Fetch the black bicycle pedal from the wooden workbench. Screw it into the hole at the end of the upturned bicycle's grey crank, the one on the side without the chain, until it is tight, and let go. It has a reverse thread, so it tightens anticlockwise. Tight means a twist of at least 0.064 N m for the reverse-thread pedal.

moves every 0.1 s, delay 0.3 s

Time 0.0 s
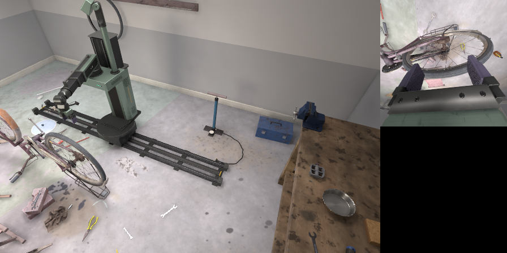C543 R263779562500600500590500457094e264730587

hold
R500498500
R500492500e500492500
R500484500e500484500
R500477500e500479500
R500473500e500478500
R500472500e500478500
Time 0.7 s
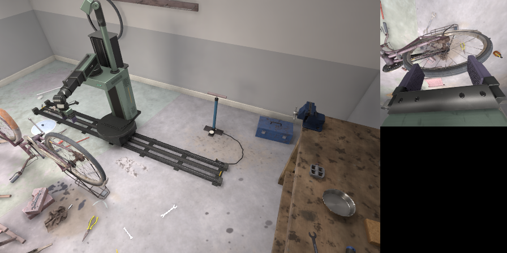C543 R263776562500600500590500457094e264727587

R500472500e500478500
R500471500e500478500
R500471500e500478500
R500472500e500478500
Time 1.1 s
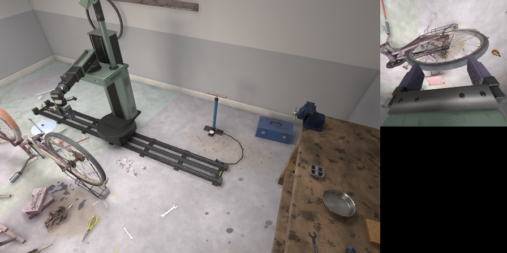C543 R263767562500600500590500457094e264719587

R500474500e500479500
R500478500e500478500
R500487500e500487500
hold
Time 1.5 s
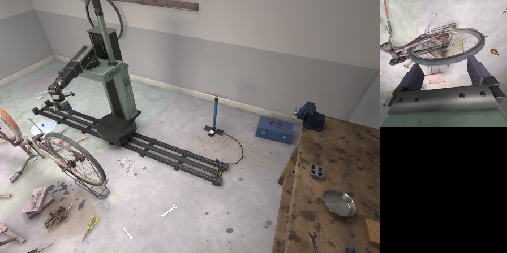C543 R263755562500600500590500457094e264707587

hold
hold
hold
hold
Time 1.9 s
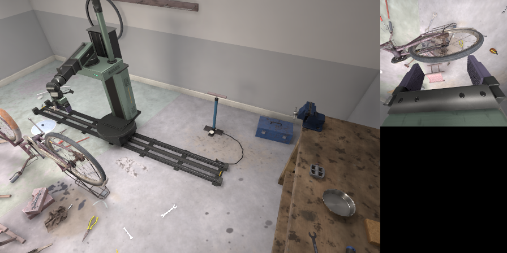C543 R263752562500600500590500457094e264703587

B500502501
B500505503
B500509505
B500513507
B500516509
B500519511
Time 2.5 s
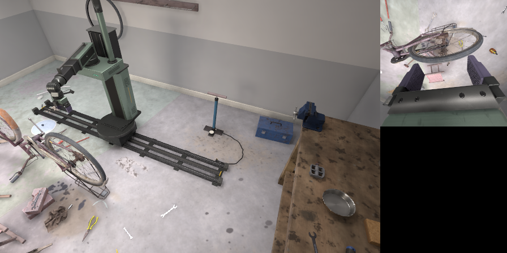C543 R265752562500600500591500457094e266703587

B501523513
B501527515
B501530517
B502533518
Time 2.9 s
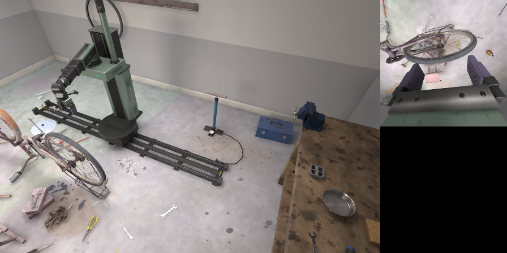C543 R275752559500600500592500460094e275703584

B502536520
B503540521
B504543523
B505546525
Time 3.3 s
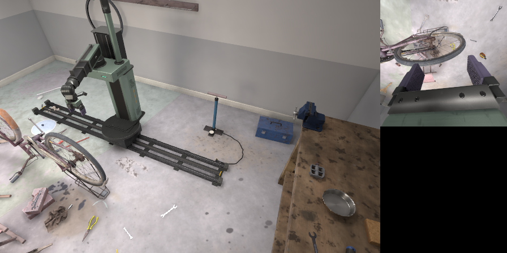C543 R294752553500600500594500465094e294703578

B507549527
B508552527
B509554529
B511557530
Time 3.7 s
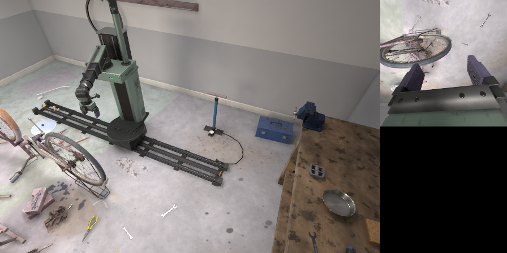C543 R323752545500600500596500471094e320703570

B513559531
B515561532
B517563534
B519565534
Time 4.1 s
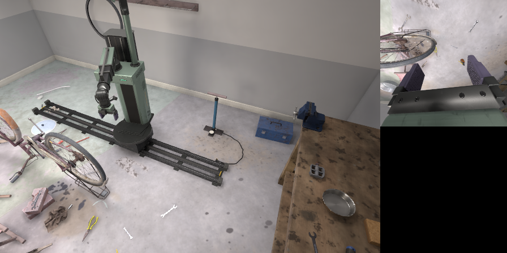C543 R363752535500600500598500481094e363703559

B521566535
B524567535
B526567536
B528567536
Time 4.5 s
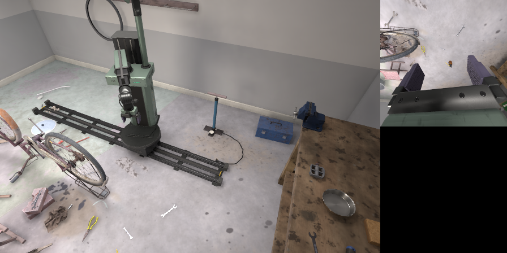C543 R405752526500600500600500491094e403703549

B531567537
B533567537
B534567537
B536566537
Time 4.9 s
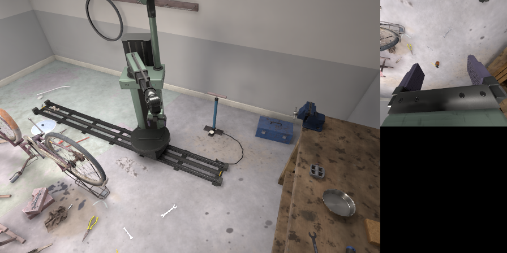C543 R445752519500600500600500501094e435703542

B539564537
B540562537
B541561537
B542559536
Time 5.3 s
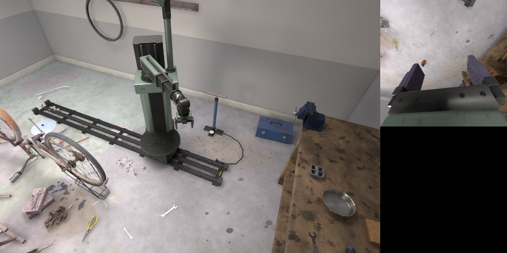C543 R497752512500600500599500514094e489703532

B543556536
B543553535
B543551534
B544549533
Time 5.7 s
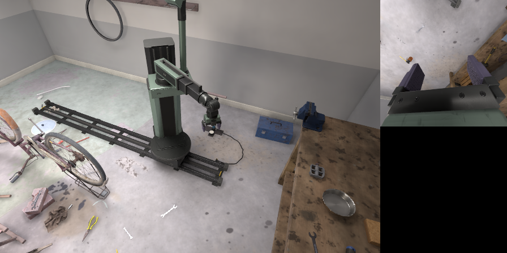C543 R536752508500600500597500523094e521703528

B544546532
B543543532
B542540531
B541537529
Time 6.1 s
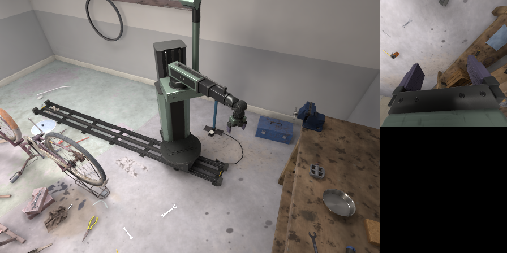C543 R576752505500600500594500534094e559703524

B539534527
B538531526
B536529525
B534527524
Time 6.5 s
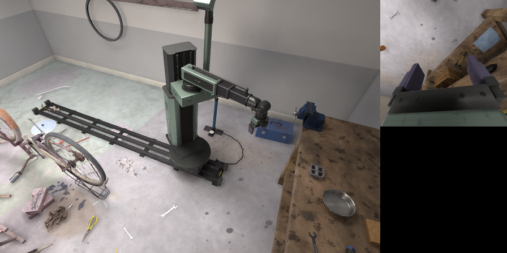C543 R610752504500600500591500542094e591703521

B532523522
B530521520
B528519518
B525516516
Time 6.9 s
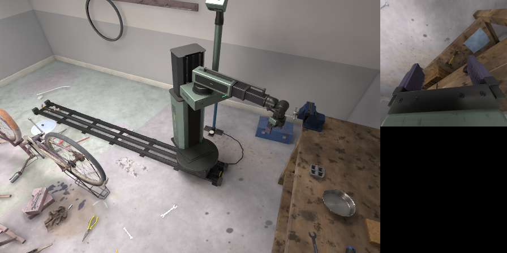C543 R637752505500600500587500549094e617703520

B522514515
B519512513
B517510511
B514508509
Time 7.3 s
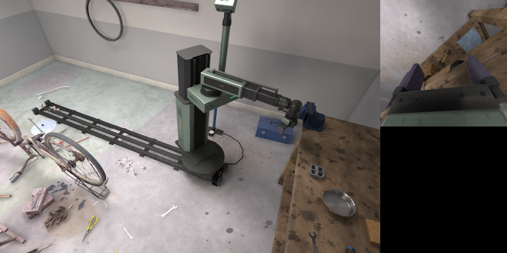C543 R656752505500600500584500554094e635703519

B507504507
B501501505
B499500503
hold
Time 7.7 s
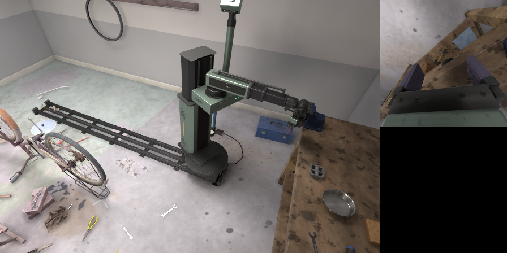C543 R668752506500600500582500557094e647703519

hold
hold
hold
hold
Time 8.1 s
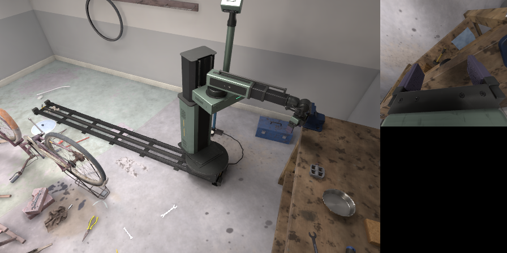C543 R668752507500600500582500558094e647703520

R504500493502504500500
R509500485505509500500
R514500475508514500500
R517498468511518499500
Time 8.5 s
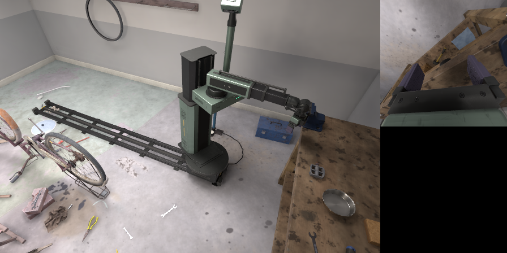C543 R669752506500600501583499556094e648703519

R518497459513521499500
R519496453514523500500
R518494450515523501500
R516493448515522501500
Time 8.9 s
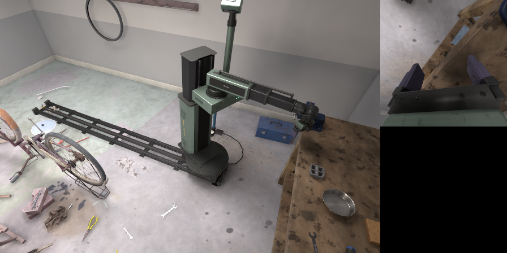C543 R676751492503599517595492532094e654703499

R512492446514521500500
R510491446514520500500
R507490446514519501500
R504490445514518502500
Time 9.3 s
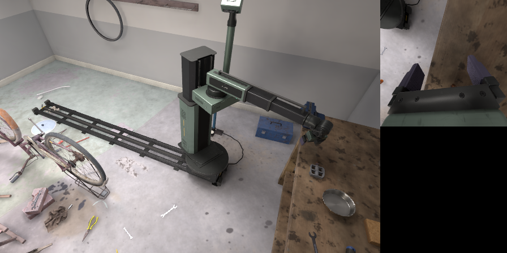C543 R682749472510593534599490500094e659703477

R501490448513516501500
R500491454511513501500
R499493466508510501500
R499495477506507500500
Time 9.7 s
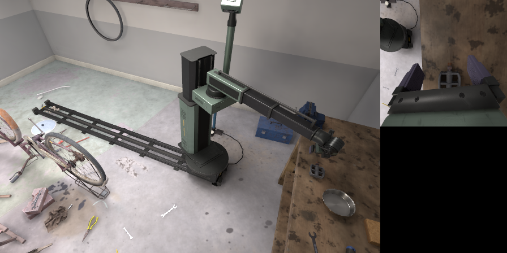C543 R684745448520585549595495470094e659703447

R499497489
hold
hold
hold
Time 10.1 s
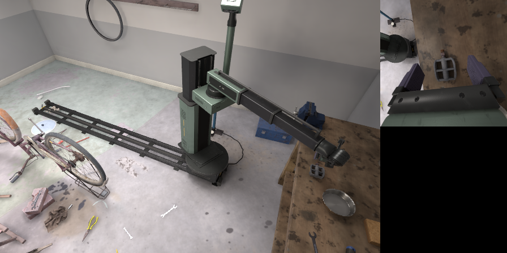C543 R684742434527579555590500457094e656703428

hold
R496500502
R493500503500500501500
R495500502
hold
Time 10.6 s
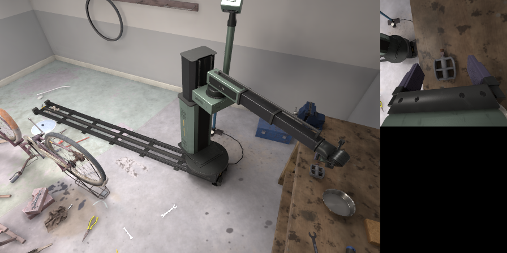C543 R684742434527579555590500457094e656703427

R500500500
hold
hold
R500504500e500504500
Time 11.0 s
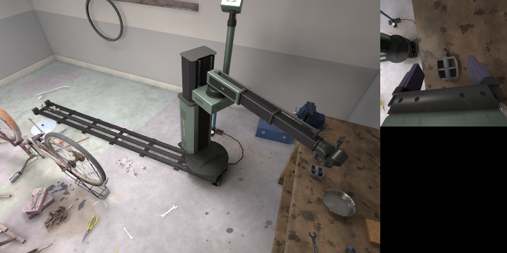C543 R682742435526579555590500457094e655703428

R500512500e500512500
R500520500e500519500
R500526500e500522501
R500529500e501522503
R500528500e501522502
R500526500e500522500
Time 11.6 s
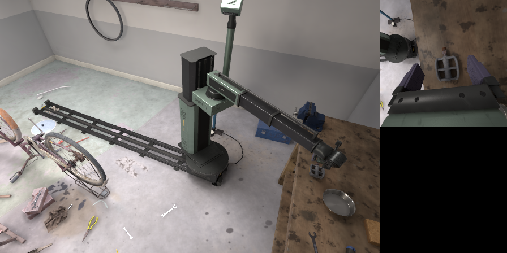C543 R682747435526579555590500457094e655708428

R500526500e500522500
R500526500e500522500
R500522500e499522498
R500515500e499517497
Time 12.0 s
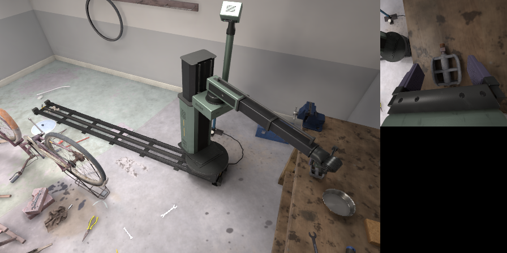C543 R682757435526580554590500457094e655718429

hold
hold
hold
hold
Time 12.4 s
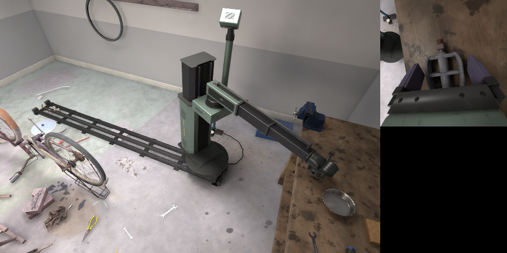C543 R682766435526579555590500457094e655728428

R500500500500500500460
R500500500500500500460
R500500500500500500460
hold
R500500500500500500460
R500500500500500500490
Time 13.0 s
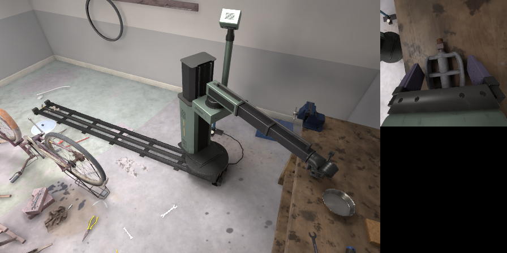C543 R682766435526579555590500457094e655728428

R500500500500500500490
R500500500500500500490
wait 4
R500499500
R500494500e500494500
R500486500e500486500
R500478500e500481499
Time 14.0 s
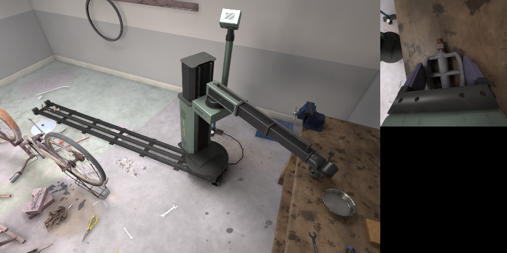C543 R682766435526579555590500457078e654727428

R500472500e499478497
R500470500e499478496
R500472500e499478498
R500474500e500478499
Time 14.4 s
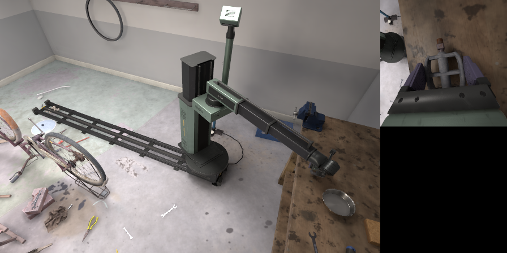C543 R682761435526579556590500457078e655722428

R500473500e500478499
R500473500e500478499
R500477500e500478500
R500484500e501482502
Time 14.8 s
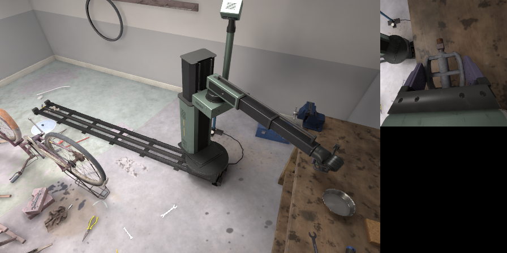C543 R682750435527578557590500457078e654712428

hold
R500499500
hold
hold
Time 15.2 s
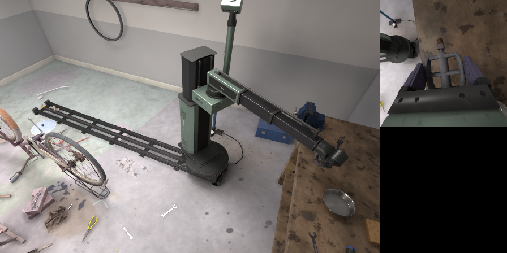C543 R682741435526579556590500457078e655703428

R493500495501505501500
R485500489501511503500
R477501483501517504500
R471501479501522505500
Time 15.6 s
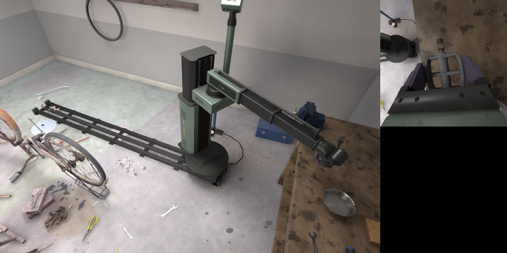C543 R682741435526579555590500457078e655702428

R465501476502526505500
R461501475503529506500
R459501475504530506500
R459500476505530505500
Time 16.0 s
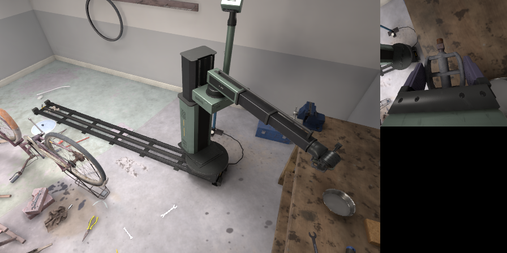C543 R671741427536580548573507432078e637702424

R458500477505530504500
R457500478505530504500
R457499479506530503500
R457499480507530502500
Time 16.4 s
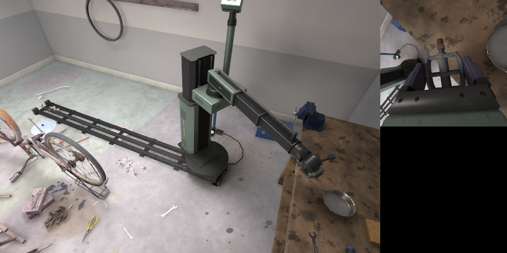C543 R653742416549580534535518408078e616702422

R457499482507530501500
R457499484506529500500
R459498485506527500500
R463498487506524499500
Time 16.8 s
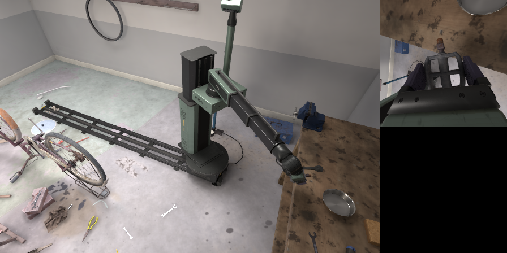C543 R636741408557580519495527404078e600702422

R471499491505518499500
R480499495503512499500
R490500497502506500500
hold
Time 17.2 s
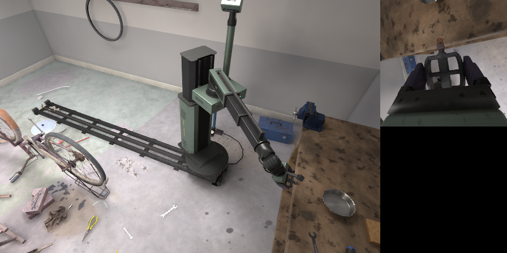C543 R618741401562578502457537417078e582702425

R500500500500500500500
hold
hold
hold
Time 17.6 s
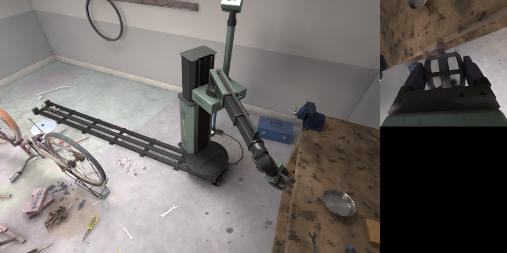C543 R612741400562578498448540424078e577702426

B499499499
B497498496
B495497491
B492496486
B489494482
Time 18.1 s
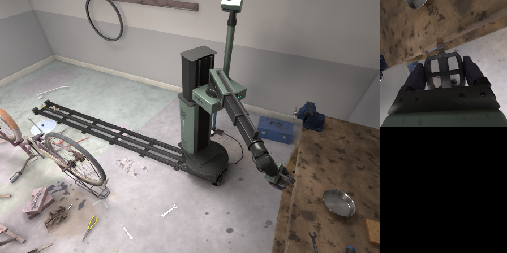C543 R612741400563578498448539424078e576702426

B487492477
B484490472
B481488468
B478486465
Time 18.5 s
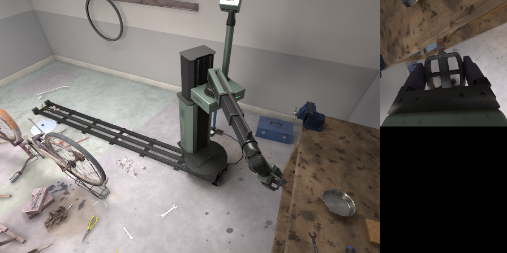C543 R601740399562578495445539426078e566702426

B476483461
B473479456
B471476452
B469473449
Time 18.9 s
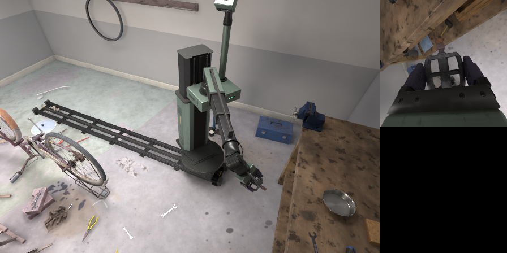C543 R573740398562578489439540432078e541702428

B466469446
B465465442
B464460439
B464456437
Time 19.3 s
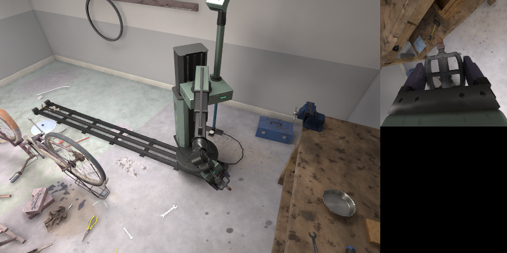C543 R529741400560578481429540441078e502702434

B464452435
B464448433
B466443431
B468439429
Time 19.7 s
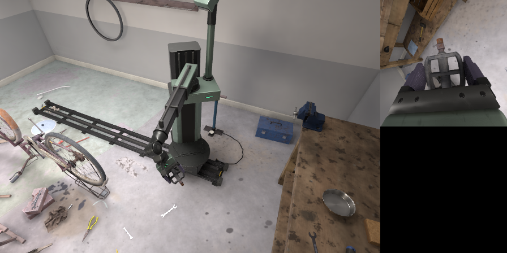C543 R461740412554578469419540457078e434702454

B470436428
B473433427
B476430427
B480428426
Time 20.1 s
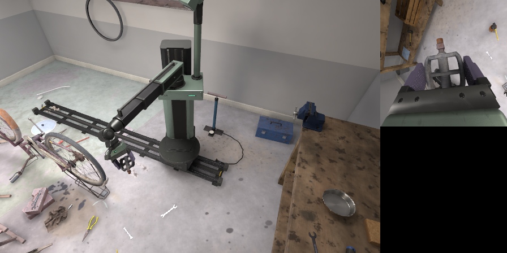C543 R391741435546578458411540476078e373702481

B484427426
B489428427
B493428427
B497429427
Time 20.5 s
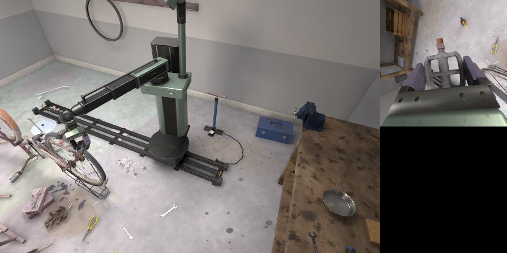C543 R328740465537578450408540494078e326702508

B501431428
B504434431
B508437432
B511440434
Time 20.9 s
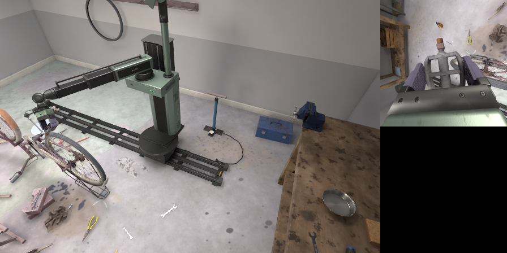C543 R262740507525578442409540514078e269702550

B513445436
B515449439
B516453442
B517457444
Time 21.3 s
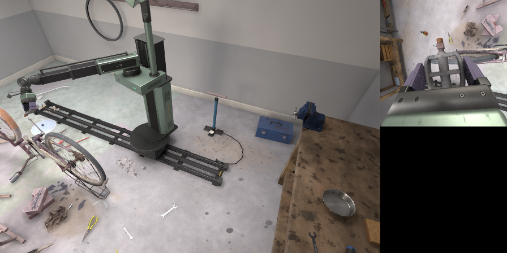C543 R202741558511578438415540535078e215702603

B517462447
B517466451
B516470455
B515474459
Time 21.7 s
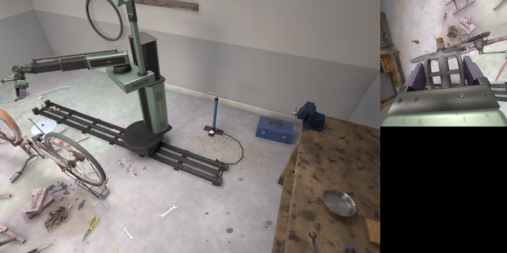C543 R169741595501578437422540548078e193702631

B514478463
B513482467
B512485471
B510487476
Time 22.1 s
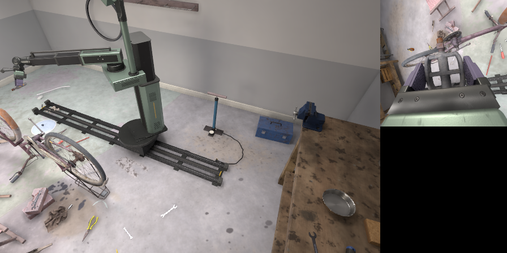C543 R146740629492578438429540558078e174702662

B508489480
B506492484
B504495489
B503498494
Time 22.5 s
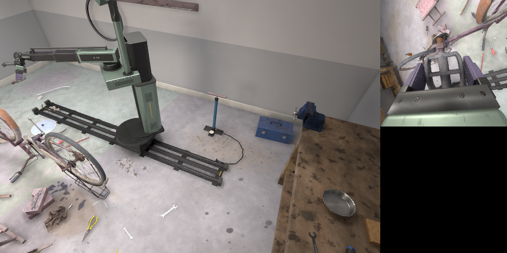C543 R132741653486578439435540565078e164702684

hold
hold
hold
hold
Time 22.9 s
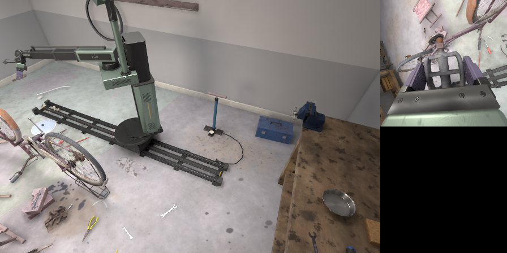C543 R129740660484578439437540567078e162702689

hold
R500501500
R500504500e500505500
R500509500e500509500
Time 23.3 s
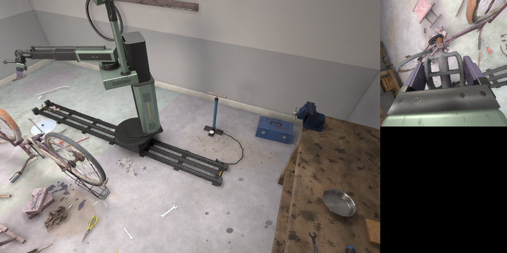C543 R129741659484578439437539567078e162702689

R500513500e500513500
R500516500e500517500
R500520500e500519500
R500523500e500521499
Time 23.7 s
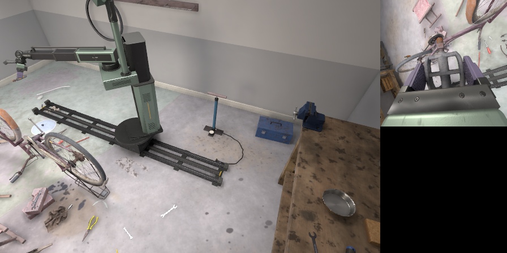C543 R129742659484578439437539567078e162704689

R500527500e500522498
R501528501e500522498
R501527500e500522499
R500525500e500521500
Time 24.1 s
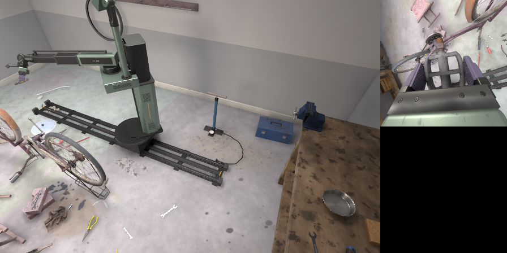C543 R129751659484578440437539567078e162713688

R500526500e499521500
R500526501e500522500
R500525500e500522500
R500525500e500522500
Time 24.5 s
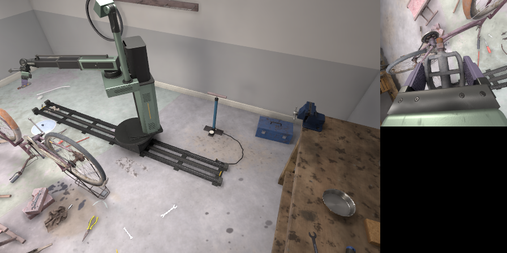C543 R129761659485579441437539568078e162723688

R500526500e500522500
R500526500e500522500
R500526500e500522500
R500526500e500522500
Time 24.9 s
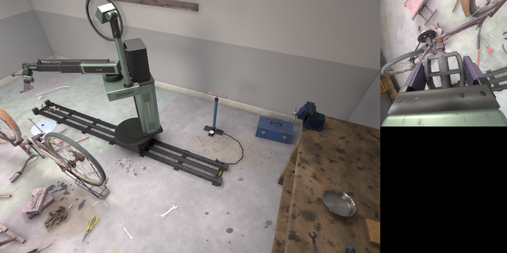C543 R129771659485579441437539568078e162733688

R500526500e500522500
R500526500e500522500
R500526500e500522500
R500526500e500522500
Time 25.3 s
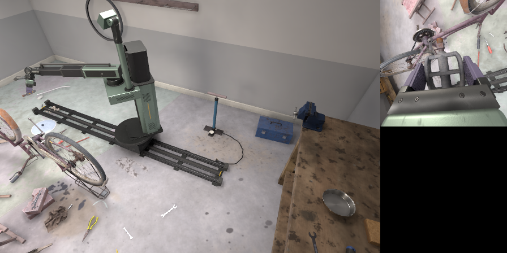C543 R129781659485579441437539568078e162743688

R500525501e500522500
R500526501e500522500
R501525500e500522500
R501525500e500522500
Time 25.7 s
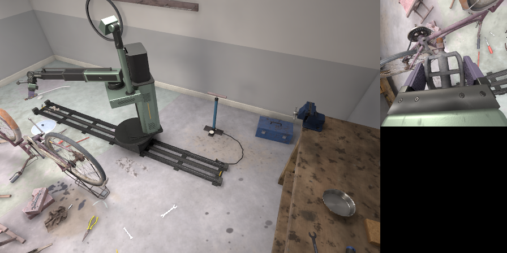C543 R129791659485579441437539568078e162753688

R500526500e500522499
R500526500e499522500
R500526500e500522500
R500525500e500522500
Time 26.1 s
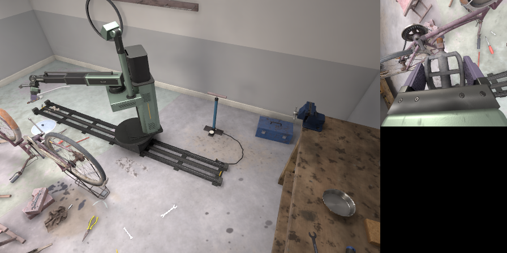C543 R129801659485579441437539568078e162763688

R500525500e500522500
R500522500e500522501
R500518501e501521502
R500513501e500515502
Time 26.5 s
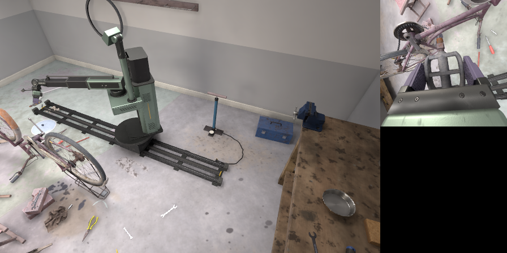C543 R129813659485579441437539568078e162775688

R500508500e500509500
R500504500e500504500
hold
hold
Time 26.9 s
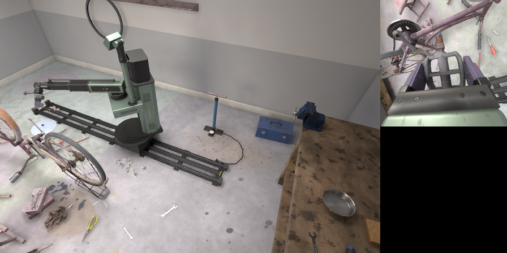C543 R129819660484578439437540567078e162781689

hold
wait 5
R503499494500498501500
R506499486500495502500
R510499478500493504500
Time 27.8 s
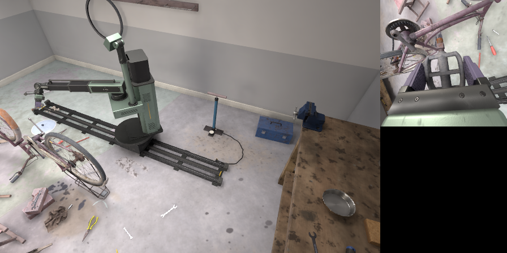C543 R129820660484578439437539567078e162782689

R513498473500491505500
R516498469500488506500
R517498466500487506500
R516498467499488505500
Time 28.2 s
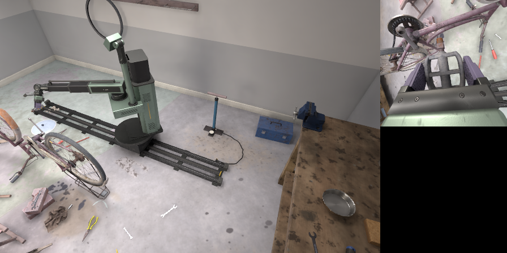C543 R133820651486577438429536560078e165782682

R514498471499490505500
R511499478500492504500
R508499485500494503500
R505499492
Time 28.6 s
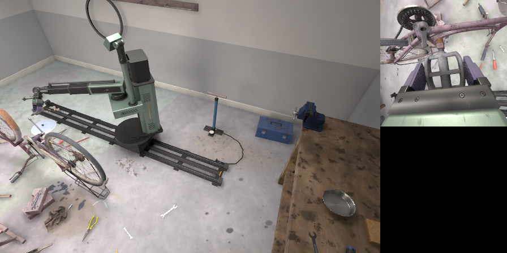C543 R139819638491576436417530547078e168782673

hold
R500500500
hold
hold
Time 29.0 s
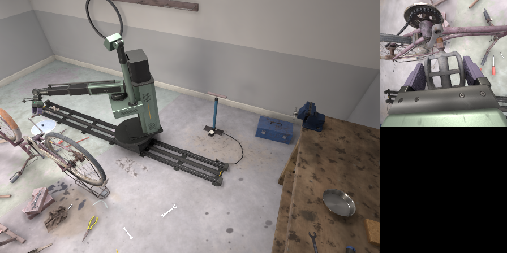C543 R142819632493576435413527541078e171782667

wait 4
R499499498499500499500
R498499496
R497499495499500498500
R497498496499500497500
R498499497499500498500
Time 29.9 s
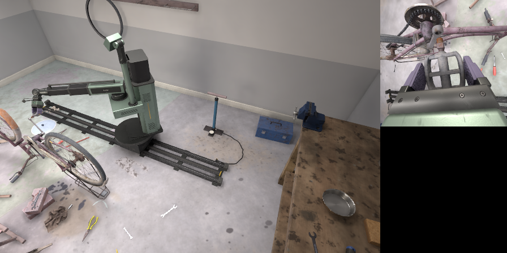C543 R142819631493575435413528541078e170782666

R499499497499500499500
R500500498500500501500
R500501498502500504500
R500502498502500505500
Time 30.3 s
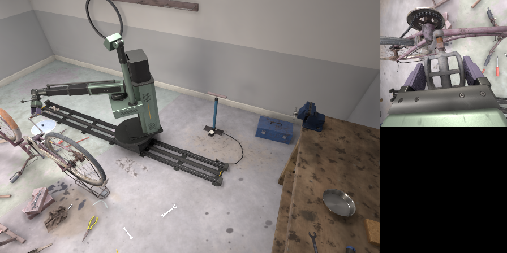C543 R141819630495575434414531541078e168782665

R500502499502500504500
R500501499502500504500
R500501499502500504500
R501501499
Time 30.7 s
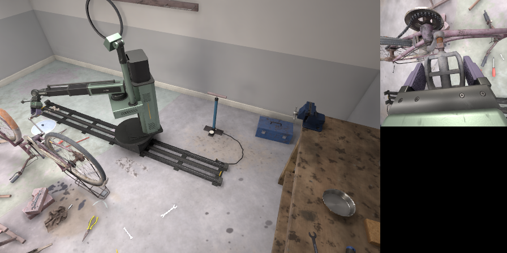C543 R141819629492576435413526541078e170782664

hold
hold
R501499499498499496500
R502497498496499492500
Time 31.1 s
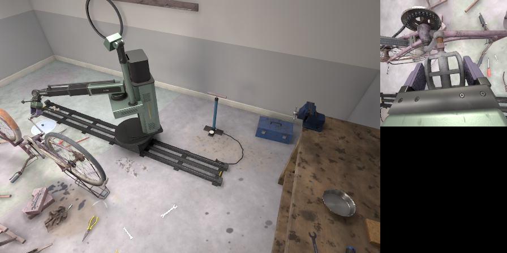C543 R141820629488577437412521542078e171782663

R504496497495500490500
R506494497495500489500
R508493496495499489500
R509492495495499490500
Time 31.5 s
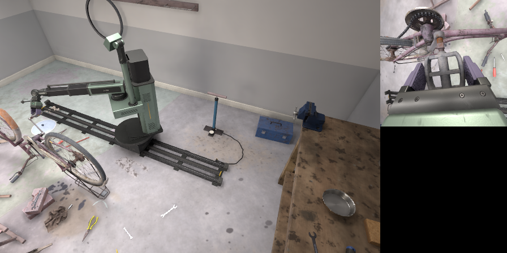C543 R141819629494575434414529541078e170782664

R509493495495499491500
R508494495496499491500
R509494495496499492500
R509494495496499493500
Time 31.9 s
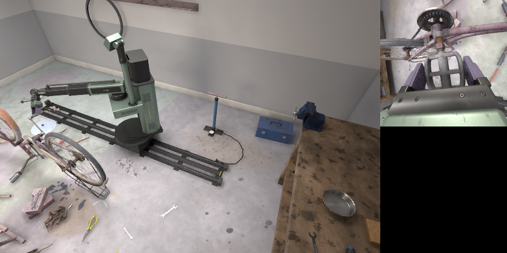C543 R145816627505570429419545538078e167782665

R509495495497499494500
R509495495497500495500
R510495495497500495500
R510496494498499495500
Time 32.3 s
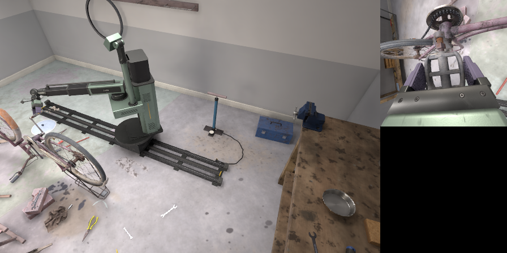C543 R149814625514565425426557535078e167782665

R509496495498499496500
R508497495498500497500
R507498496
R505498497499499499500
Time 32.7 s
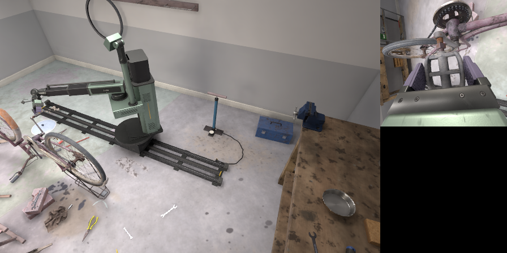C543 R152812624518561423429562534078e168782665

hold
hold
hold
hold
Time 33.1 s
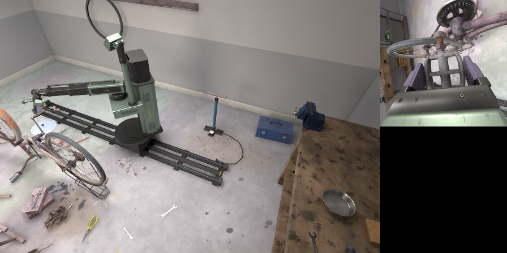C543 R155811623519560422431565533078e170782664

hold
hold
hold
hold
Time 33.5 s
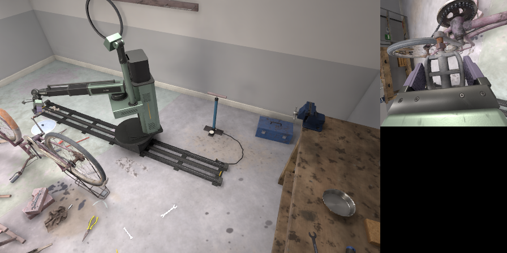C543 R155811622519560422431565533078e170782664

hold
hold
hold
hold
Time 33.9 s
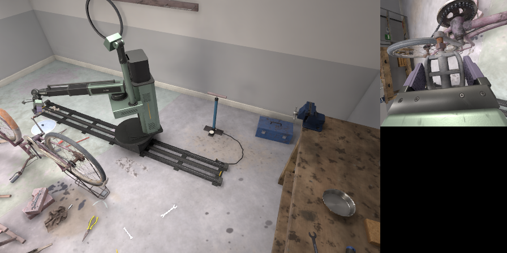C543 R155811622519560422431565533078e170782664

hold
hold
hold
hold
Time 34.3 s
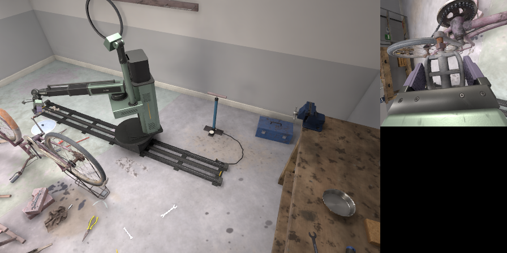C543 R155811622519560422431565533078e170782664

hold
hold
hold
hold
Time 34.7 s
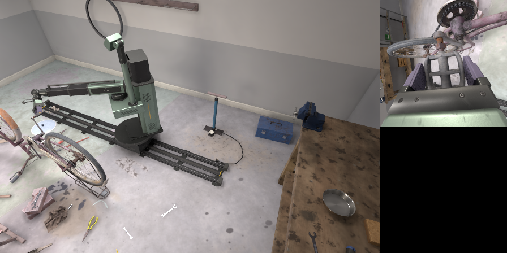C543 R155811622519560422431565533078e170782664

hold
hold
hold
R500500499500500500516
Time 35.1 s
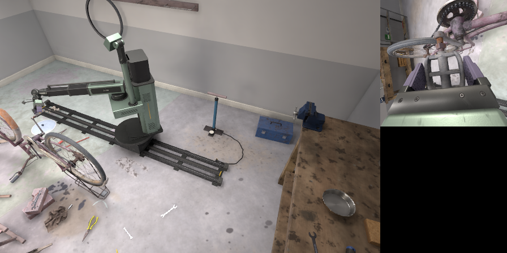C543 R155811622519560422431565533078e170782664

hold
hold
hold
hold
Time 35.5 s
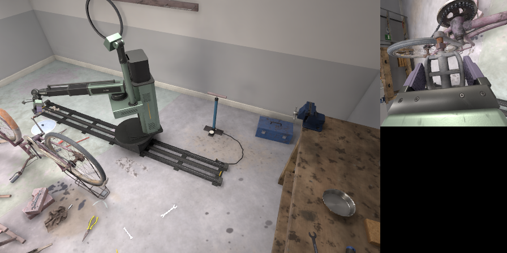C543 R155811622519560422431565533078e170782664

hold
R498499497499501501500
R493496493497502502500
R487493488494505502500
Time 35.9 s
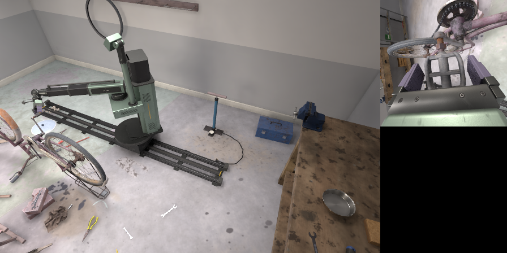C543 R155811622519560422431565533094e170782664

R482490483492508503500
R482489482492508504500
R485491487493506504500
R490494492495504502500
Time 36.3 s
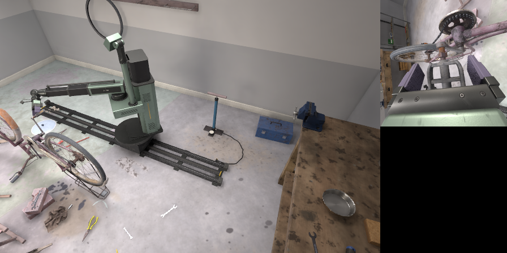C543 R149809617512554417431565533094e169782662

R496497497
R499499500499501500500
hold
R500500500
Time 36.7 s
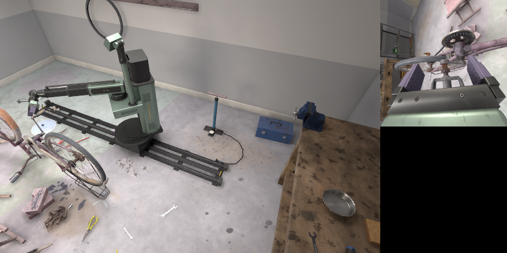C543 R145806613505548413431565532094e167782660

hold
R500499500
R500495500e501495500
R500492500e501492500
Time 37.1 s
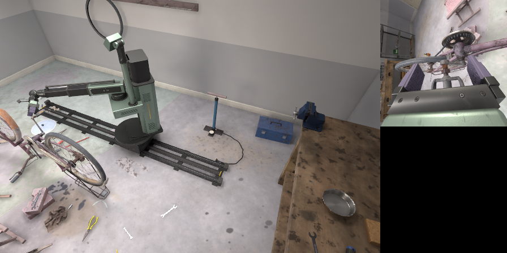C543 R145806613504548413431565532094e168782660

R500494500e501493500
R500498500
hold
hold
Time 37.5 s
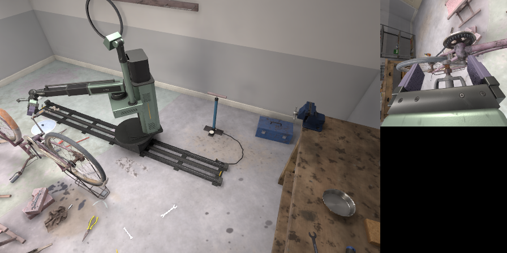C543 R145804613504548412431565532094e168780660

R499503499503500502460
R499507497505499503460
R502509495506496501460
R504510494506494498500
R505510495506494497500
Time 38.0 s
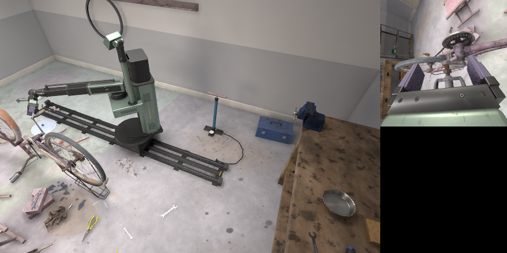C543 R145805613504552414430562534094e168780659

R504508496506496500460
R504504497502503516500
R504499499500508532500
R506497500502507538500
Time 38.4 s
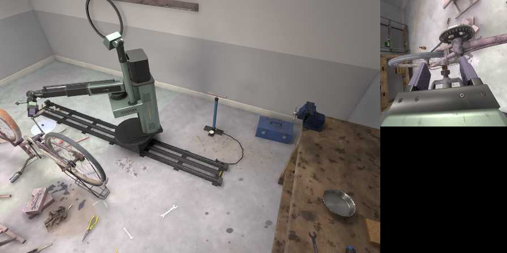C543 R146808611511558419428561534057e166780655

R505497499506504537500
R505499499511501535500
R504500499514500531461
R503500498509501519500
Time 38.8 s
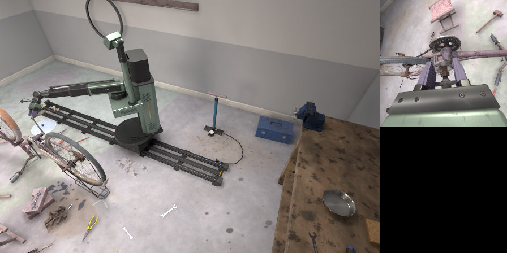C543 R148808610474558423411517542039e185780653

hold
R500500500501500501500
hold
hold
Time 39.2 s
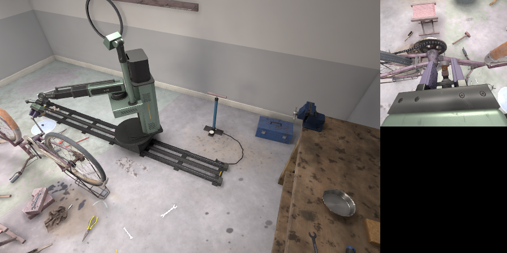C543 R150808609457557431411484543017e195780650

R500500500501500501500
R501501499507501509500
R502502499515502518500
R503503499521504520500
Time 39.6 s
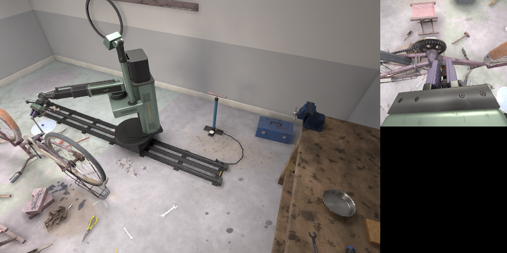C543 R150808609457558431411483542014e195780650

R503503499522506518524
R502501499514504510500
R501500500505501503500
hold
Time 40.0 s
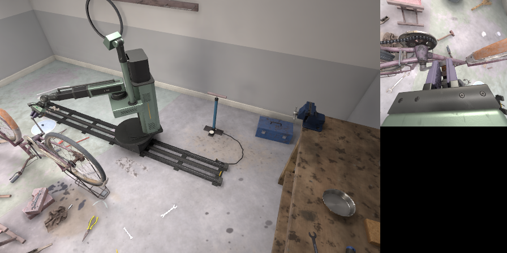C543 R150809609437560451423449537014e205780641

hold
hold
R500500500498500498500
R499499501486497489500
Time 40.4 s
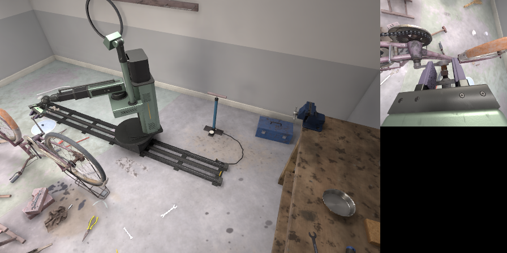C543 R150809609435560454424445536038e206780640

R498496501474494479500
R496496502473495472500
R495497503477497469500
R495499503482499466500
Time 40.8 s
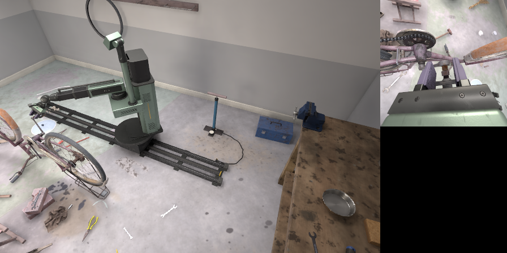C543 R150809609443560444418460541038e203780643

R495500502487499464500
R495504501493496461500
R496504501499493461462
R498502501501495475500
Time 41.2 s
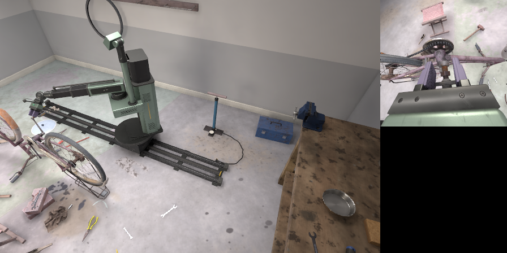C543 R149808610473558423411516543038e188780652

R500500501501498491500
hold
hold
hold
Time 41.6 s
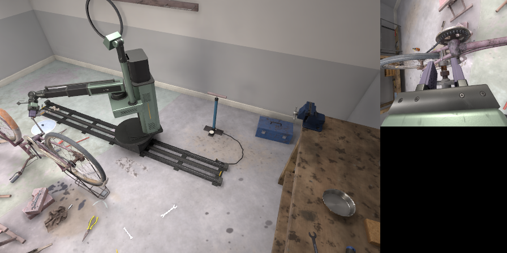C543 R147809610504560420424554537026e170780654

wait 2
R501500499500503517500
R502498499501506535500
R505498497505505539500
R505499497510502537500
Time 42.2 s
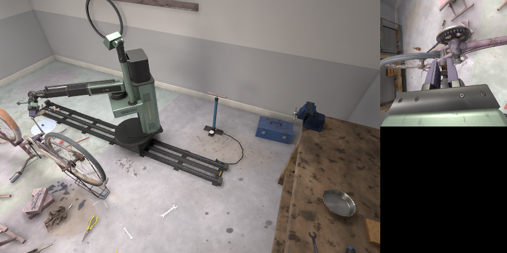C543 R147809610502560420423552537017e173780654

R505500496515500535500
R506501496520501532500
R504504496526504529500
R503504497528506525521
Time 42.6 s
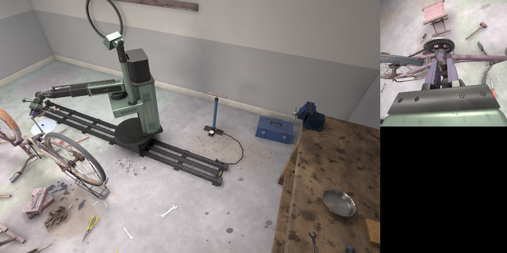C543 R148808610467558426410505543017e189780652

R503502497518504514500
R501501498506501504500
hold
R500500500
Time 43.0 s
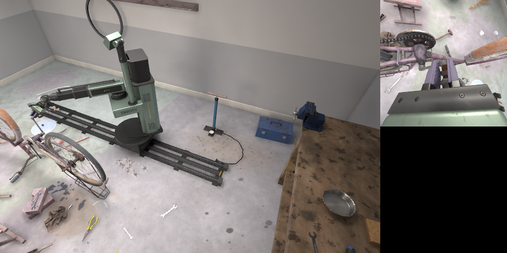C543 R150809609437560450422450538018e204780642

hold
R500500500498499498500
R499499500486496489500
R498496502475494479500
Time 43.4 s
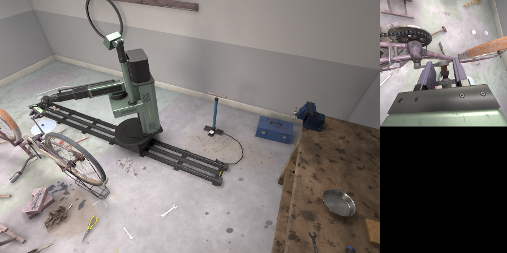C543 R150809609434560454425445536038e206780640

R496496503473495472500
R495497503477498469500
R495499502482499466500
R495500502487499464500
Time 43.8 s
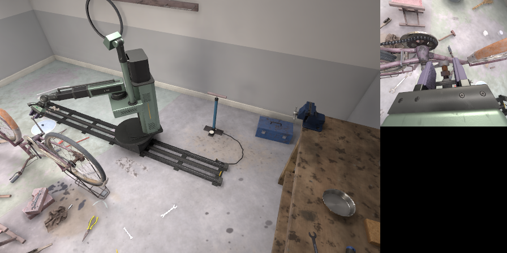C543 R150809609447559440416466541038e200780646

R495504501493496461500
R497504501499493461462
R498502501501495475500
R499500500501498491500
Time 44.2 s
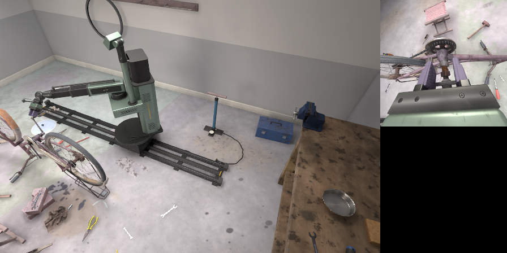C543 R148808610477558422412523542038e184780653

R500500500
hold
hold
R501500500500500503500
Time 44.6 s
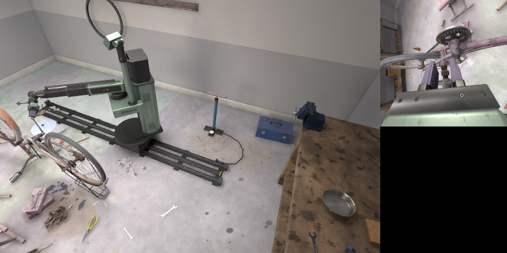C543 R147809610505560420424554537020e170780654

R502500500500503517500
R503498499501506533500
R505498498505505538500
R505498498510502537500
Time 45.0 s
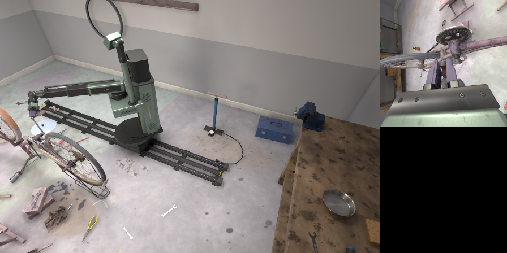C543 R147809610501560420422550537014e173780654

R505500498515501535500
R506501497520501532500
R505504497525504529500
R503504497528506525524
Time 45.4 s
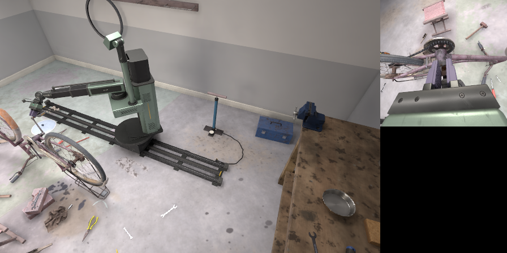C543 R148808610468558426410505543014e188780652

R502502498519504515500
hold
hold
hold
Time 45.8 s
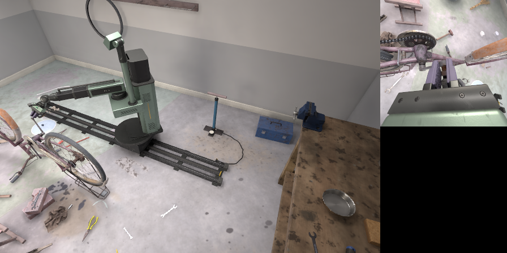C543 R150809609436560452424447536014e206780640

hold
R500500500498500498500
R500499501486497489500
R499496502474494478500
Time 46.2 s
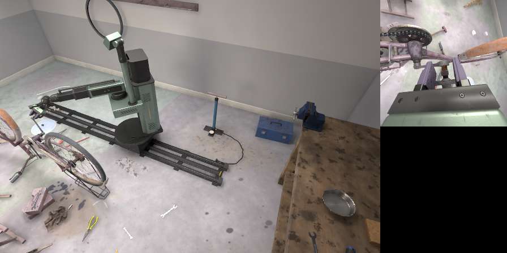C543 R150809609435560454424445536038e205780640

R496495503473495472500
R495496502477498469500
R494499502482499466500
R495501502487498464500
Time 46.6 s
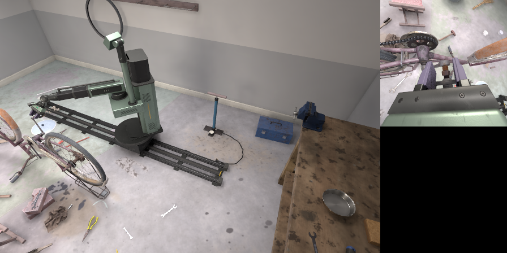C543 R150809609447559439415467542038e200780646

R496504502493496461500
R497505501498494461462
R497503501501495476500
R499500500501498491500
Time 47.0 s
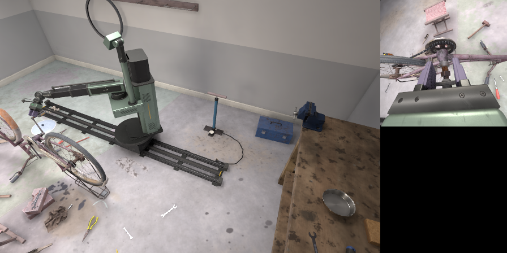C543 R148808610483559421414530541038e178780654

hold
hold
hold
R500501500
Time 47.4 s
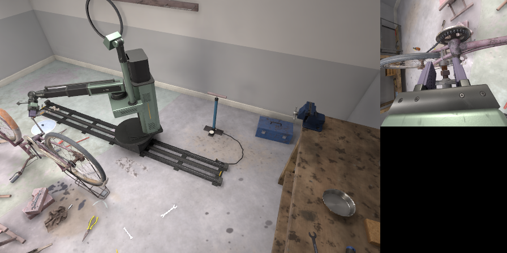C543 R147809610505560420424554537034e170780654

hold
R500501500500500503500
R501501499500503518500
R503499499501506533500
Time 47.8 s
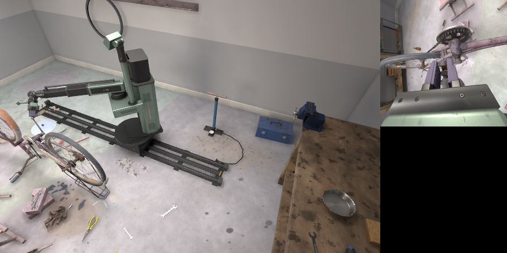C543 R147809610505560420425555536017e169780654

R506498498505505539500
R505499497510502537500
R505501497515501535500
R505502497520501532500
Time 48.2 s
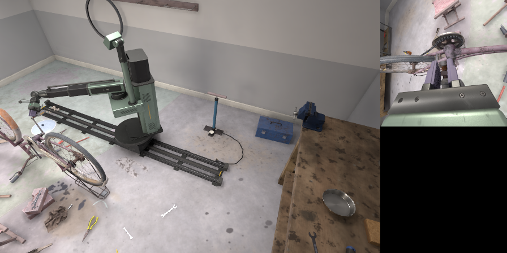C543 R147809610486559421415533540017e179780654

R505504497526504529500
R504504497528507525521
R503502498518505514500
R501501499506501504500
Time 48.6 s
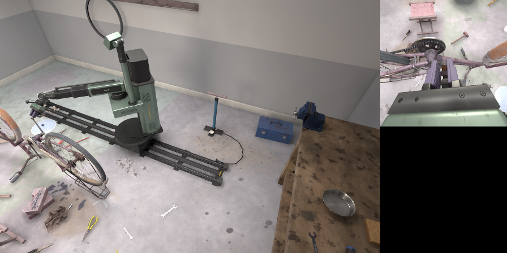C543 R150809609449559438414469541017e200780645

hold
hold
hold
R500500500497500498500
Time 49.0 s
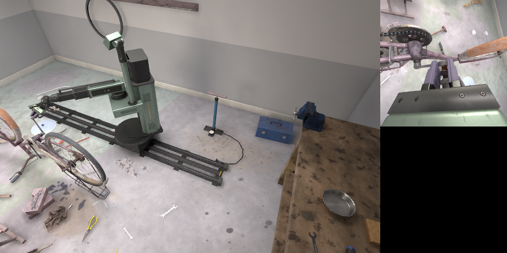C543 R150809609435560454424445536026e206780640

R499499500486497489500
R498497501475494479500
R496496503473495473500
R496496503476498469500
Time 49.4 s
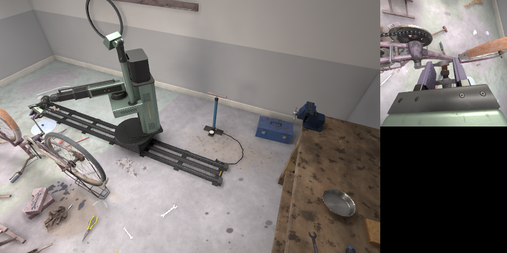C543 R150809609436560453423447537038e205780640

R495499503482499466500
R495501502487498464500
R495504501493496461500
R496505501499494462462
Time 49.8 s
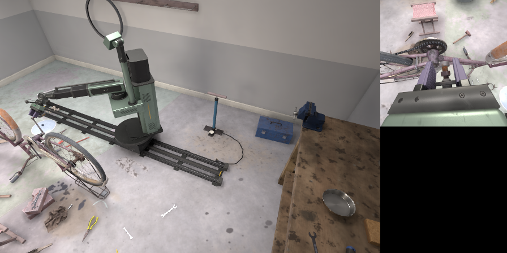C543 R149808609461558428410494544038e192780651

R498503501501495475500
hold
hold
hold
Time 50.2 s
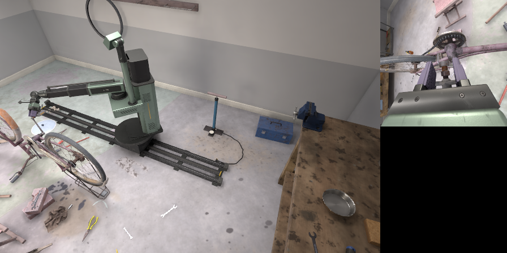C543 R147809610498560420421548538038e173780654

hold
hold
hold
hold
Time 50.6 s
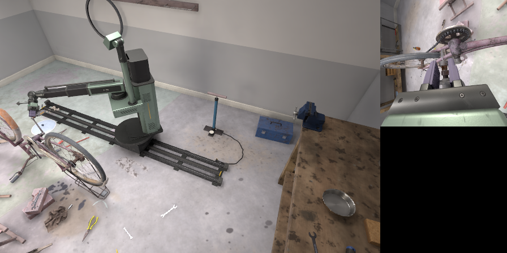C543 R147809610505561421424554536015e169780654

hold
R501500499500503517500
R502498499501506534500
R505498498505505539500
R505499498510502537500
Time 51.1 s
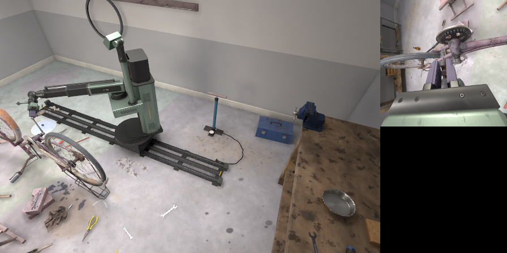C543 R147809610497560420419546537014e173780654

R505500497515501535500
R506501496519501532500
R505504497525504529500
R503504497528506525524
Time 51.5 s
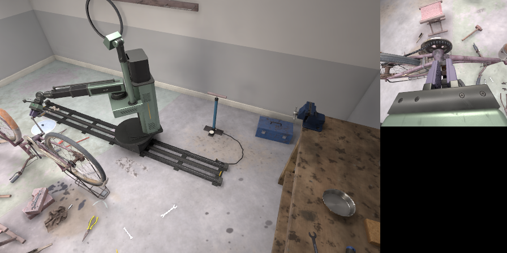C543 R149808610460559430410490543014e193780650

R502502498519504515500
hold
R500501499
hold
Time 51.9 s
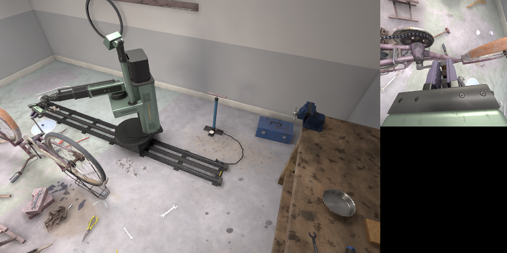C543 R150809609436560453423447537017e204780642

hold
R500500500497500498500
R499499501486497489500
R498497502475494479500
R497496503473495473500
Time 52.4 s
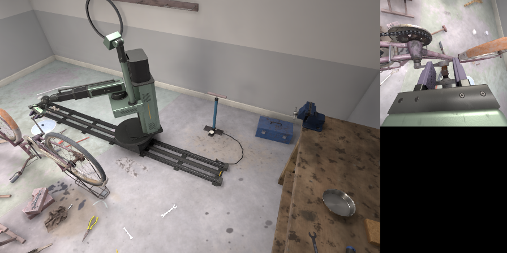C543 R150809608435561454424445536038e205780640

R496496502476498469500
R495499502481499466500
R495501502487498464500
R495504502494496461500
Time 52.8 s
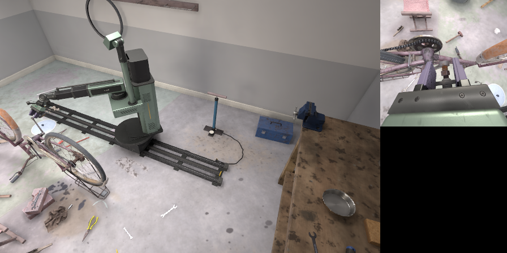C543 R150809609454559434412480543038e196780648

R496504501499493461462
R498502501501495475500
hold
R500500500500499498500
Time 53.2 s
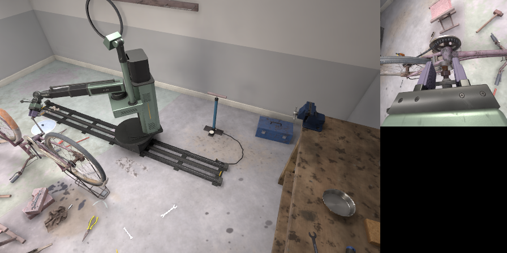C543 R148809610488560421416536540038e178780654

hold
hold
hold
hold
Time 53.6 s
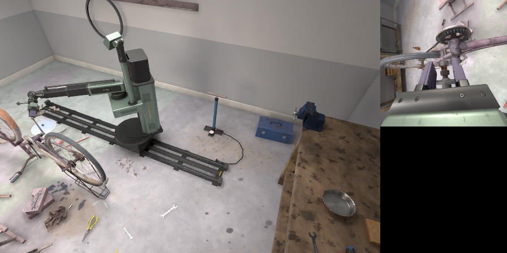C543 R147809610505561421424554536028e169780654

R501501500500501503500
R502500499500504518500
R504498499501506533500
R506498498505504538500
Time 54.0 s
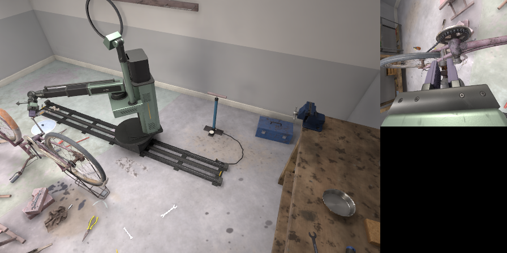C543 R147809610505561421424554536017e170780654

R505499497510501537500
R505501497515500535500
R505502496520501533500
R505504497526504529500
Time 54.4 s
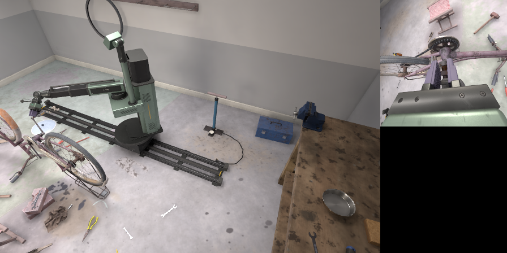C543 R148808610476559423411519542017e184780653

R504504497528506525521
R503502498518504514500
R501501499506501504500
hold
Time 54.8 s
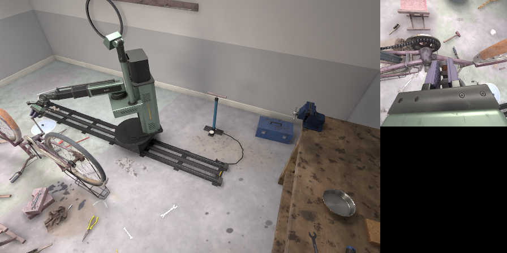C543 R150809609444560443417462541017e201780645

hold
hold
R500500500498499498500
R499500501486496489500
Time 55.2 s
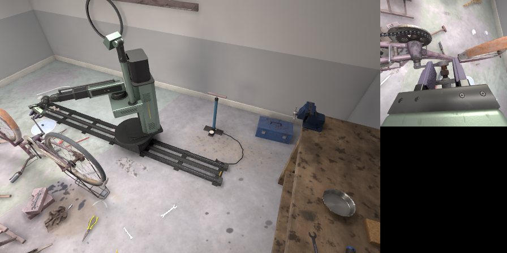C543 R150809608435560454424445536038e206780640

R498497501474494479500
R496496502472496473500
R496496503477498469500
R495498503482499466500
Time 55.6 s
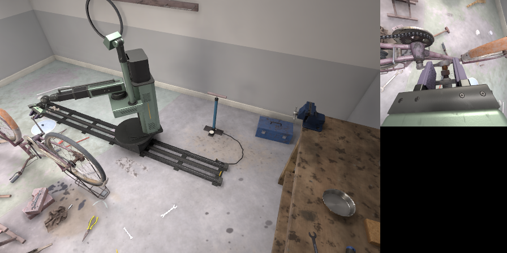C543 R150809609440561448420454539038e203780642

R495501502487498464500
R495505501493496461500
R496505500499493461462
R498503501501495475500
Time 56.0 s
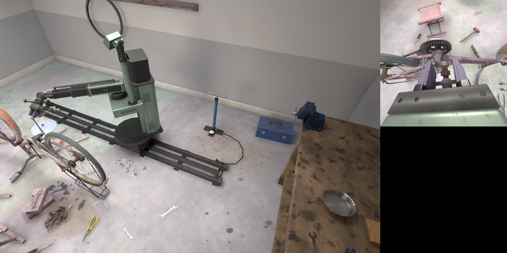C543 R149808610469558425410509544038e188780652

R499500501501498491500
hold
hold
hold
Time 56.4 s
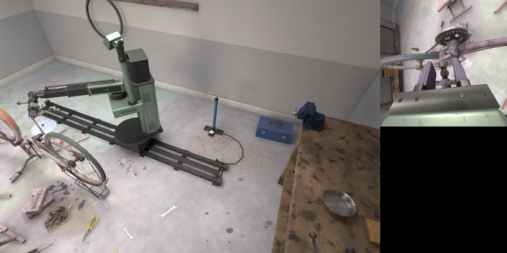C543 R147810610505561421424554537038e169780654

R501501499500500500500
hold
R501501499500500503500
R502500499500503518500
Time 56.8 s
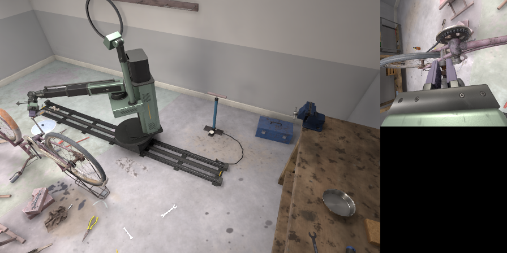C543 R147809610505561421424554536014e169780654

R503498499500506533500
R505498498505505538500
R505499497510502537500
R505501496515501535500
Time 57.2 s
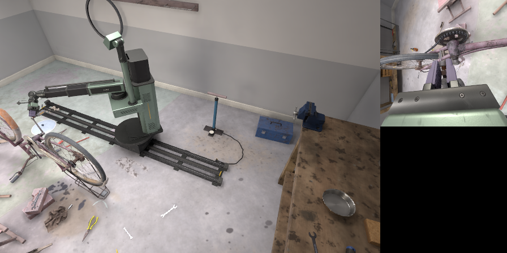C543 R147809610497560420419545538014e173780654

R506502496520501532500
R505504496526504529500
R504504497528506525524
R502502498518504515500
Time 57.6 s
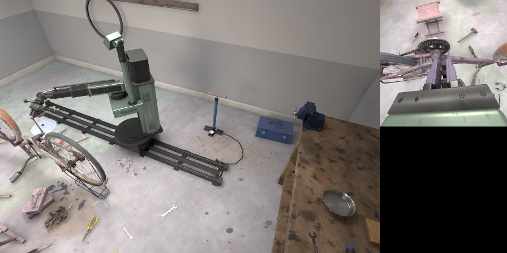C543 R149808610460559430410490543014e192780650

R501501499
R500500499501500500500
hold
hold
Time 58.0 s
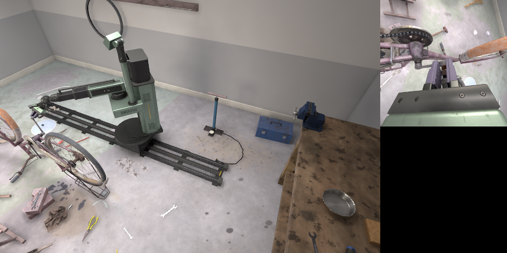C543 R150809608434560454425445536014e206780640

R500501501497500498500
R499500501486497489500
R498497501474494479500
R496495502473495472500
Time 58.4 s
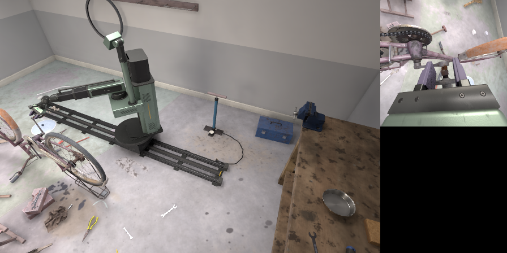C543 R150809608435560454424446536038e205780640

R495496503477497469500
R495499503482499467500
R495501502487499464500
R496504501493496461500
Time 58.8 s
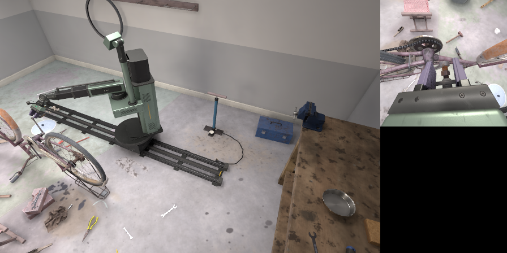C543 R149808609458559431411487543038e192780650

R497504501499493461462
R498502501501495475500
R499500500501498491500
hold
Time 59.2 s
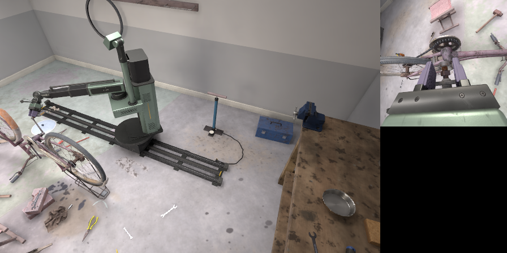C543 R148809610493560420418543539038e173780654

hold
hold
hold
hold
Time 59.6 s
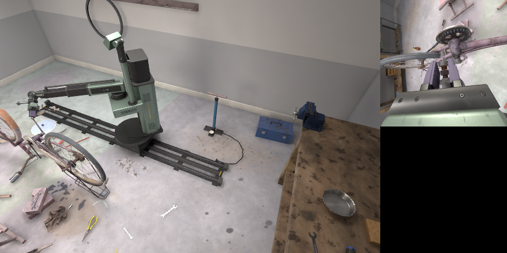C543 R147809610505560421424554537020e169780654

R501500499500503517500
R503497499500506535500
R505497497505505540500
R505498497510502537500
R505500497515501535500
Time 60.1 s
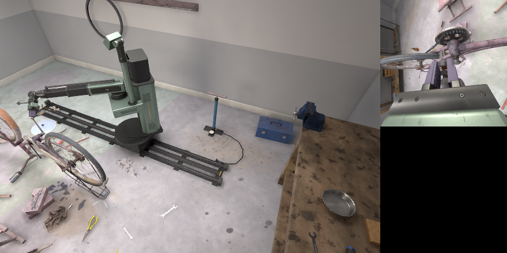C543 R147809610497560420420546538017e173780654

R505500496519502533500
R504503496525504529500
R503503497528506525521
R502501498518504515500
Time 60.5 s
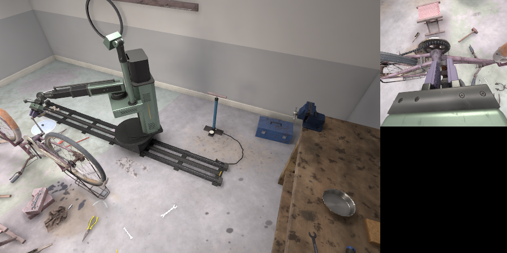C543 R149809609460559429410490542017e193780650

hold
R500500499501501500500
hold
R500500500
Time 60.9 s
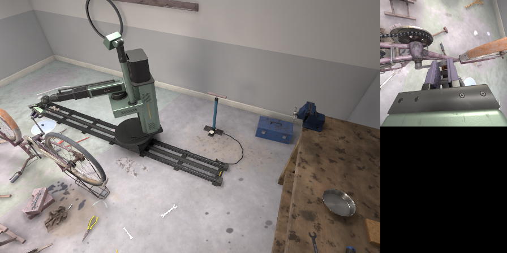C543 R150809608435560453424445536020e206780640

R500500501497499498500
R499499501486496489500
R498496501475494479500
R496495502473495473500
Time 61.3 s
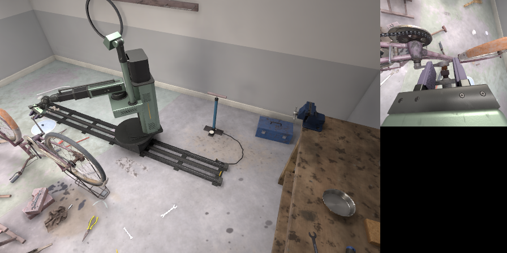C543 R150809608435560454425445536038e206780640

R495496503477498469500
R495499503482499466500
R495501502487499463500
R495504501493496461500
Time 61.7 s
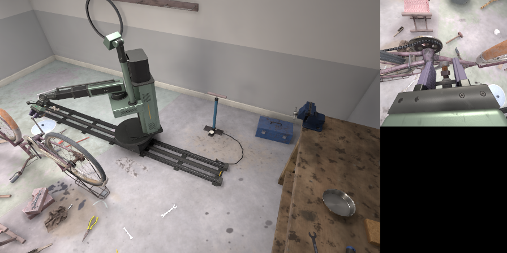C543 R149808609458558430411487543038e192780651

R496504501498493461462
R498502501501495475500
R499501500501498491500
hold
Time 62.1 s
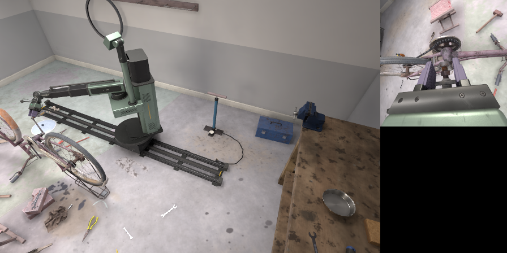C543 R148809610493560420418543539038e173780654

R500500500
hold
R501500500500500503500
R502500499500503518500
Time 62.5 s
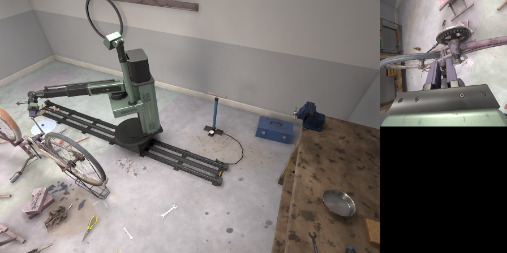C543 R147809610505560420424554537014e169780654

R503498499501506533500
R505498498505504538500
R505499497510502537500
R505500497515501535500
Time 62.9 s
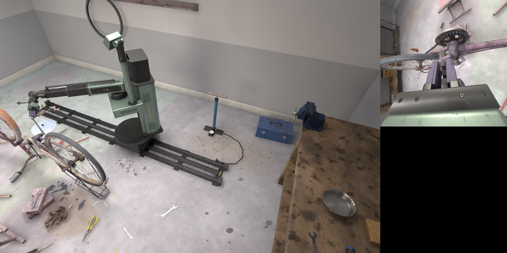C543 R147809610496560420419546538014e173780654

R506501496520501532500
R504504497526504530500
R503504497528506526524
R503502498518504514500
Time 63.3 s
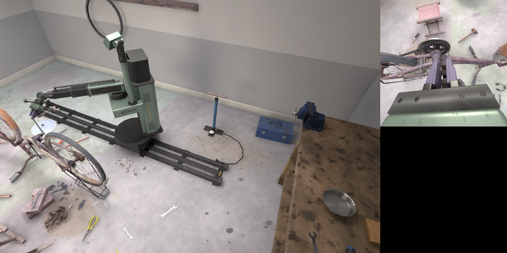C543 R149808609460558429410491543014e192780650

R502500499506502504500
R500500500501500500500
hold
hold
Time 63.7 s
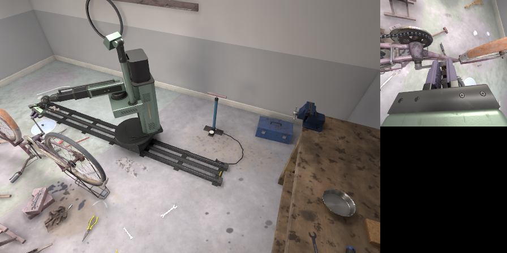C543 R150809608435560453424446536017e206780640

R500500500498500498500
R499499500486497489500
R498496501475494478500
R496496503473495472500
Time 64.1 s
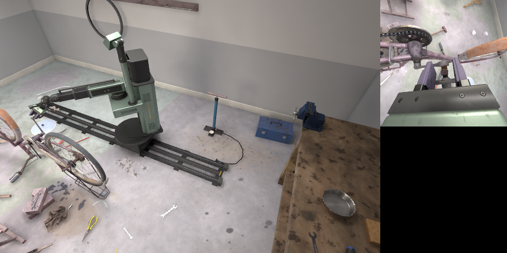C543 R150809608435560454424446536038e205780640

R495497503476497469500
R495499502482499466500
R495501502487499464500
R495504501493496461500
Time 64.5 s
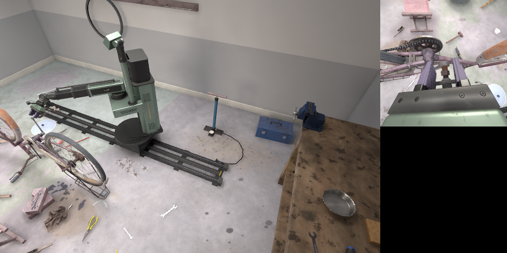C543 R150808609454559433412480543038e196780648

R496504501498493461462
R498502501501495475500
hold
hold
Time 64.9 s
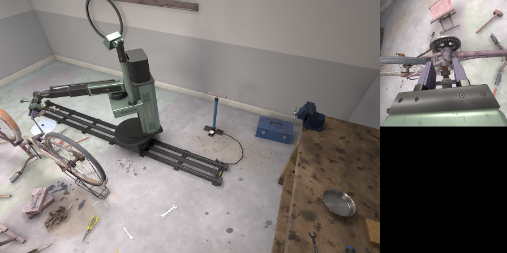C543 R148809609488559420416537540038e178780654

R500500500
hold
R500501500500501503500
R501500499500503518500
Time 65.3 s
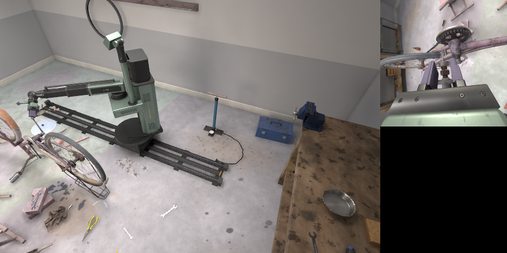C543 R147809610505560420424554536020e169780654

R503498499501505533500
R505498498505504538500
R505499497510502537500
R505500497515501535500
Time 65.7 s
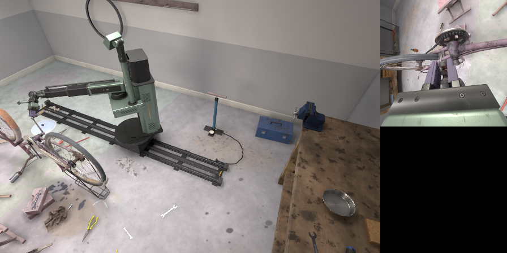C543 R147809610496560420419545538018e173780654

R505501496520501532500
R504504496526504529500
R504504497528506525521
R503502497518504515500
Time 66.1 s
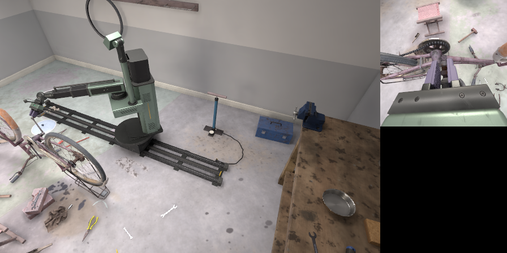C543 R149808609456558432411483543017e197780648

hold
hold
hold
hold
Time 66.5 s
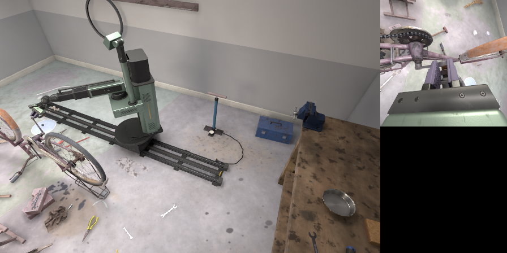C543 R150809608434560454425445537021e206780640

R500500500498499498500
R499499501486496489500
R498497502475494479500
R496496503473495473500
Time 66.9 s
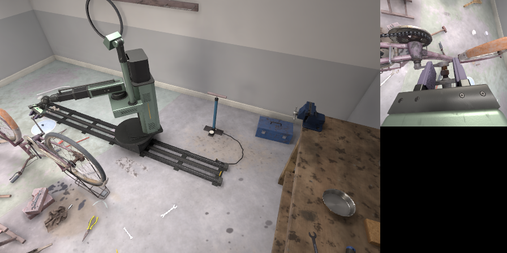C543 R150809608435560454424446536038e205780640

R495496502477498469500
R495499502482499466500
R495501502487498464500
R495504502493496461500
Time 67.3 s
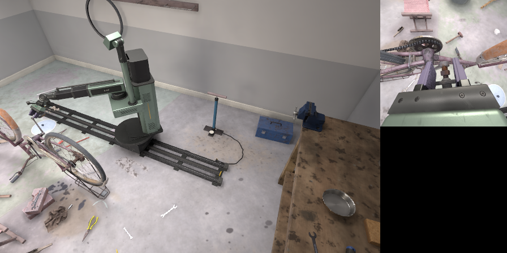C543 R149808609458558430411487543038e192780650

R497504501498494461462
R498502501501495475500
R499501500501497491500
hold
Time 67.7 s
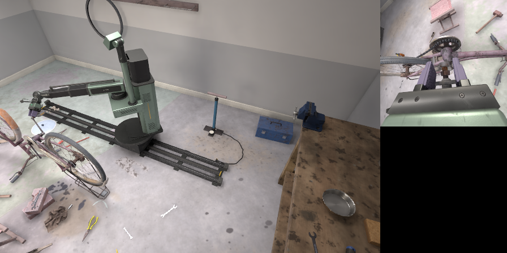C543 R148809610488559420416536540038e178780654

hold
hold
hold
hold
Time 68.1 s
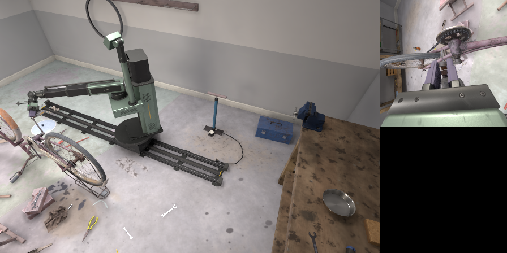C543 R147809610505560420424554536014e169780654

R502500499500504517500
R503498499501506534500
R505498498505504539500
R505499497510502537500
R506500497515501535500
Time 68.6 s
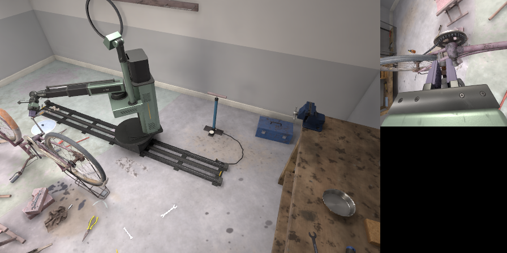C543 R147809610491560420417540539014e173780654

R506502496520501533500
R504504497526504529500
R503504497528506525524
R503502497518504515500
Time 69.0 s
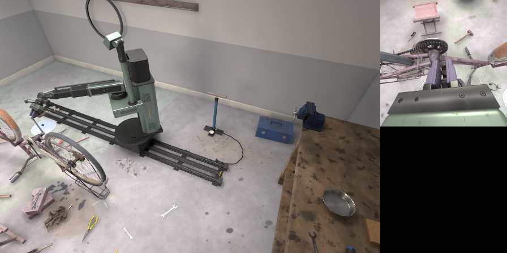C543 R149808609456558432411483543014e192780650

hold
R500500500501500500500
R500501500
hold
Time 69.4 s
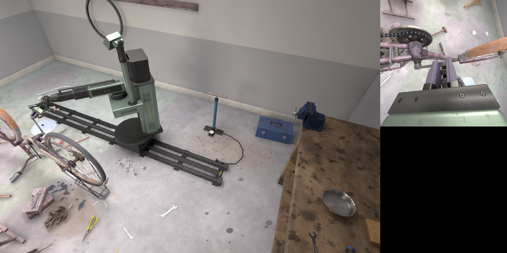C543 R150809608434560454425445536014e206780640

R500500500498500498500
R499499501486497489500
R498496502474494479500
R496496502472495472500
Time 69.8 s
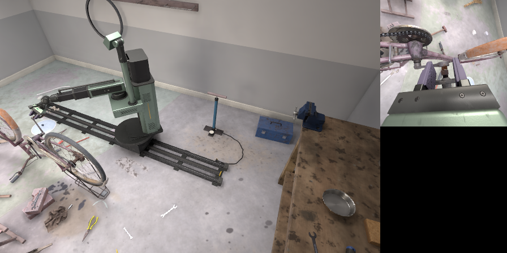C543 R150809608435560453424447536038e205780640

R495497502477497469500
R495499503482499466500
R495501502487499464500
R495504501493496461500
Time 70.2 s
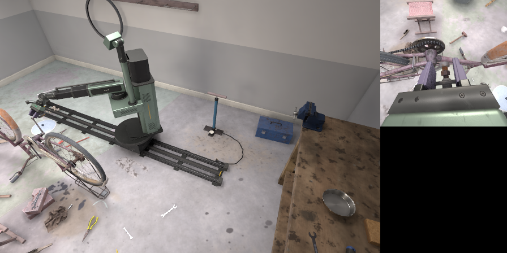C543 R149808609458558430411487543038e196780648

R496504501499493462462
R498503501501495475500
hold
hold
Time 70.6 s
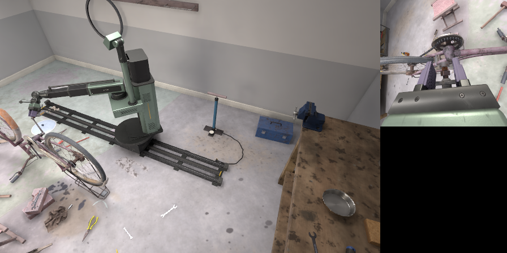C543 R147809610499560420421548538038e172780654

R500500500
hold
R500500500500500502500
R501499499500503517500
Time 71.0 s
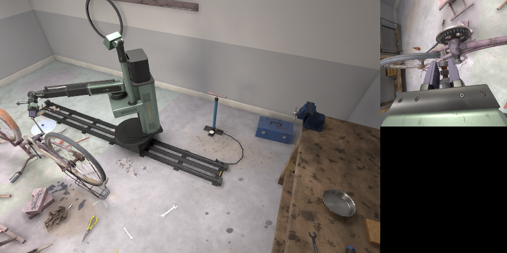C543 R147809610505561421424554537020e169780653

R503497499500506533500
R505497498505505539500
R505498498510502537500
R505500497515501535500
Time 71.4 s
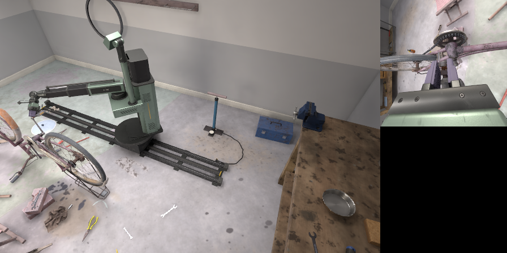C543 R148809610486559421415533540018e179780654

R505501497519501533500
R504503497525504529500
R503503497528507525521
R503502498518505515500
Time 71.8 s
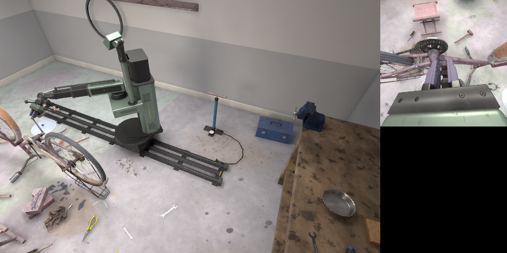C543 R149809609453559434412476542017e197780648

hold
R500500500501500500500
hold
hold
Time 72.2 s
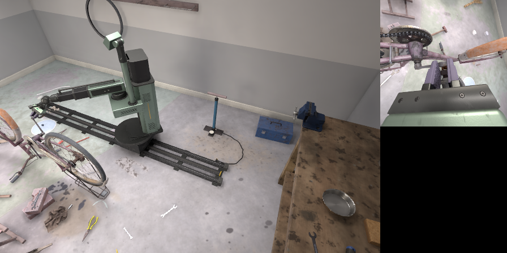C543 R150809608434560454425445536021e206780640

R499500500497500498500
R499499501486497489500
R498497502475494479500
R496496502473495472500
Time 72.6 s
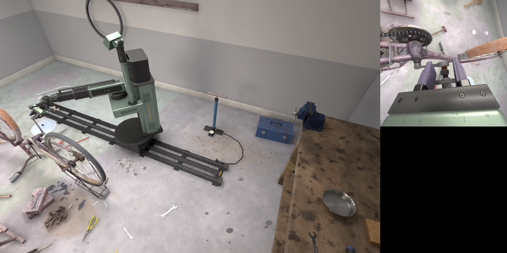C543 R150809608435560454424446536038e206780640

R495496502476497469500
R495498503482499466500
R495501502487499464500
R496504501493496461500
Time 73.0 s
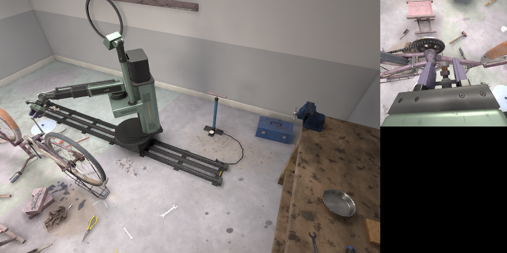C543 R149808609461558428410494544038e192780650

R497504501499493461462
R497503501501495475500
hold
R501500500
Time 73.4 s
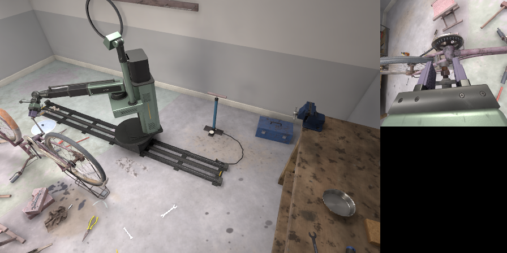C543 R148809609493560420418543539038e178780654

hold
hold
hold
hold
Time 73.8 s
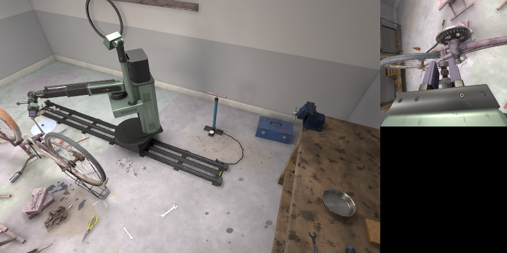C543 R147810610505561421424554537019e169780653

R500501500500500502500
R501500499500503517500
R503498499501506533500
R506497497505504539500
R506498497510502537500
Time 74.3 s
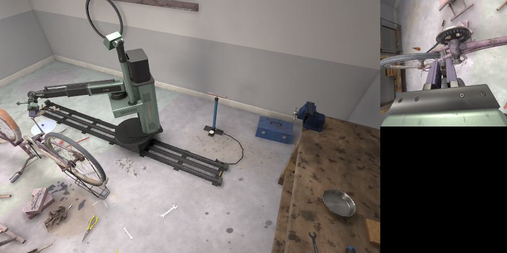C543 R147809610501561420422551537014e173780654

R505500497515501535500
R505501496519501532500
R505504496525504529500
R504504497528506525524
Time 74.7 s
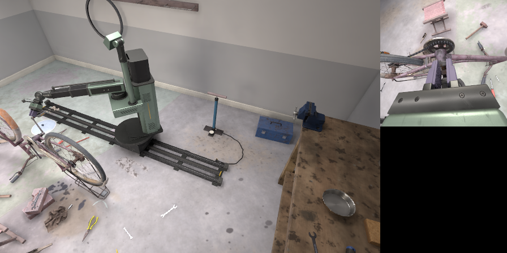C543 R148808610468559426410505543014e188780652

R503502498518504515500
R501501499506502504500
R500501499
hold
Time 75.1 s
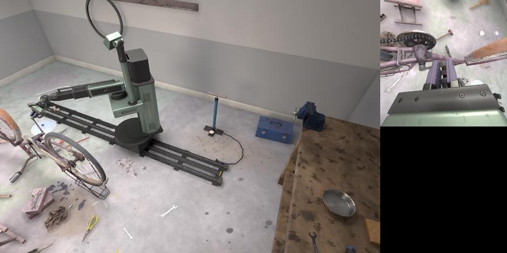C543 R150809608436560452424447536015e206780640

hold
R500500500498499498500
R499499501486496489500
R498496502474494479500
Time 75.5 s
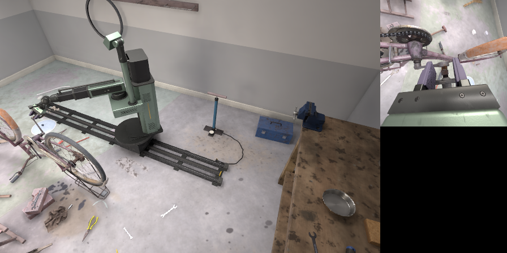C543 R150809608435560454424445536038e205780639

R496495502473495473500
R495497502477498469500
R495499503482499466500
R495500502487498464500
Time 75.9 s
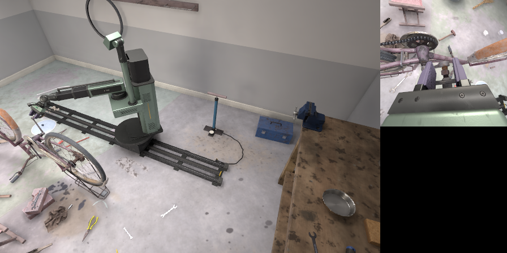C543 R150809609450559436414473542038e196780648

R495504501493496461500
R497505501499494461462
R498502501501495475500
hold
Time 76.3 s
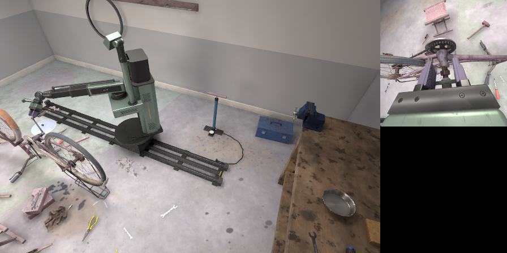C543 R148808609478558422412523542038e183780653

R500500500500499498500
hold
hold
hold
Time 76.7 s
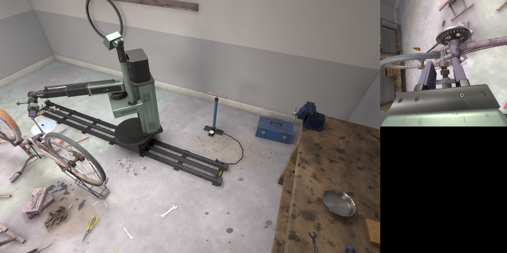C543 R147809610505560420424554536023e169780654

hold
R502500499500503518500
R503498499501506535500
R506498498505505539500
R505499497510502537500
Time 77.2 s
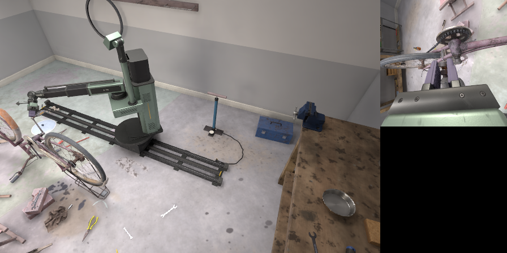C543 R147809610505560420424554536017e169780654

R505501497515501535500
R506502496520501532500
R505504496526503529500
R504504497528506525521
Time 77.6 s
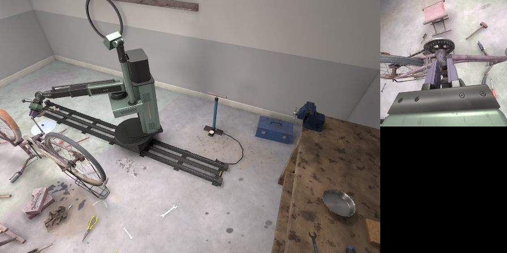C543 R148808610468558426410505543017e188780652

R503502498518504515500
R501501499506501504500
hold
R500501499498500498500
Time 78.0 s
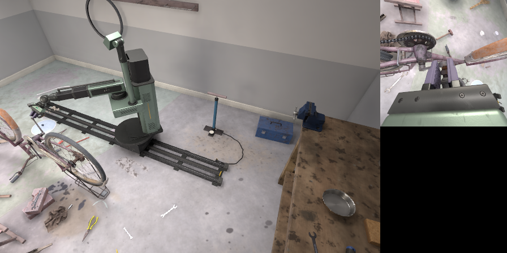C543 R150809608435560453424447537019e206780640

R500499501486497489500
R498497502474494478500
R496496503472495472500
R495496502477497469500
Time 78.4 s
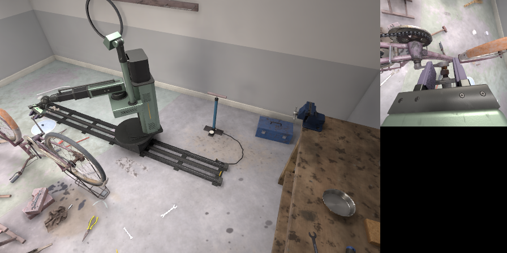C543 R150809608435560454424446537038e205780640

R495499502482499467500
R495501502487499464500
R496504502493496461500
R496504501499493461462
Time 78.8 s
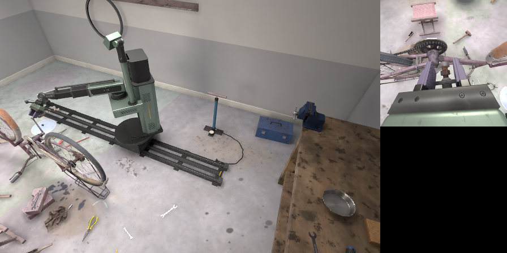C543 R149808609462558428410494544038e192780650

R497502501501495475500
R499501500501498491500
R501500500
hold
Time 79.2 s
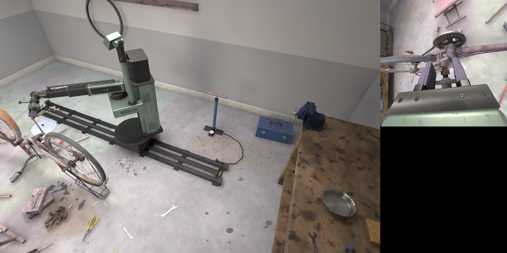C543 R147809610499560420421548538038e172780654

hold
R500501499500500503500
R502500499500503518500
R503498499501506533500
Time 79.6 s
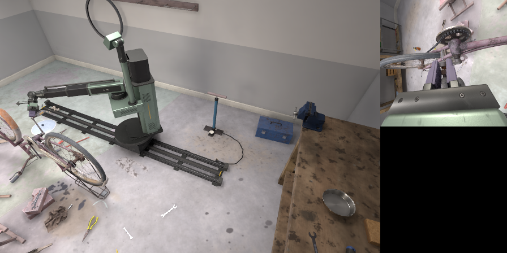C543 R147809610505561421424554537014e169780654

R505498498505504538500
R505498497510502537500
R505500497515501535500
R506501496519501533500
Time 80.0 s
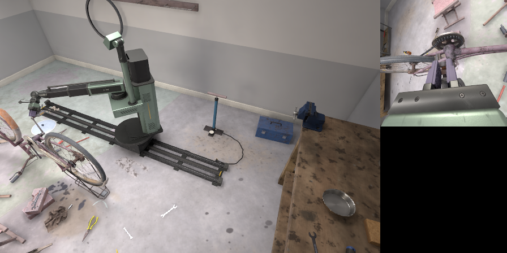C543 R147809610486560421415533540014e179780654

R505503496525504529500
R504504497528506525524
R503502498518504514500
R501501499506502504500
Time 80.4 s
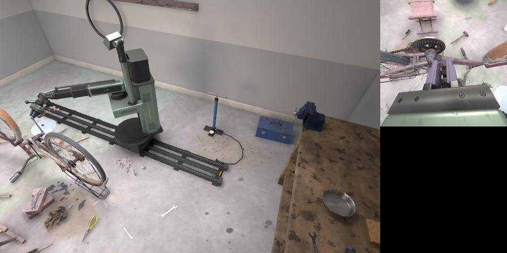C543 R149809609452559435412476542014e196780648

hold
R500500499
hold
R500500500498499498500
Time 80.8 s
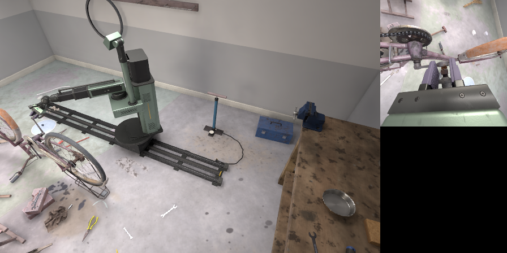C543 R150809608434560455425445536038e205780639

R499499501486496489500
R498496502474494479500
R497496503473495472500
R496497502477497469500
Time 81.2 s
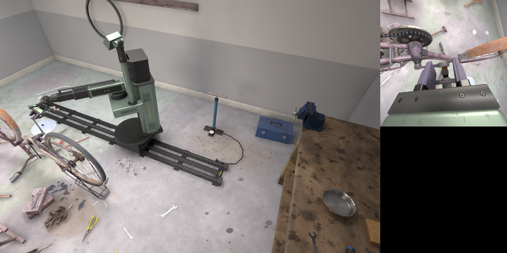C543 R150809608435560453424447537038e205780640

R494499502482499466500
R494501502487499464500
R496504501493496461500
R497504501499494461462
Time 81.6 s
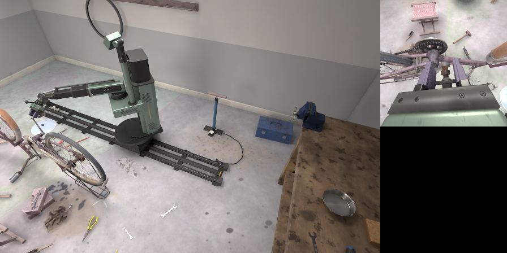C543 R149808609462558428410494543038e192780650

R497502501501495475500
hold
R501500500
hold
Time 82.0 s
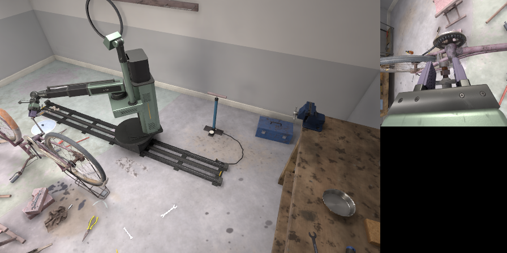C543 R147809609499560420421548538038e172780653

hold
hold
hold
R500501500500501503500
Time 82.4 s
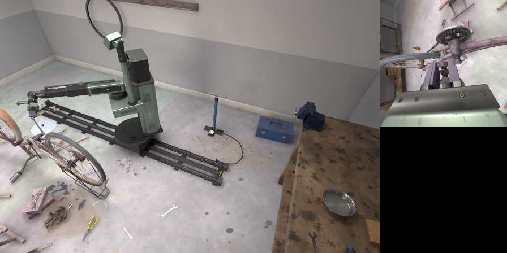C543 R147809610505560421424554536017e169780653

R501500499500503518500
R503498498501506534500
R505498497505505540500
R505498497511502539500
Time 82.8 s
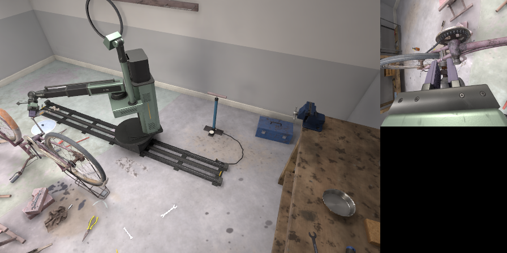C543 R147809610496560420419545538017e173780654

R505500497516501536500
R506501496521502533500
R505504496528505530500
R503504497531508525521
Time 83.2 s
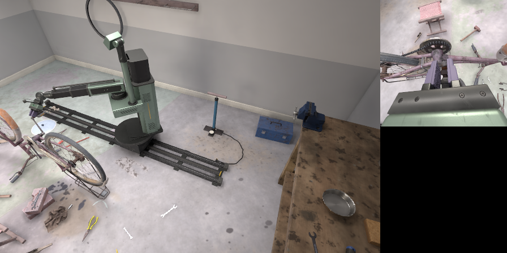C543 R149809609459559431410487542017e193780650

R502502497520506514500
R501501498507503504500
hold
hold
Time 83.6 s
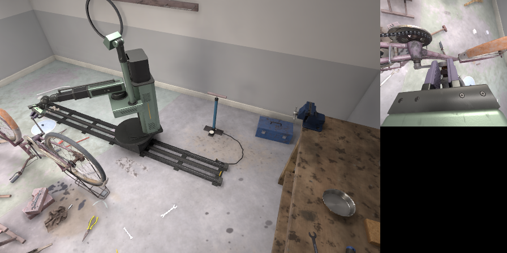C543 R150810608433561457426443535018e205780639

hold
R500500500497499499500
R500499501483495489500
R499496502470491477500
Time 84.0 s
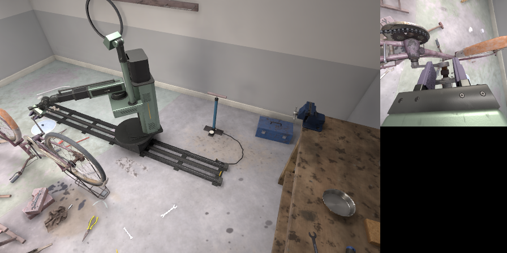C543 R150810608432561460427441535038e206780637

R496494503469493471500
R495495503474497467500
R495498503480499463500
R495501502486498460500
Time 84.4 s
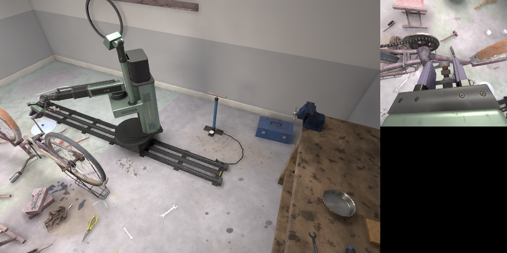C543 R150809608453559434412478543038e196780648

R495505501494495456500
R496505500501491457462
R497502501503493472500
hold
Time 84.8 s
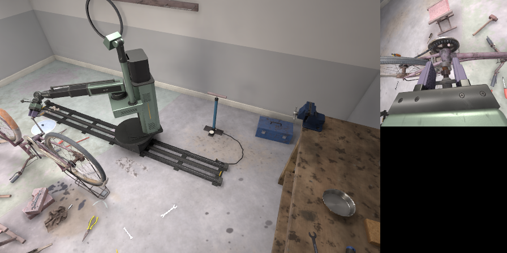C543 R148809609485559421414532541038e183780653

R501500500500499498500
hold
hold
hold
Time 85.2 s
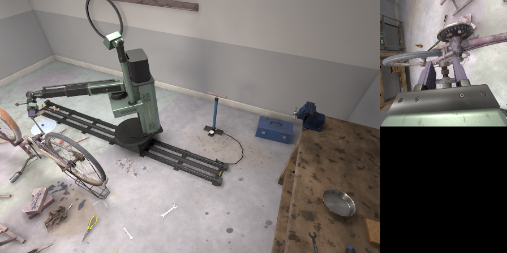C543 R147810609511561422427558535027e166780653

hold
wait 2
R501499500499505520500
R503496500498509539500
R506496498503506543500
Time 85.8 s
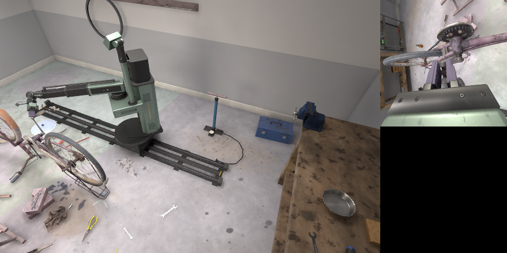C543 R147810609511561421427559535014e166780653

R505497498510503541500
R505500497516501539500
R506501497521502535500
R505504497528505531500
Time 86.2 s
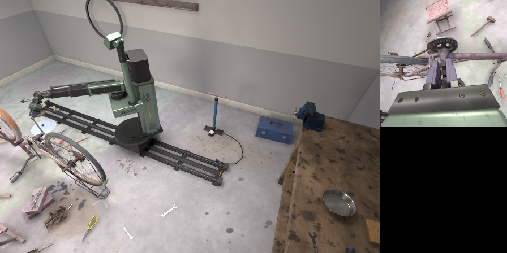C543 R148809609473559424410513542015e183780653

R504504497532508526524
R503502498521506515500
R502500499507502505500
hold
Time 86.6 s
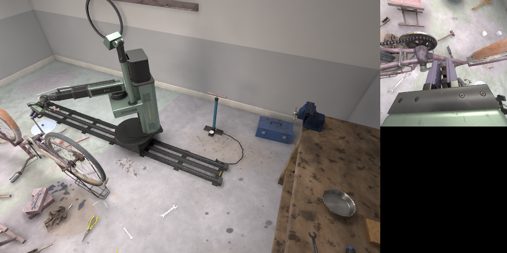C543 R150809608435560454424446537015e205780640

hold
hold
R500501500498500498500
R499500501484495488500
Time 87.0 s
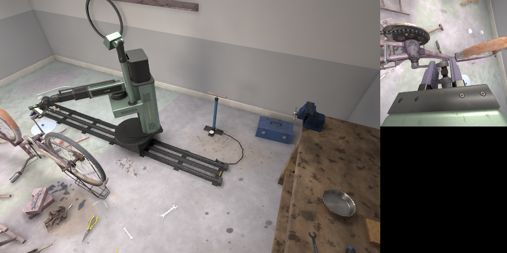C543 R150809608431560459427441535034e207780638

R498496502471491477500
R496494503469494471500
R495496502473497467500
R495499502480499463500
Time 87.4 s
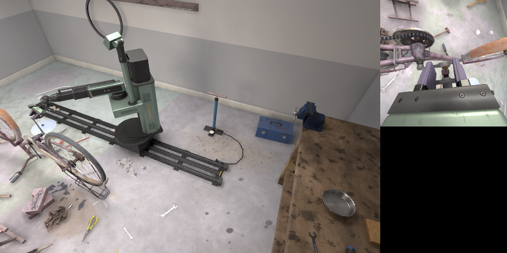C543 R150809608445560441416463541038e200780645

R495501502486498460500
R495504501494495457500
R496506500500491457462
R498502501502493472500
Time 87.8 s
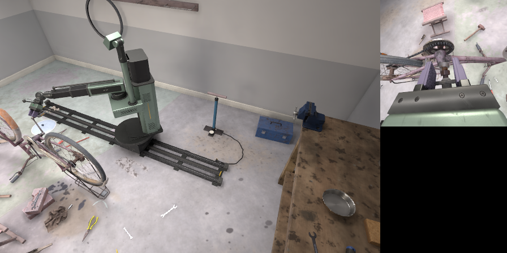C543 R148808609474558423411517543038e188780652

hold
R500500500501499498500
hold
R500500500
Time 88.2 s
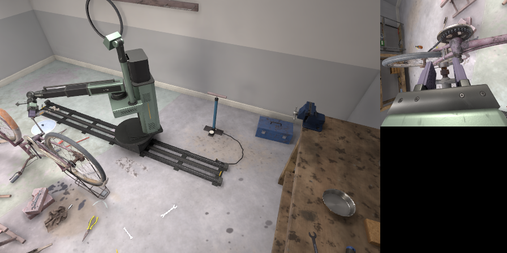C543 R147809609510560421427558535037e167780653

R501500500500501503500
R502500499499505520500
R503497499499508537500
R506497498504505542500
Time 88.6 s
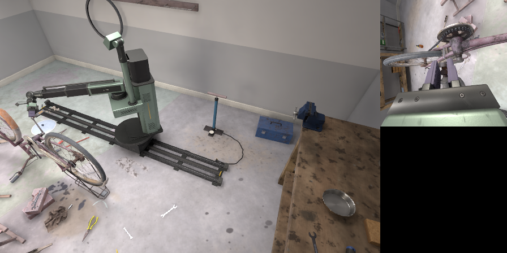C543 R147809609509560421426557535017e167780653

R506498497510502541500
R506500497517501538500
R506501496521501535500
R505504496529505531500
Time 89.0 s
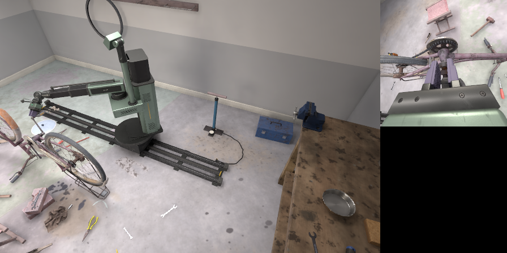C543 R148808609473559424410513542017e183780653

R503504497532508526521
R503502497521506515500
hold
R500500500501500500500
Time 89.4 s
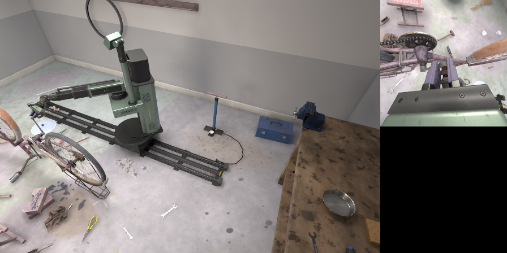C543 R150809608435560454424446537018e205780640

R500500500
hold
R500500500497499498500
R499499501484495488500
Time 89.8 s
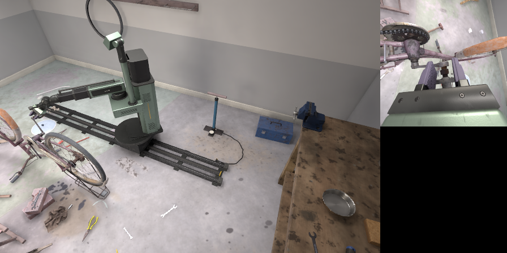C543 R150809608431560459427441535038e207780637

R498496502471492477500
R497495503469494471500
R496496503473497467500
R494499502480498463500
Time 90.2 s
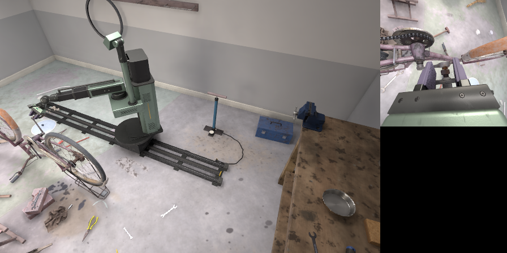C543 R150809608441560446419457540038e204780641

R494501502486498460500
R495504501494495457500
R496505500501491457462
R497503501502493472500
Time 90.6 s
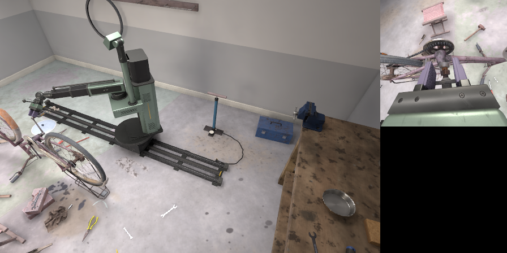C543 R148808609479558421413525542038e182780653

R499500501
hold
hold
hold
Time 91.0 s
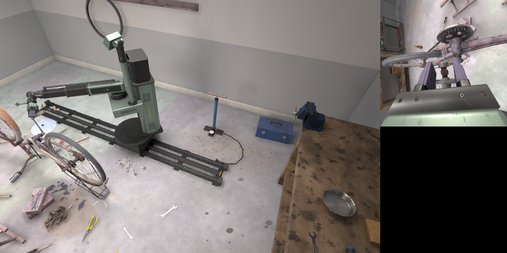C543 R147809609510560421427558535038e166780653

hold
hold
R501501500500501503500
R502500499499505519500
R503498499499508536500
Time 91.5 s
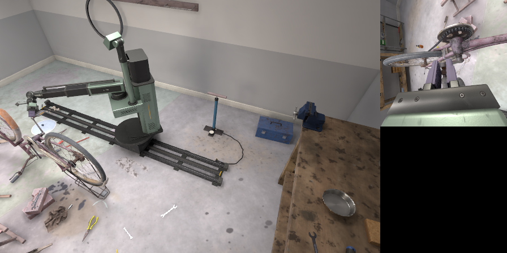C543 R147809609510560421427558535014e166780653

R506498498504505542500
R506498497511502541500
R506500497516501538500
R506502496521502535500
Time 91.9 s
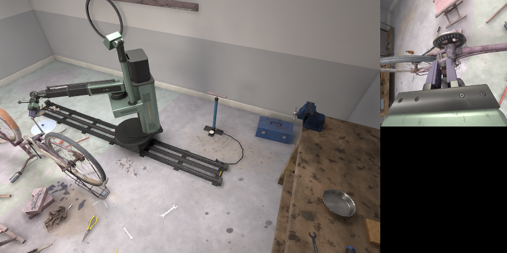C543 R147809610488559420416536540014e177780654

R505505497529505532500
R504505497532508526524
R503502497521506515500
hold
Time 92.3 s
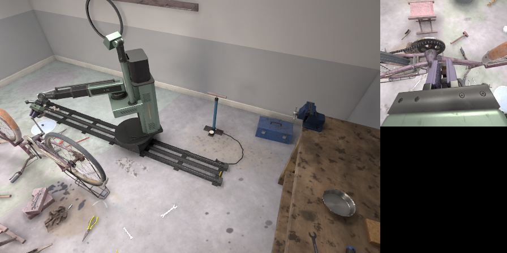C543 R149809608447559439416466541014e201780644

hold
R500500500500500499500
hold
R500500500
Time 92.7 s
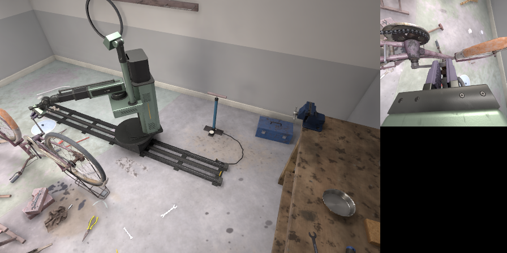C543 R150809608431560459427441535014e207780637

hold
R500500500498499498500
R499499501484495488500
R498496502470492477500
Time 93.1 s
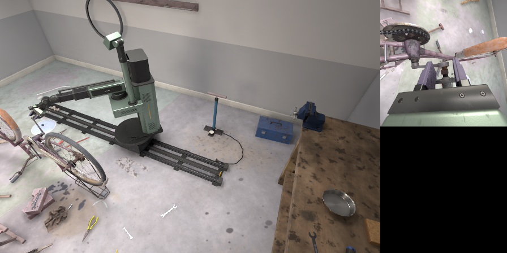C543 R150809608432560459427441535038e207780637

R496495503469494471500
R495496503474497467500
R495499502480499463500
R495501502486498460500
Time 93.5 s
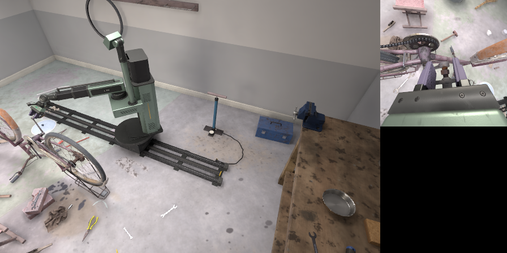C543 R149808608453559434412478543038e196780648

R495505501494495457500
R496505500500492457462
R497502501502493472500
R499500501
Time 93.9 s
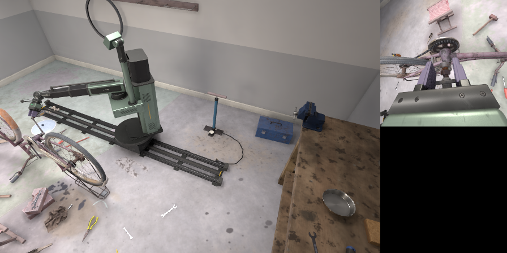C543 R148809609491560420417540539038e176780653

R501500500
hold
hold
hold
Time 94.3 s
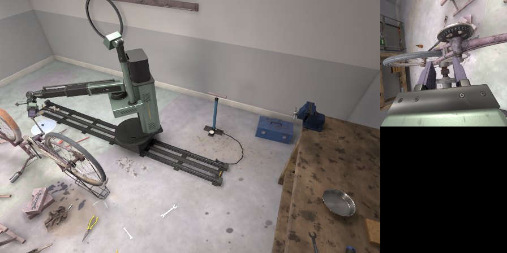C543 R147809609510561421427558535038e166780653

hold
R500501500500500500500
hold
hold
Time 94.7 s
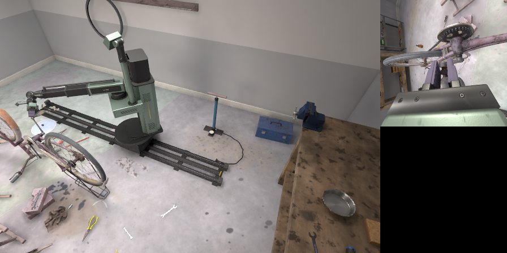C543 R147809609511561421427558535017e166780653

R501501499499504519500
R503499499499508538500
R506499498504506544500
R506499497511503541500
R506501496517501537500
R506503496522501535500
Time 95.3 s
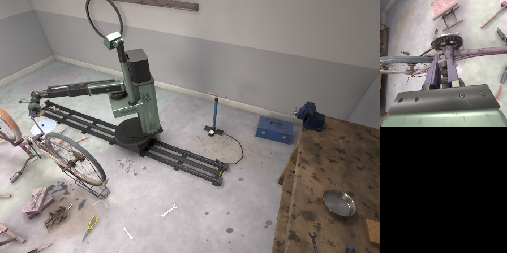C543 R148808609477559422412521542018e183780653

R505506496530505531500
R504506496533509526521
R503503497521506515500
hold
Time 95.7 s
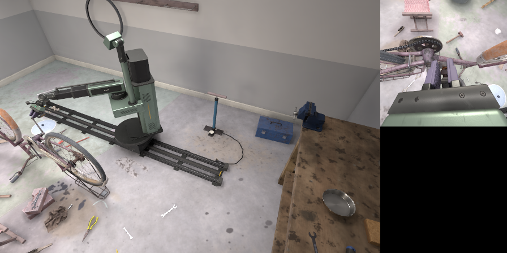C543 R149809609447560440416466541018e197780647

hold
hold
R500500500500500500500
R500501500497499498500
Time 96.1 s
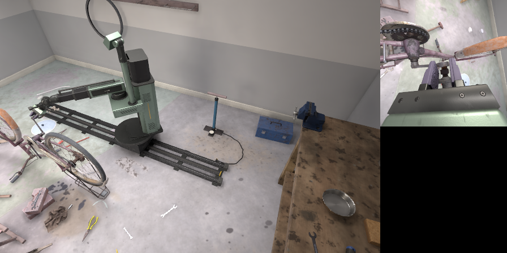C543 R150810608431561460427441535033e207780637

R500500501484495488500
R499496502470492478500
R496494503468494471500
R495496503474497467500
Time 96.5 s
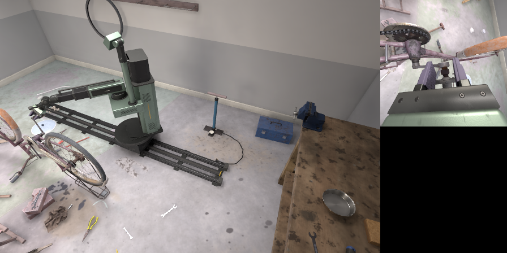C543 R150810608438562452422451538038e204780640

R494499503480498463500
R495501502486498460500
R495505501494495456500
R497505500501491457462
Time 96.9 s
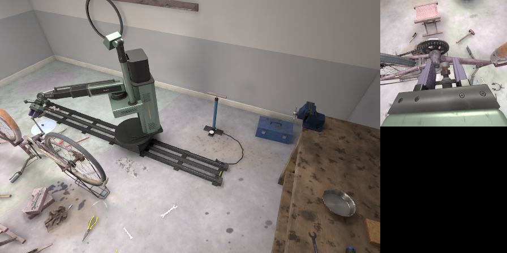C543 R148808609470558425410509543038e187780652

R497503501503493472500
R499500501
hold
hold
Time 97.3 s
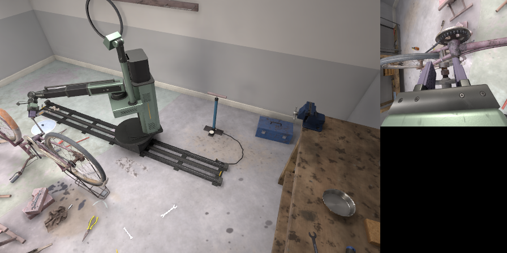C543 R147810609508561421425556536038e170780653

hold
hold
hold
R501500500500500503500
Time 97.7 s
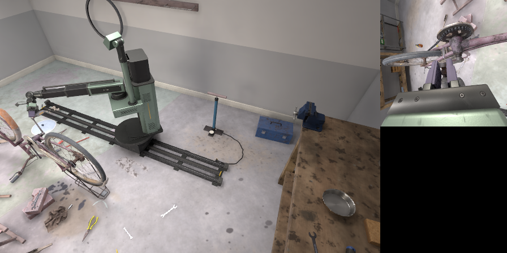C543 R147810609511561422427558535014e166780652

R502500499498504519500
R503497499498508537500
R506497498503506543500
R506498498510504542500
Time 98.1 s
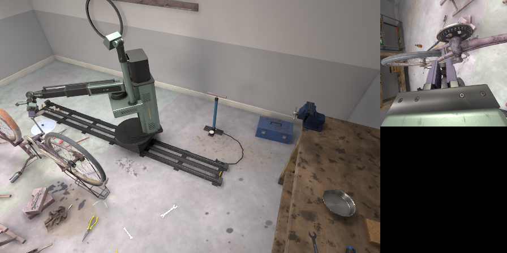C543 R147810609502561421421550536014e170780653

R506500498516502539500
R507502497521502535500
R506505497528506530500
R504505497532509525524
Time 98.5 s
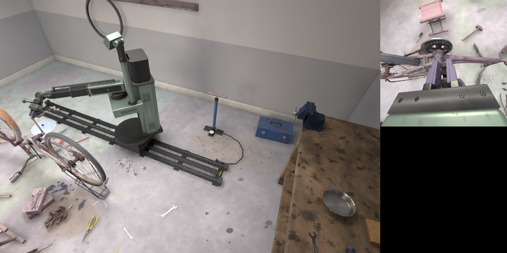C543 R148809609460559430410488542014e192780649

R503503498522506515500
hold
hold
hold
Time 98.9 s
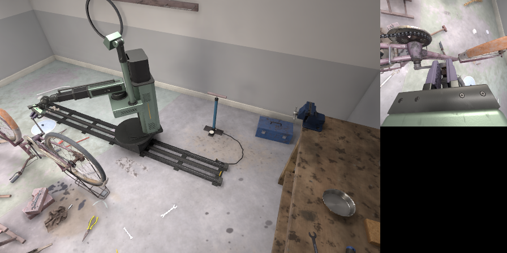C543 R150810608432560459427441535014e207780637

hold
R500500500498500498500
R500500501484496488500
R499496502470491478500
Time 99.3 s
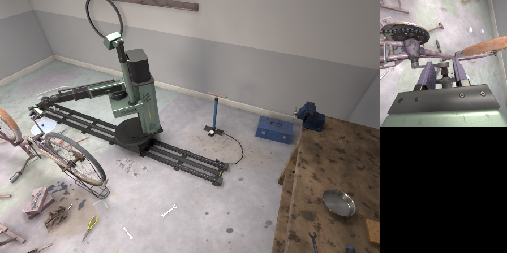C543 R150810608432561460427441535038e206780637

R496494503468493471500
R495495503474497467500
R495499503481499463500
R495501502486498460500
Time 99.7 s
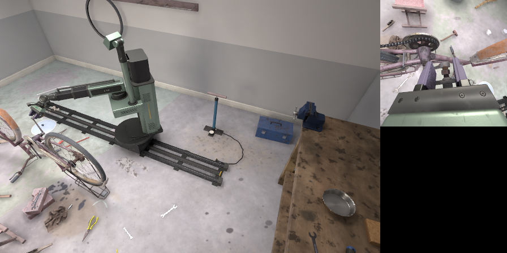C543 R150809608449559438414471542038e200780644

R495504501494495456500
R496505501501491457462
R497503501503493472500
hold
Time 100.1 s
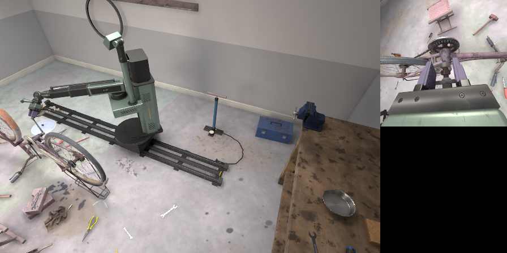C543 R148809609491560420417540539038e176780653

hold
hold
R500500500
R500500500500501503500
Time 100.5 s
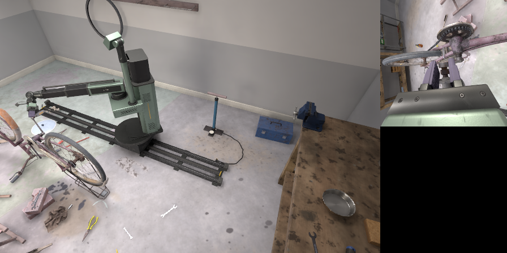C543 R147810609511561422427558535020e166780652

R501500499499505519500
R503497499499508537500
R506497498504505543500
R506498498510502541500
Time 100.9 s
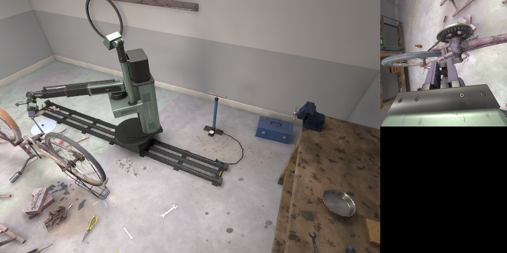C543 R147810609506561421424554536017e166780653

R506500497515501538500
R508501496520501536500
R507504496528505531500
R504504497532509526521
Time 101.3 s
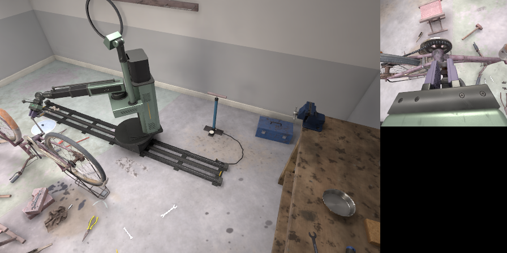C543 R148809609464560429410497543018e187780651

R503503498522506514500
R502501499508502504500
hold
R500500500
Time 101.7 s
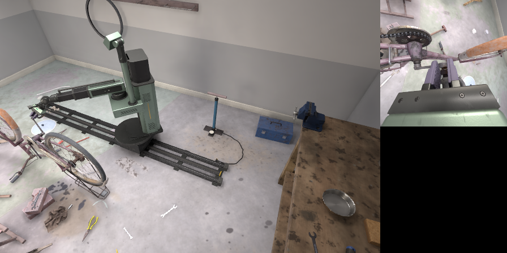C543 R150810608431561460427441535018e207780637

hold
R500500500497499498500
R499500501484495488500
R498496502470491477500
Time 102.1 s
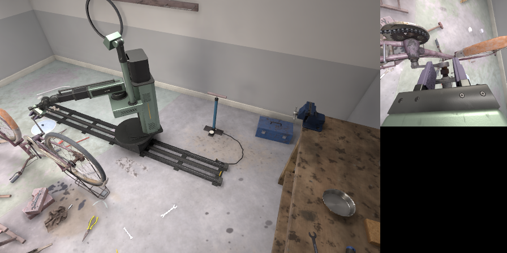C543 R150810608431561460427441535038e207780637

R496494503468493471500
R496495503474497467500
R495499502481499463500
R494501502487498460500
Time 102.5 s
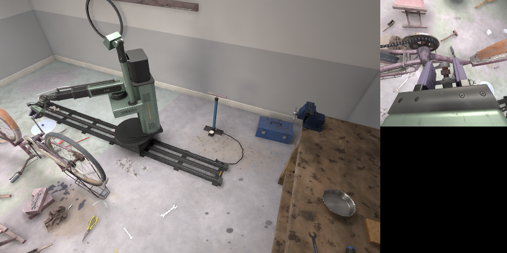C543 R150809608449559437414471542038e200780644

R495505502494495456500
R497505501501491457462
R498502501503493472500
hold
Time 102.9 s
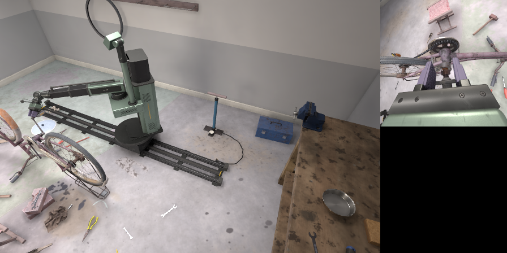C543 R148809609485559421414532540038e182780653

R500500500500499498500
hold
hold
hold
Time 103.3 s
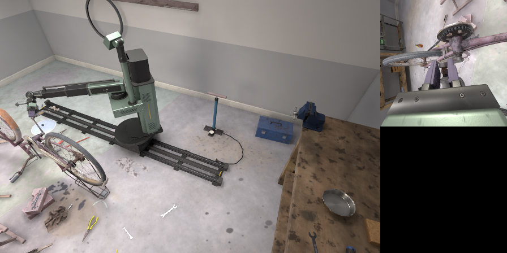C543 R147810609511561422427558535015e166780652

hold
R502500499499505520500
R503497499498509540500
R506496498504506544500
R505498498510503541500
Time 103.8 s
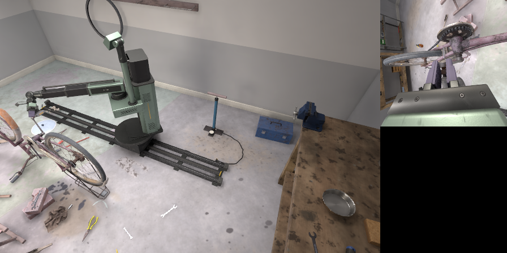C543 R146810610508561421425556536014e166780653

R506500497515501538500
R507501496521502536500
R506505496528505532500
R504505497532508526524
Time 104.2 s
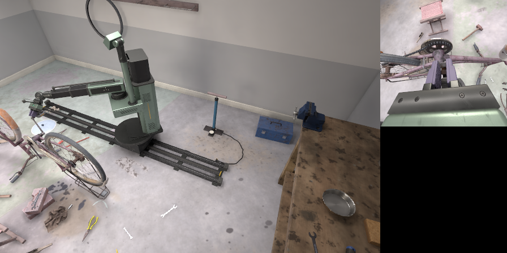C543 R148808609464559428409497542014e187780651

R502503498521506515500
hold
R500500500
hold
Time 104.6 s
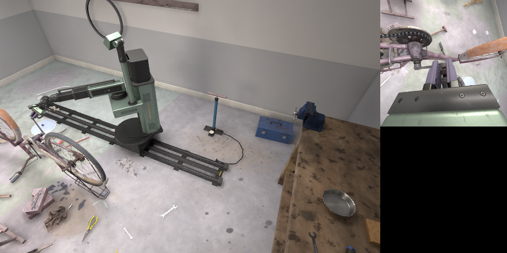C543 R150809608432560459427441535014e207780637

hold
R500500500498500498500
R499500501484495488500
R498496502471491477500
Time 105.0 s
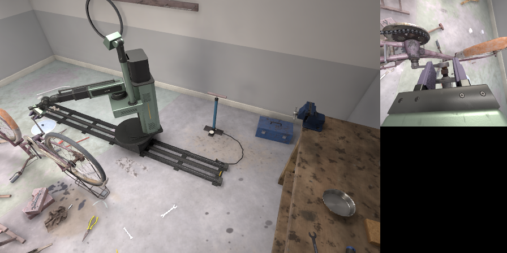C543 R150810608432560459427441535038e206780637

R496494503469494471500
R496496503474498467500
R495499502480499463500
R495501502486498460500
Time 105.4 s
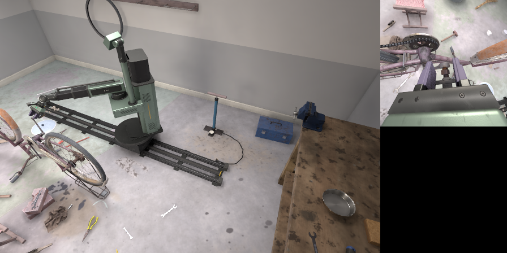C543 R149808608453559434412478543038e196780648

R495505501494495457500
R496505500500491457462
R497503501502493472500
hold
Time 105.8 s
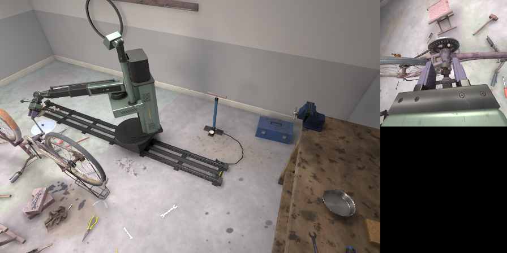C543 R148809609485559421415532541038e182780653

hold
hold
hold
R501501500500500503500
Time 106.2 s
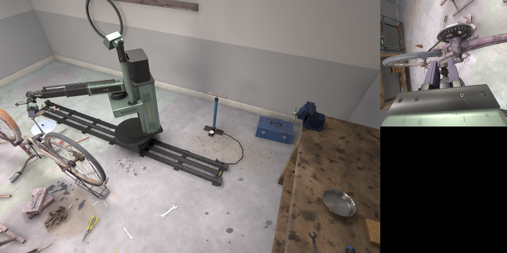C543 R147809609510561421427558536018e166780653

R502500499498504519500
R503498499499508537500
R505498498504506543500
R506499498510503541500
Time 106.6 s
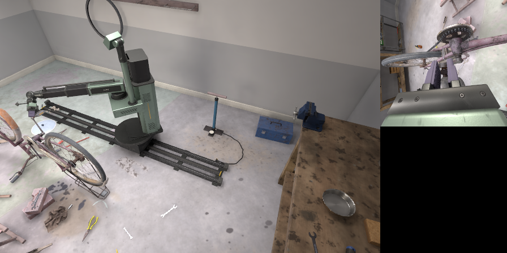C543 R147809609506561421424554536017e167780653

R506501497516501537500
R506502496522501535500
R505505496529505531500
R504505497533508526521
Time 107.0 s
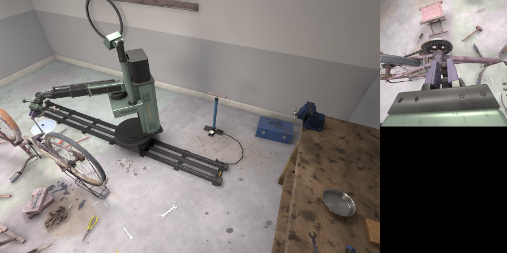C543 R148808609463558428410497543017e188780651

R503503497522506515500
hold
hold
R500500500
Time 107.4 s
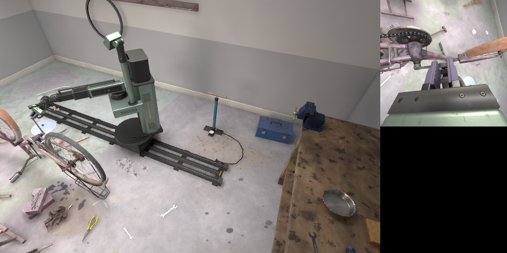C543 R150809608431560459427441535018e207780637

hold
R500500500497499498500
R499499501484495488500
R498496502470492477500
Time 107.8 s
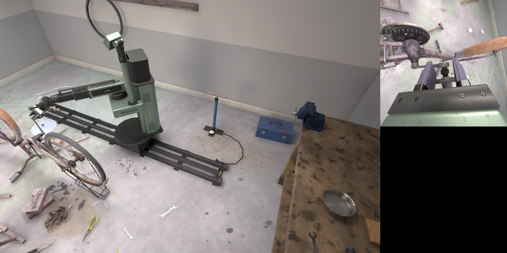C543 R150810608431560459427441535038e207780637

R497495503468494471500
R496496503474497467500
R494499503481498463500
R494501502486498460500
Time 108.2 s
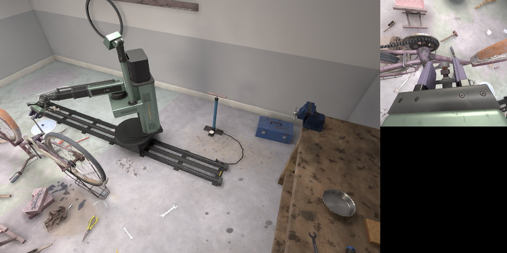C543 R150809608449559437414471542038e200780644

R495505501494495457500
R497505500501491457462
R498502501502493472500
R499500501
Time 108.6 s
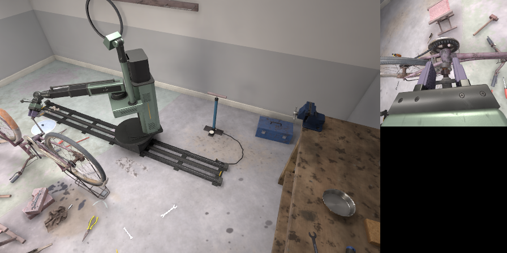C543 R148809609485559420415533540038e182780653

hold
hold
hold
R500501499500501503500
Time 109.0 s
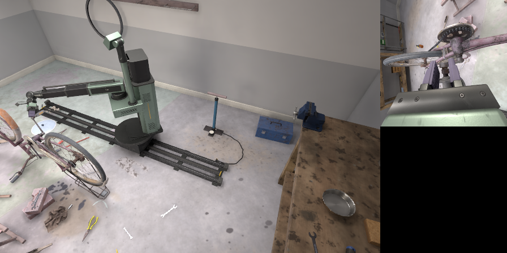C543 R147810609511560421427558535017e166780653

R501500499499505519500
R503497499499508537500
R506497498504506543500
R506498497510503541500
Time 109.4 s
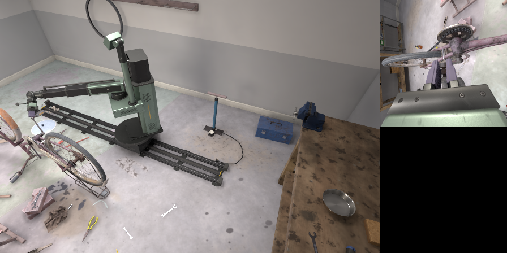C543 R147809609501560420421550537014e171780653

R506501497516502538500
R507502496521502535500
R506505496529505531500
R504505497532509525524
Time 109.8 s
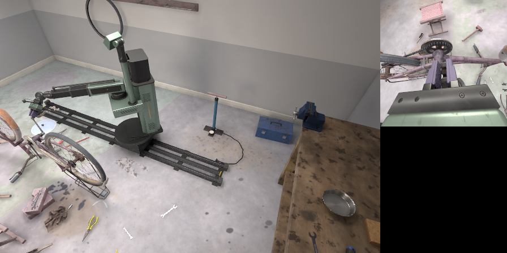C543 R148808609459559430410489542014e192780649

R503503497521506514500
R502501498
hold
R500500500500500499500
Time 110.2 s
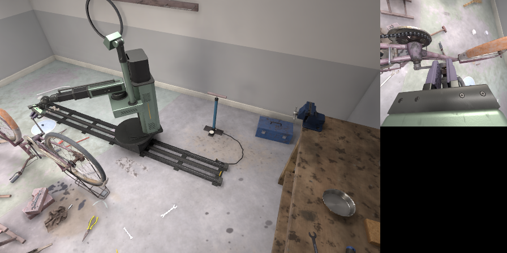C543 R150809608431560459427441535014e207780637

hold
R500500500497499498500
R499499501484495488500
R498496502471492477500
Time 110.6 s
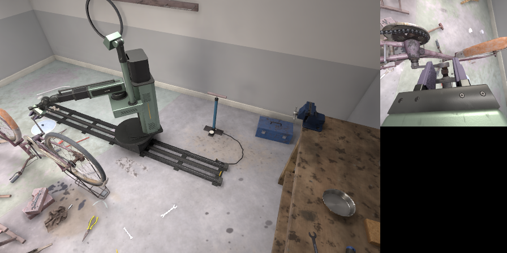C543 R150810608431560459427441535038e207780637

R496495503469494471500
R496496503473497467500
R495499502480499463500
R494501502486498460500
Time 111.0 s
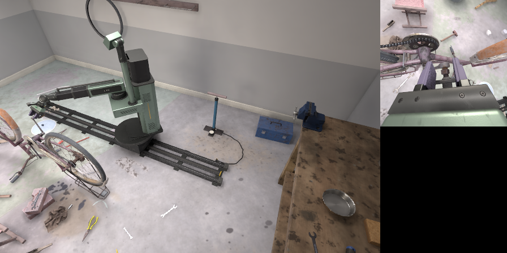C543 R150809608449559438414471542038e200780644

R495504501494495456500
R497505501501491457462
R498502501503493473500
R499500501501497490500
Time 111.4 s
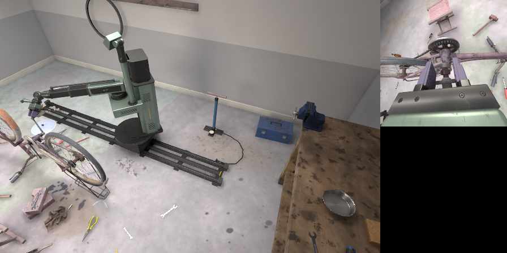C543 R148809609485559420415533540038e182780653

hold
hold
hold
hold
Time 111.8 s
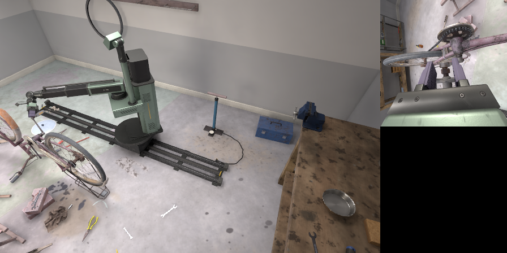C543 R147810609511560421427559535021e166780653

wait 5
R500500499
hold
hold
R502500499499505520500
R503497499499509539500
R506497497504506543500
R505498497510503541500
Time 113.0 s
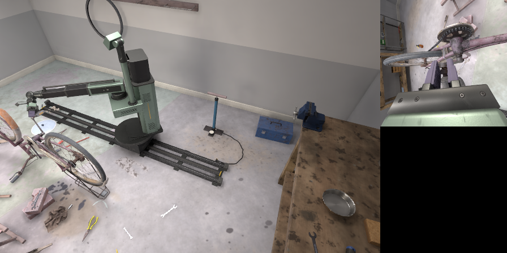C543 R147810609511560421427559535017e166780653

R506500496516501538500
R507502496521502535500
R506505496528505531500
R504505496532508526521
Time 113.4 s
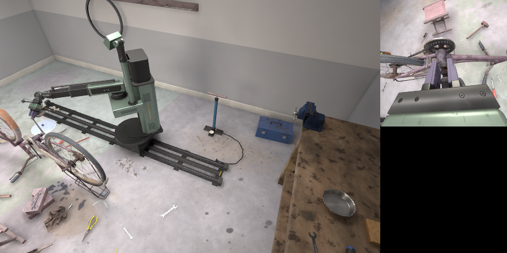C543 R148808609469559426410505542018e187780651

R503502497521506514500
R502500498507502504500
hold
hold
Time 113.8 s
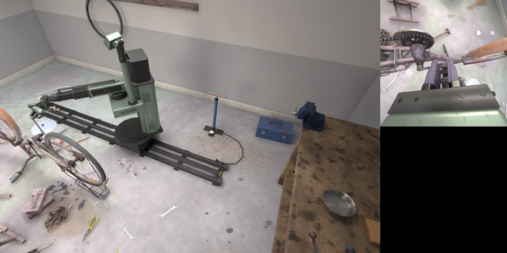C543 R150809608435560454424446537018e205780639

hold
R500501500497499498500
R499500501483495488500
R498496502470492477500
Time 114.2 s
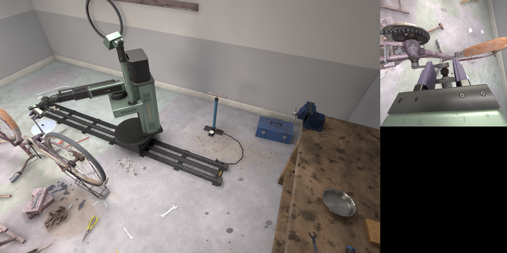C543 R150809607432561460427441535038e207780637

R496494503469494471500
R495495503474497467500
R495498503480499463500
R495501503486498460500
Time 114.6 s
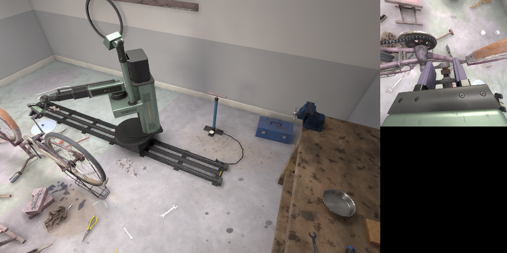C543 R150809608445560441416464541038e200780644

R495505502494495457500
R496505500500491457462
R498502500502493472500
R499501501
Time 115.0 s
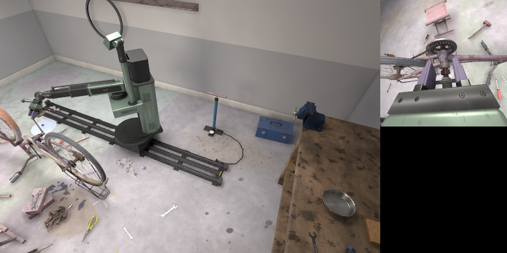C543 R148808609479558421413525542038e183780653

hold
hold
hold
hold
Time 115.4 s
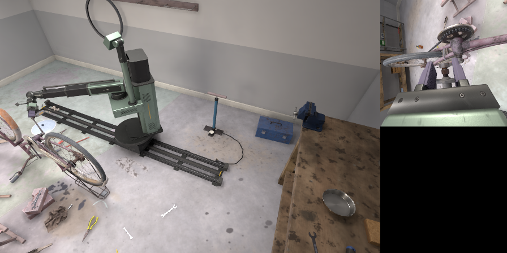C543 R147809609510560421427558535029e167780653

hold
R500500500500501503500
R501500499499505519500
R503497499499508536500
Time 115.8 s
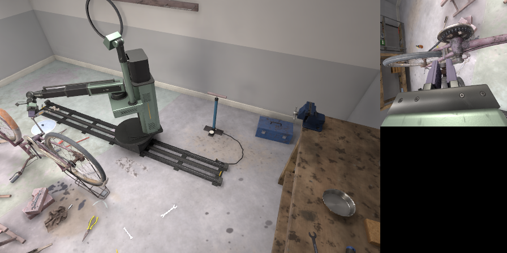C543 R147809609510560421427558535014e166780653

R506497498504505542500
R506498497510503541500
R506500497516502538500
R507502496521502535500
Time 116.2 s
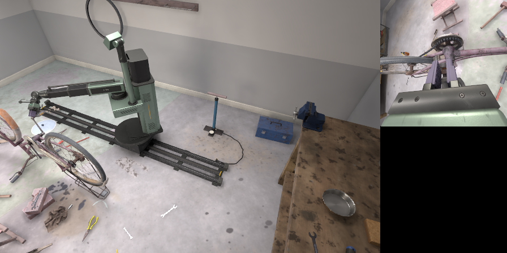C543 R148808609478559422411521541015e182780652

R506505496528505531500
R505505497532508526524
R503503497521506515500
R502501498507502504500
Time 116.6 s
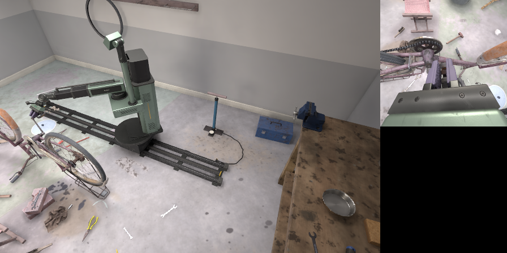C543 R149809608442559444418459540014e201780643

hold
R500500500
hold
R500500500498499498500
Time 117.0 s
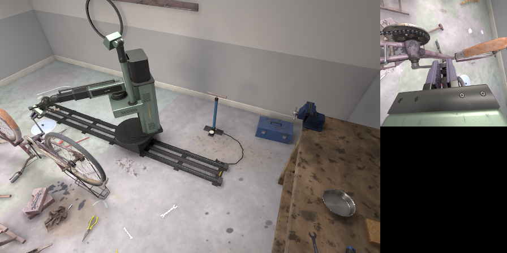C543 R150809607431560459427441535021e207780637

R499500501484495488500
R498496502471492477500
R496495503469494471500
R495496503474497467500
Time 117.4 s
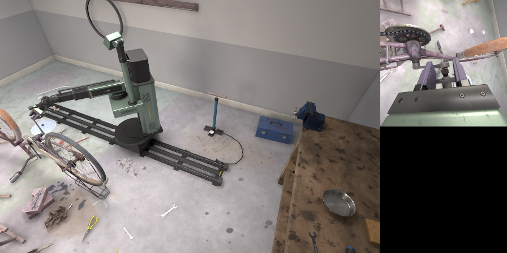C543 R150810607434561455425445536038e206780638

R494499503480499463500
R495500503486499460500
R495504501494495457500
R496505500500491457462
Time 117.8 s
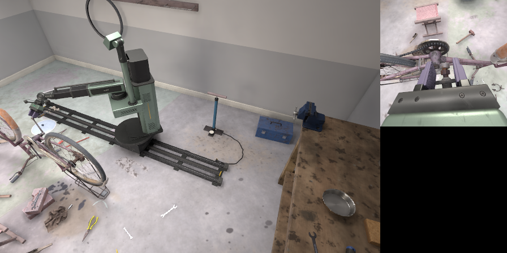C543 R148808608469558424410509543038e187780651

R498502501502493472500
hold
R500500500501499498500
hold
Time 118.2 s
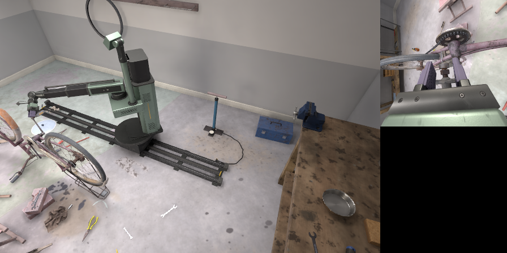C543 R147810609507560420425556536038e170780653

hold
R501501499500501504500
R502500499499504520500
R503498499500507537500
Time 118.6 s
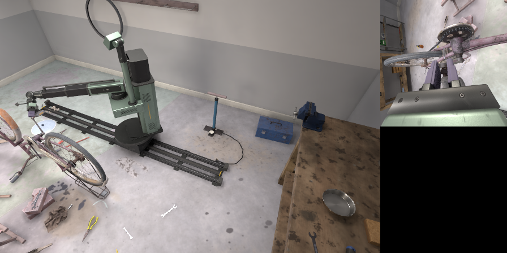C543 R147809609511560421427559535017e166780653

R505498498505506542500
R506498497510503541500
R506501496516501538500
R507502495521502535500
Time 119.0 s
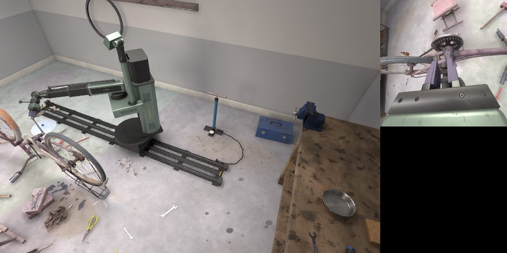C543 R147808609483559421413529540018e177780653

R506505496528505531500
R504505496532508526521
R503503497521506514500
R502501498507502504500
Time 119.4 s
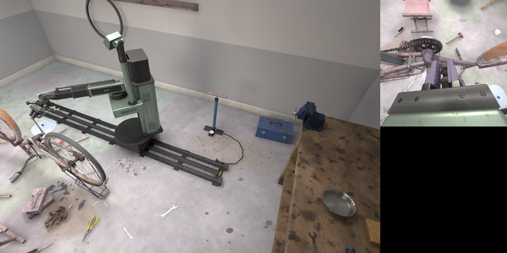C543 R149809608446559439416466541017e197780647

hold
hold
hold
R500500500497499498500
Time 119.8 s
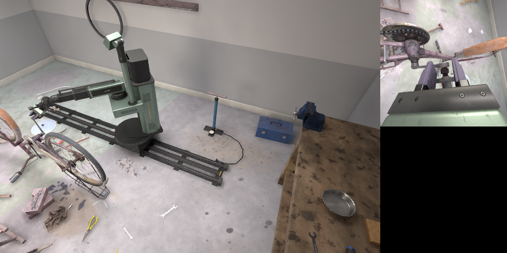C543 R150809607431560459427441535038e207780637

R499499501484495488500
R498496502470492477500
R496494503468494471500
R495496503474497467500
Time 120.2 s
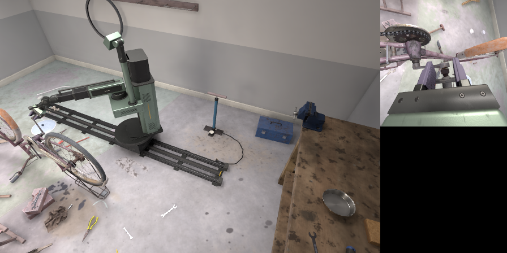C543 R150810607434561455425445536038e206780637

R494499503480499464500
R494501502486498461500
R495505501494495457500
R496506501500491457462
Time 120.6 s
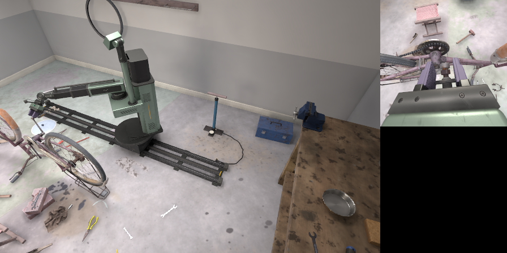C543 R149808608465558426410502544038e192780650

R498503501502493472500
hold
hold
hold
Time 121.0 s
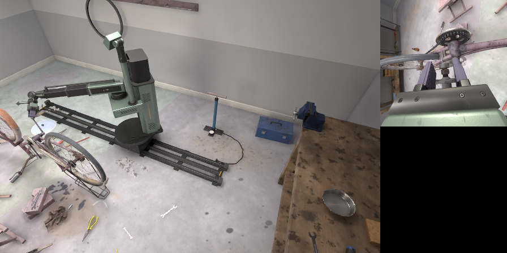C543 R147810609507560420425555536038e170780653

hold
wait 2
R501500500499504519500
R503497500499508538500
R506497498504506543500
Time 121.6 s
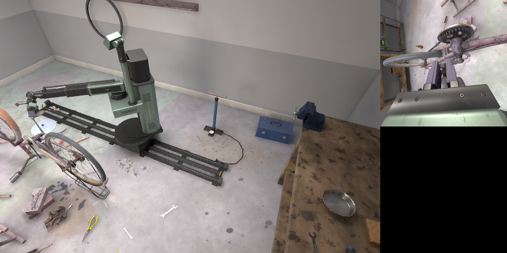C543 R147809609510560421427558535014e166780653

R506498498510503541500
R506500497516502539500
R507502496521502535500
R506505496528505531500
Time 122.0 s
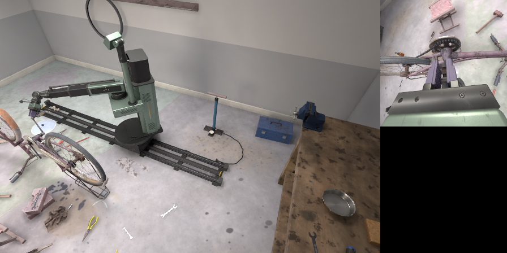C543 R148808609473559424410513542015e187780651

R505505497532508526524
R504502498521506515500
hold
hold
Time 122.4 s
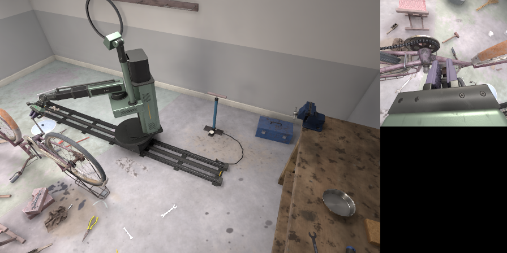C543 R149809608442559444418458540014e201780643

hold
hold
R500500500498499498500
R499500501484495488500
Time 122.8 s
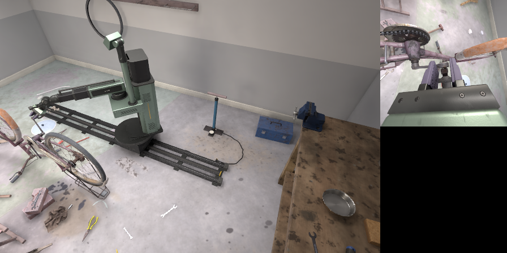C543 R150809607432560458427441535038e207780637

R498496502471492477500
R496495503469494471500
R495496503474497467500
R494499503480499463500
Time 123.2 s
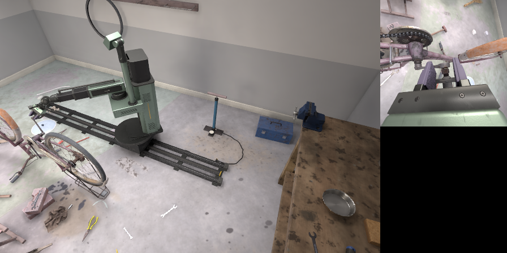C543 R150809607441560445419457540038e200780644

R494501503486499460500
R495504501494495457500
R496505500500491457462
R497503501502493472500
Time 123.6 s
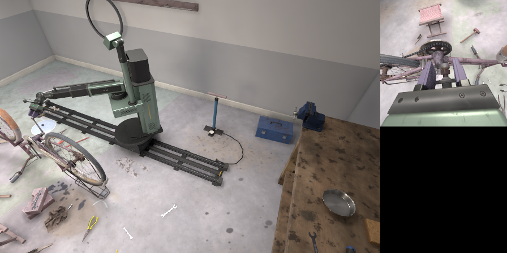C543 R148808608469557424410509543038e187780652

R499500501502497490500
R501500500
hold
hold
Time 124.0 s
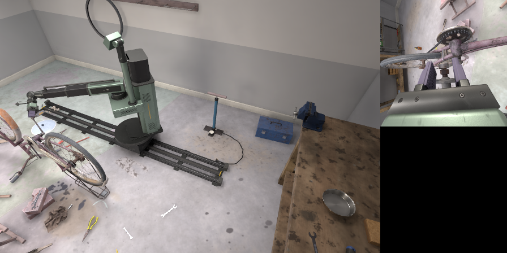C543 R147809609510560421427558535023e166780653

R501502500500501503500
R502501499499505519500
R504498499499507537500
R506498498505505543500
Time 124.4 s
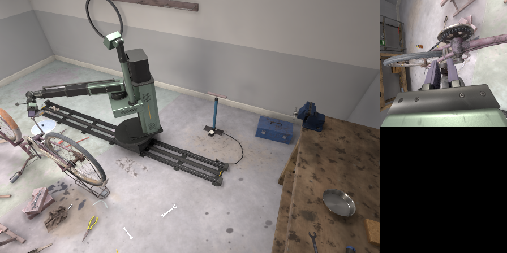C543 R147809609510560421427558535018e167780653

R506498497511503541500
R506501497516501538500
R507502496521502535500
R506505496528505531500
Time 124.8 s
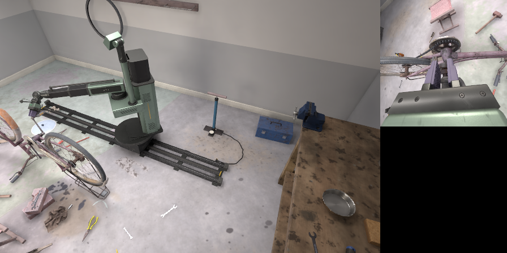C543 R148808609473559424410513542018e188780651

R504505496532508526521
R503503497521506514500
R502501498507502504500
hold
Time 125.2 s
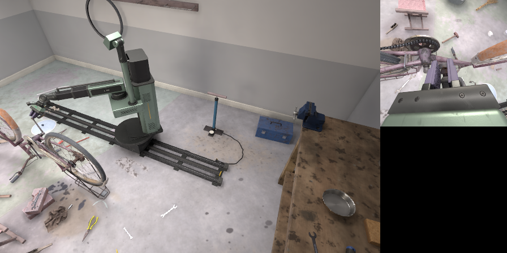C543 R150809608438560449422452539018e205780639

hold
hold
R500500500497499498500
R499499501484495488500
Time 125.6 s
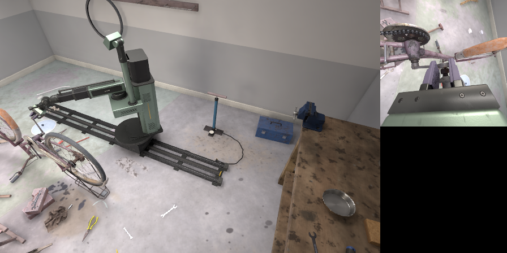C543 R150809607431560459427441535030e207780637

R498496502470492478500
R496494503468494471500
R495496504474497467500
R494499503481498463500
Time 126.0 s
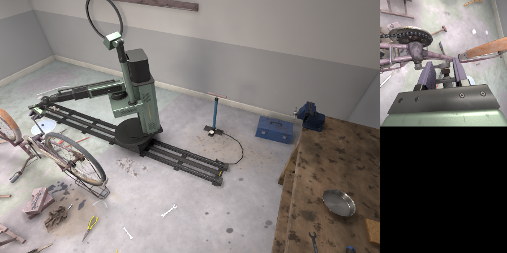C543 R150809607441560446419457540039e200780644

R494501502486498460500
R495505502494495456500
R496505501500492457462
R497502501502494473500
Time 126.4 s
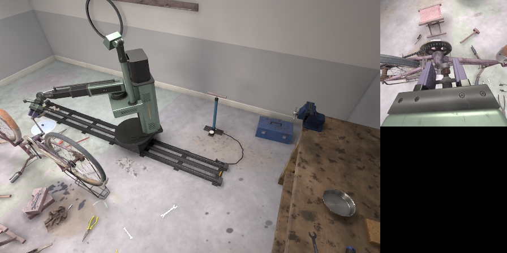C543 R148808608474557422411517542038e182780653

R499501501502497490500
hold
hold
hold
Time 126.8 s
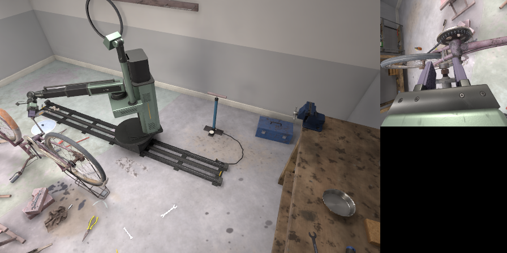C543 R147809609508560420426557536036e167780653

R500500499500501503500
R502500499499504520500
R503497499499507537500
R506497498504506543500
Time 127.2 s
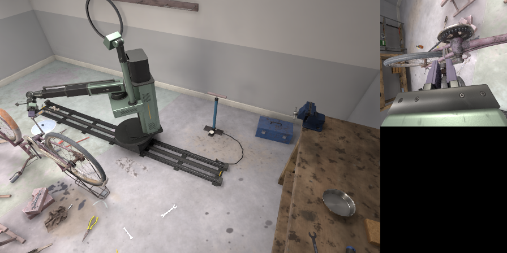C543 R147809609510560421427559535014e166780653

R506498497510503541500
R507501496516501538500
R507502496521501535500
R506505496529505531500
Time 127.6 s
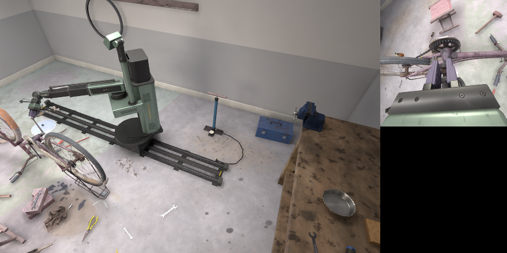C543 R148808609472558424410513542014e188780651

R504505496532508526524
R503503497521506515500
R501501498507502504500
hold
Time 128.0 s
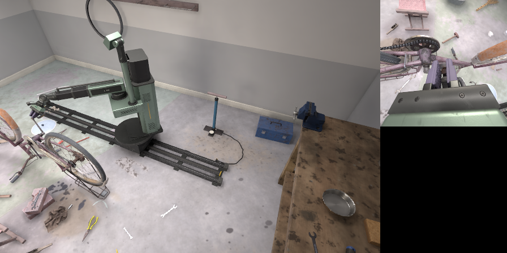C543 R150809608438560449422451539014e205780639

hold
hold
R500500500497499498500
R500499501484495488500
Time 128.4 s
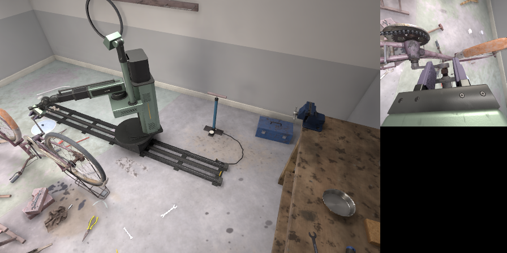C543 R150809607431560459427441535038e207780637

R499496502471492477500
R496495503469494471500
R494496504474497467500
R494499504480499463500
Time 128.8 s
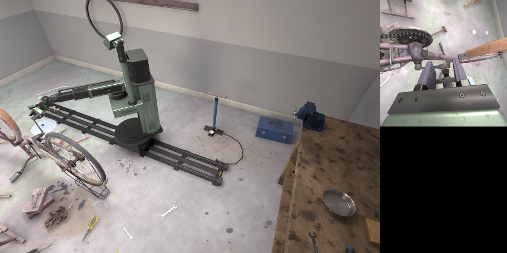C543 R150809607438560450422451538038e204780640

R494501503486499460500
R495505501494495457500
R496505500500491458462
R497502501502493472500
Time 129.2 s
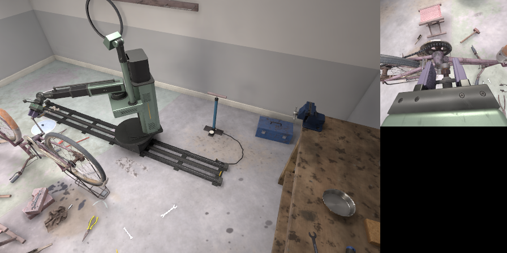C543 R148808608469557424410509543038e187780652

hold
R501500500
hold
hold
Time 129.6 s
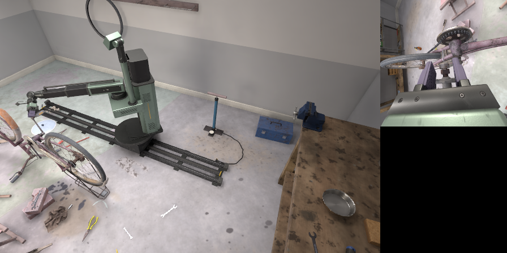C543 R146809609510560421427558535037e166780653

hold
hold
R502501499499504519500
R503498499500508539500
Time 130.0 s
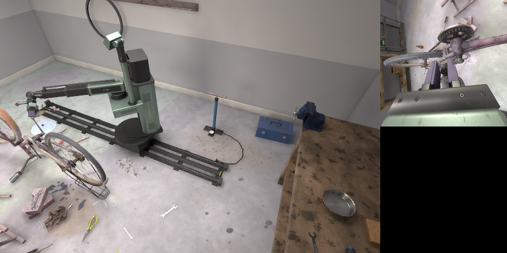C543 R147809609510560421427559535018e166780653

R506498498505506544500
R506499497511503541500
R506501497516501538500
R507502496521501535500
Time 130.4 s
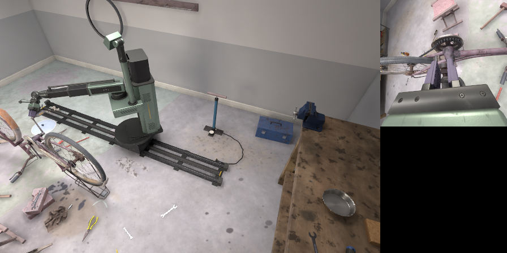C543 R147808609477559422411521542018e183780652

R506505496528505531500
R505505496532508525521
R504503497521506514500
R502501498507502504500
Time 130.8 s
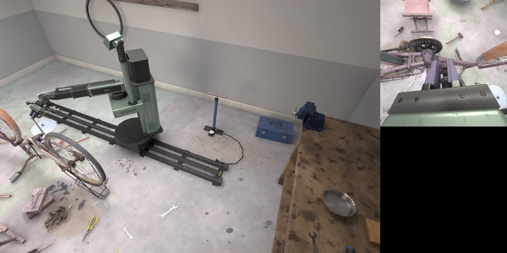C543 R149809608446559439416465541017e197780647

hold
hold
hold
R500500500497499498500
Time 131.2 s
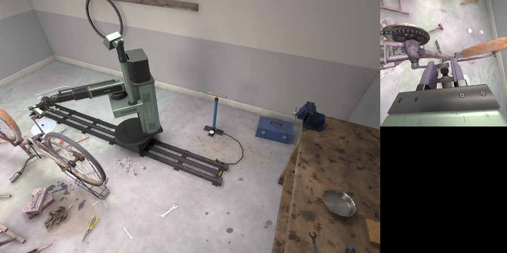C543 R150809607431560459427441535038e207780637

R499499501484495488500
R498496502470492477500
R496494503468494471500
R495496504473497467500
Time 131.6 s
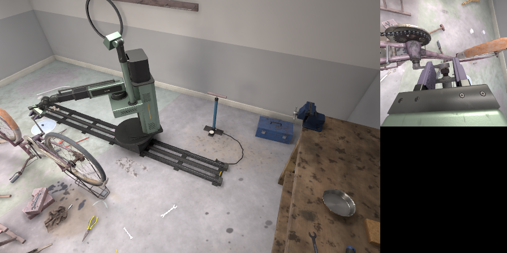C543 R150809607438561451422450538038e204780640

R494500503480499464500
R494502503487498461500
R495504502494495456500
R496505501500491457462
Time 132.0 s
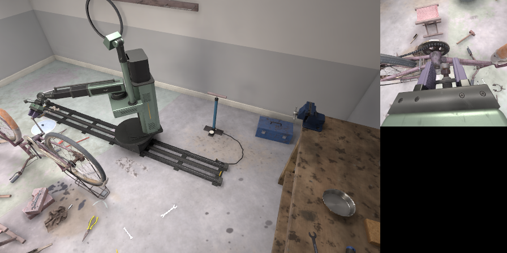C543 R149808608465557426410502544038e192780650

R497502500502493472500
hold
hold
hold
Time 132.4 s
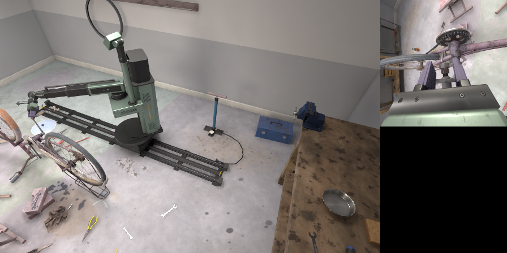C543 R147809609507560420425556536038e170780653

hold
hold
R500501500
hold
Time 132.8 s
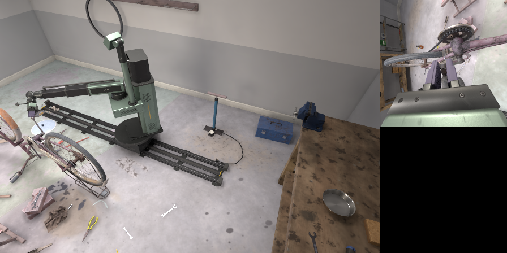C543 R147809609510560421427559535014e166780653

hold
R501500500499504516500
R503497500498508533500
R505496499502507537500
R505497499506504535500
R505499498510502533500
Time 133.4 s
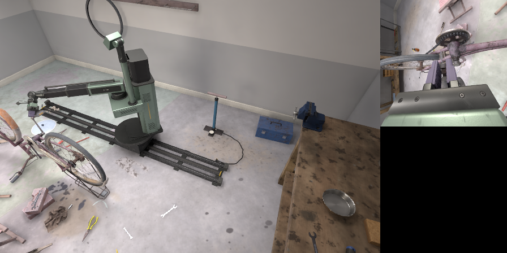C543 R146809609497559420420546537014e170780653

R506499498513501531500
R505500498513501525500
R504501498512501518500
R502501499512501514500
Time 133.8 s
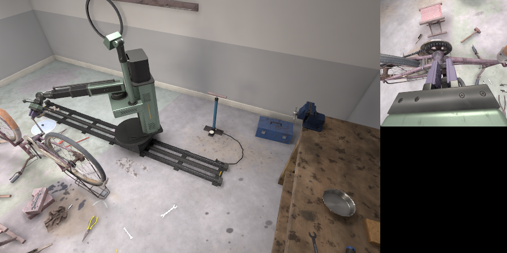C543 R148808608463558427410496543014e189780651

R501502499512501513500
R501502500512502512500
R501501500511502510500
R501501500507501506500
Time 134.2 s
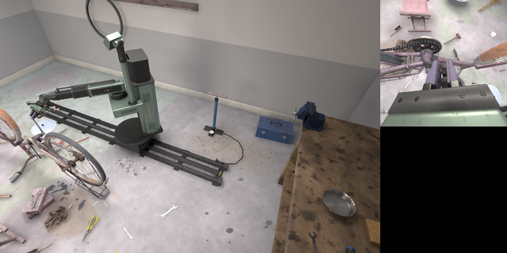C543 R150808607447558438415466541015e199780646

hold
R499501501502500501500
hold
hold
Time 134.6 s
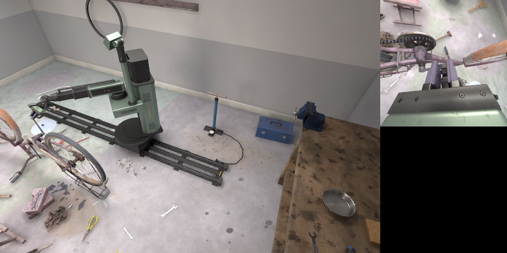C543 R150808607439558446421453538016e203780642

R500501501501500501522
hold
hold
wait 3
R501498500499499501500
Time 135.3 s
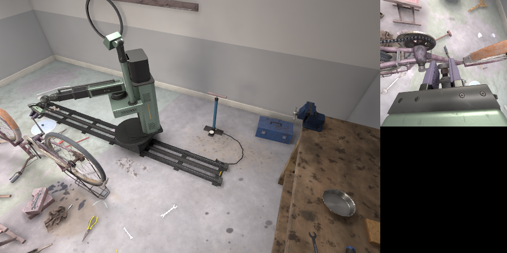C543 R150809607439559447421452538030e203780642

R503494500496497502500
R507490502493496503518
R510487504492495504500
R512485509490494504537
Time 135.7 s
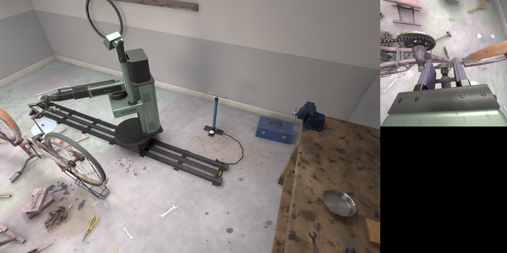C543 R151808607439557445421452538038e204780642

R514484516487494502500
R515484524486494499539
R516486530486495496500
R515489534488496495500
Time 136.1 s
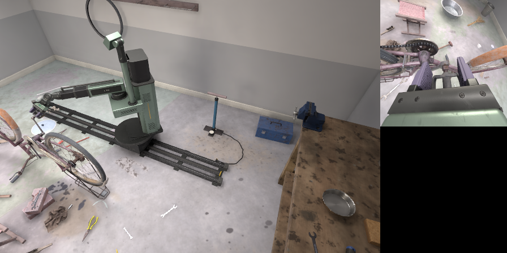C543 R155802610441546434420453538062e207780648

R514491535489497494500
R511493533491498494500
R508495528493498495500
R505497518496499496500
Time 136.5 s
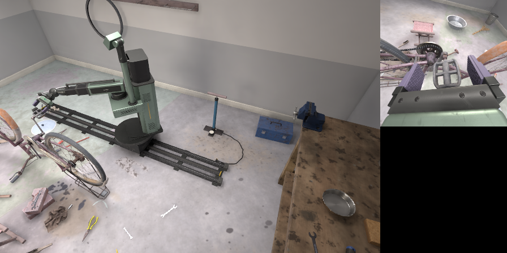C543 R163797626449534421415467541094e213780668

R503499508
hold
hold
hold
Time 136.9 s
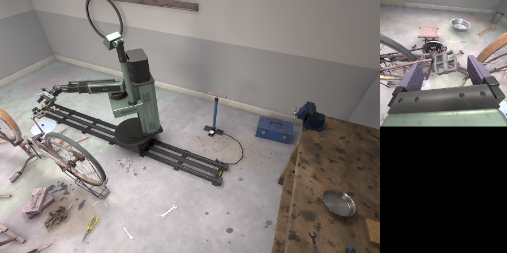C543 R166795634452531418413474542094e214780675

hold
hold
hold
hold
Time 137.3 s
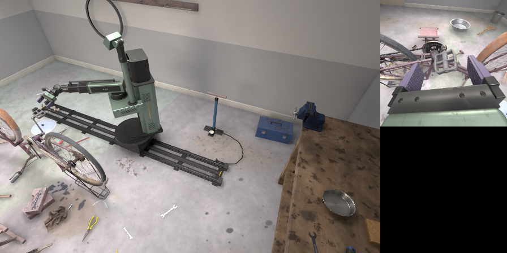C543 R166795634452531418413474542094e214780676

hold
hold
hold
hold
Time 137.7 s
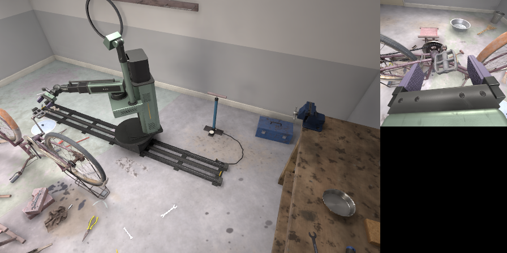C543 R166795634452531418413474542094e214780676

done
